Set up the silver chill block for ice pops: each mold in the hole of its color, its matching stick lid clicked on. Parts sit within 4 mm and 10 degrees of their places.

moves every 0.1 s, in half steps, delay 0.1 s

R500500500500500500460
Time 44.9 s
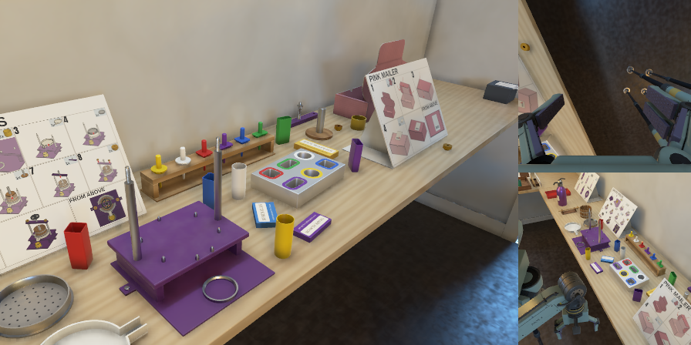C528 R692576495503600502548501412120e750552437

R487502501500498500500e496488499
R469506504500494498500e486464499
R443512506503488496500e478456516
R421518508503484496500e476476554
R404522510503480495500e472490586
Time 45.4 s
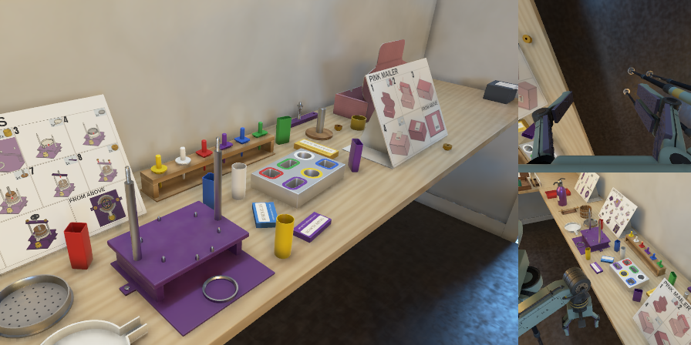C528 R684578496504600504553501415095e748547438

R398522511505476495500e461490596
R396522509505474495500e454494601
R396522507505474495500e447502605
R395524504505474495500e436494599
R393524504507472495500e427482585
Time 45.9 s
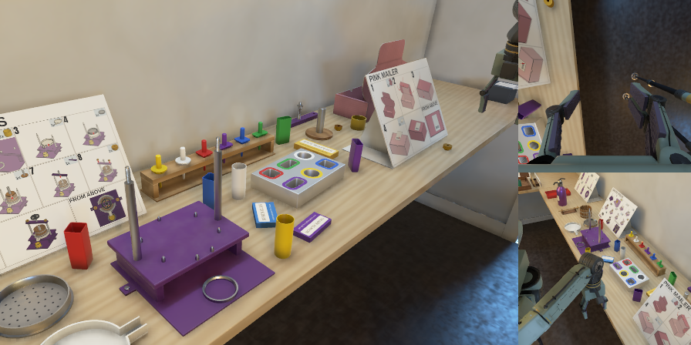C528 R657584499509599509571500429080e737544463

R395522502509472496500e424474572
R393522504509470496500e415496584
R395522502507470497500e410510585
R395524502507468497500
R394522500509468498500
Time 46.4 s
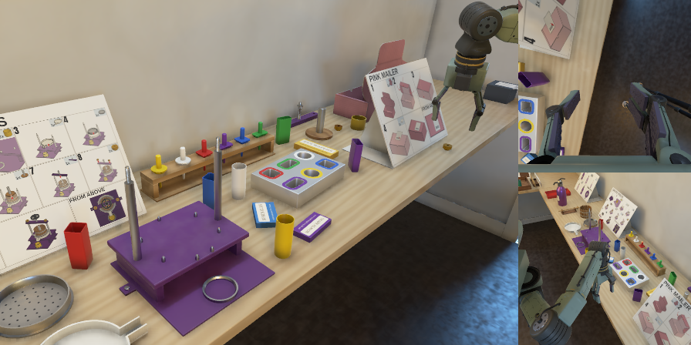C528 R629590500510598518587500451080e715541486

R396520498511468498500e399520560
R392522498511468498500e392526557
R394524498511468498500e400512538
R396522497510468500500e405500523
R395522496510466500500e406500517
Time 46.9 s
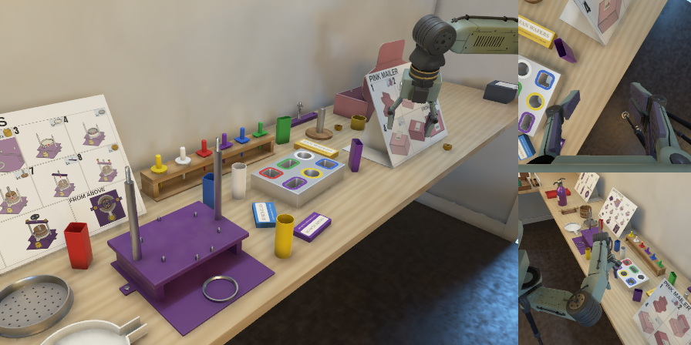C528 R601596499507596529597499478080e687544501

R395522496510468500500
R393522494512468502500e406530519
R395522492512468502500e408544517
R393524492510466502500e410536508
R391524491510466502500e417520497
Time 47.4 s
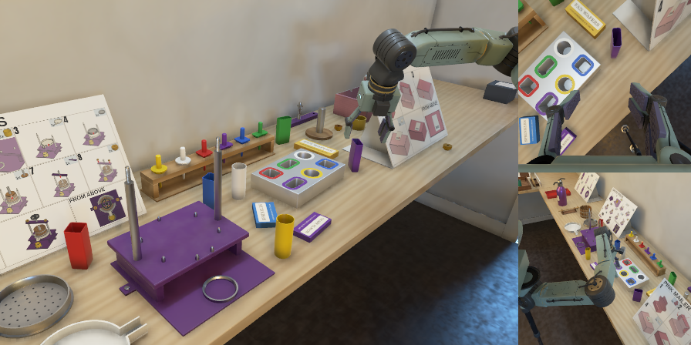C528 R573602497498593538600499507080e661548505

R392522489509468504500e422514492
R396522488509470504500e427516489
R394522488509468504500e427520487
R394524488511470506500e430520483
R395522486509470506500e434522482
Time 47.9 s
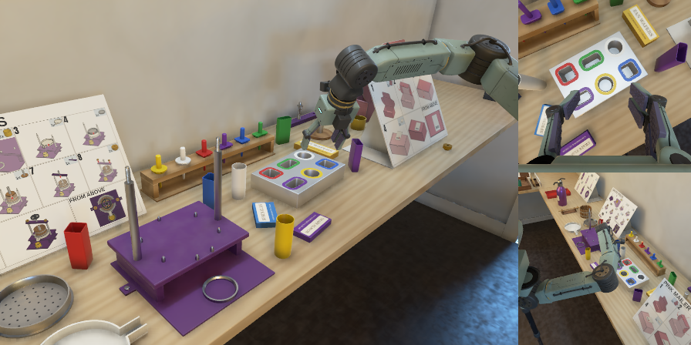C528 R545608494485589543594499535080e639553503

R395522484509472506500e435522478
R397522484507472506500e437524477
R395522484507472508500e436524472
R395522482507474508500
R398522480507476508500
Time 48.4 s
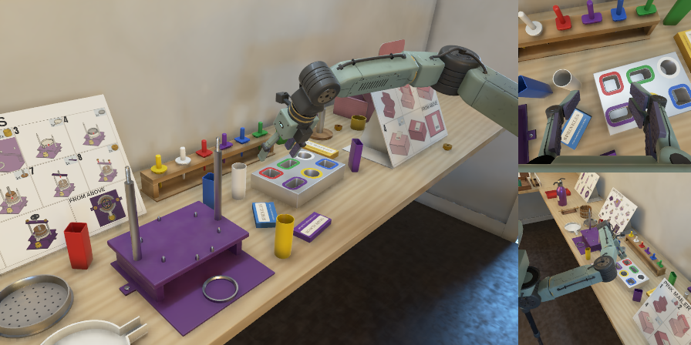C528 R517614489470585543582500557080e621559496

R402520481507478506500
R415518484505482505500e450522465
R437514489503486505500e463512472
R464508495501492504500e481510486
R487504501
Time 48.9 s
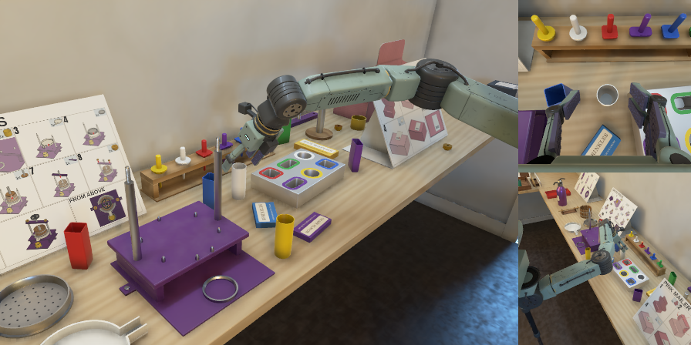C528 R495619484461583541572499570080e606565487

hold
hold
R500500502
hold
R502502502502500500494
R509512508502498500500
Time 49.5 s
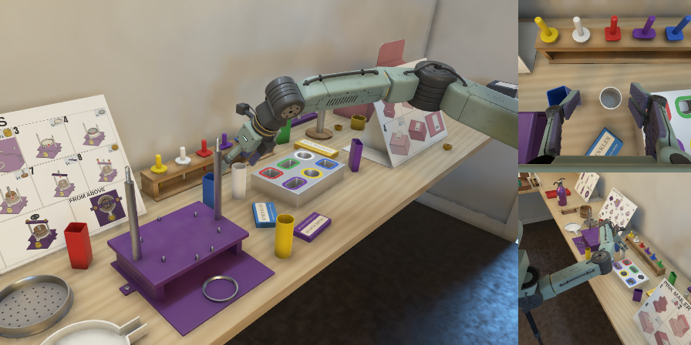C528 R494619484460582541571500570080e605566486

R512522513
R507532514
R498532508
R495528505
R497522504500498500460
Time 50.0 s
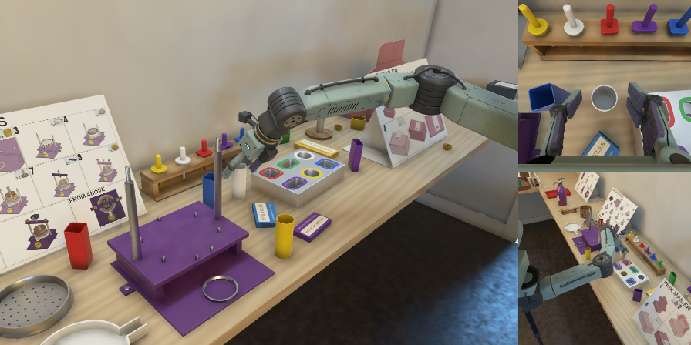C528 R496626487459582541571500571074e607569488

R498514502500498500460
R500506502500500500460
R500502500500500500464
R500500500
hold
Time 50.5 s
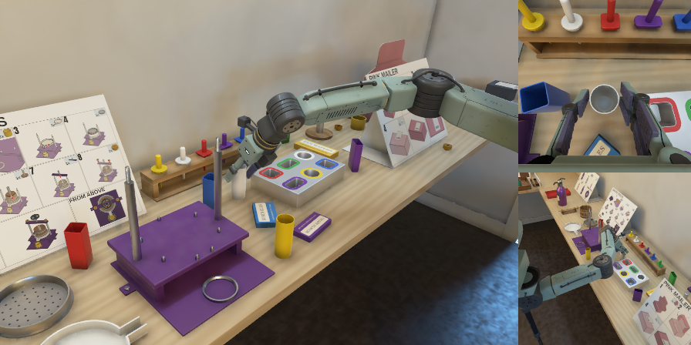C528 R495628487459582541570500571047e607571489

hold
hold
hold
R500486500
R502470500
R505448503e506468499
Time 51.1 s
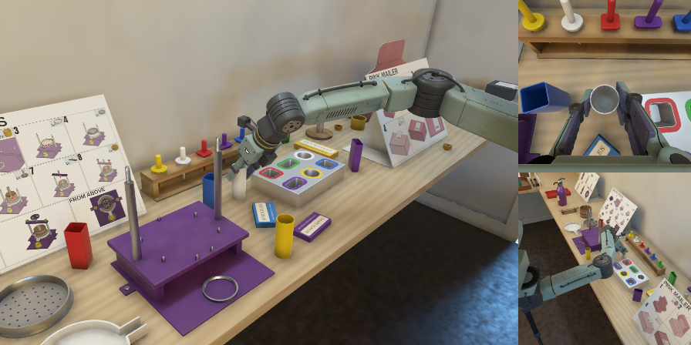C528 R495627487459582541570500571037e607570488

R512434509
R530426521
R550432535
R568450547
R579468553e577470543
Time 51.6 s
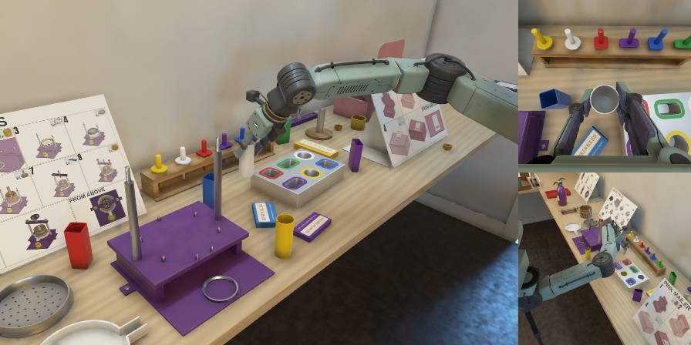C528 R501611491459581541570500571037e613562492

R584484559
R584490557
R586496559
R586498559e589494531
R588500559e591492525
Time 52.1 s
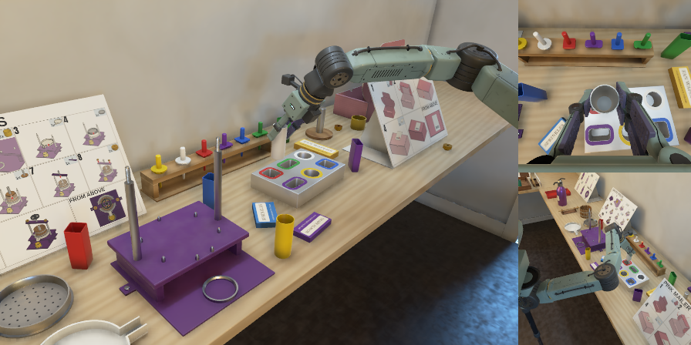C528 R523606505459581541570500571037e636558503

R586500557
R582500556
R577500553500502500500
R561500541e564500505
R541500529
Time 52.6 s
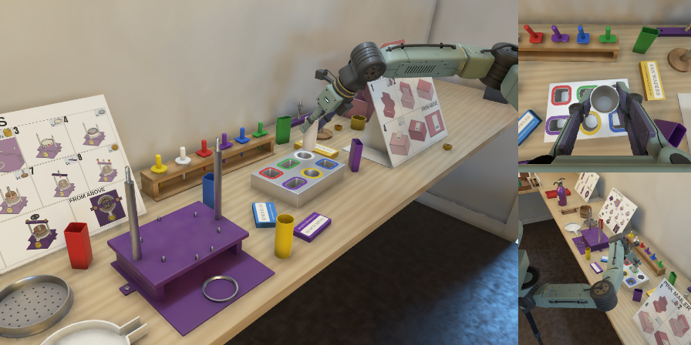C528 R545606520459581541570500571037e660558509

R521500515
hold
hold
R500500500
R500500502
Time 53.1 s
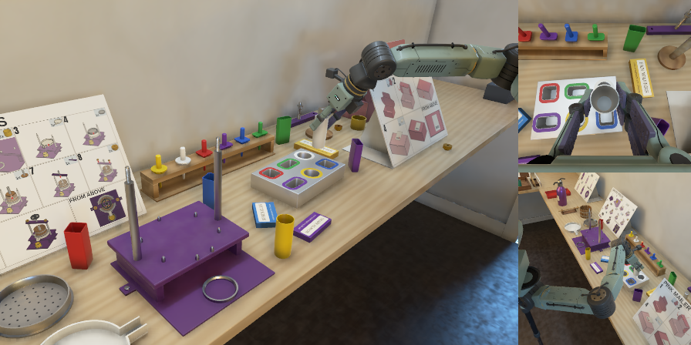C528 R551606524459581541571500571037e666558509

R489502512
R477504522
R467510530
R465518531500500498500
R472532525
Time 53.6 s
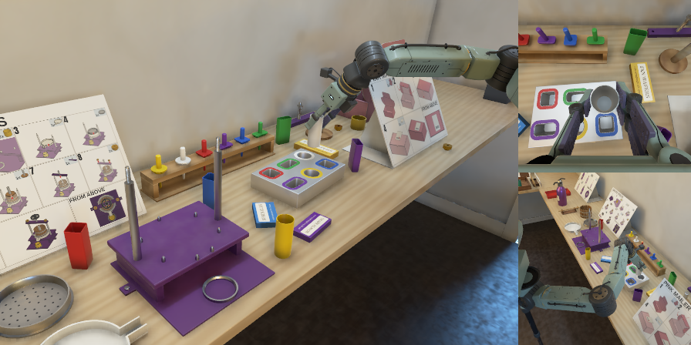C528 R547607528459582541571500571037e662559509

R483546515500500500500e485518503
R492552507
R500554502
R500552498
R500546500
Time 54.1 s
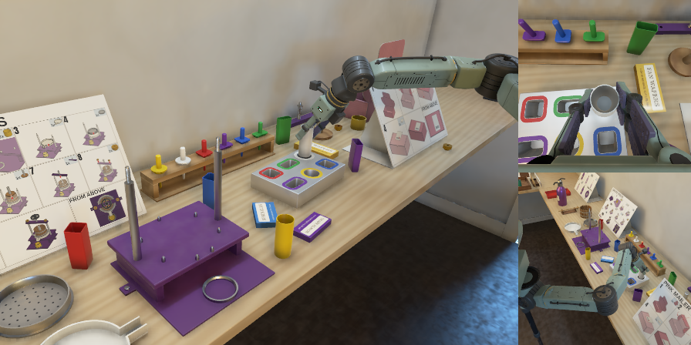C528 R543618532460582541571499571036e658565510

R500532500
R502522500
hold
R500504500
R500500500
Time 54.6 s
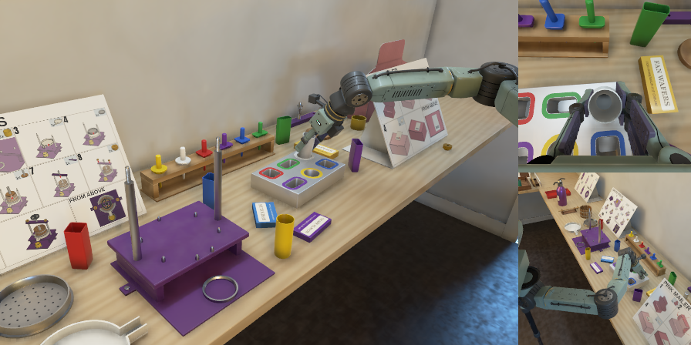C528 R543626532460582541571499571036e658570511

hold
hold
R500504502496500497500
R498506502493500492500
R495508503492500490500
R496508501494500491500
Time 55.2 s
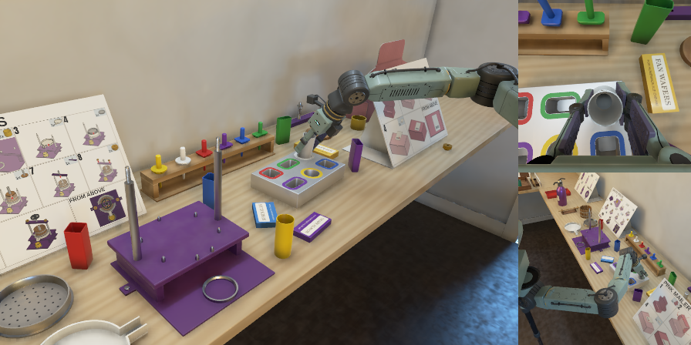C528 R543627532463585538571499571036e656570511

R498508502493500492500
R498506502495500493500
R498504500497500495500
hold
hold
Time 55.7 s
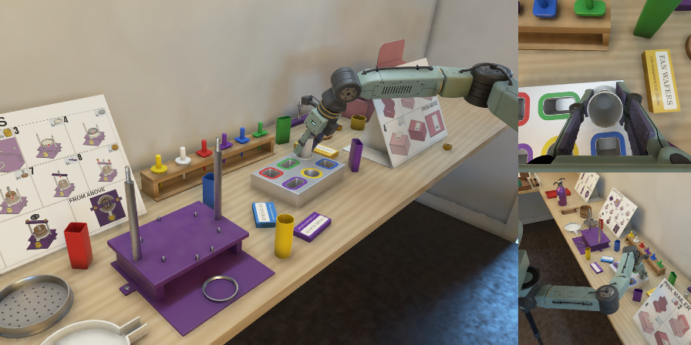C528 R542629532468588534571498571036e652570510

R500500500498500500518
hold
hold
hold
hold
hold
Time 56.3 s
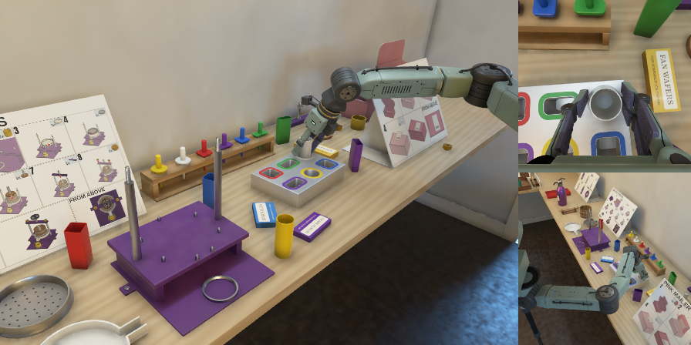C528 R542629532468589534571499571054e652570510

hold
hold
R502484498e502486498
R505466497e507476497
R508444493e511468496
R509434496502500500500e511464494
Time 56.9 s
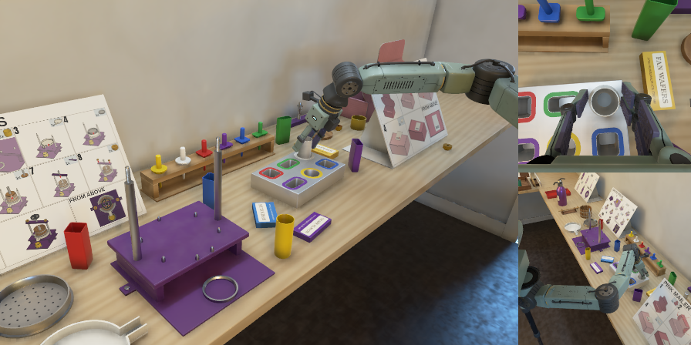C528 R543624532468589534571499571054e652568510

R500442518504504503500
R490460547505508505520
R479482579507512508500
R473498601510514510500e474514499
R471506610514516513500e470516498
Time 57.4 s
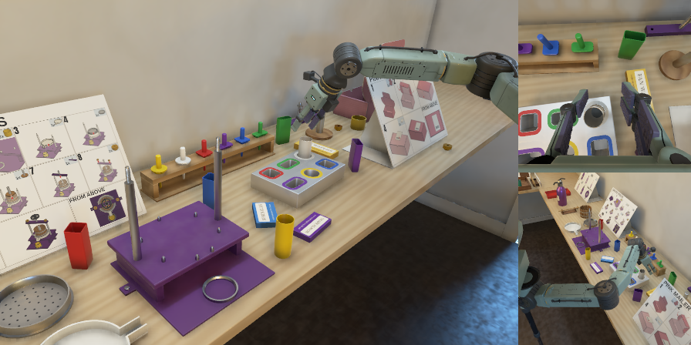C528 R541613544467586540575499566054e652563509

R469508608514516513500
R469508606514516511500
R473510601514514509500
R477506581511512508500
R483506560509508506500
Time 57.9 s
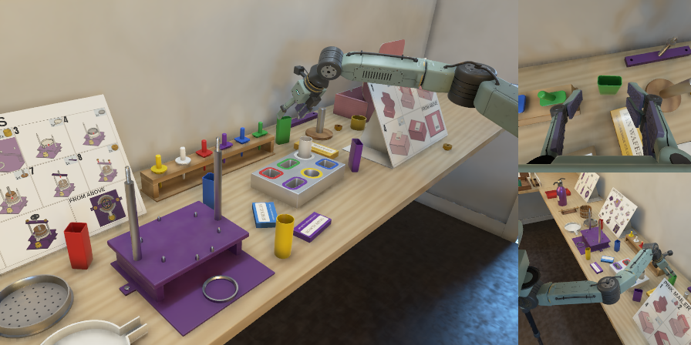C528 R533615571466578553583499555074e640570507

R491502533
hold
hold
hold
R496518501e498500498
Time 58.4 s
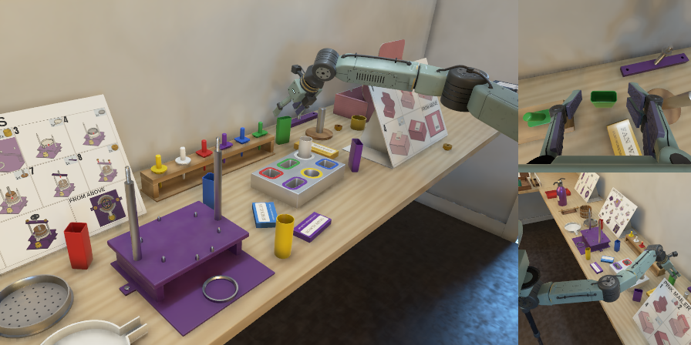C528 R532616577465575556585500553074e636572506

R493536503500500502500
R492548507
R492548511
R492538511
R494528507500500500470
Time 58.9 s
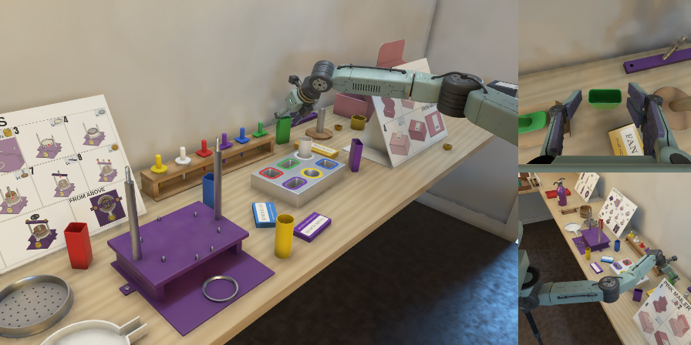C528 R530625578465575556585500553074e634576506

R499514504
R500506502
hold
hold
hold
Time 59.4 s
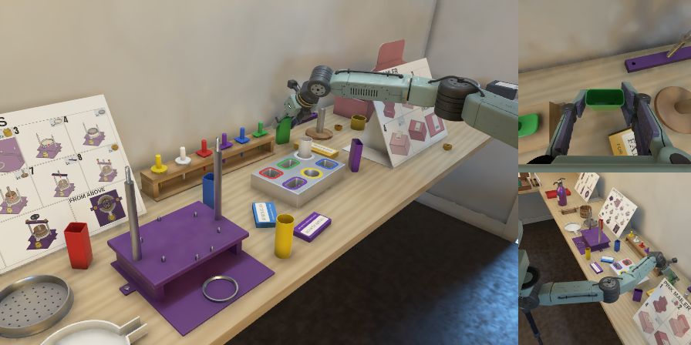C528 R529628579465575556585500553050e632579505

hold
hold
R500500500500500500494
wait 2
R500484500500498500500
R498466498
R496440489500496500500
R493424476500494500500
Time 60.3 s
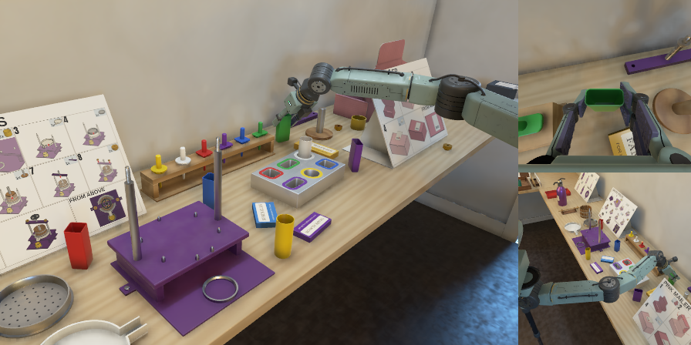C528 R529625579464575556584500554049e633577505

R486420452500492500500e513452499
R481434426498490500500e515452499
R481450406498488498500
R485464395500488498500
R495476391500488500500
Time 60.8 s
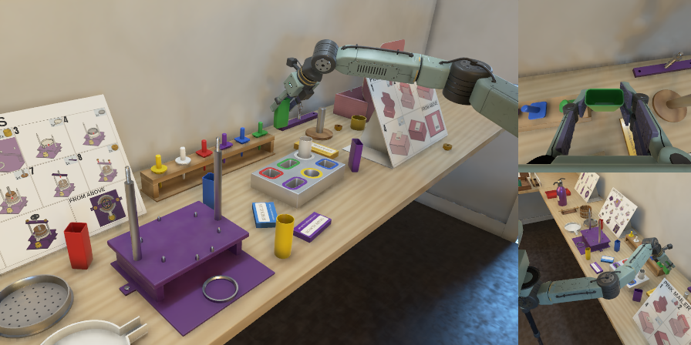C528 R526607564460575552580500560049e636566505

R503484388498486500500e534474505
R512486386498486500500e536472504
R520490388498486500500e536474504
R527492389498488500500e538478504
R536496395498488500500e538482504
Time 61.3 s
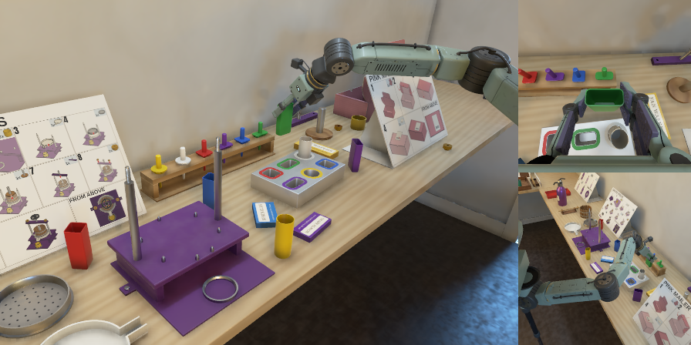C528 R527602535454575548572500569049e646559507

R544502399498488500500e540484502
R548508408498490498500e538486502
R538518435498494498500e528496504
R525526458498496500500e520504504
R512522482
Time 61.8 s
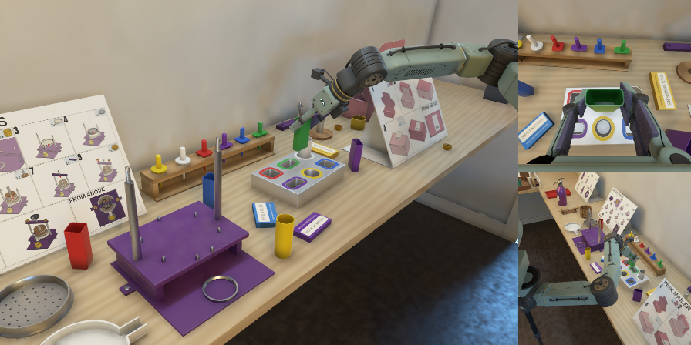C528 R537603511450575544566500576049e655555507

R505510495498498500500
R500500498
hold
hold
hold
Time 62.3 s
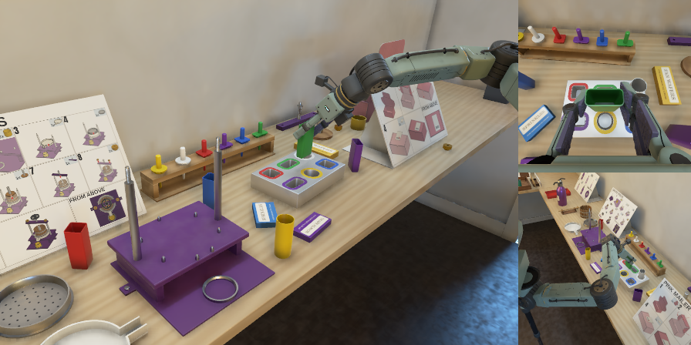C528 R539606508450575542565501576049e657556508

R485500513
R469504528
R458514534
R460524533502500500500
R473538523
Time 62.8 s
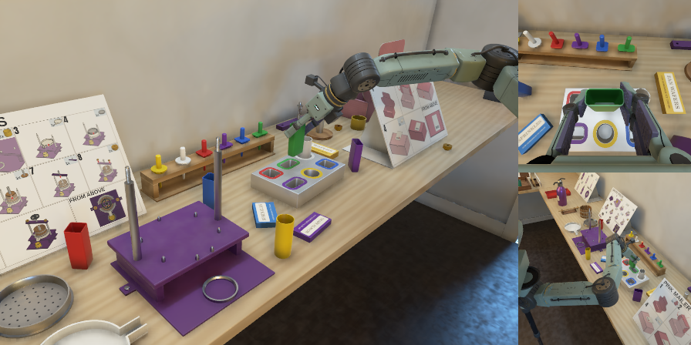C528 R532608514450576542565501576049e652558508

R487546512
R497542505
R500532502
R500528498e498508502
R500530498e498508502
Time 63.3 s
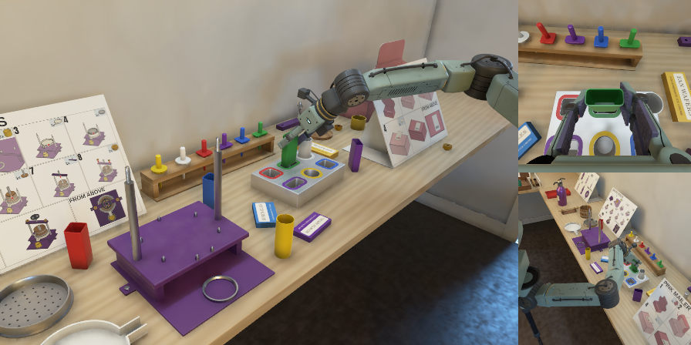C528 R530618516450575543565500576049e649565509

R500528500
R500528500
R500526500
R500524498
R500514500
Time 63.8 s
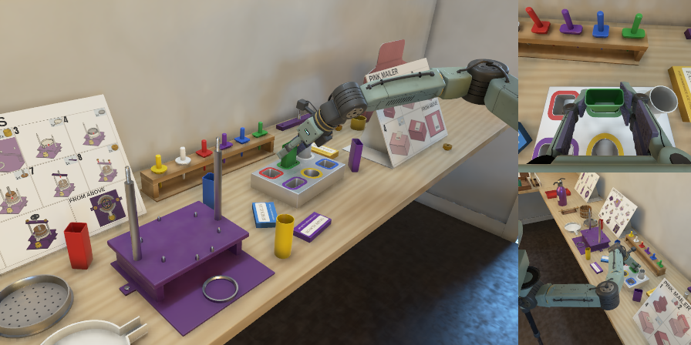C528 R530625516450575543565500576049e648568509

R500506500
hold
hold
R500500500500500500517
hold
hold
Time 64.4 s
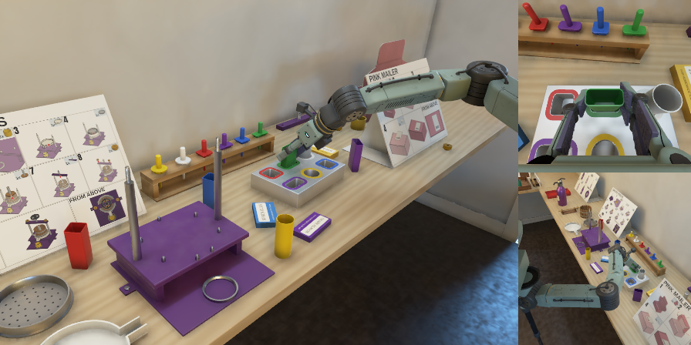C528 R530626516450575543565500576050e648569509

hold
hold
hold
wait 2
R503486496
R508470493
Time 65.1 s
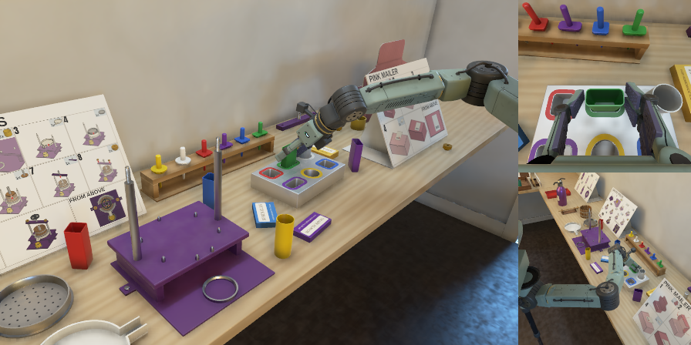C528 R530626516450575543565500576066e648569509

R513446488
R512432482500498500492e511460494
R495430466498496498500e496456489
R473442451496492497500e470468486
R448464436497490495500e444482482
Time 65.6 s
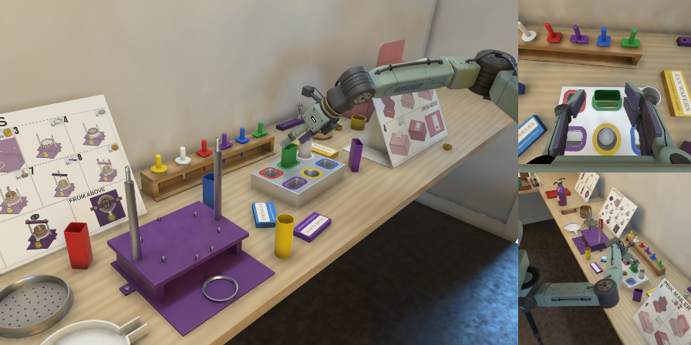C528 R531612512449575542563500577062e650561508

R430482426497488495500e423490476
R420496422499488496500e414496470
R420502424498488498500e415504468
R420506426496486497500e416508464
R419508428496486497500
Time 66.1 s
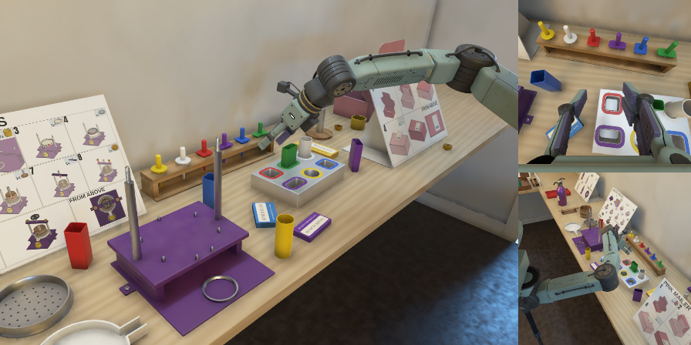C528 R514608493448578534555500583058e631559501

R417510427496486497500
R419512428499488496500
R420518432499490496500
R423520441498490498500e426518442
R437526460498492500500
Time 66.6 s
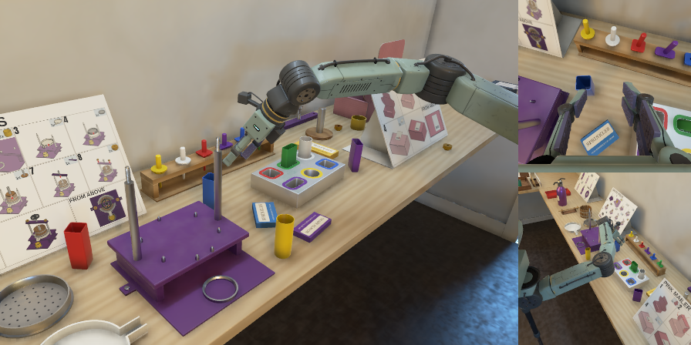C528 R492611475448581527545500589058e609563489

R459526483500494500500
R480518496
R494508501
hold
hold
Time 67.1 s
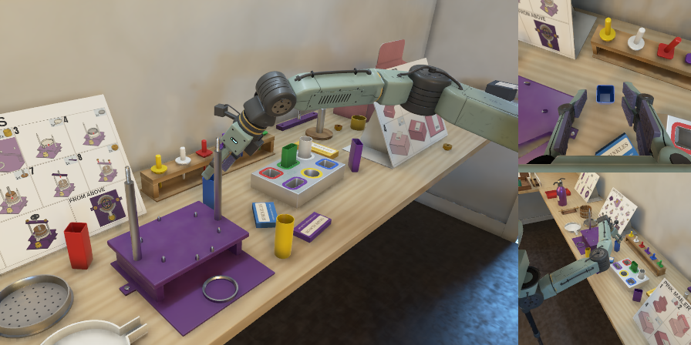C528 R482616469448582524541500591058e600567482

R495518505500500502500
R490536508
R488548510
R489546506
R491538504
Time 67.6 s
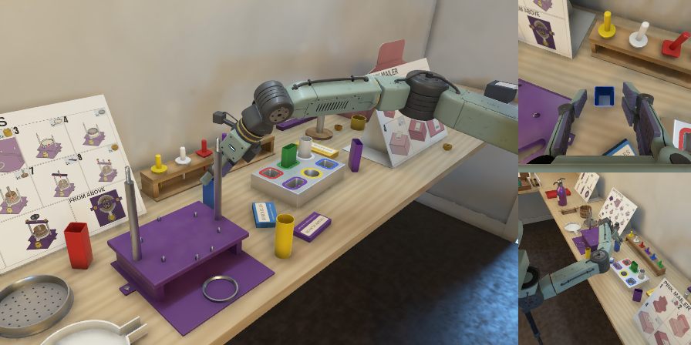C528 R481622471447582524541500591058e600571482

R493528505500500500470
R497516504e496500497
Re500498500
R500500500
hold
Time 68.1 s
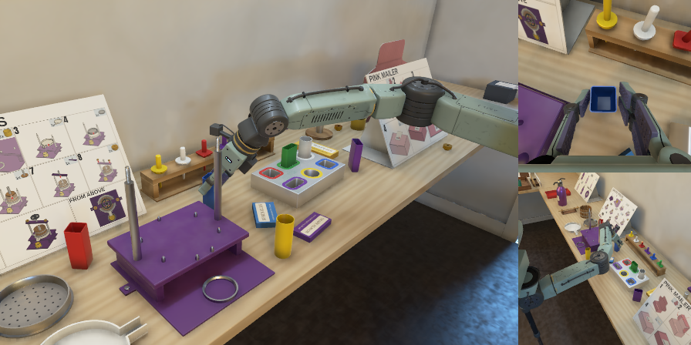C528 R479628471447582524541500591043e598574481

hold
hold
R500488500
R502472500500500500494
R515452507500502500500
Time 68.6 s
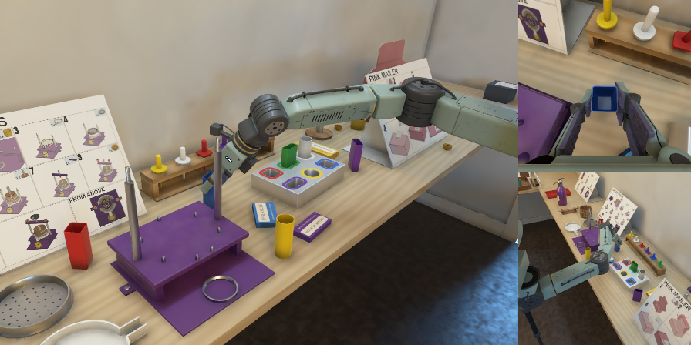C528 R479628471448582523541500591033e599574481

R534442515500504500500
R558448527500506500500e549460541
R578460537500508500500e567460553
R591470544500508500500e579468560
R595478545498508498500e582476556
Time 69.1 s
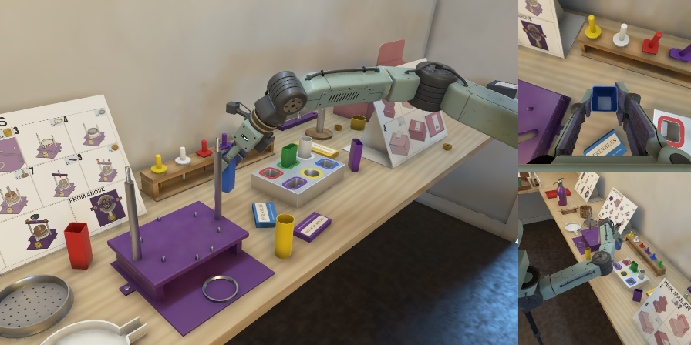C528 R490615476448581526545500589033e608565489

R597484545498510498500e583478550
R595490545498510498500e581478542
R596490547500510498500e586480539
R595490545500508498500e587486535
R595490545498510498500e588486529
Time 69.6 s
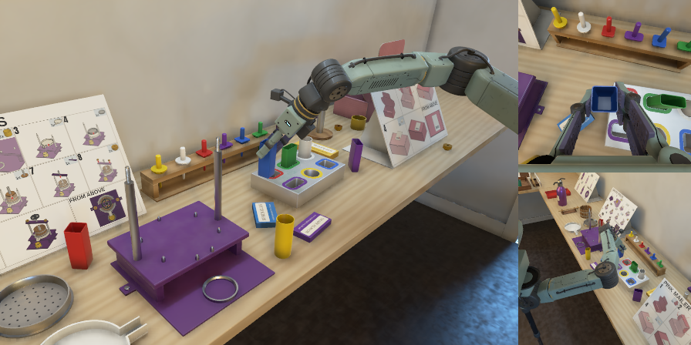C528 R516610488450581530552500585033e631559502

R597490545498510500500e591484523
R597492545500510498500
R595492545500510498500
R594494547498508498500
R595494545498508500500e599494505
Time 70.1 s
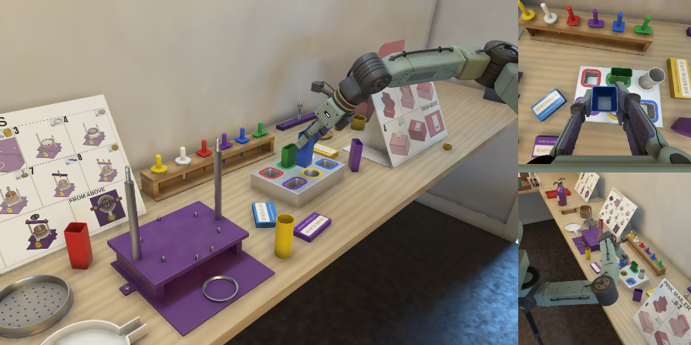C528 R541608499453581534559500581033e655556508

R593494544500508500500
R587492541500508500500
R569494533
R548496522498504498500
R526498512
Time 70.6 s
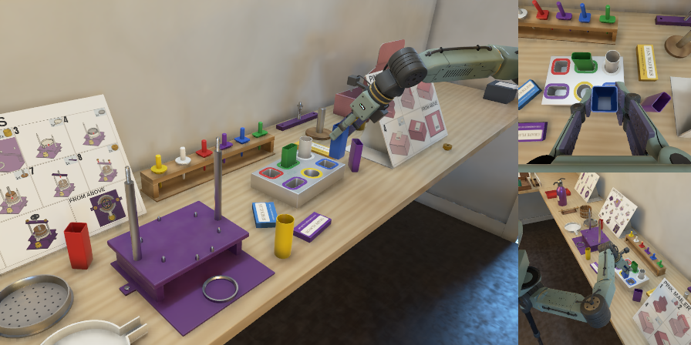C528 R563606510455581537564501577033e679557507

hold
hold
hold
R487502514
R474504525502498500500e481502504
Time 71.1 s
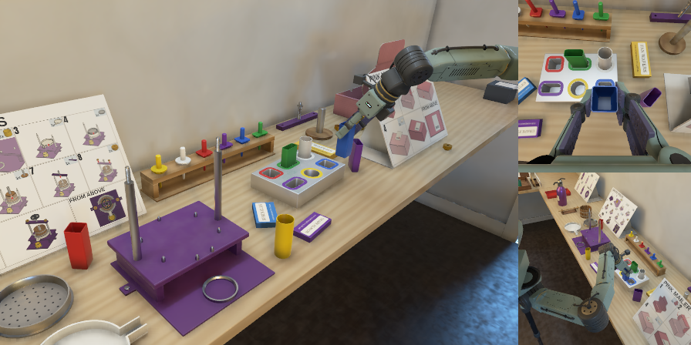C528 R567606511456582537565500576033e682557507

R464510533e474506507
R464516533502496502500e474512507
R472530525
R483540515
R492538507
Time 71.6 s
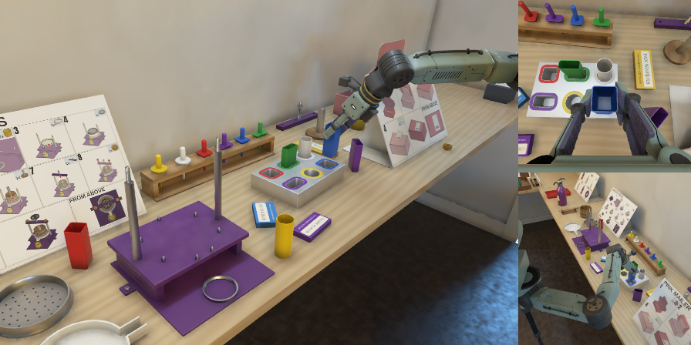C528 R559611519455581536563500578033e676559509

R498530502
R500526498
R500526498
R500524500
R502524500
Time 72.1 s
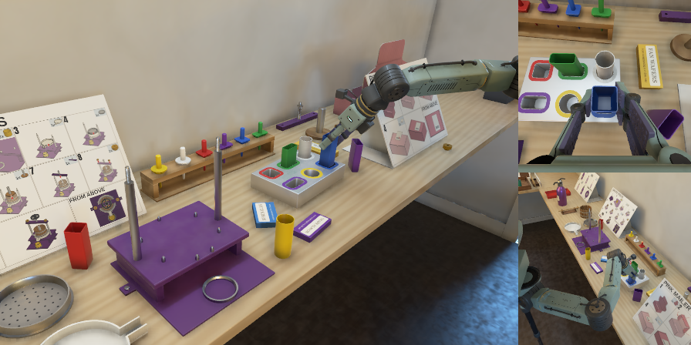C528 R558619519455581536563500578033e675564510

R500526502
R500526502
R500524502
R500522502
R500514502
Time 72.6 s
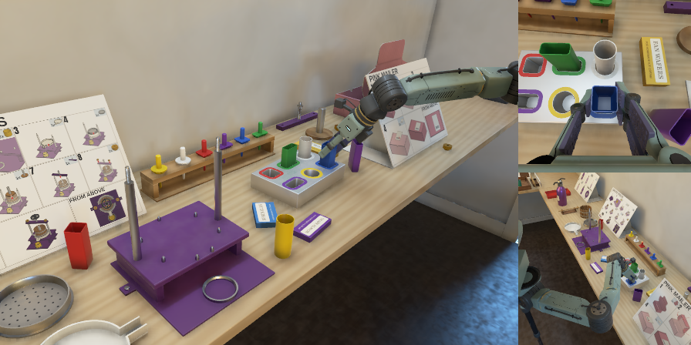C528 R558625519455581536563500578033e675568511

R500506502
hold
hold
R500500502500500500517
hold
hold
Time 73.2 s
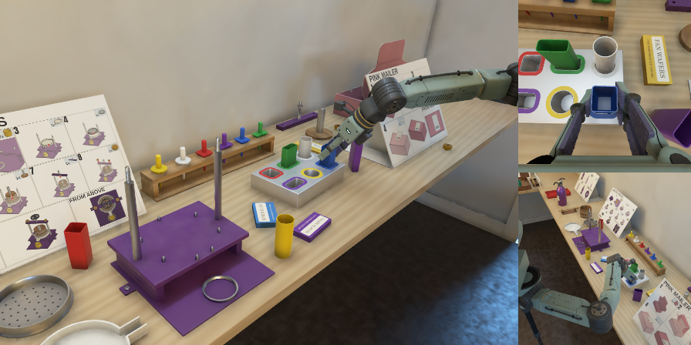C528 R558626519455581536563500578035e675569511

hold
hold
hold
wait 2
R502486498e505482497
R507468495e505476495
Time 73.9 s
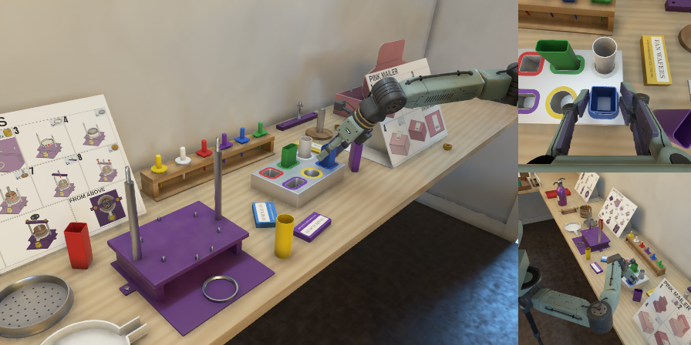C528 R558626519455581536563500578050e675569511

R511444488500498500500e512466492
R511430478500496500512
R502432453500494500500
R489448428500492498500
R475466407500488498500
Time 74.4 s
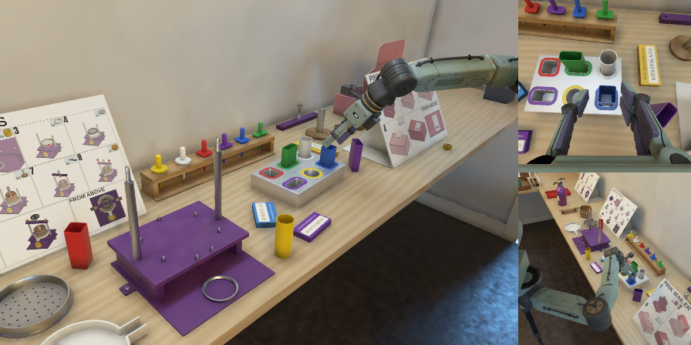C528 R560612514454581535561500579055e677560509

R467484397500486500500e450476496
R464494392500486500500
R461498394500486500500
R460502391500486500500
R461504396498486500500
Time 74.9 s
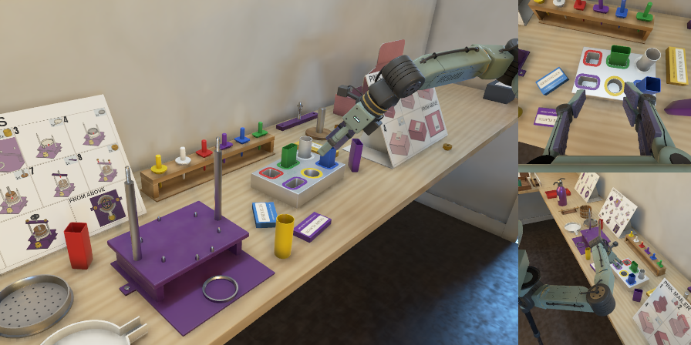C528 R551608487450581530551500586062e663555508

R461504394498484500500e422488483
R460506391500484500500
R461508394500484500500
R461508396500484500500
R459508393500486500500e405530474
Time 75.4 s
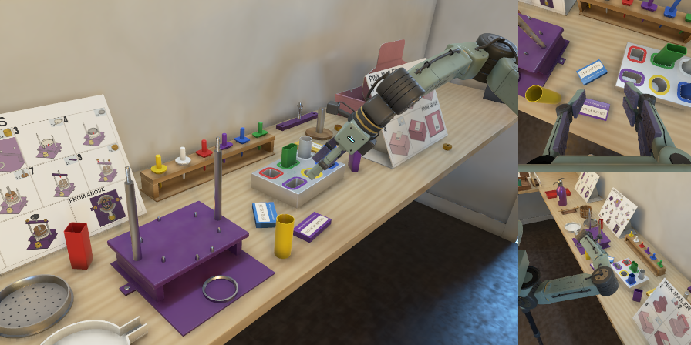C528 R541609459447582523539499592062e642552503

R459510395500486500500e406536470
R458516401498488500500
R456518407498488500500
R462524431500492500500
R469524461500494500500
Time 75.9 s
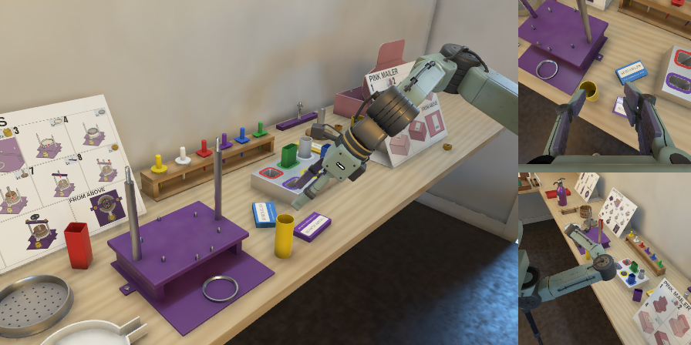C528 R529612433445582517528500596062e618558494

R481516484
hold
R500500500
hold
R500504500
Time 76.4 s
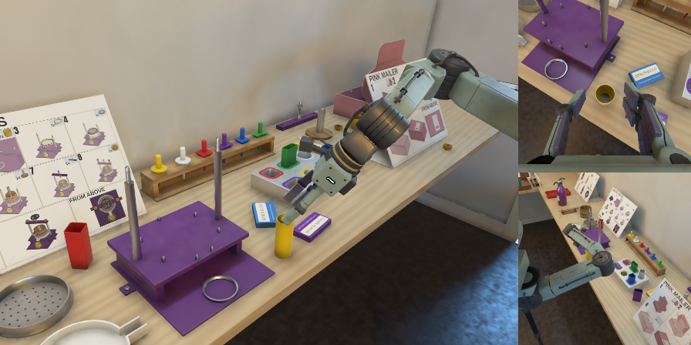C528 R525616427445582515526499597062e613560491

R495518503
R491534506500498502500
R488546508e497520504
R489544506
R491538502
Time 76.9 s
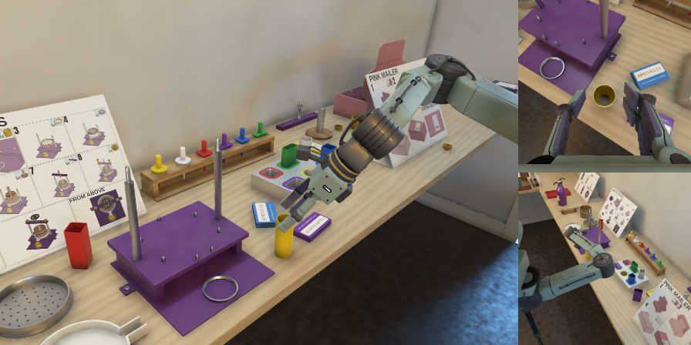C528 R523622428444582514525500597062e612563491

R493528503498500500470
R496516501
R498508502
hold
hold
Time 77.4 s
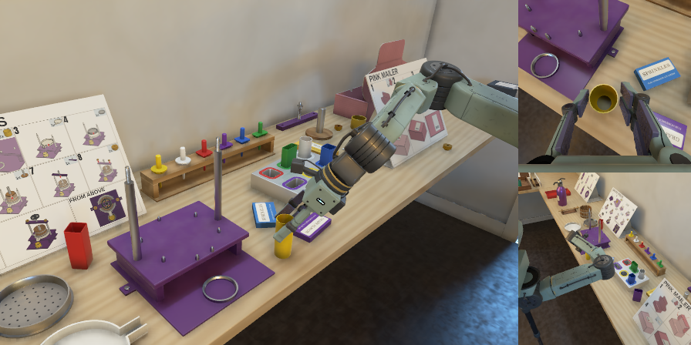C528 R522628429444582514525501597047e611567491

hold
hold
R500486500
R502470502500502500495
R507452514500506500500
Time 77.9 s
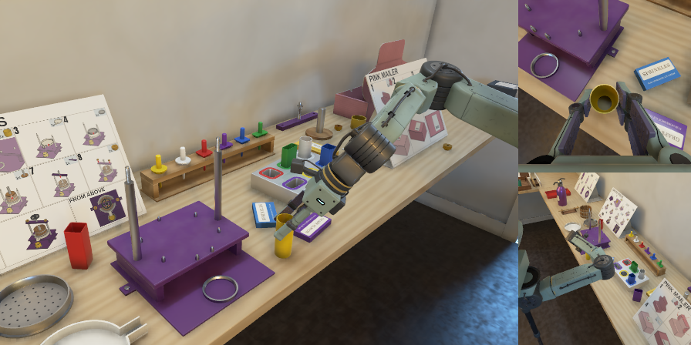C528 R522628429444582514525501597037e611566491

R514442530500510500500
R525444554500514500500
R535456577500518500500e559468531
R542468591502522500500
R544476593502522500500
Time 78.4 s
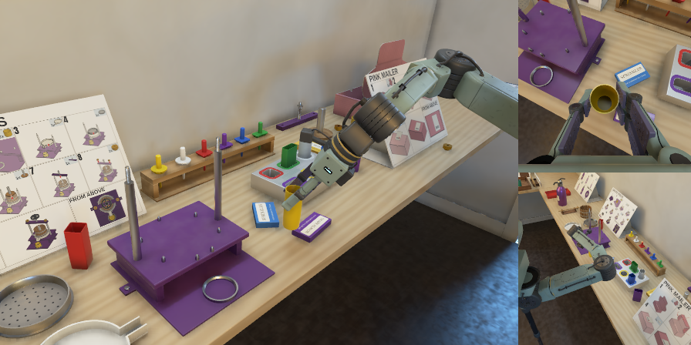C528 R527615440446582519535501594037e620559496

R543482595500522498500
R545484597500524498500
R545488597500524500500e572490525
R545488595500524500500
R545488597500522500500
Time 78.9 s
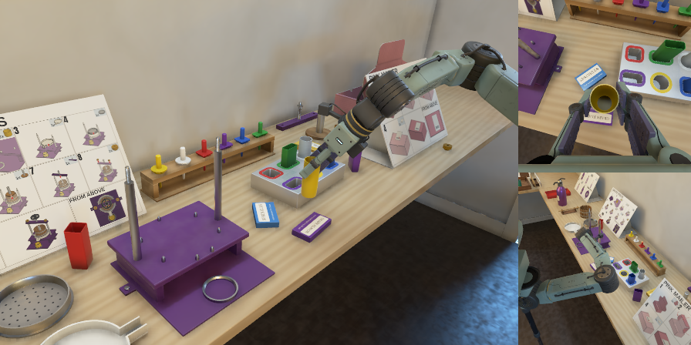C528 R539610464451582530553501585037e639557504

R543490595500520498500
R543490595500520498500
R541490586500518500500
R533492568502514500500e548494504
R523494548502508500500
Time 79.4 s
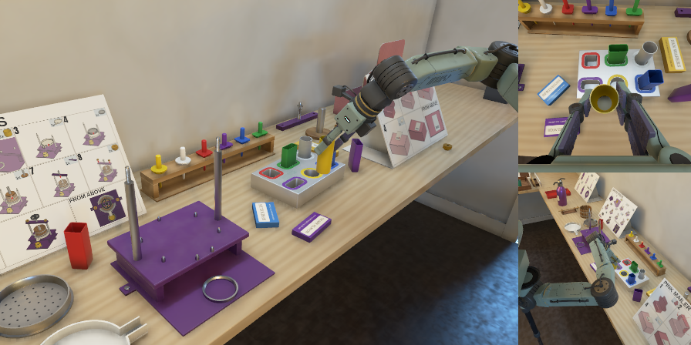C528 R551607489457582538568501574037e657557508

R513496525
R504500509500502500500
hold
hold
R487500512
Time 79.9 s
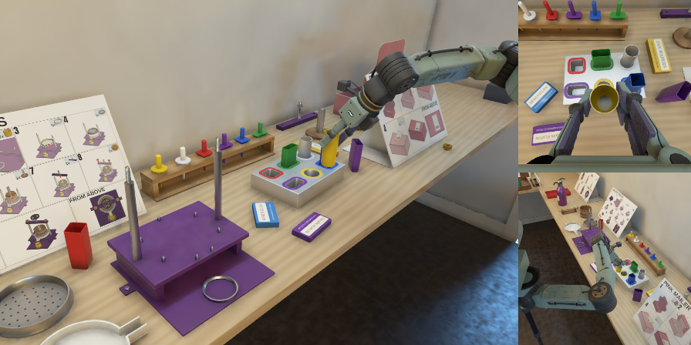C528 R554606496459582541571500571037e662556508

R475502523
R465510531
R465518531
R472530525500500502500
R485540515
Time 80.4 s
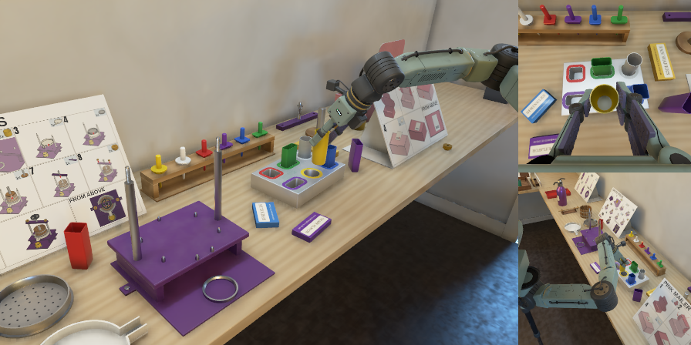C528 R548608502459582540571500571037e657559508

R492538507
R498530502e500508502
R500526500
R500524498
R500524500
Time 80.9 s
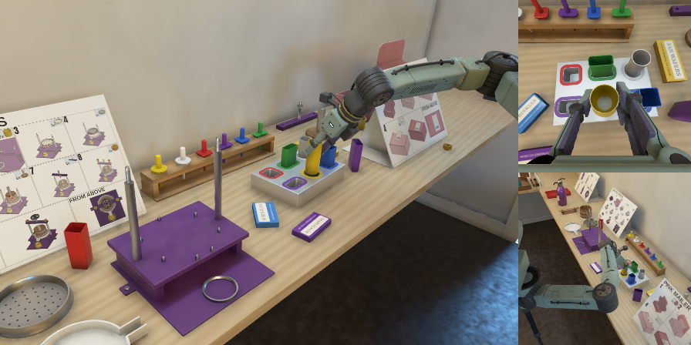C528 R545617504458582540571501571037e656563509

R500524500
R502524500
R502524500
R500524500
R500522500
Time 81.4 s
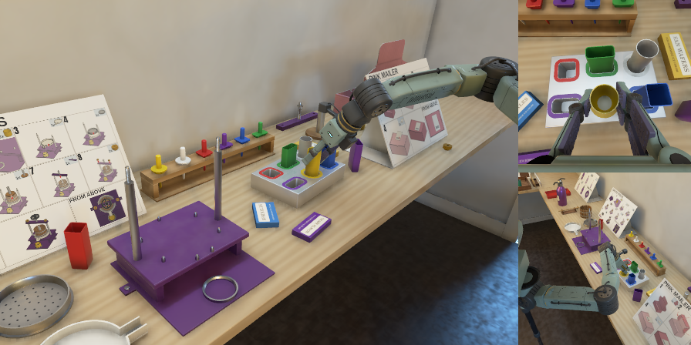C528 R545623504458582540571501571037e656567510

R500514500
hold
hold
hold
R500500500500500500517
hold
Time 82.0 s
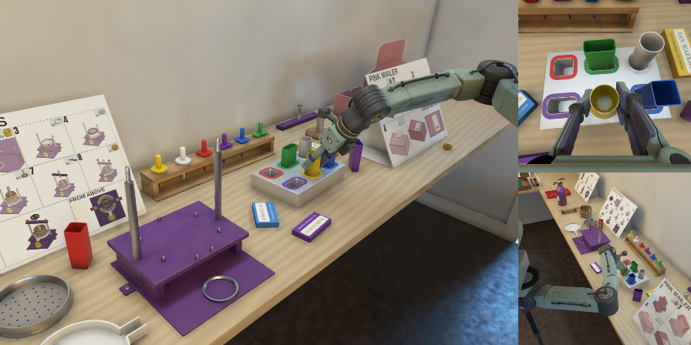C528 R545626504458582540571501571037e655568510

hold
hold
hold
hold
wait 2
R503484496
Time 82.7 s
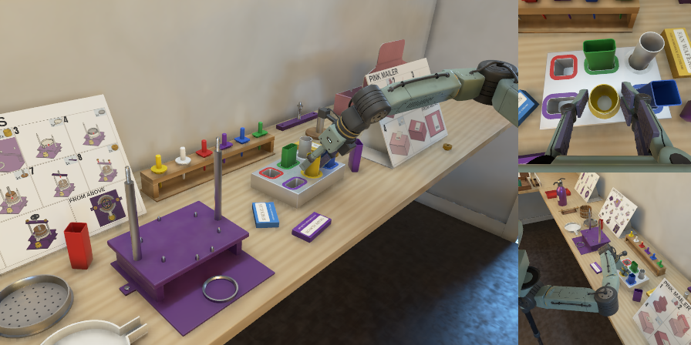C528 R545626504458582540571501571054e655568510

R507468495
R514448493
R524438495
R547444508e554466497
R574458526e584474497
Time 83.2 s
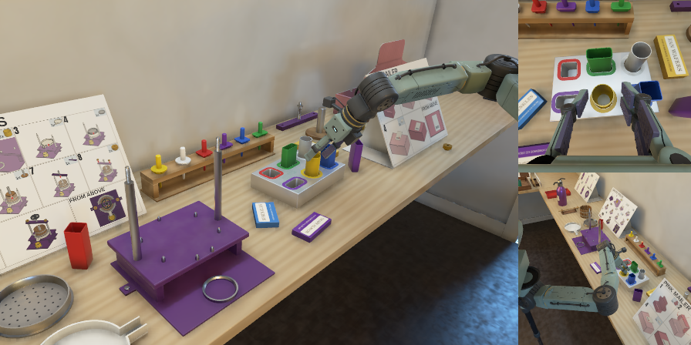C528 R548617502458581540571501571054e658564510

R594472540e607488496
R599480545e614500491
R602484548e618506484
R601486546e618508476
R600488548
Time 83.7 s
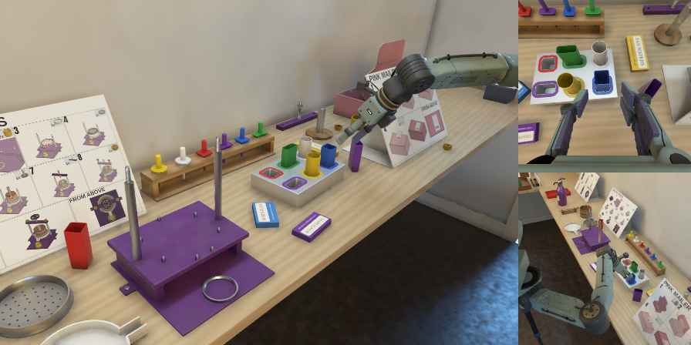C528 R572609512458581540571501571054e685561508

R600490548
R604490549
R602488548e601518450
R600488548e591516446
R595490545e579520447
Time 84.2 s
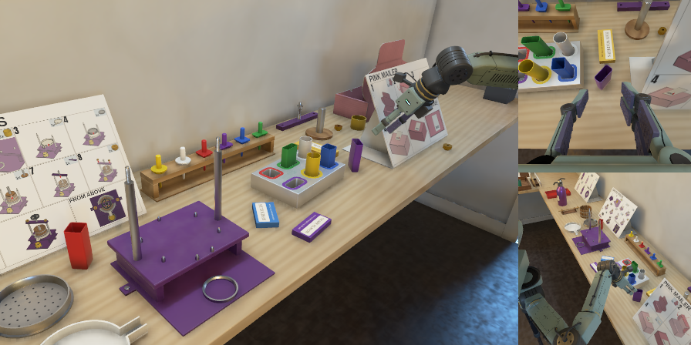C528 R598606524458581540571501571054e714566497

R574494536e558518457
R552496525
R528498514
R511498506
hold
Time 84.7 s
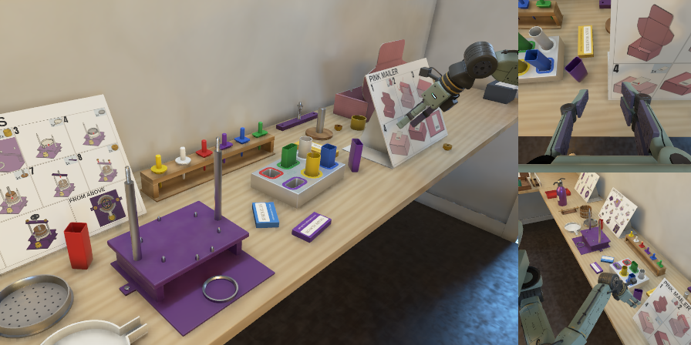C528 R616604532458581540570501571054e728570487

hold
hold
B501503502
B502507505
B504512508
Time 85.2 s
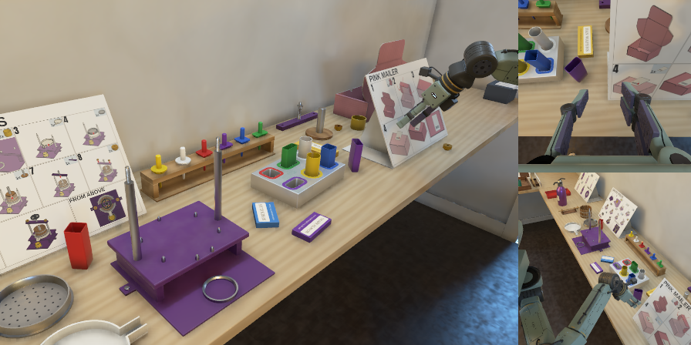C528 R615604532458582540570501571054e727570487

B505518512
B507523515
B508527519
B509531521
B510535523
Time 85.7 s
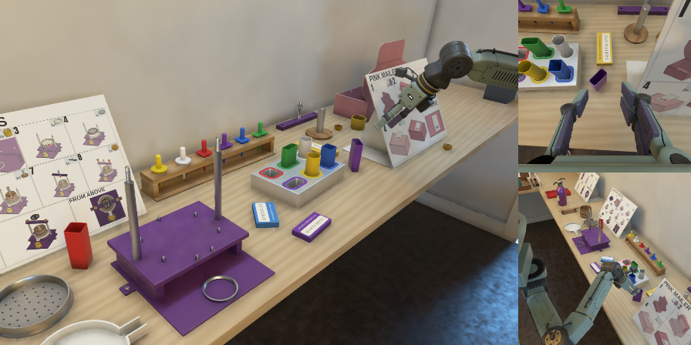C528 R595604526456582538566501575054e712570487

B511538526
B511540527
B512542529
B513544530
B513545531
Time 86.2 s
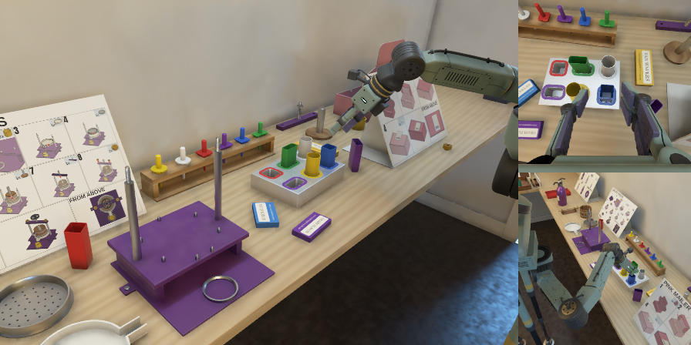C528 R559604512453582533559501581054e680570485

B512545530
B512544530
B512543529
B512541528
B511538526
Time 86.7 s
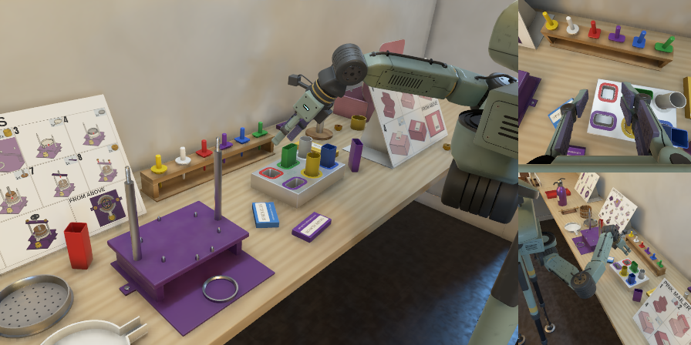C528 R520604493449582528550501587054e643570479

B510535524
B509532522
B508527518
B507523516
B506519513
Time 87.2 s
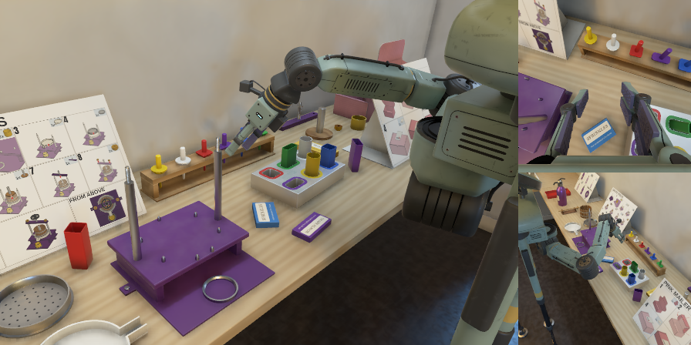C528 R493604476447582524543501590054e616570472

B504514509
B503508505
hold
hold
hold
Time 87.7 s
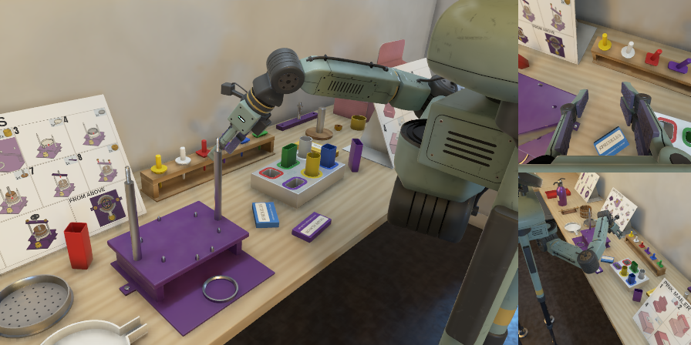C528 R485604471447582523540501591054e606570469

hold
hold
hold
R518502512500504500493
R538502524500510500500
R561504539500516498500
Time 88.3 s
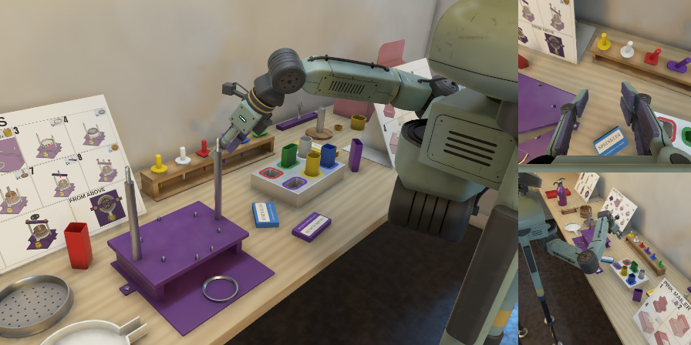C528 R487604471447582523541501591053e608570468

R578504549498520498500e566504467
R590506556498524498500e570506460
R594506557498528498500e566504457
R594508559499530496500e564504456
R593508561499532496500e556500457
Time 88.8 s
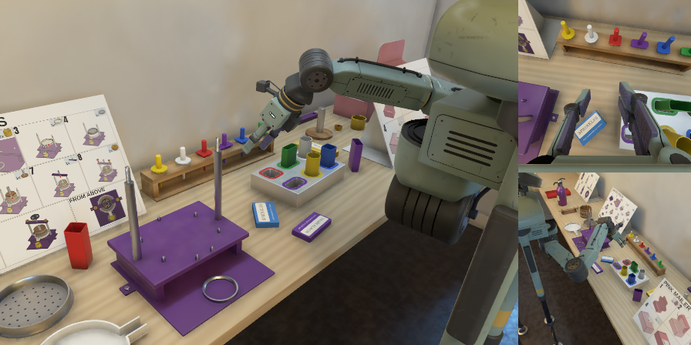C528 R508605484453582532558501581047e625572459

R595508561497532495500e552502458
R595506561497534495500e545500460
R594506559498534498500e537496461
R595506561498534498500
R596506559496534497500
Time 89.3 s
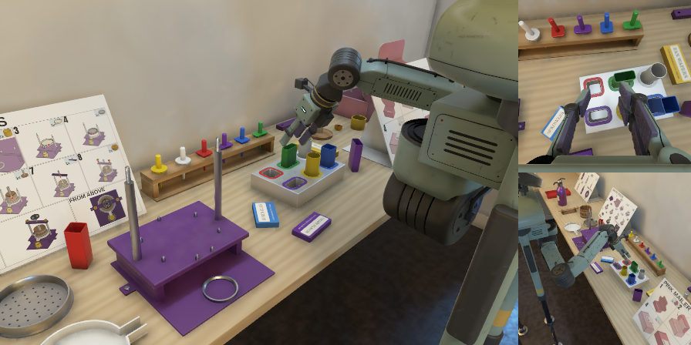C528 R533607500467584542579501561047e638573448

R594508559496534497500
R594508559498534498500e522496472
R595510561499532496500e520490474
R593510561496530497500
R592512560496530497500
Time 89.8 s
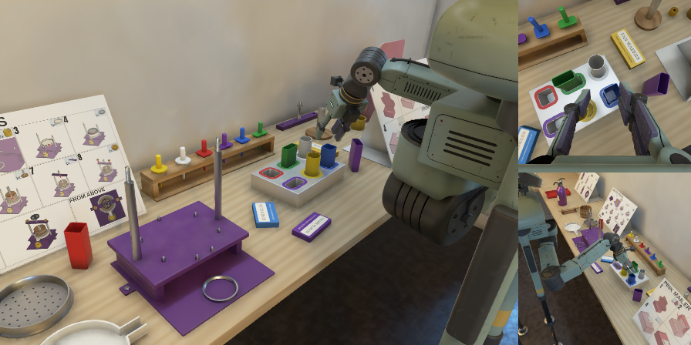C528 R558609515482586548594501534047e645573440

R589514562498528498500
R582518558498524498500e508504491
R560522547498518500500e502506498
R536524534500512500500e500506502
R515516517e497504504
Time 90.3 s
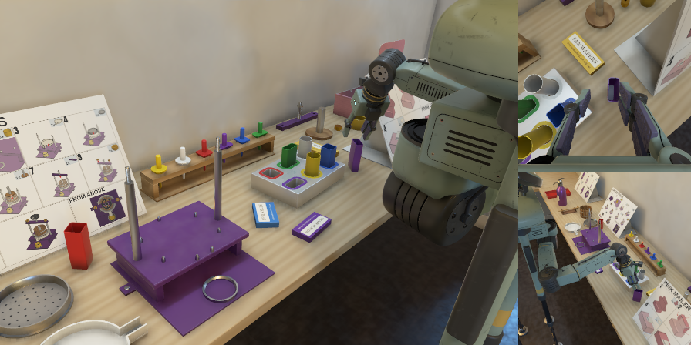C528 R579613530494588548599500512047e646575438

R505506505500502498500e497500504
hold
hold
R502520502502502500500
R503536505
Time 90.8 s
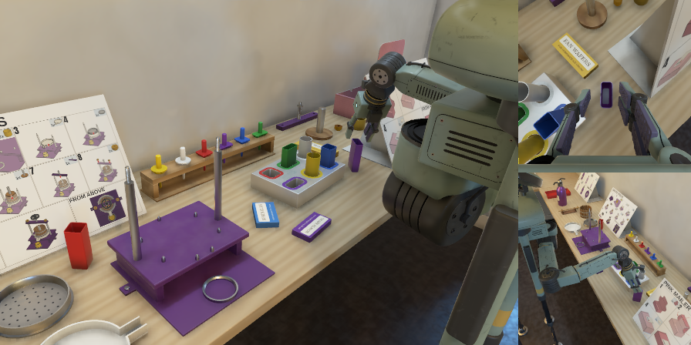C528 R581616532495588548600500510047e646575438

R503546507
R502546509
R500540508
R499528506500502500470
R499516504
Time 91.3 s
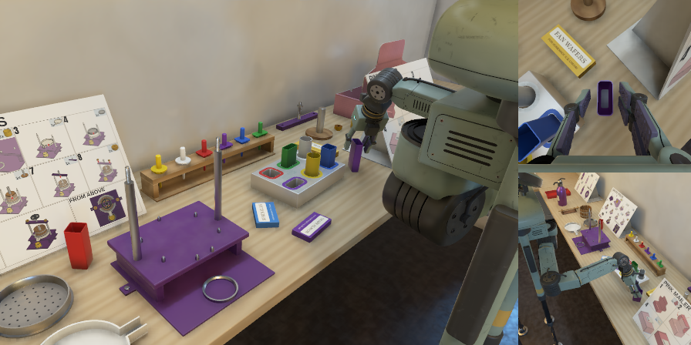C528 R582626534496587548600500509047e646582439

hold
R500502500
hold
hold
R500486500
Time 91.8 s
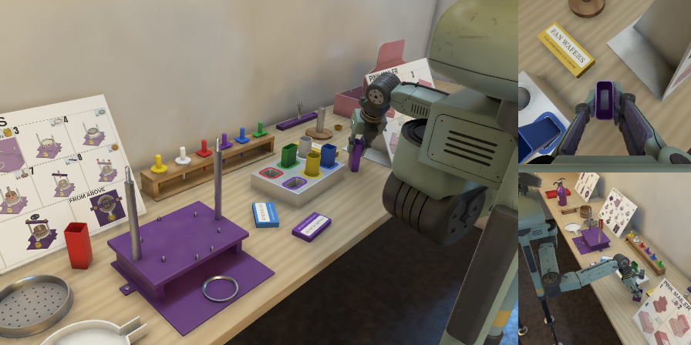C528 R582628535496587549600500508023e646583439

R498468500500502500500
R496442499500506500500e495460505
R491424496500512500500
R477410491500516500500
R462408486500520500500
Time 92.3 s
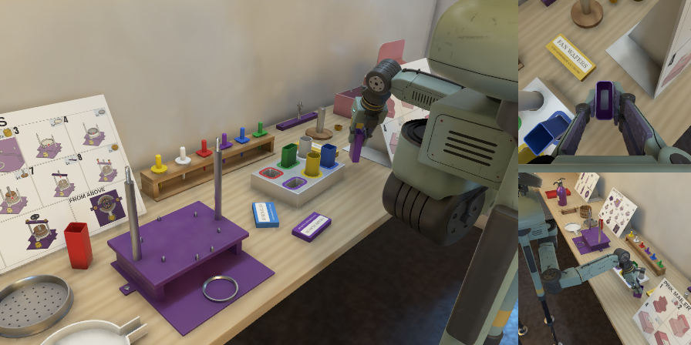C528 R581618534498587549600500504022e645576440

R442418475500524500500
R427438466500524500500e454440535
R415454456500526500500e447442538
R411468446500526500500e443452539
R414482441500526500500e441462539
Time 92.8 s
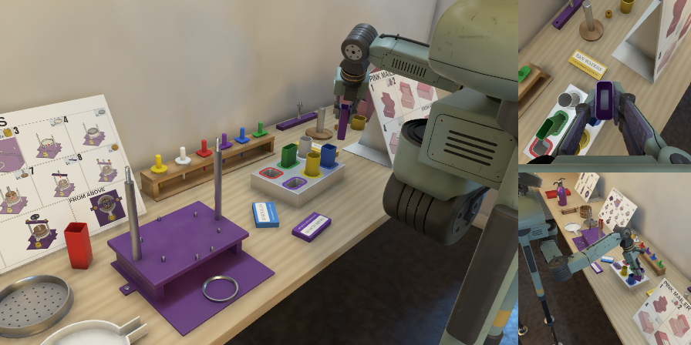C528 R565599527508587548598500483022e634561448

R416488435498526500500e437464538
R423492431498526500500e436466533
R426494425498526500500e434470531
R429498420500526500500e433472529
R432500416500524500500e431472526
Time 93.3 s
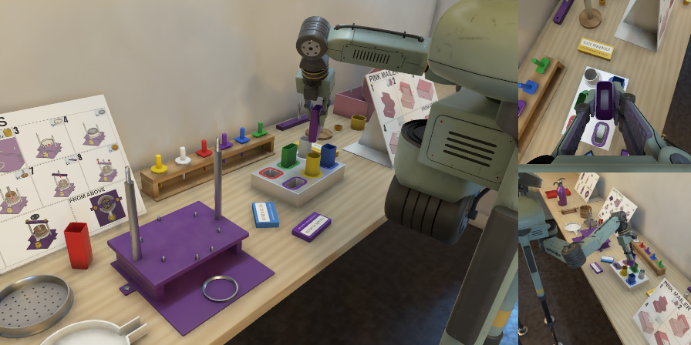C528 R544595509520587545592500460022e618552457

R439506410498524500500e433478525
R446512409498524500500e434484523
R453526412498522500500e441490520
R465538425500518500500
R478544448500514502500
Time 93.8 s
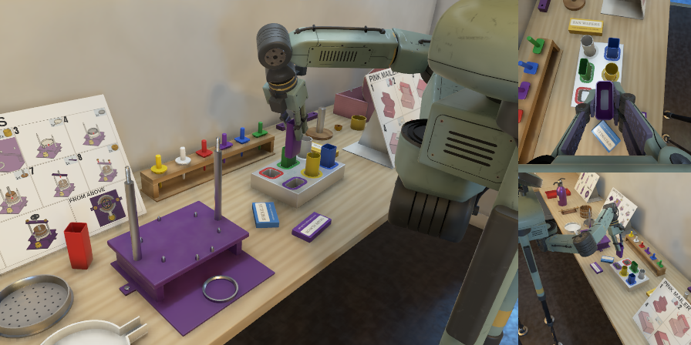C528 R528598487529587540581500441022e601546464

R489544473498510502500
R497528493
hold
hold
hold
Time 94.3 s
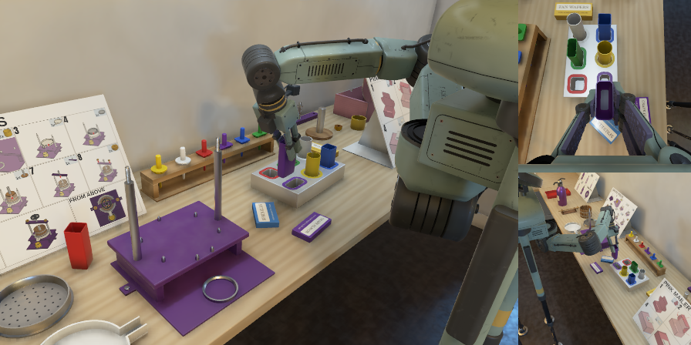C528 R525606479532587538576500435022e596549467

R512502513
R523504527
R531510535500500502500
R531518537e537510491
R524532530
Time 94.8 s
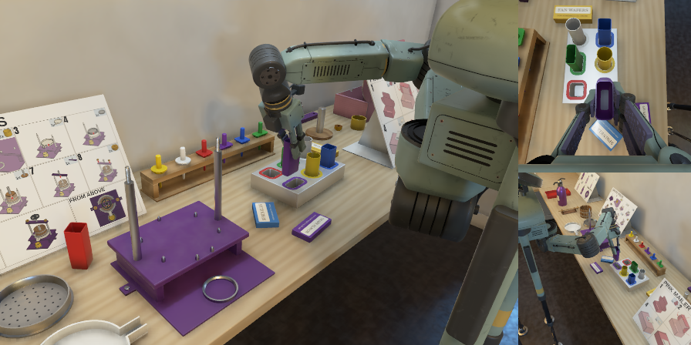C528 R529607484531587537576500436022e600551466

R514540519502500500500
R505538505
R502530500
R500526500
R498524500
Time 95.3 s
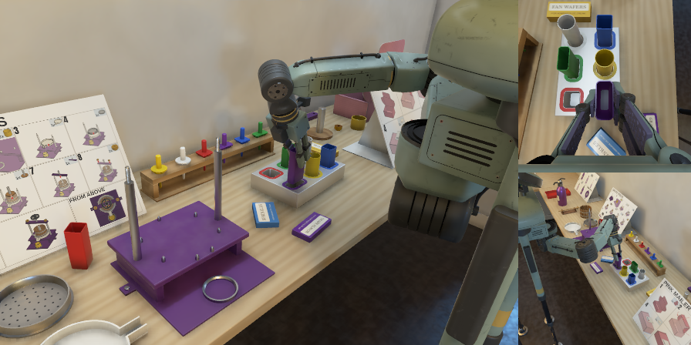C528 R533616488531587538576501436022e604555466

R498526500
R500526500
R500524500e500504502
R500524500
R500524500
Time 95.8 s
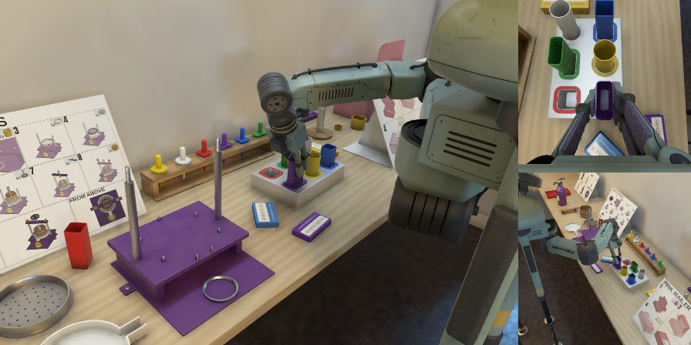C528 R533622488531587538576501435022e604558467

R500522498
R500514500
R500504500
hold
hold
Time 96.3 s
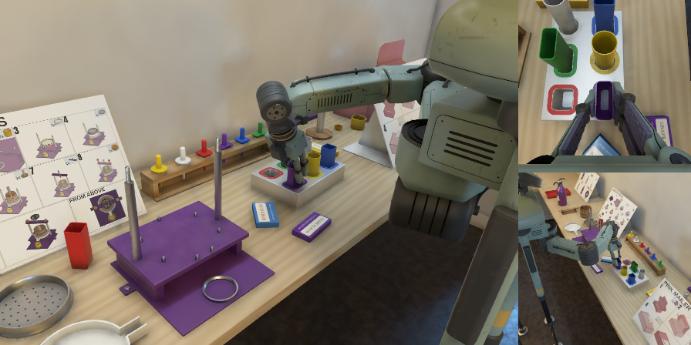C528 R533626488531587538576501436022e603560468

R500500500
hold
hold
hold
R500500500500500500517
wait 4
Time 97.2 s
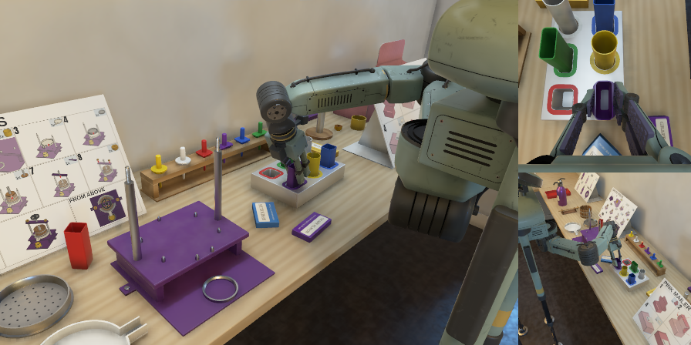C528 R533626488531587538576501436034e603560468

hold
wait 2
Re498490498
Re495470493
Re491448486
Re487440483
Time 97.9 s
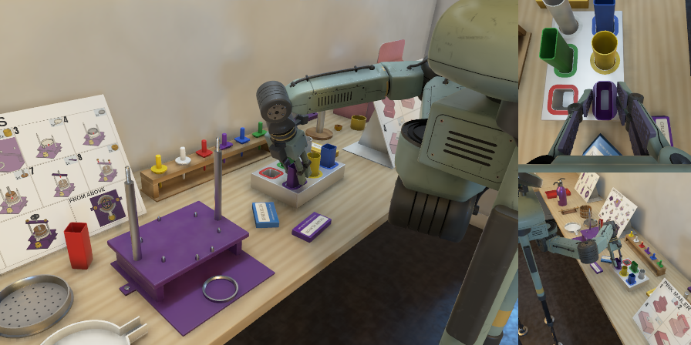C528 R533626488531587538576501436039e603557467

R500500500e487446483
Re492466488
hold
hold
R498486498e507512504
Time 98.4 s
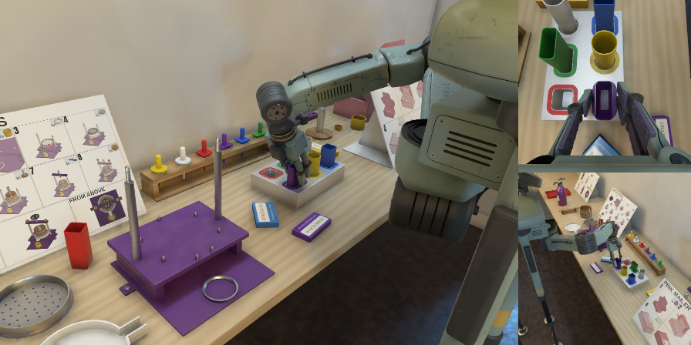C528 R533626488531587538576501436039e600546464

R495470495e511520506
R489448492
R480434490498496500518
R451434488498492502500
R423448488498490502500
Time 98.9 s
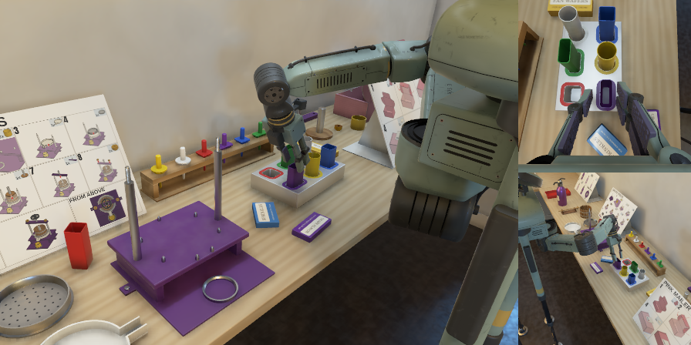C528 R529615486529588538578501437041e601546464

R402466488498488502500e417488515
R393478486496486501500e409492514
R390484479495486503500e405500513
R393488475495484503500e410506510
R394492471497484504500e411508506
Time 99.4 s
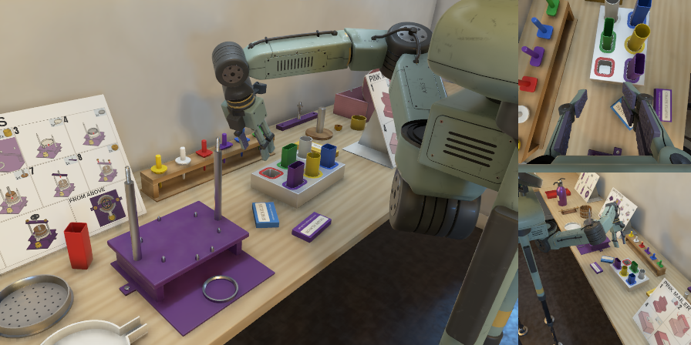C528 R502607482524590538584500446057e580544467

R394496467497484504500e412508500
R394496459495482503500e413510496
R395496455495482503500e412510492
R398498450495482505500e415510486
R401500444495482505500e418512483
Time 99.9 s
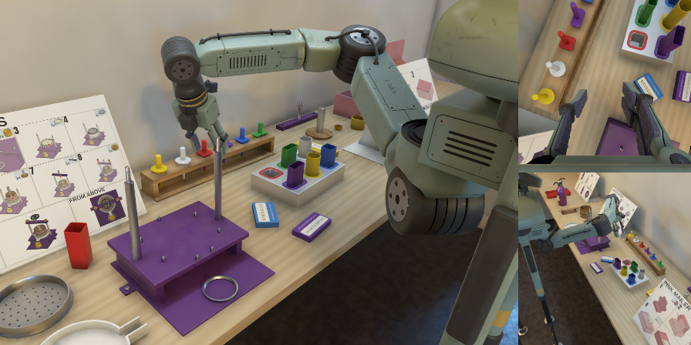C528 R475605472516592537592500460057e556546467

R407500439495482503500e419512477
R409500436495482503500e420510473
R412500432495482503500e423512469
R415500427495482503500e425512466
R418504421495482503500e427510460
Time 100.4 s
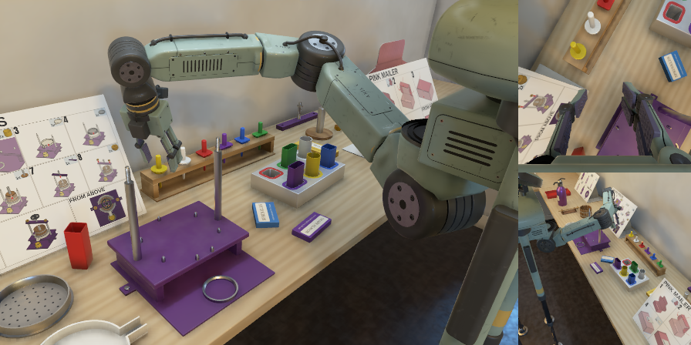C528 R450605456509594534597500475057e534549461

R425504419495482503500e431512459
R428506413494482501500e432516455
R433506412494484501500e435516451
R437510409496486501500e440510446
R444516408495486503500
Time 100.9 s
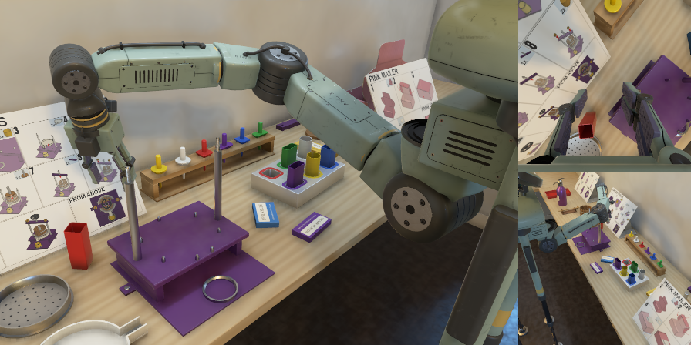C528 R431607433504595530599499490057e514553449

R450524408495486503500
R458534418496488501500
R472540441498490500500
R486540468498494502500e484514486
R496526489500496502500e498506500
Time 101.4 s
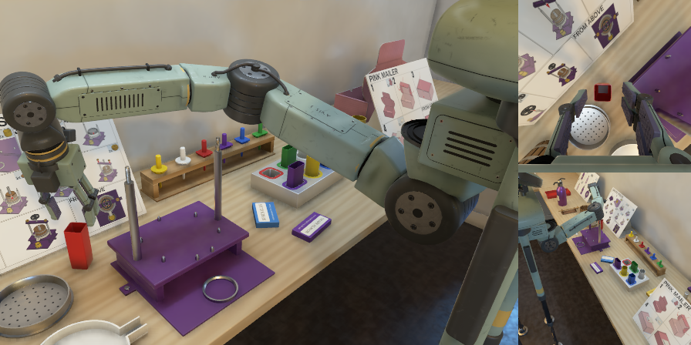C528 R420615413501596528600499500057e501559436

hold
hold
hold
hold
R499514506498504500500
R498528512500508500500
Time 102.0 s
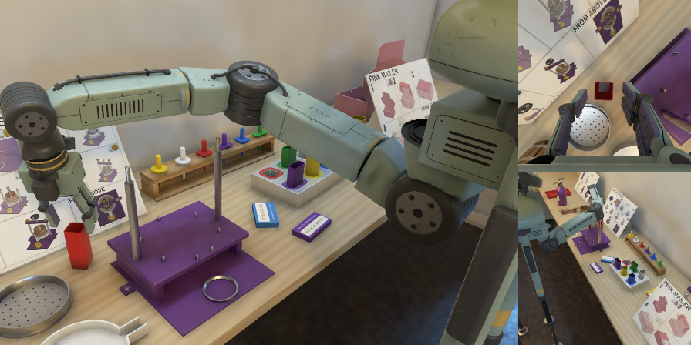C528 R420617413500596527600500501057e501560436

R498536512500506500500
R499534506
R501530504
R501524504500500500470
R500514502
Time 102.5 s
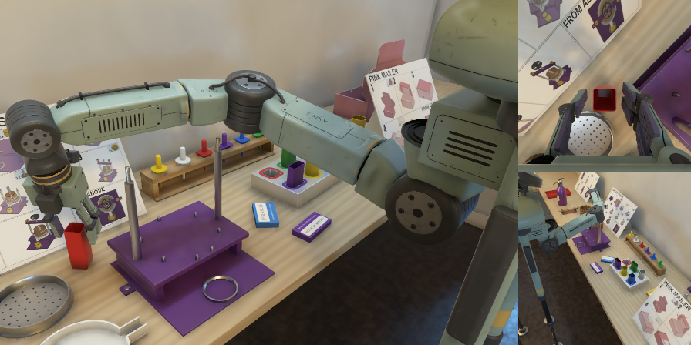C528 R419626415501596527600500498057e500564437

R500506500
hold
hold
hold
hold
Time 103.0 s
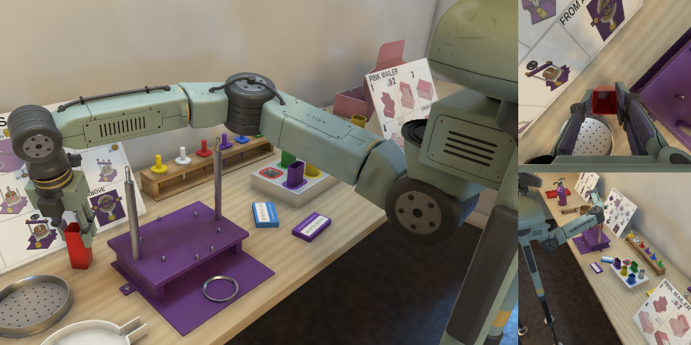C528 R419627415501596527600500498034e500565438

hold
hold
R500486502
R502470509500498500500e509480504
R514462532500494500500e524472521
R524464558500490500500e538478541
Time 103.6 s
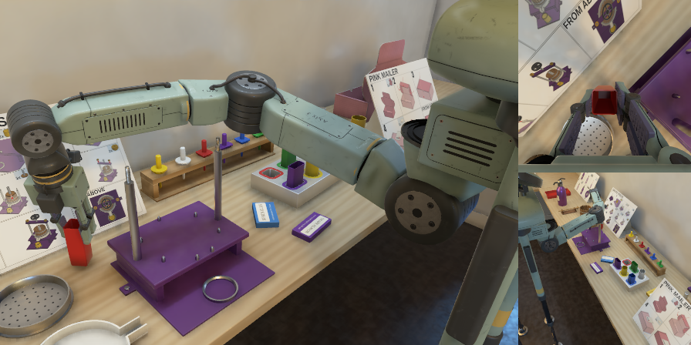C528 R420624416500596527600500499033e501564438

R536468583500488500500e554480556
R544474593500484500500e564482563
R551476597500482500500e574482565
R556478594500482498500e575486559
R559480590500480498500e581484554
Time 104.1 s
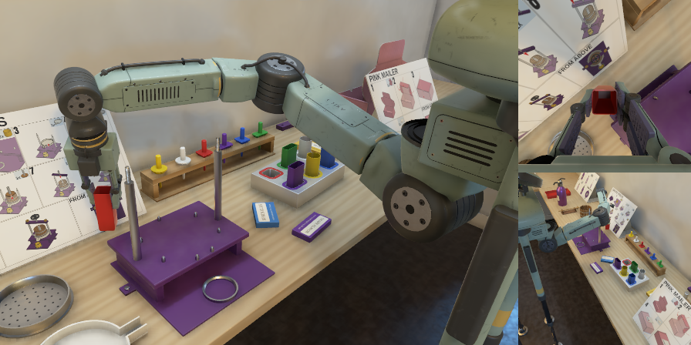C528 R430616436496596527599501511033e516558452

R561480587500480498500
R570480586500480500500
R573480581498480500500e595494545
R576482577500478498500e596492537
R578482574500478498500e598494531
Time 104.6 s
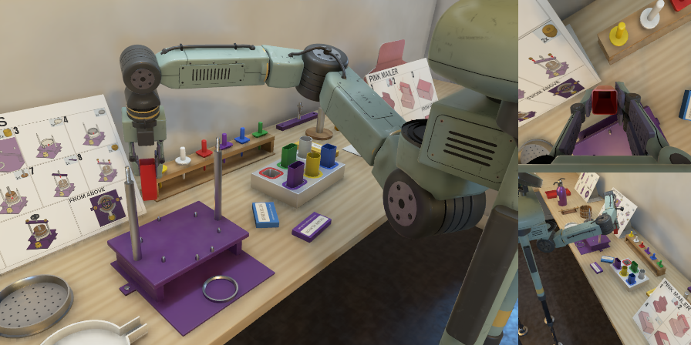C528 R447611459491596526596501530033e540556466

R584482569500478500500e605498526
R588482566498478500500e606502520
R590482560500478498500e603504514
R592482556500478498500e603506507
R596484551500478498500e606510502
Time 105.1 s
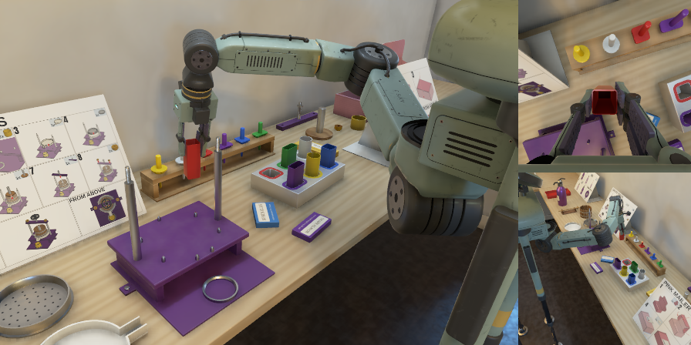C528 R469606477486596524587501549033e567555472

R600484548498478500500e607512496
R601484544498480500500e604514489
R604482538500480498500e602514483
R604484532500482498500e599518478
R606484529500482498500e598518472
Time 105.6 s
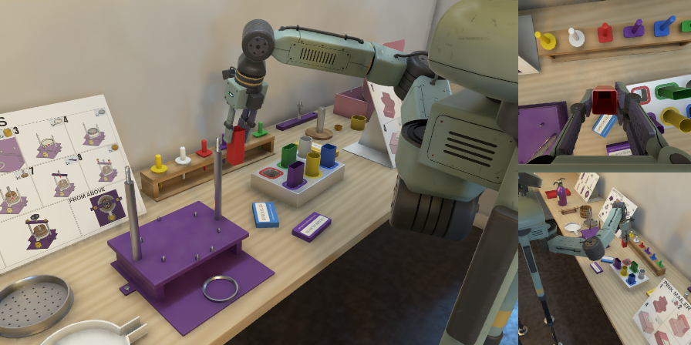C528 R496601488482596521576501565033e595559470

R606486522498482500500e593520466
R599486515498484500500e583518464
R581488511500488498500
R556492506500494498500
R530498502
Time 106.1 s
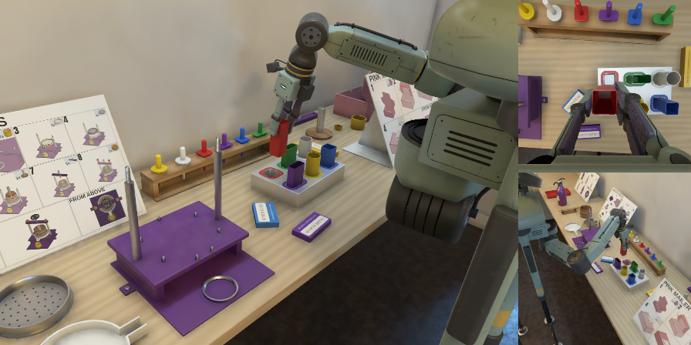C528 R522597493479596518566500575033e619564461

hold
hold
hold
hold
R485502513
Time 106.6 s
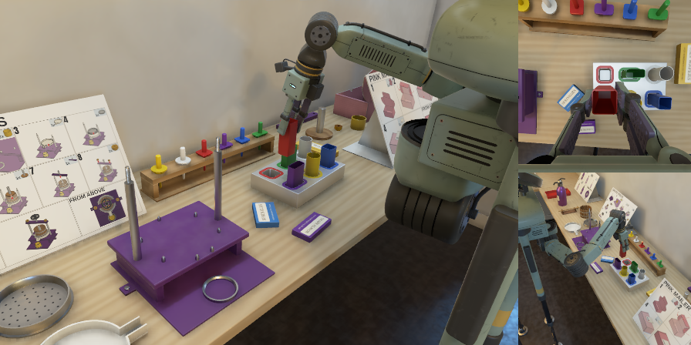C528 R525597494479596517565500576033e621564460

R472508527500498500500
R465526531
R468540528498500500500e472512519
R477550520e483518513
R487556514500500500500e492524509
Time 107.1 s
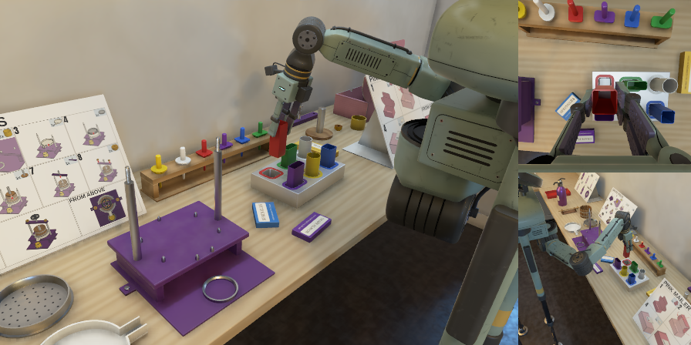C528 R519602499480597516564501576033e615566464

R493558505e501526504
R498552502
R500540500
R500530500
R500528500
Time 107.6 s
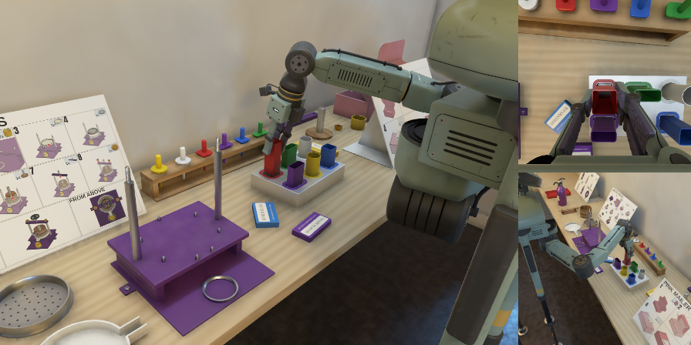C528 R517615501480597516564501577033e615572465

R502526500
R500526500
R500526498
R500526498
R500524500e500504500
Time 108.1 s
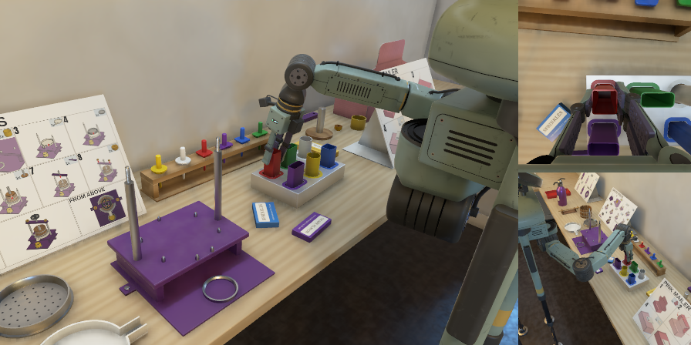C528 R517623501480597516564501576033e615577465

R500516500
hold
hold
R502504500
R502502500498500498517
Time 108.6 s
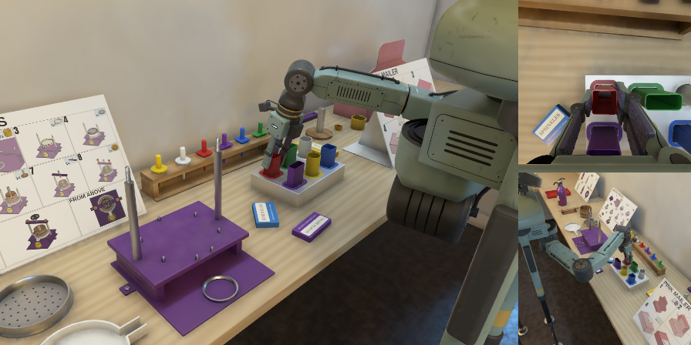C528 R517625501479596517564501576033e616577465

hold
hold
hold
hold
hold
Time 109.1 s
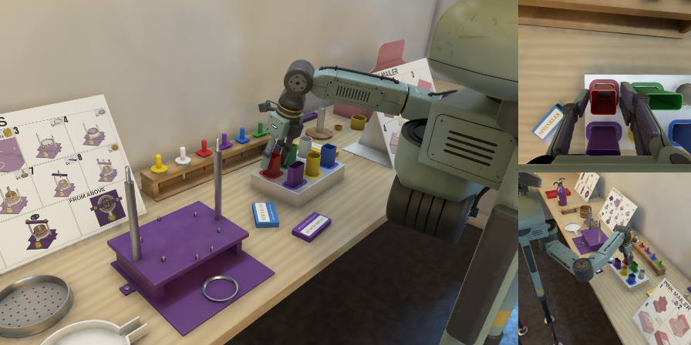C528 R517625501480597516564500576051e615577465

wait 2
R500484498
R502466498
R504442499502506502500
R502424500503512505494e501460494
R489420512507522506500e492456498
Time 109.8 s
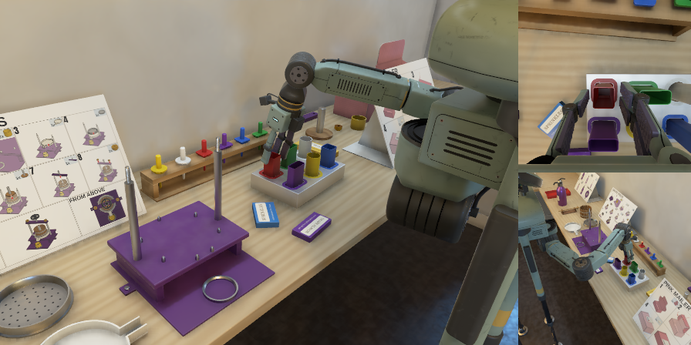C528 R518619501480597517566501576051e615574465

R476426526509530508500e476458505
R463444541511534508500e463460511
R457460550511534508500e456468513
R452472553512534509500e450476516
R452480555513534507500e448478516
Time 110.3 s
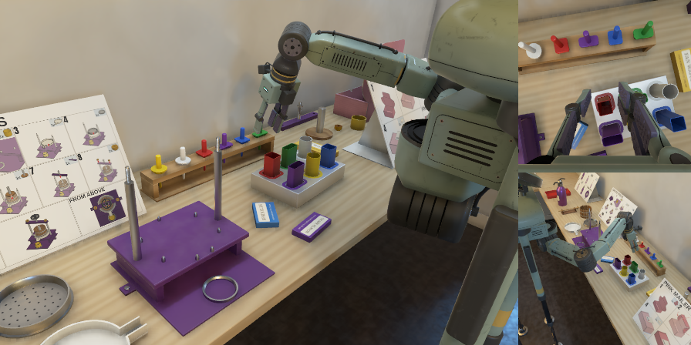C528 R511602509480593529583500556045e608564467

R453486558515536507500e441482516
R455494560515536505500e442486514
R458506563515536505500e440492514
R464520564515536505500e440500514
R475538562516534503500e448508512
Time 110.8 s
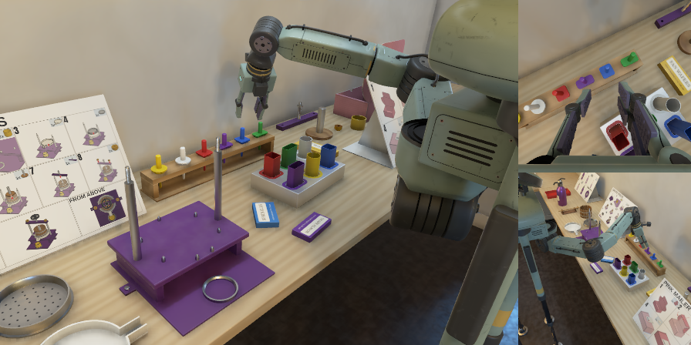C528 R499599524487588545596500527045e593559471

R485550560516532501500
R494550548512526501500
R497544534510518500500
R501526516506510501500
R501510504
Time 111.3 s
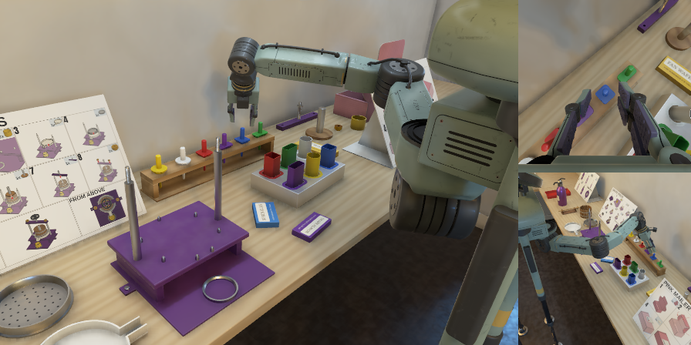C528 R495610538499582557600500502045e581563474

hold
hold
R501516504
R502530509
R504538511500500498500
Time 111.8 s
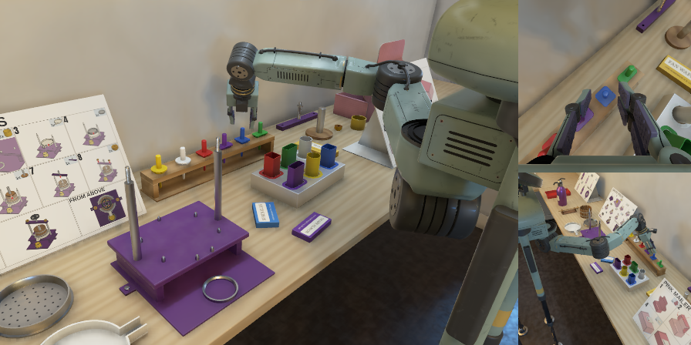C528 R495612538499582558600501500045e581565474

R502534509
R501530506
R499522506500500500460
R499514504500500500460
R500506502500500500460
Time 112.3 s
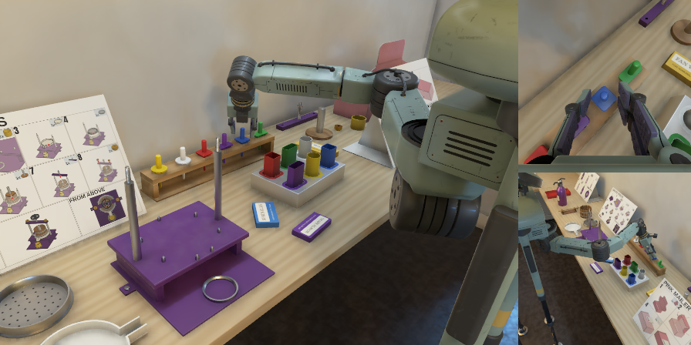C528 R496620541500582558600500500044e581569475

R500502500500498500461
hold
hold
hold
hold
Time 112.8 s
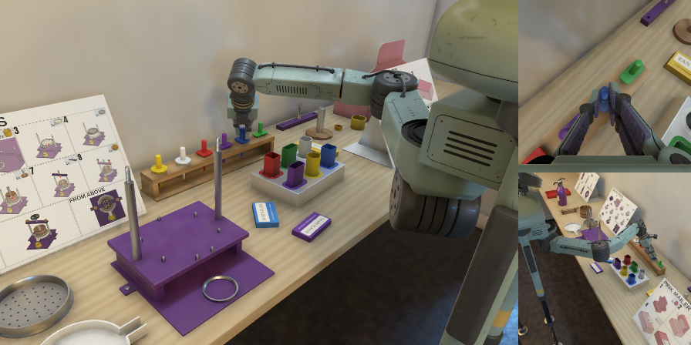C528 R496621541500582558600500501013e581570475

hold
R500486500
R500468500e496478497
R500444500e495466495
R500426498e497462493
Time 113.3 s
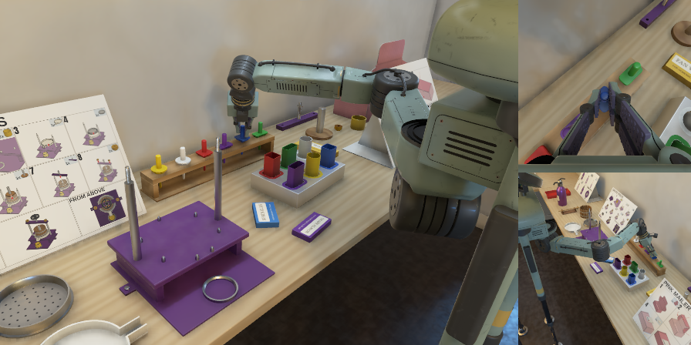C528 R496618541500582558600500501013e581568475

R509414494e506460491
R523416487e521460488
R549434473498498500500e550466484
R572454460e578472478
R588472453500498500500e596482473
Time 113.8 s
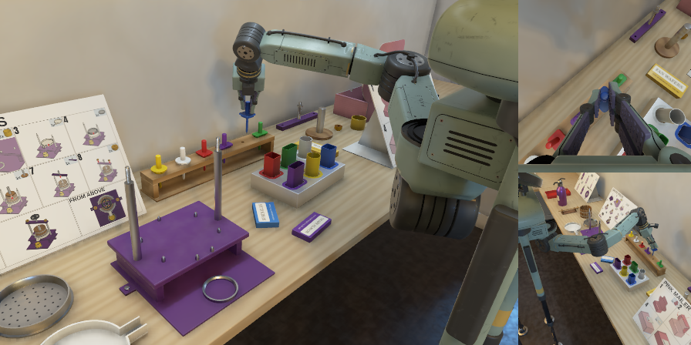C528 R501598538499582557600500502013e586558472

R592484450500496500500e601490468
R595492448e602494462
R593496448498498500500e597498457
R593498448498498500500e594502452
R595498448498496500500e591506446
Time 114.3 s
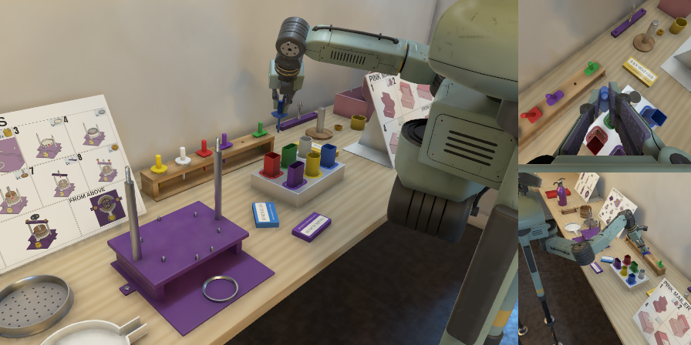C528 R524593524497581558600500505013e612555462

R595500448e590510439
R595500448498496500500e585514434
R590500450
R586500453498498498500
R569502462
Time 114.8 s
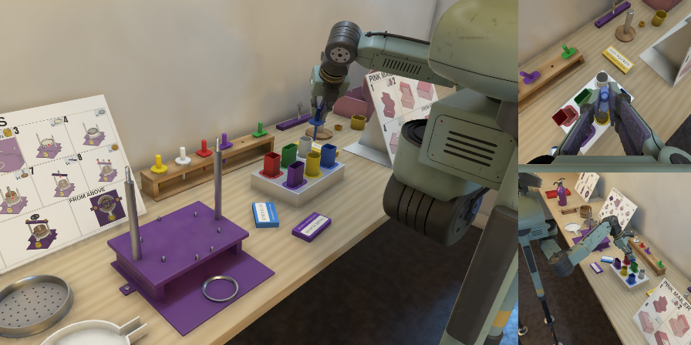C528 R549592511495581558600500508013e636558446

R550500474
R525502487498500500500
hold
hold
hold
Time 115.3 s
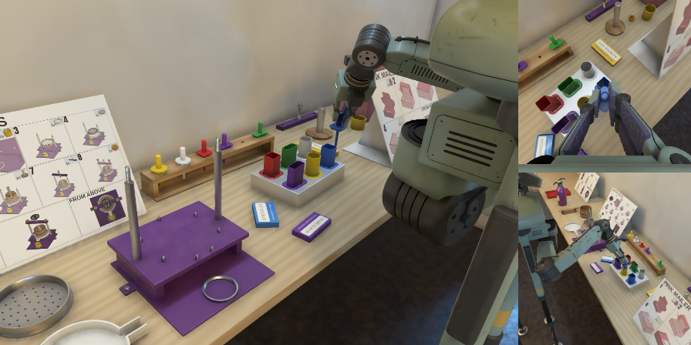C528 R560593504495582557600500509013e645562436

R499500516e497496504
R497502534e491498512
R494508548e485502521
R494516550e485508523
R495528544e490514518
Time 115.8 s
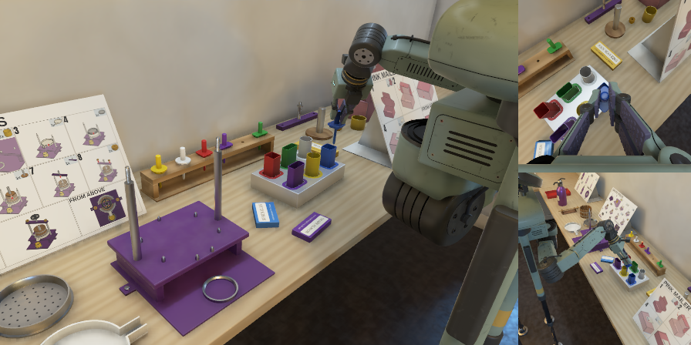C528 R559593510496582557600500509013e642561439

R495540532e493520515
R498550518e500526508
R498554508e503526505
R500554500
R500546498
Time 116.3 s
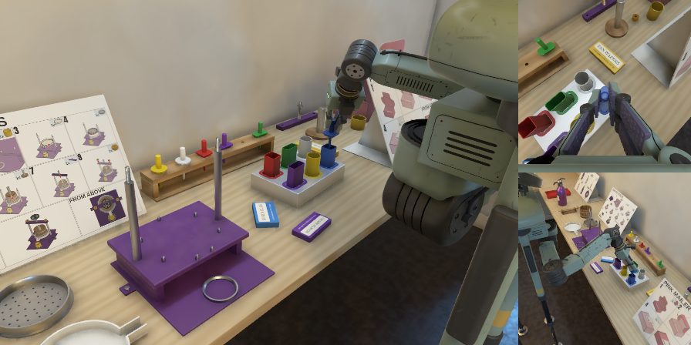C528 R558604518496582557600499508013e641567443

R500534498
R500522500500502500500
R500512500
hold
hold
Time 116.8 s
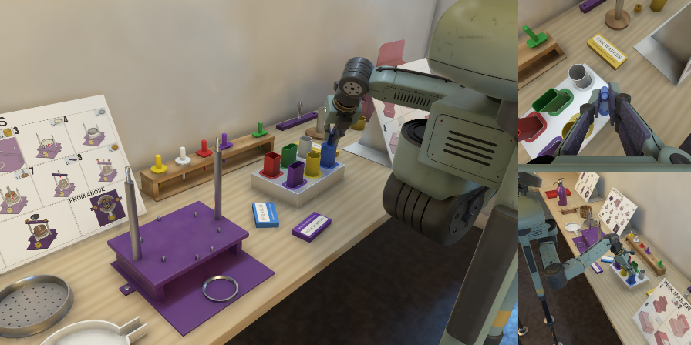C528 R558613518496582557600499508013e642571443

hold
R500508500
R500516500
R500522500
R500526500
hold
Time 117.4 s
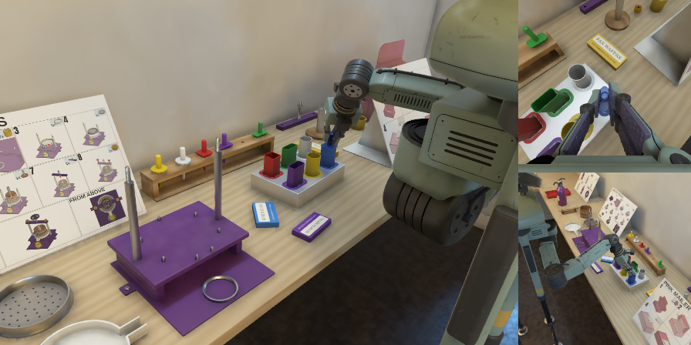C528 R558613518496581558600500508013e642572443

hold
R502512500
R502502500496500501521
R502498502
R500496502498500500500
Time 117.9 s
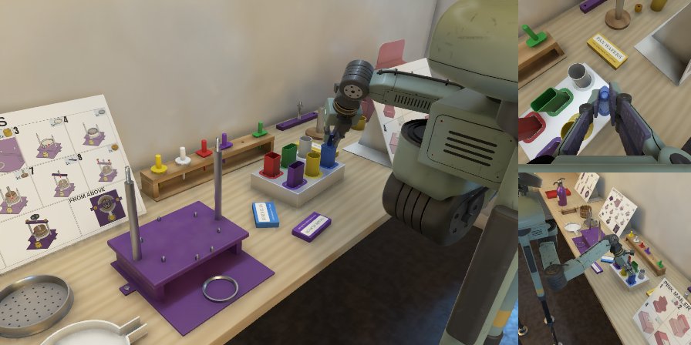C528 R558613518495581558600500508017e642572443

hold
hold
hold
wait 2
R501486496
R500468490
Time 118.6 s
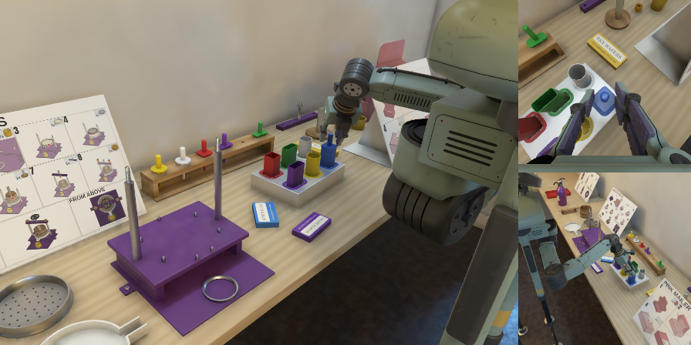C528 R558613518496582557600500508034e642571443

R493448484500498500500e499468494
R482438480500496500510e494464499
R452448478500492500500e474464519
R419468475500490500500e455470540
R399488477500488500500e440476553
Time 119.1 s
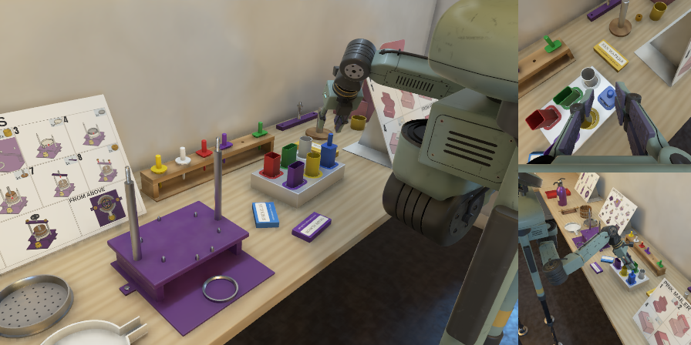C528 R554601514494582557599500511037e640564444

R388500478500486500500e430484559
R388508480500486500500e426490558
R389512483500484500500e423496555
R389514483500484500500e422496551
R387516482500484502500e414498547
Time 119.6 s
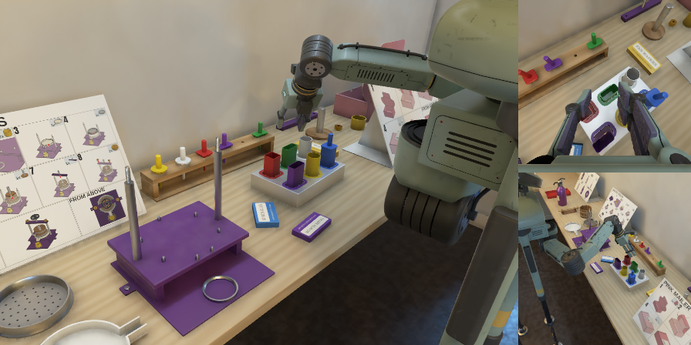C528 R525600508487582556597499523044e622560458

R389516483500484502500e418498540
R389518483500484500500
R387518482500484500500
R389518483500484502500
R391518483502484502500
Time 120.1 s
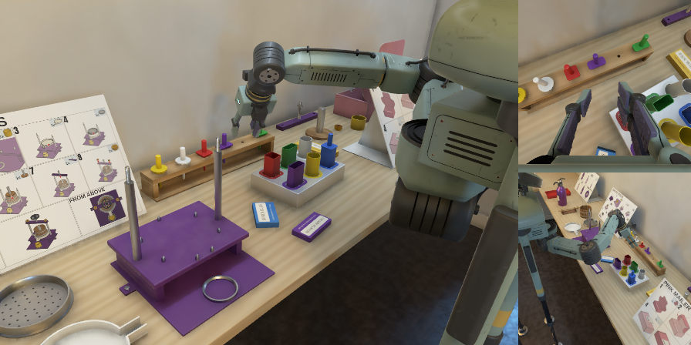C528 R495605504480582553593499536044e598560470

R389518483502484500500
R391518483500486500500e410506512
R397518484500488502500
R417514489500492502500
R440510492500494502500
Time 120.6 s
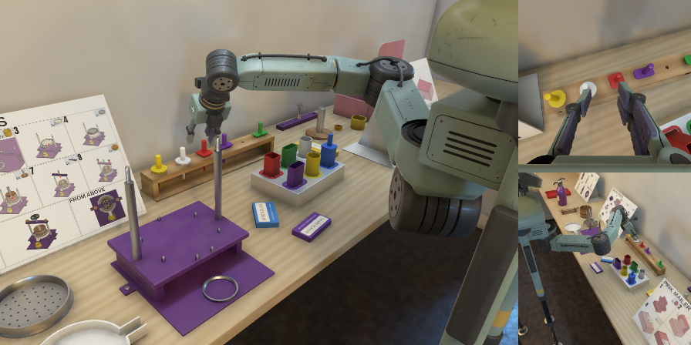C528 R467610500473582550588499548044e574562474

R470504496
R492502498
R500500500
hold
R500502502
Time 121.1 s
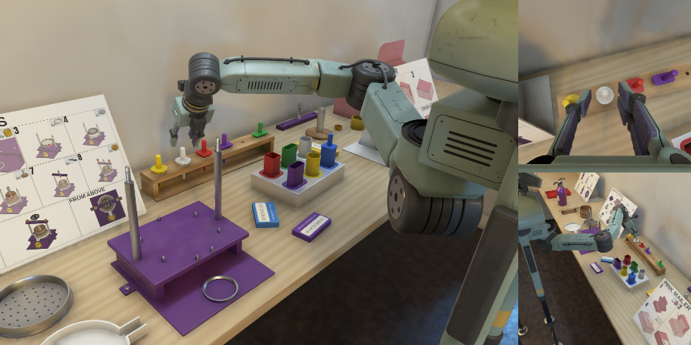C528 R459611499471582549587500550044e567564474

R499514506502498500500
R498526510
R496534509
R496534509
R496530507
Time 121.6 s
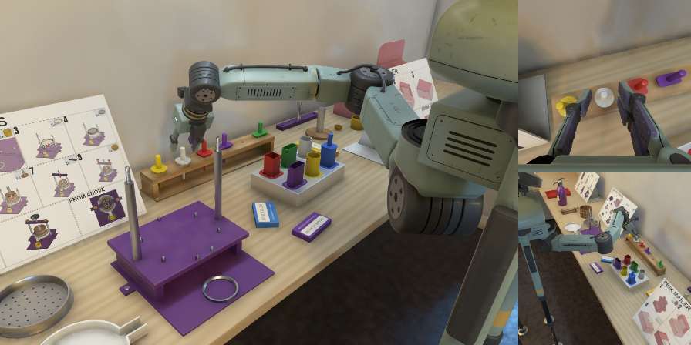C528 R458616500471582550586500551044e567567475

R497522505500500500460
R497512504500500500460
R500506502500500500460e498496500
R500502500500500500461
hold
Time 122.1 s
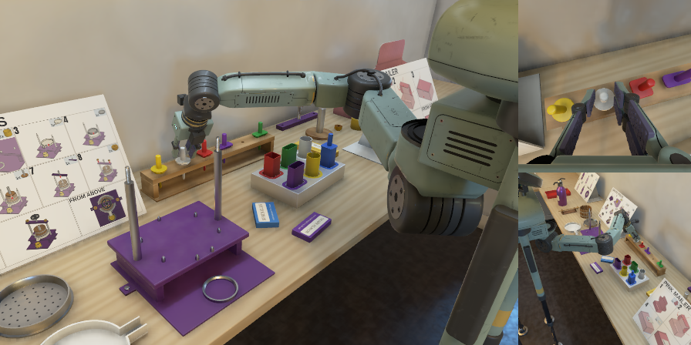C528 R458621502471582550586500551027e566569475

hold
hold
hold
hold
R500486500
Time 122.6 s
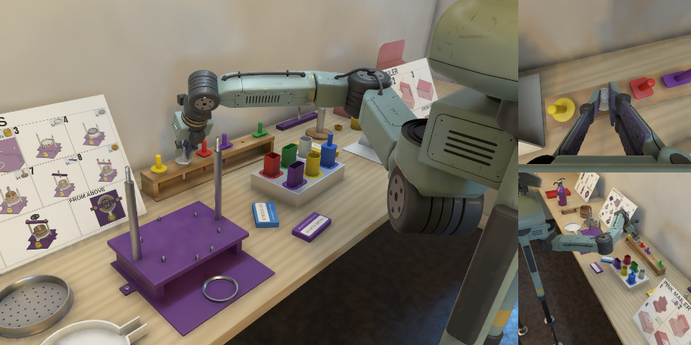C528 R458621501471582550586500551013e566569475

R500466500
R500438500
R504420501
R516414503500502500500e510454490
R535422507500506500500
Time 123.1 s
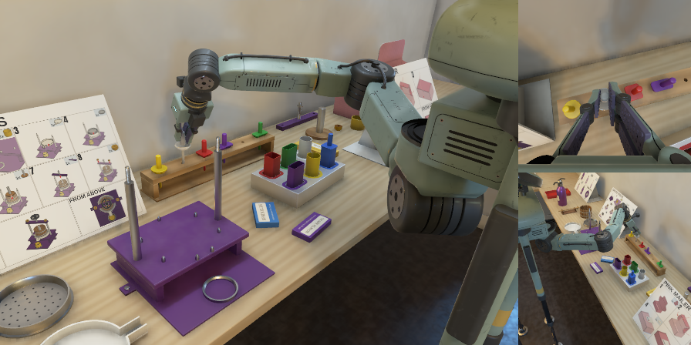C528 R458607501471582550586500551013e566564474

R565438514500508500500
R590460519500508500500
R603476524500508500500
R609486525500510498500e595490487
R612492524500510498500e596492481
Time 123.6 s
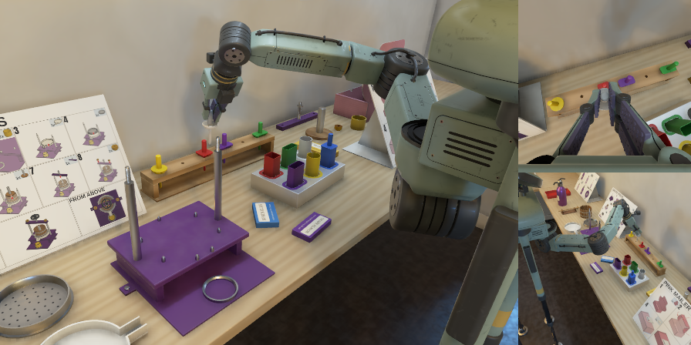C528 R479595506474581552589500545013e582557472

R610494523498510500500e594500479
R610498523498510500500e591504474
R611498526498512498500
R612498524500512498500
R612498524500510500500
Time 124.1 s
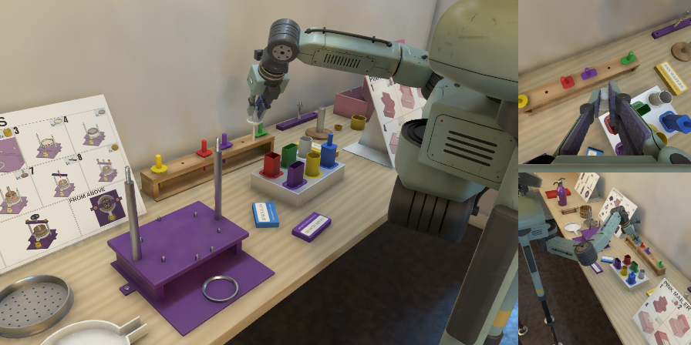C528 R508593512479582554593500536013e606557466

R608500523500510500500
R610500523498510500500e575512455
R608498523498510498500e572510452
R600498521500508498500e563512454
R580500519500506500500e549512461
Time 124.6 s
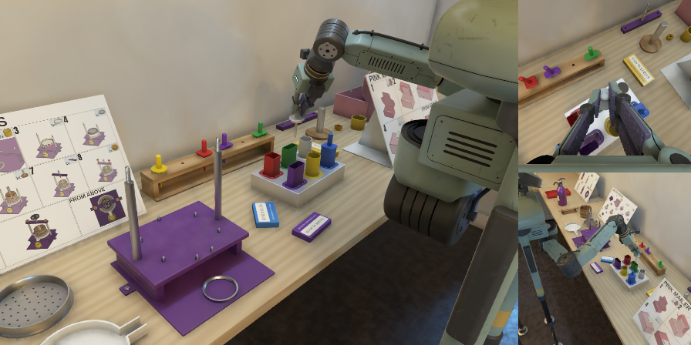C528 R536593517484582555596500528013e627561454

R556500514500504500500
R531500507
hold
hold
hold
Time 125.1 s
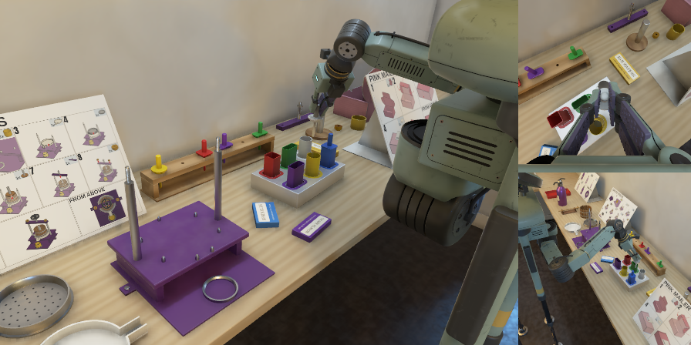C528 R547592519485582556597500526013e635564448

R494502519
R487506540
R483520550
R486532548500500500500
R491546531
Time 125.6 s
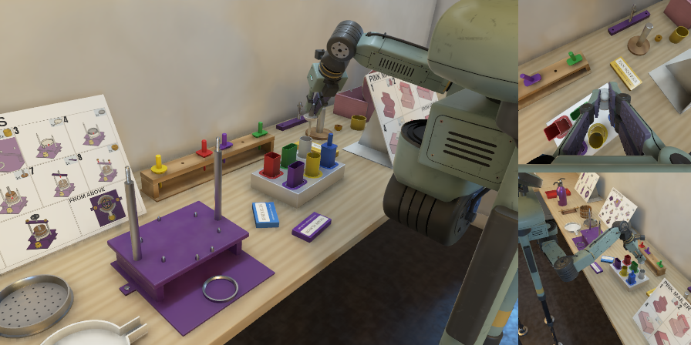C528 R544595527485582555597500526013e632565452

R495558515e498528508
R499562506e506528501
R502558502e506526499
R500544500e506524499
R500528498e504516499
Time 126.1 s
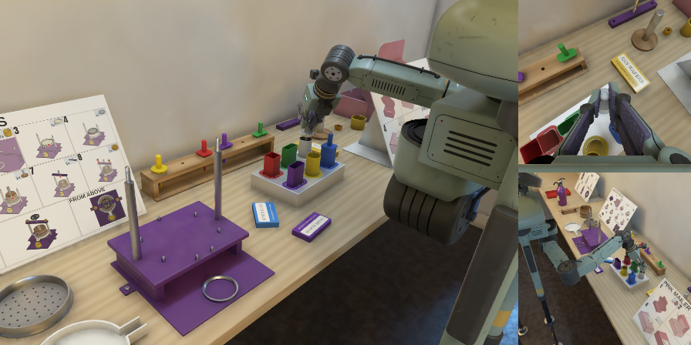C528 R543610531485582556597500526013e631572454

R500514498e502504498
hold
hold
hold
R500510500
R500518500
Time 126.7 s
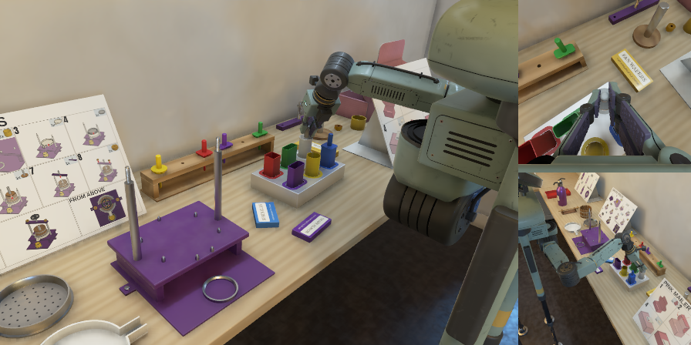C528 R543613531485582556597500526013e631573454

R500524500
R500528502
R500528502
hold
hold
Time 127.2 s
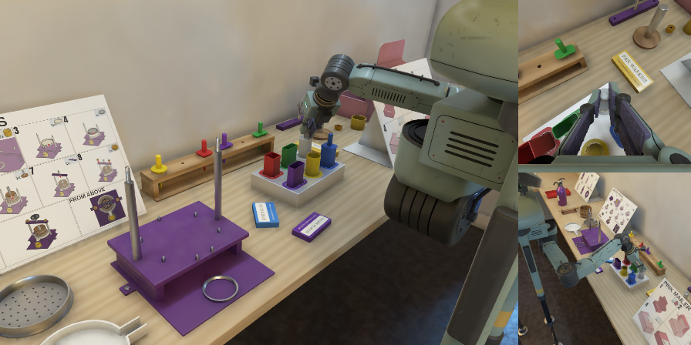C528 R543613531485581557597500526013e632575454

R500514500
R500502500494500499521
R500500502
R500496502
hold
hold
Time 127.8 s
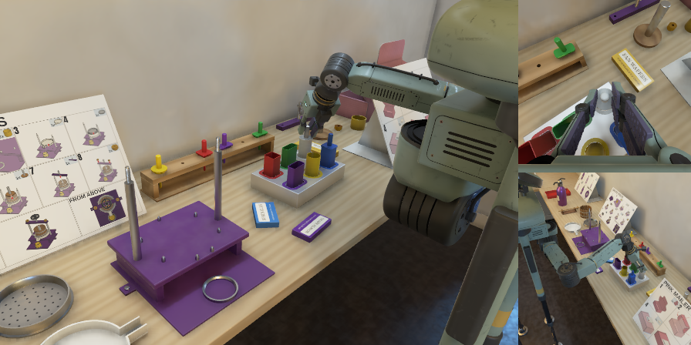C528 R543613531485582555597500526027e631574454

hold
hold
hold
R501486496
R502470492
R499452485500498500500
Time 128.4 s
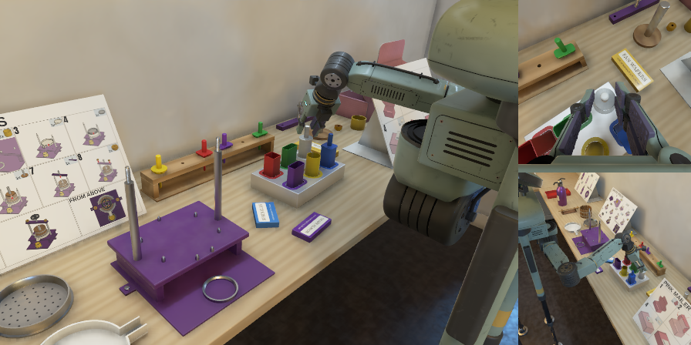C528 R543612530485582555597500526034e631574454

R488444477500496500510
R464448468500492500500e487468505
R435464460500490500500e470468518
R413484455500488498500e459478528
R405498455500486500500e448486534
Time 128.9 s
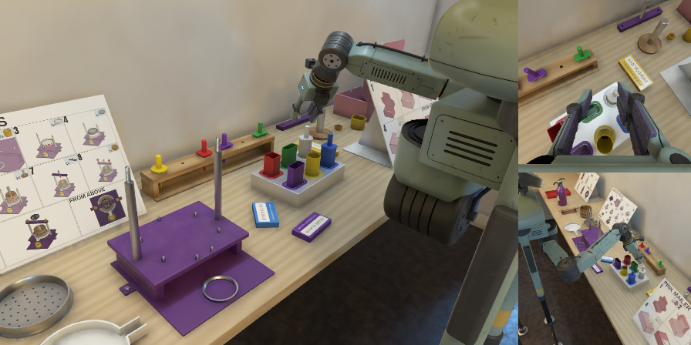C528 R536599524482582555595500531044e629566455

R401506457500484500500e444490535
R401508457500484500500e442492535
R399512456500484500500e437498536
R401514457500484502500e434500533
R399516456500482502500e432502531
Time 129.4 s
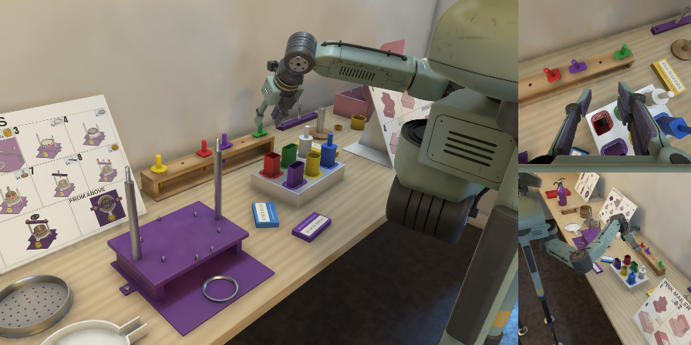C528 R511600512476582552590499543044e613564464

R400514459500482500500
R402514459500484500500
R402516459500484500500
R400518459500484502500e423502518
R402516459500484502500
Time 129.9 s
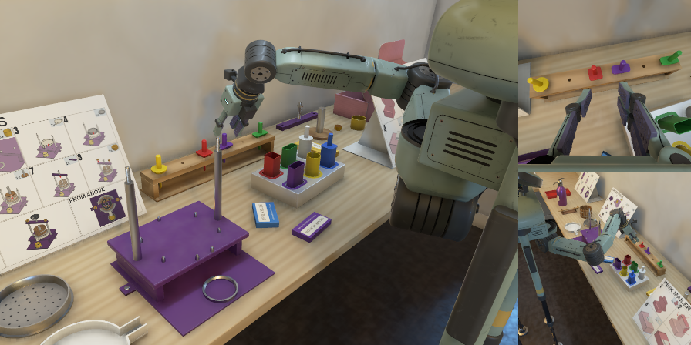C528 R484605501468582547582499557044e593564472

R402514459502484502500
R402516459502484500500
R402518459500486500500
R410516463500488500500e418506499
R429512471500492502500e440500495
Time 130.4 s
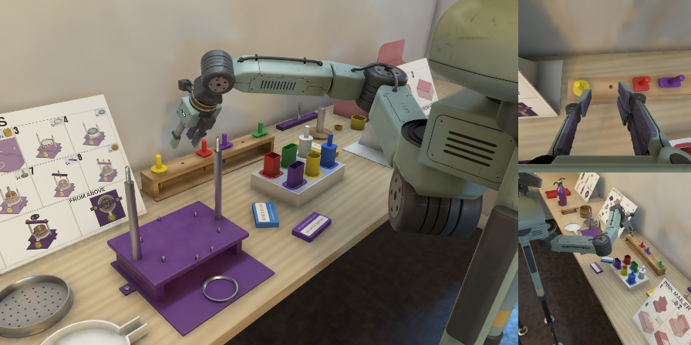C528 R458609491462582543574499567044e571566475

R451506479500494502500e460500496
R474504488e480502498
Re492504500
hold
hold
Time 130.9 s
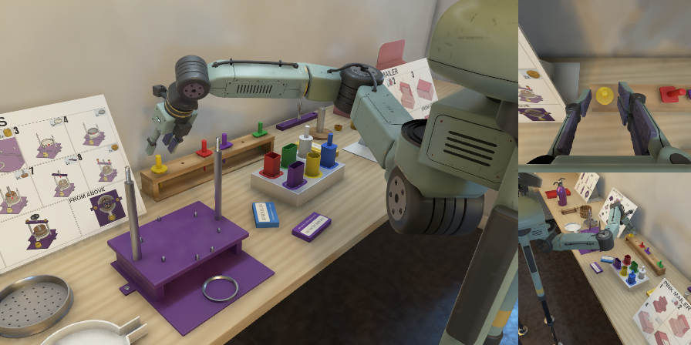C528 R446611486460582540571500571044e560567474

R499514504
R496528507502498502500
R494536509
R494532507
R494526507
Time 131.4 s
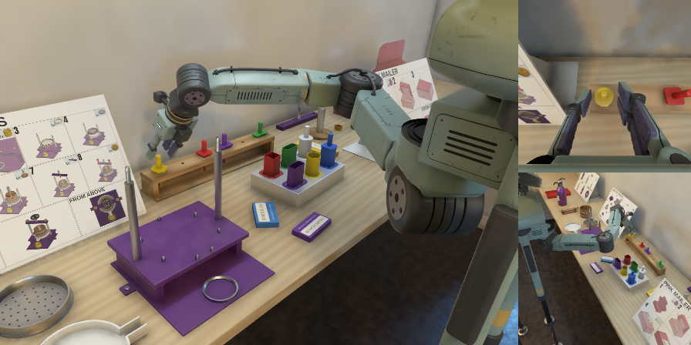C528 R446616487459581541570500571044e561570475

R495522505500500500460
R497514504500500500460
R500506502500500500460
R500502500500500500464
hold
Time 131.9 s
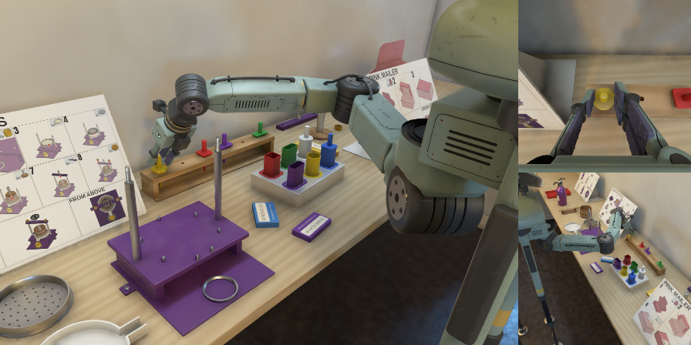C528 R445621488459581541570500571028e560573475

hold
hold
R500484500
R500466500
R500442500e501462494
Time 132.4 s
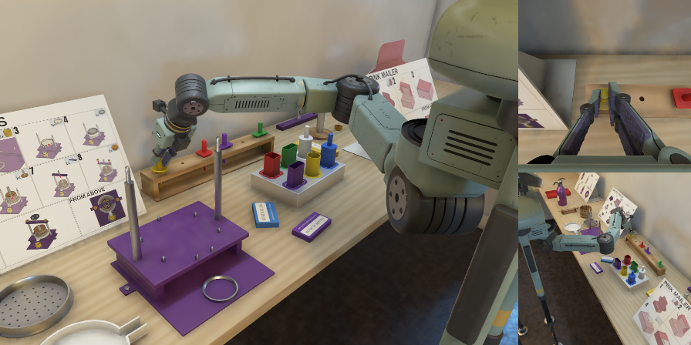C528 R445620488459581541570500571012e560572475

R502424500500502500500e502454492
R516414501500506500500
R533418501500512500500
R563438501500516498500
R587460502500520498500
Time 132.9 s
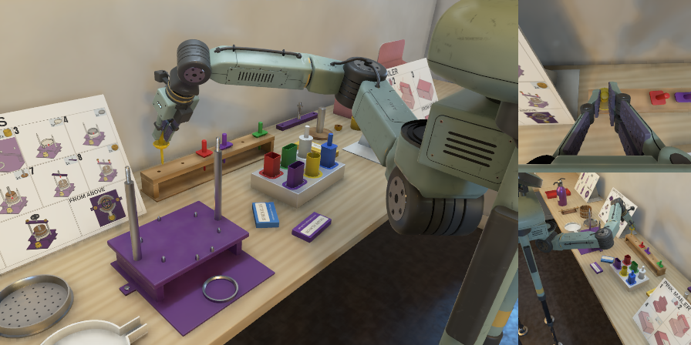C528 R448601488460581542573500568012e562562473

R607476504500522500500e582476497
R609486505498524500500e587478494
R611490505498526498500
R610494503498526498500
R614496504500528498500
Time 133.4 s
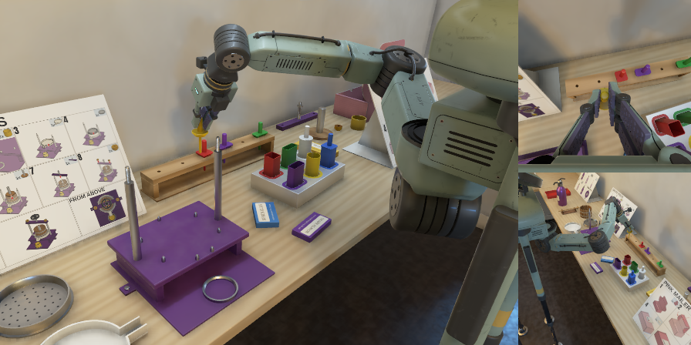C528 R474594489469581549585500553012e582556472

R614498504500528500500
R612500503498528500500e581494476
R610500503498528498500e578490471
R612500503498528498500e578494468
R612500503498528500500
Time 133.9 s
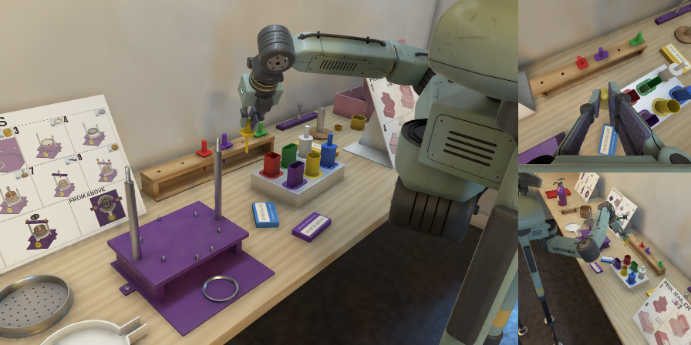C528 R503593489482581555595500530012e603555466

R612500503498526500500
R612500503500524498500
R607500504500522498500
R602500503498520498500e572508448
R581500503498516500500
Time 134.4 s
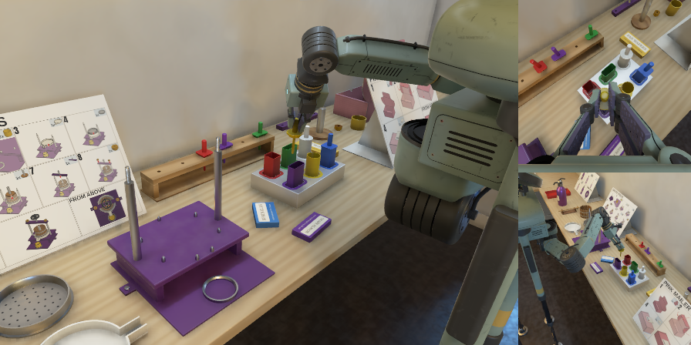C528 R533592490495581558600500509012e625557455

R559500502500512500500
R531500500
hold
hold
hold
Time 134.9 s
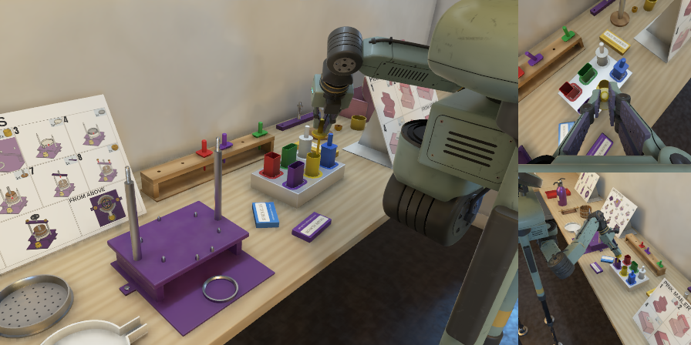C528 R545592490500581558600500500012e634559447

R501502516
R501504533
R500512547
R500520547
R500530541
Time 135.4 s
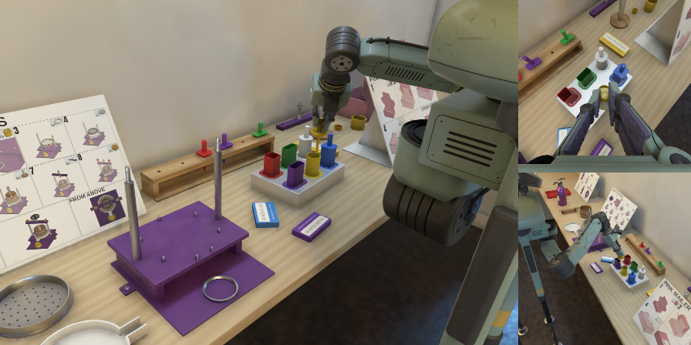C528 R546594496500582558600500500012e634560449

R500542529e499518506
R499550514e502516502
R501554504
R500550500500500500500
R500544498
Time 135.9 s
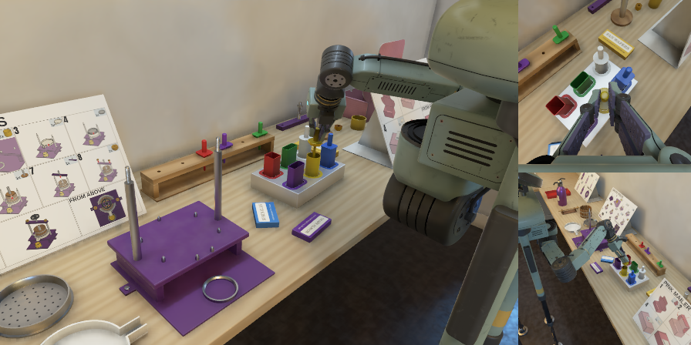C528 R546605502500581558600500500012e634566450

R500532500
R500522500
hold
hold
R500500500
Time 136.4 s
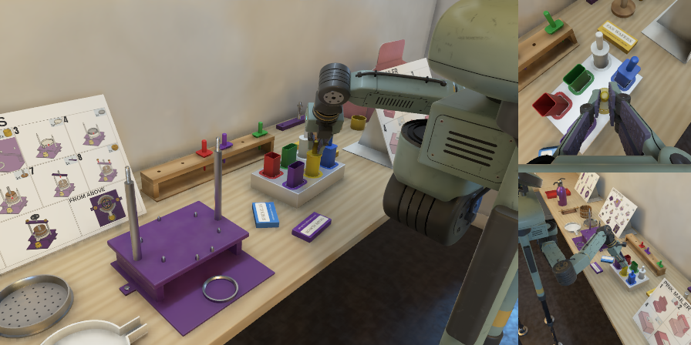C528 R546613502500582558600500500012e634570451

hold
R500502500
R500508500
R500516500
R500520500
R500524500
R502522500
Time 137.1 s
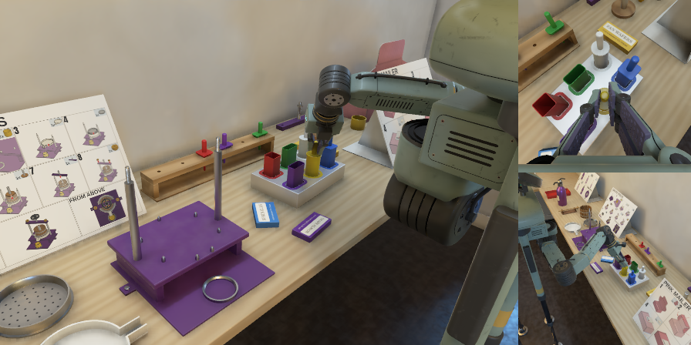C528 R545613502500581559600500500012e634570451

hold
hold
hold
R500510500
R500502500496500499521
R500500502
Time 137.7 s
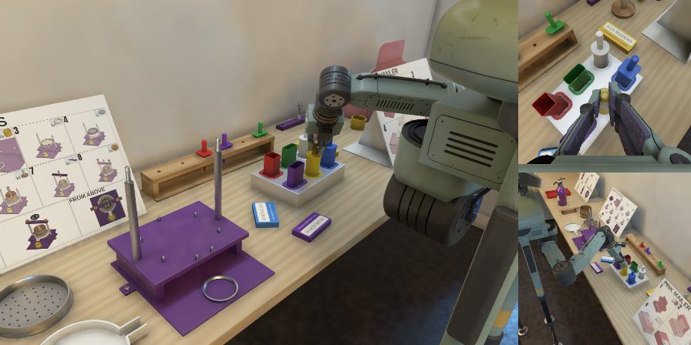C528 R545613502500581559600500500013e634570451

R502496500498500500500
hold
R500500500
hold
hold
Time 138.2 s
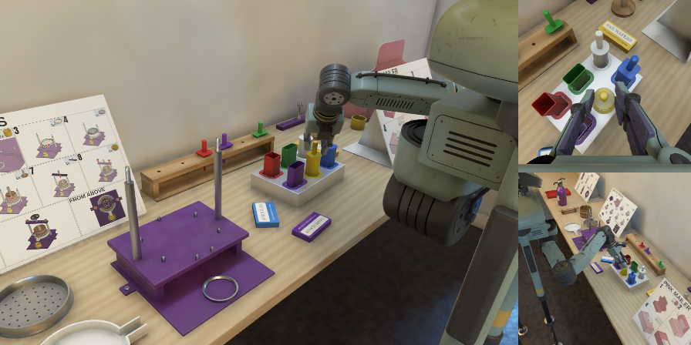C528 R546613502500582558600500500034e634570451

hold
R501486496
R499470494
R496450489500498500500
R488440487498496500510e490464500
R468450497498496500500
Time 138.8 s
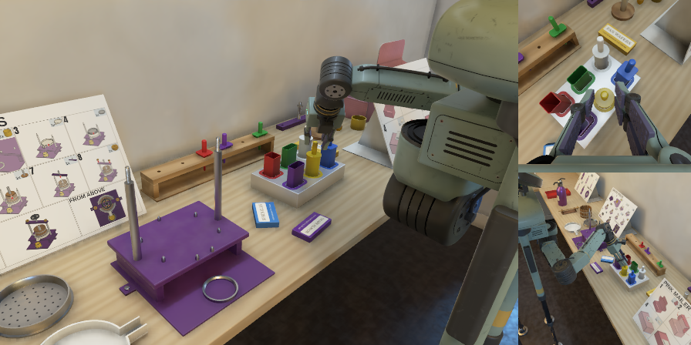C528 R545607501499582558600500501034e634568450

R442464512498494500500
R420488528496492499500
R408504538494488499500
R405514541496488499500e420500551
R403518543496488501500e419500544
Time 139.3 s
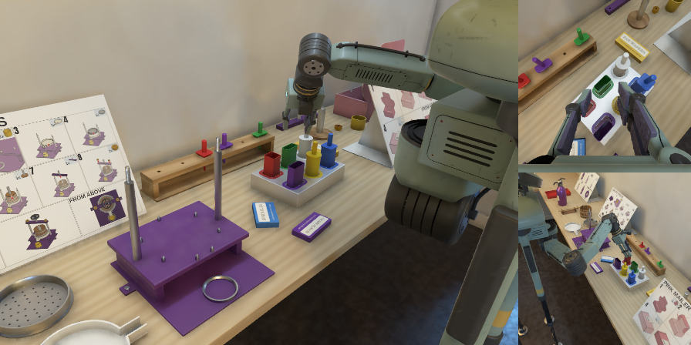C528 R529600505496584555600499507044e620562460

R403522543496488501500
R405526543496486499500
R407526544496486499500
R405526543498488502500
R409526542498490502500e418514521
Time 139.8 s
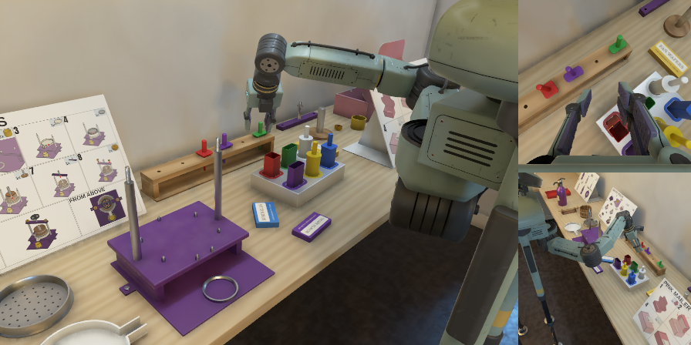C528 R504605517491586550598499519044e598564471

R414524541498490500500e421512516
R432518533500492500500e434510511
R452514523500494500500e458510505
R475508513
hold
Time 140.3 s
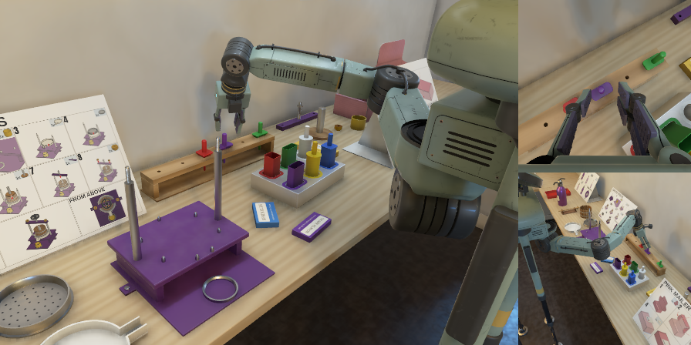C528 R485611526488588547597499526044e579567475

hold
hold
R501516504500500502500
R501530506
R500538508
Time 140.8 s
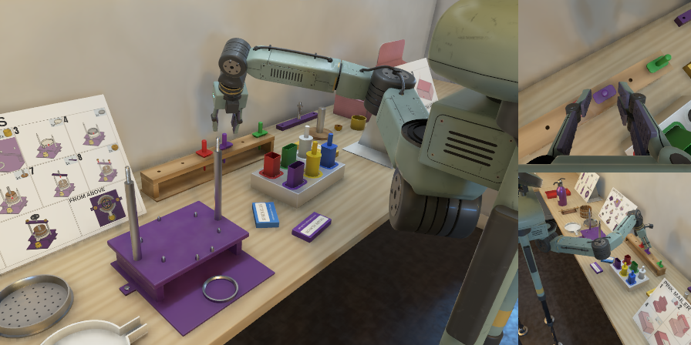C528 R484612527487587547596500526044e578568475

R498534508
R499528506
R499522506502500500460
R499512504502500500460
R500506500500500500460
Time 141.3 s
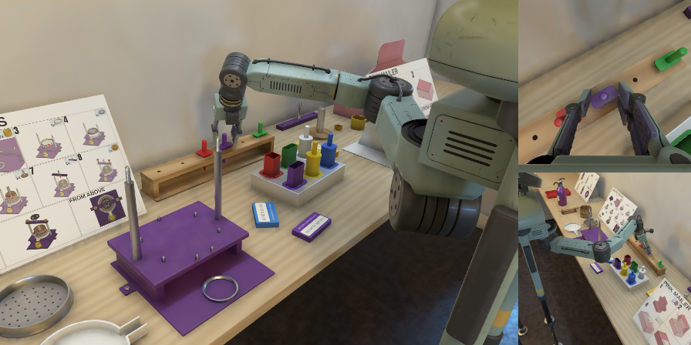C528 R483620528487587547597500526043e578573476

R500502500500500500461
hold
hold
hold
hold
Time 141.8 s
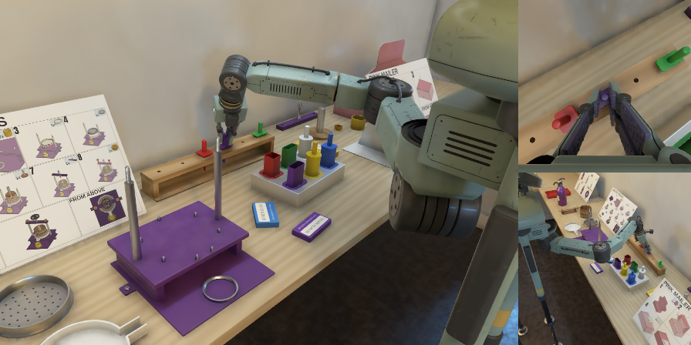C528 R483621529487587547597500526013e578573476

hold
R500486500
R500468500
R500442500e497464495
R500424498
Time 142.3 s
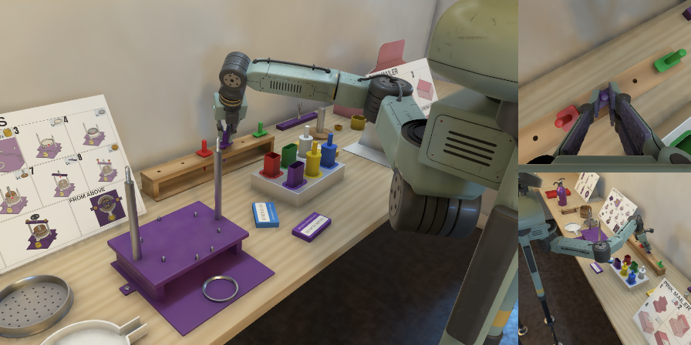C528 R483618529487587547597500526013e578572476

R508414489
R521418480500498500500
R543434462
R561458443498498500500e568474486
R572474431498496500500e584480481
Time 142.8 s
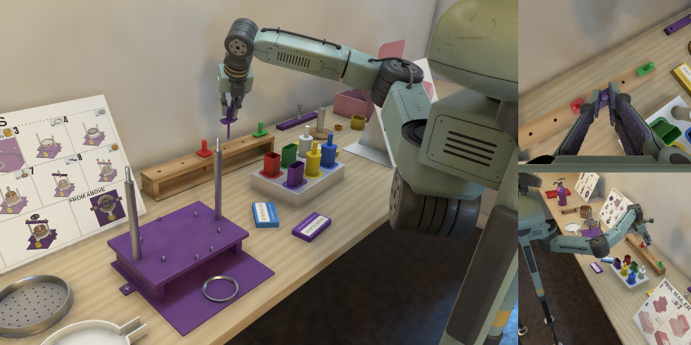C528 R488598524486587547596500527013e582562473

R576484428e587488477
R579492427498498500500e583496475
R579494425498498500500e581500472
R577498426498496498500e580504470
R577498426e579504466
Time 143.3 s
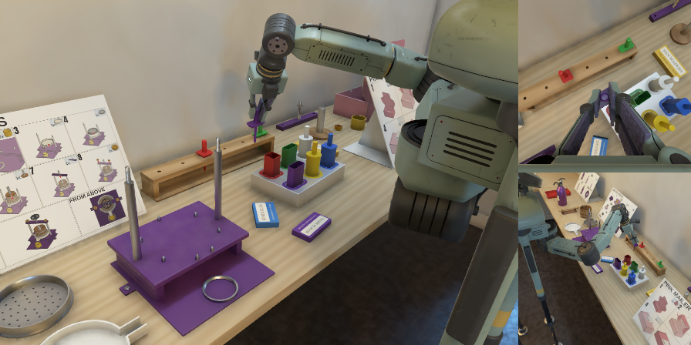C528 R508594505484587547595501530013e605560467

R579500427498496500500e578508459
R579500425e577514457
R575500428498498500500e571514456
R572500431e567512453
R556500446496498497500
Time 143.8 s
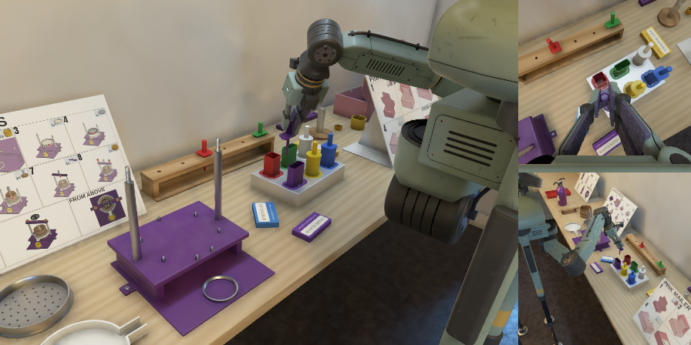C528 R528593485483587547595501533013e626562456

R541502462
R521502480
R508502493
hold
R500500500
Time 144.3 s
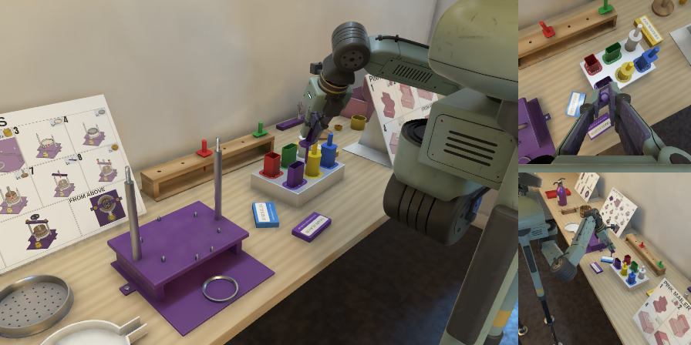C528 R537593477484587546594500533013e634564450

R500500502
R492502519
R484506536
R480516547
R482530545e489514514
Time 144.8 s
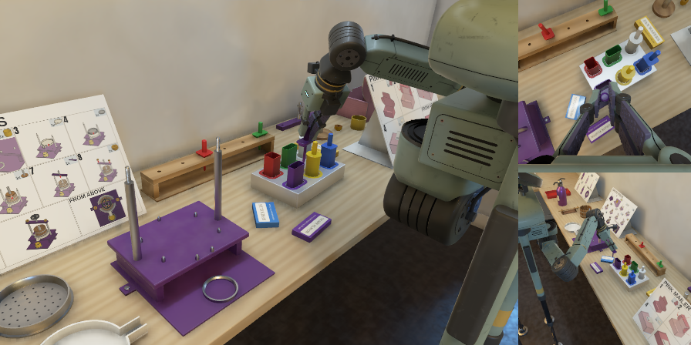C528 R535593481484588545594500533013e632565451

R487548532502500502500e496522507
R495558513e506530501
R500562502e506532499
R500556500e506528499
R500544500
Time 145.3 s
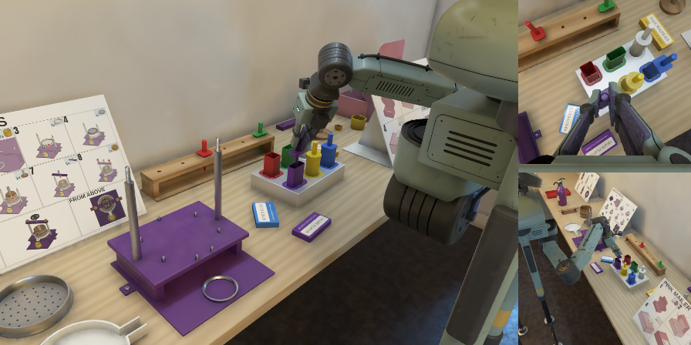C528 R533606487483587546594501533013e631571454

R500530498
R500514498
hold
hold
R500510500
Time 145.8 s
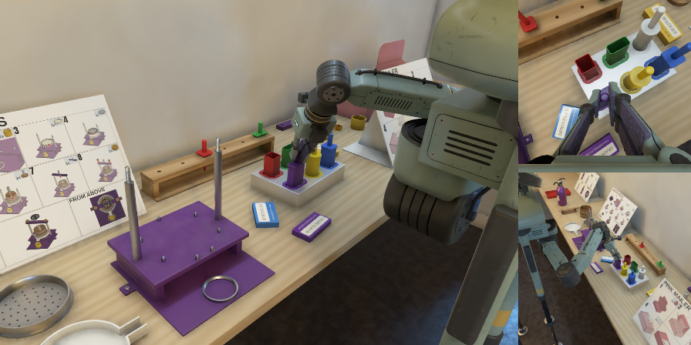C528 R533613487483587546594501533013e632574453

R500516500
R500518500
R500522500
R500522500
hold
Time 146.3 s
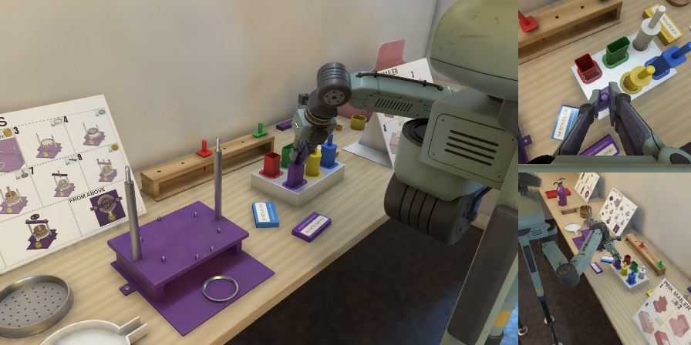C528 R533613487483587547594501533013e632575453

hold
R500510502
R500502502496500499521
R500500502
R500498500
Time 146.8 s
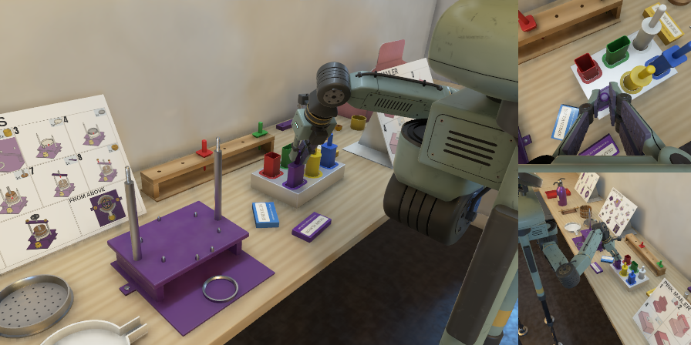C528 R533614487483587546594501533016e632575453

hold
hold
hold
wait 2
R500486498
R501470496
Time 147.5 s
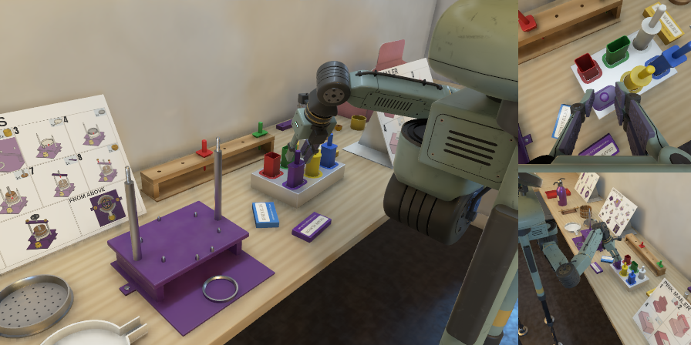C528 R533613487483587546594501533034e632575453

R500458498
R498456508500500500510
R486464536502502500500e481474510
R476478566
R469492589504502501500
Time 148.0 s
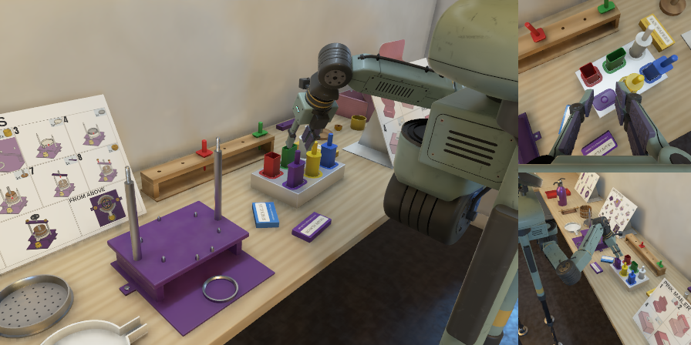C528 R532604490483587546594501533038e630570454

R465500597504504501500
R464504601506504501500e450498532
R464506601506504501500e455502529
R464508605508504502500e449502530
R464510603508504502500
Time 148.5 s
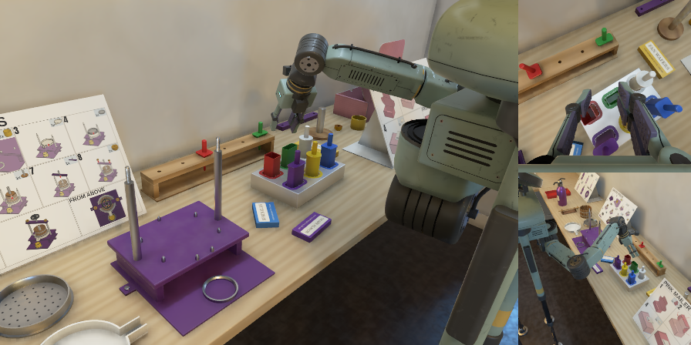C528 R523603515484586549595500530044e618569463

R464510603508504502500
R464514601
R465518597506502501500
R468522591506504501500
R477526571506502501500e454510517
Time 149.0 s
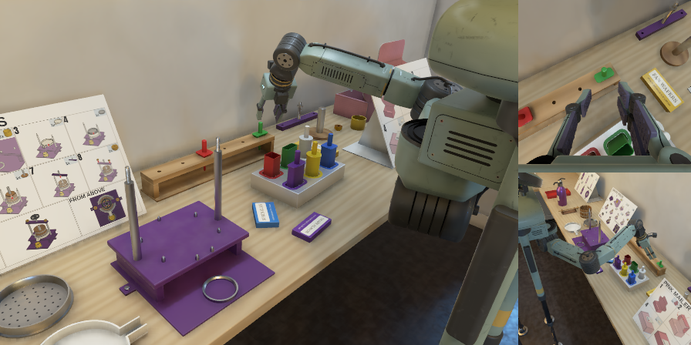C528 R514606541485584553596500528044e603572470

R486526546
R493516525
hold
R500500500502502500500
hold
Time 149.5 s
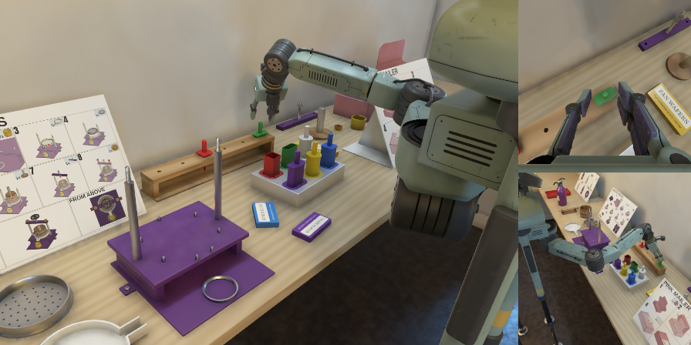C528 R510611552485582555596500527044e596574473

hold
R501516504
R502530509502498502500
R500538508
R498534508500500500500
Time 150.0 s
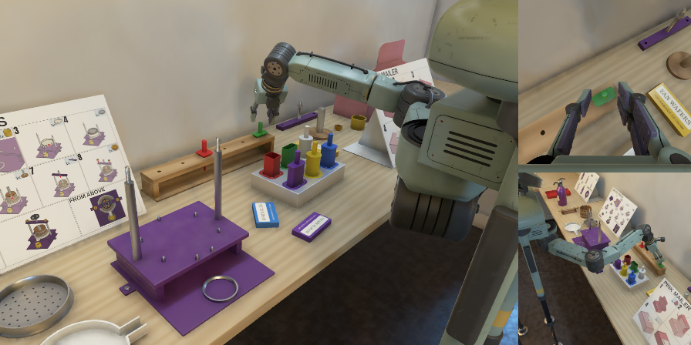C528 R510614553485582555596500526044e596576473

R496528507
R499522506500500500460
R501514504500500500460
R502506502500500500460
R500502500500500500460
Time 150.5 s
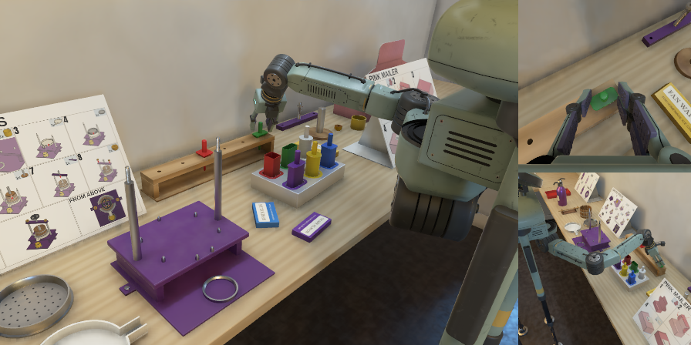C528 R510621555485582555596500526040e596580473

hold
R500500500
hold
hold
hold
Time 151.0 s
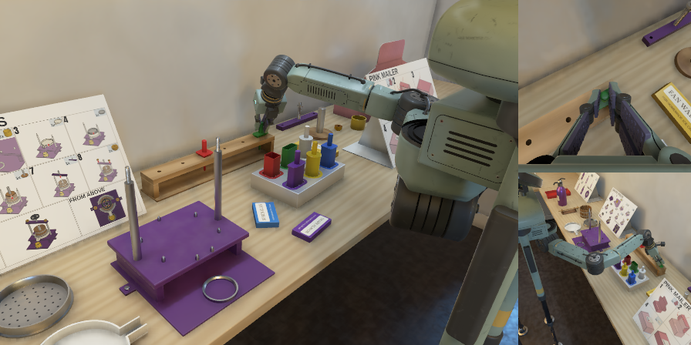C528 R510621555485582555596500526013e596580473

R500486500
R500470500
R500450500
R500434498e494460499
R501418494e501452494
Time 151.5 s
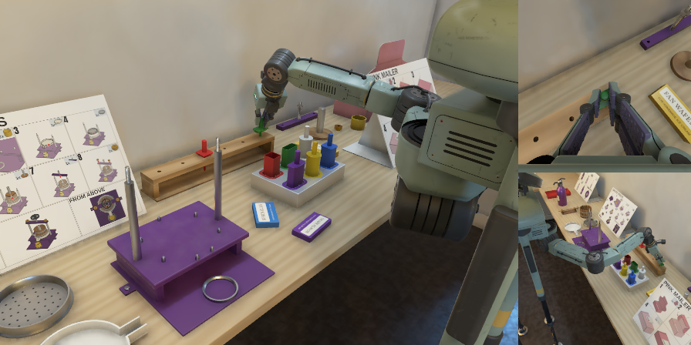C528 R510615555485582555596500526013e595578473

R508414483500498500500e506454493
R518428461
R531448439500496500500
R539468422500496500500
R542482415498496500500e569490472
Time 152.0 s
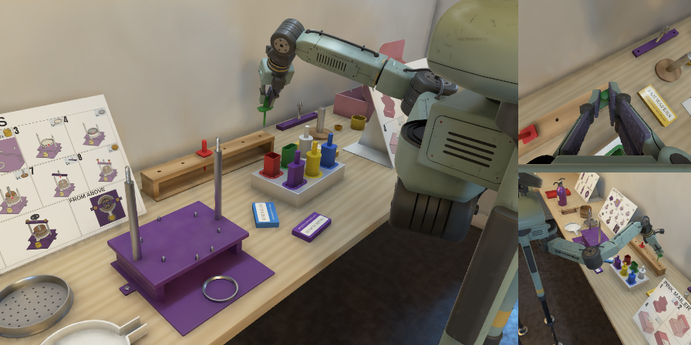C528 R514596547484581556596500528013e601568470

R546490409498496500500e570492468
R546494409498496500500e569496465
R546498408498496500500e567502463
R544500409498496500500e561500462
R543500413498496500500
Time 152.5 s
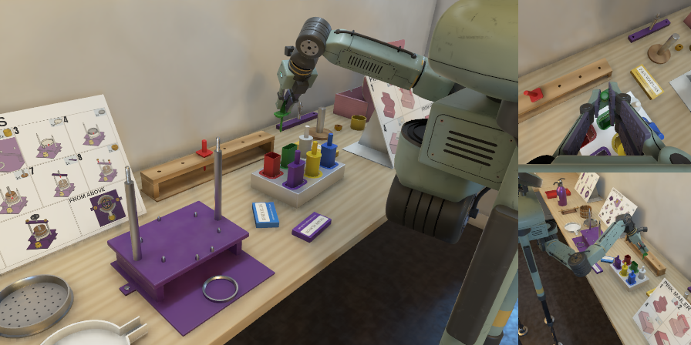C528 R525593524481581556595500532013e619566461

R542500419498496500500
R532500435
R522502456496498499500
R511502476
hold
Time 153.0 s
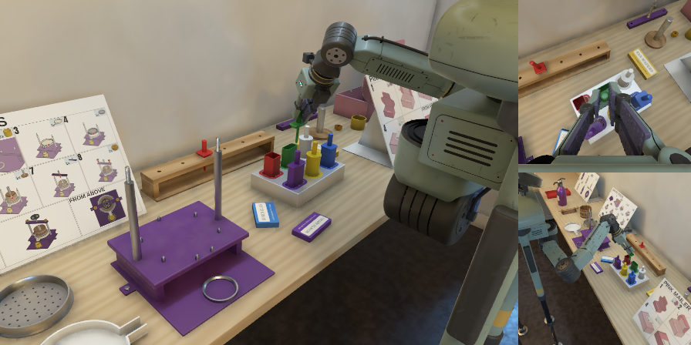C528 R534592505480581555594500534013e631568453

hold
hold
R493500515
R488502530502500500500
R483510541e483500515
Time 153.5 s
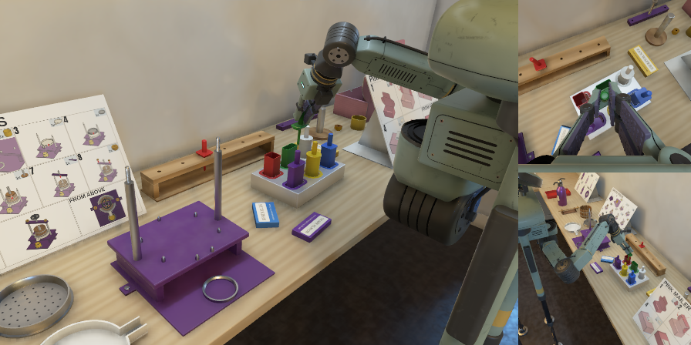C528 R534593505480582554594500535013e631568453

R482518545e485506515
R484530537502498500500e487514514
R489544524e494524509
R496552511e504530503
R499552504e506528499
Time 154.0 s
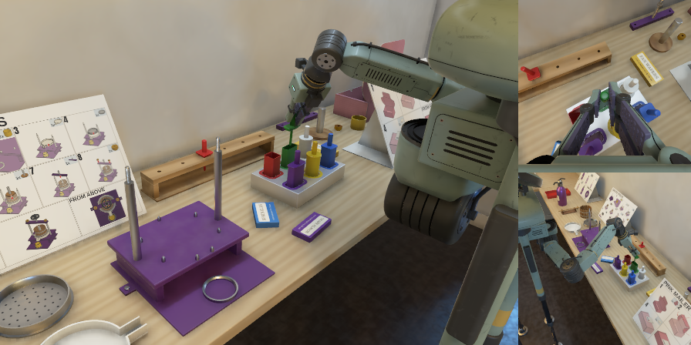C528 R530599515480582554594500535013e627571457

R500550500e504522499
R500544498
R500534498
R500522500
R500512500
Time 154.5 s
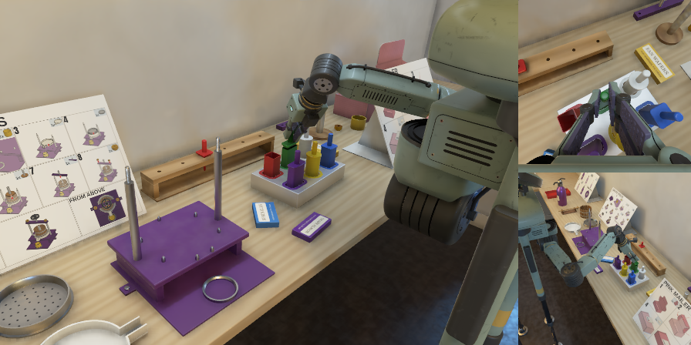C528 R530611515479581555594500535013e629577457

hold
hold
hold
R500508500
R500516500
R500520500
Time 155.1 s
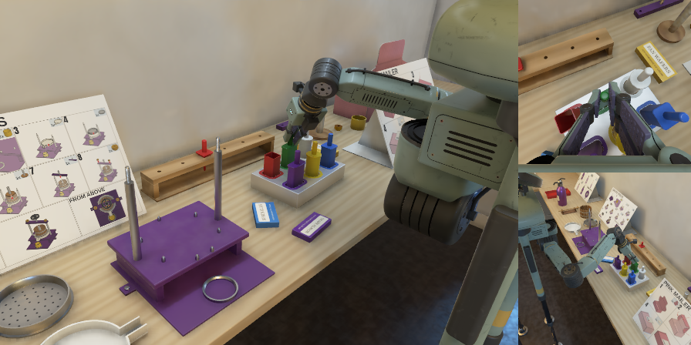C528 R530613515480581555594500535013e629578457

R500524500
R500524500
R498524500
hold
hold
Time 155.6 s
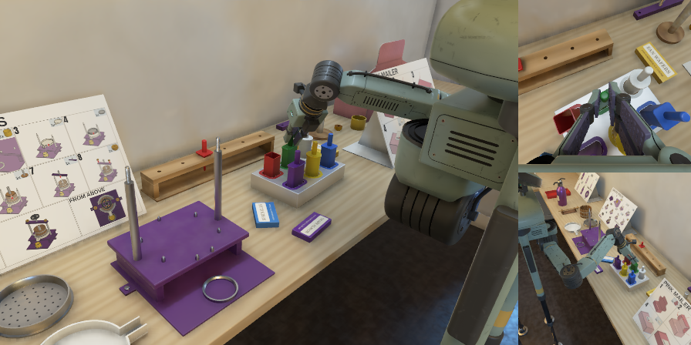C528 R530613515479580556594500535013e629579456

R500510500
R500500500496500499521
R498498502
hold
R500498500
hold
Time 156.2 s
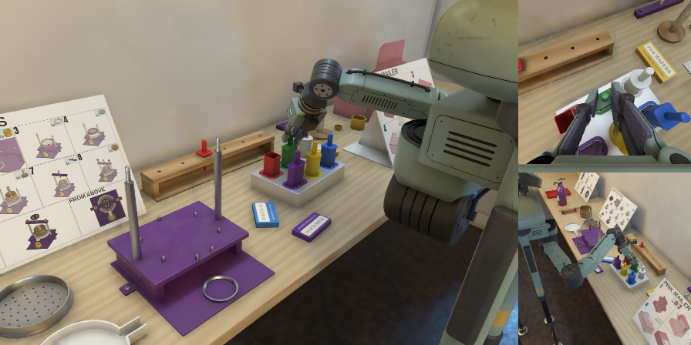C528 R530613515479581555594500535025e629578457

hold
hold
hold
R501486496
R502468492
R501448486
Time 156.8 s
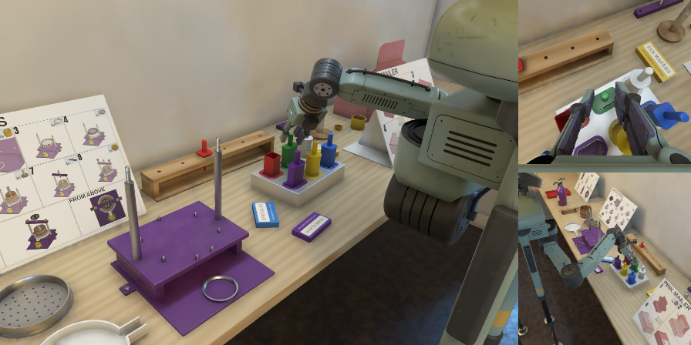C528 R530612515479581555594500535034e629578456

R494438482498498500510
R464448484498496500500
R435468490500494500500e446466532
R407492495500492498500e430474542
R396510498500492498500e417484546
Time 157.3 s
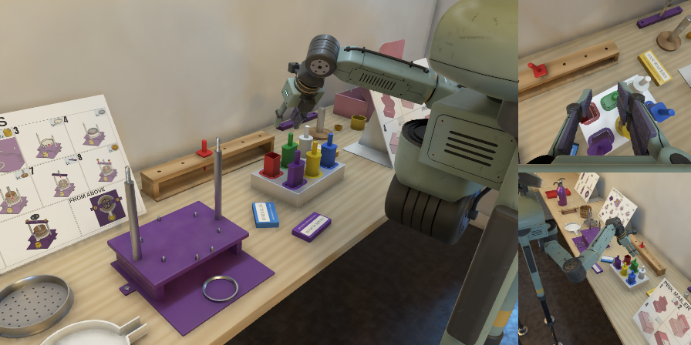C528 R524600511478581554593500538044e623570460

R391522502500492500500
R393524502500490500500
R393526504500490500500
R393528504500492500500
R393530504500492502500
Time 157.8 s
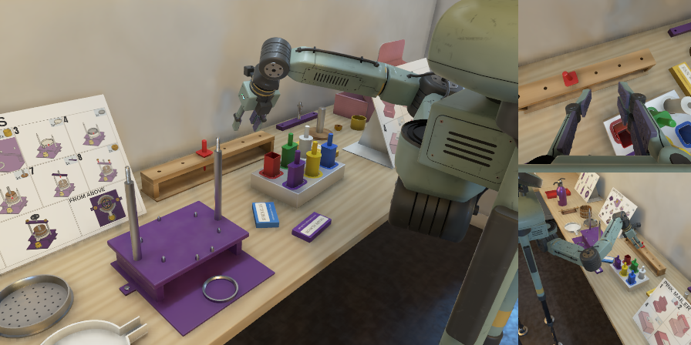C528 R496604512475582551589499545044e600569471

R399528503500492502500e415506517
R422522502e432504510
R442516502502496500500
R471510502
hold
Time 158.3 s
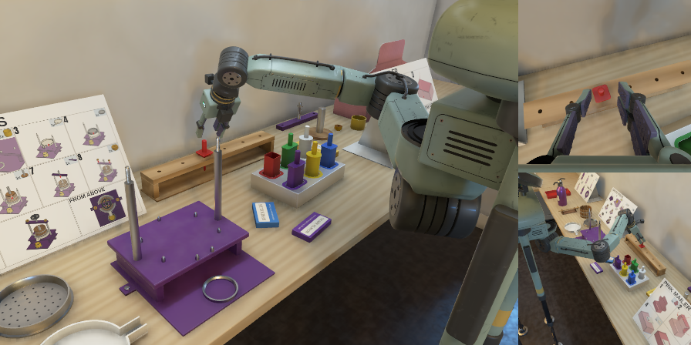C528 R473611512472582549587499550044e579571475

hold
hold
R499514504500500502500
R498528508
R498536510
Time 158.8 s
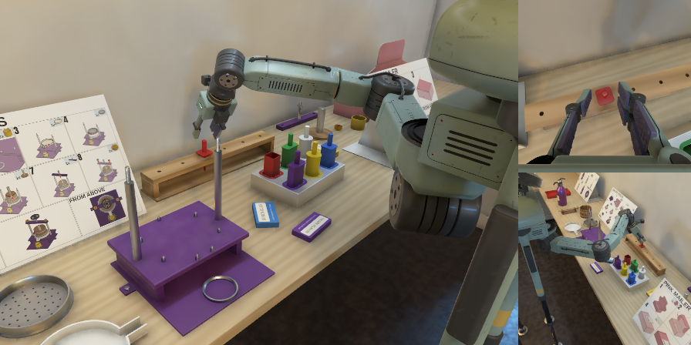C528 R472612513471582550587500550044e579572475

R496536509
R494530507
R495522505500498500460
R500514502500498500460
R500506500500500500460
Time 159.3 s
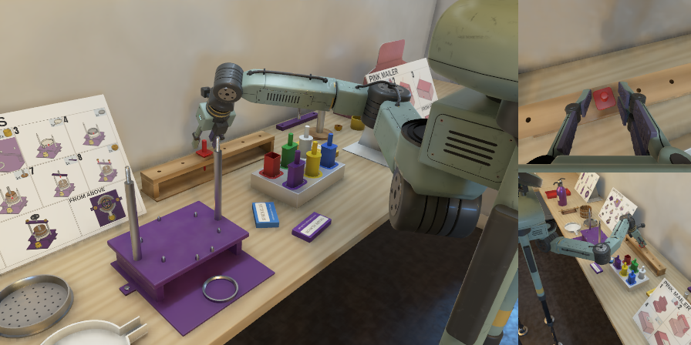C528 R470620515471582549586500550044e578577476

R500502500500500500460
hold
hold
hold
hold
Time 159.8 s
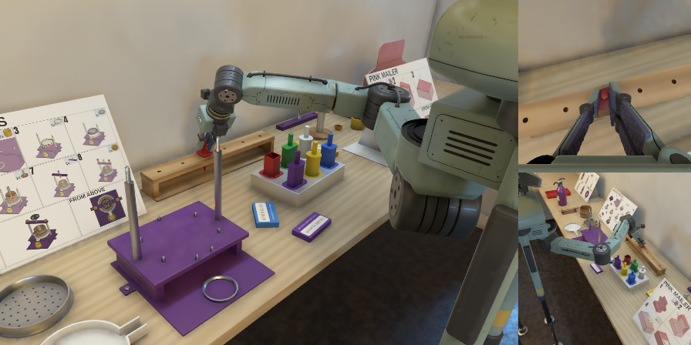C528 R471621515471582549586500551013e578577476

hold
R500486500
R500468500
R500446500
R502430500e499460496
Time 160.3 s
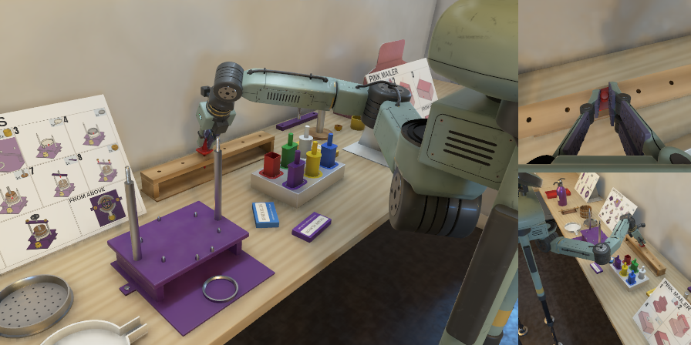C528 R471618515471582549586500551012e578576476

R507418495e501454494
R521414490e512454492
R543430479e541464490
R570450470
R586470461
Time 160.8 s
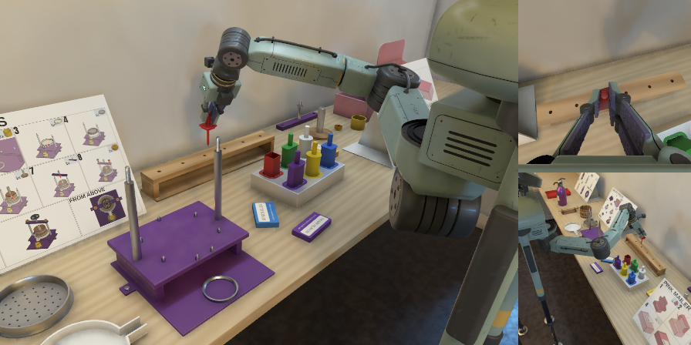C528 R475598513471582549586500551012e581565474

R591484458498498500500
R595492457e595502475
R597494457e596502469
R595496455e591508466
R595498455498498500500e590514460
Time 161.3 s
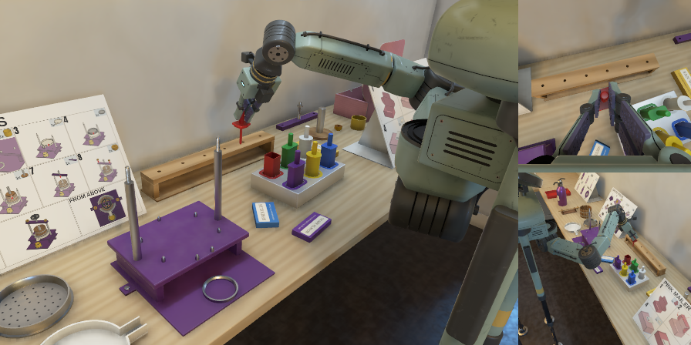C528 R499593502470582549586501552012e605565468

R591500458e587518457
R588500461e581518454
R568502469
R550502476
R525502487
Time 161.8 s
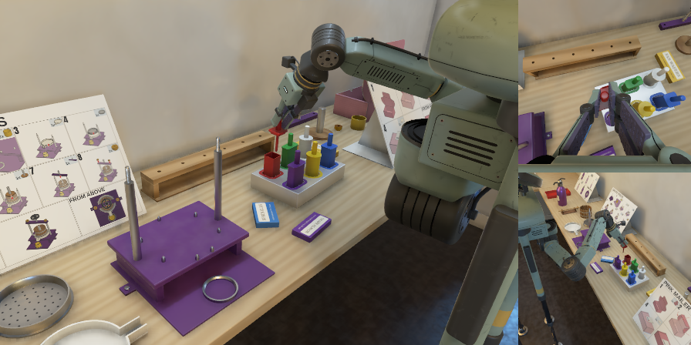C528 R521592491469582549585501552012e627569457

R509502496
R502500500500500498500
R500500502
R497500504
R491502514
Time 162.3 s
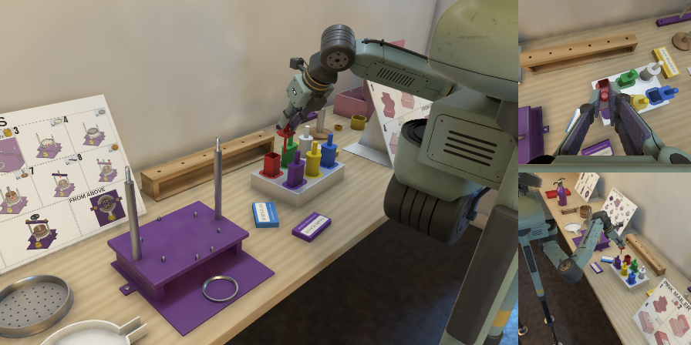C528 R525593489470582549585500553012e629570455

R484504527502498502500
R478510536
R475518540
R476530534502500500500e485510513
R482542525e492518509
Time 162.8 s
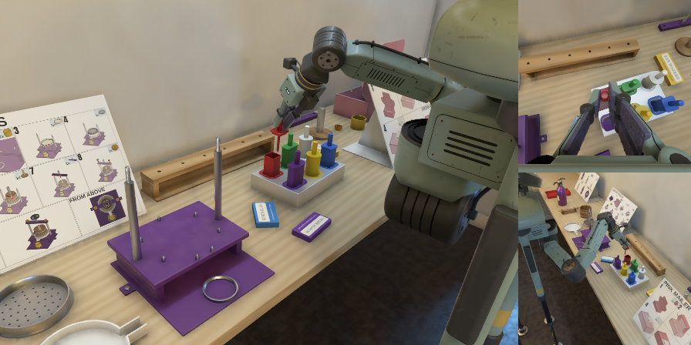C528 R520595496469582549585501553012e625572458

R493550515504500501500e500522502
R499552506
R500550500
R500544498
R500532498
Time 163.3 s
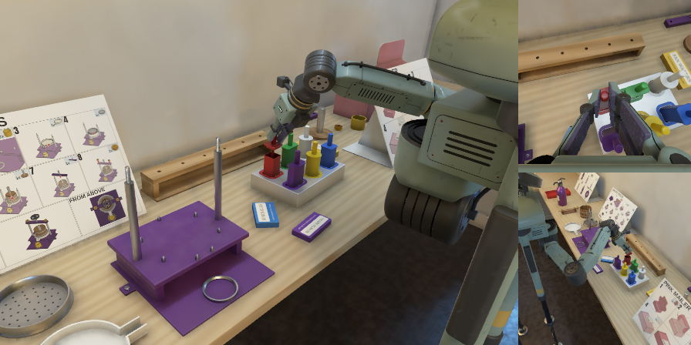C528 R518607500469581550585500553012e625577459

R500522500
R500512500
hold
hold
hold
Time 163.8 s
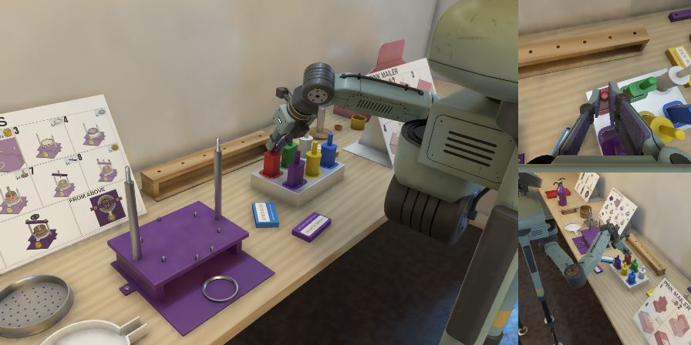C528 R518613500469581550585500553012e626581459

R500508500
R500514500
R500518500
R500522500
R500522500
hold
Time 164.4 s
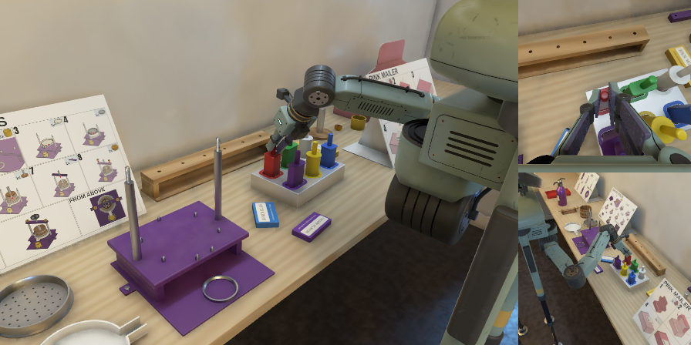C528 R518613500468580551585500553013e626582459

hold
R498510502
R498500502496500497521
R498498500
R500496500
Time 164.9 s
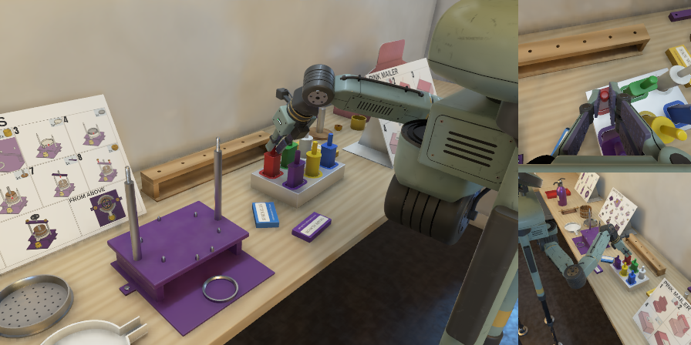C528 R518613500469581550585500553016e626581459

hold
hold
hold
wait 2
R503486496
R506468491
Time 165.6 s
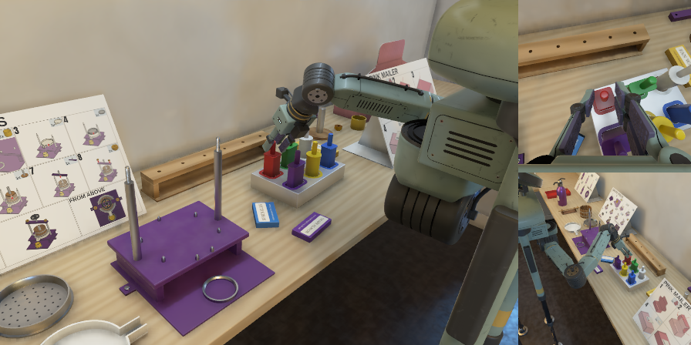C528 R518613500469581550585500553034e626581459

R512444484
R516426475500500500540e513456488
R525414460500500500540
R533410450500500500540
R536414444498500500540
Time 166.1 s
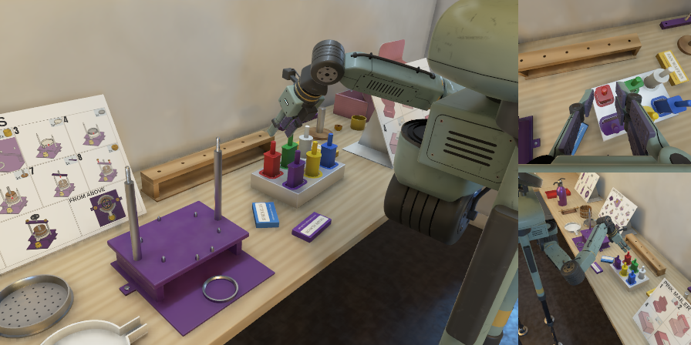C528 R522597494469581550585500553039e628572457

R534422446498500500534
R528434455e517468479
R521454468e514472481
R512476482e508486489
hold
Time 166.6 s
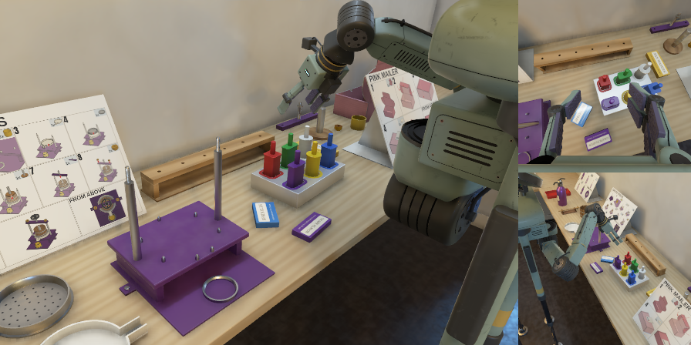C528 R530579482468581550585500553080e633564451

hold
hold
hold
hold
hold
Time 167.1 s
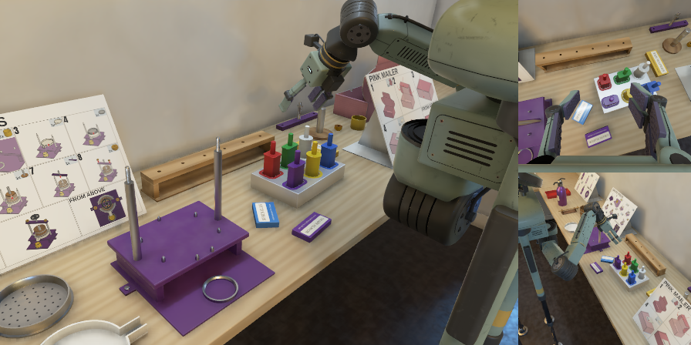C528 R530578481468581550585500553080e633563450

hold
hold
hold
hold
hold
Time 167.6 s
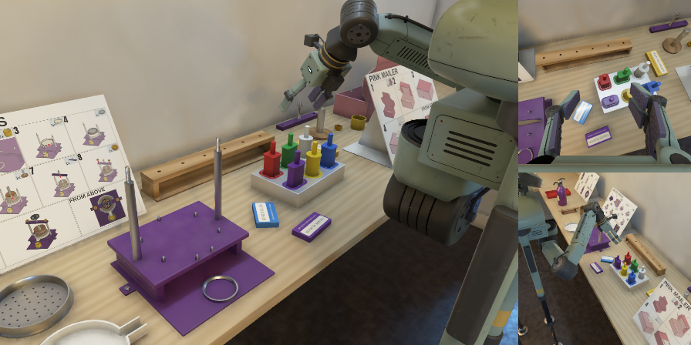C528 R530578481468581550585500553080e633563450

done
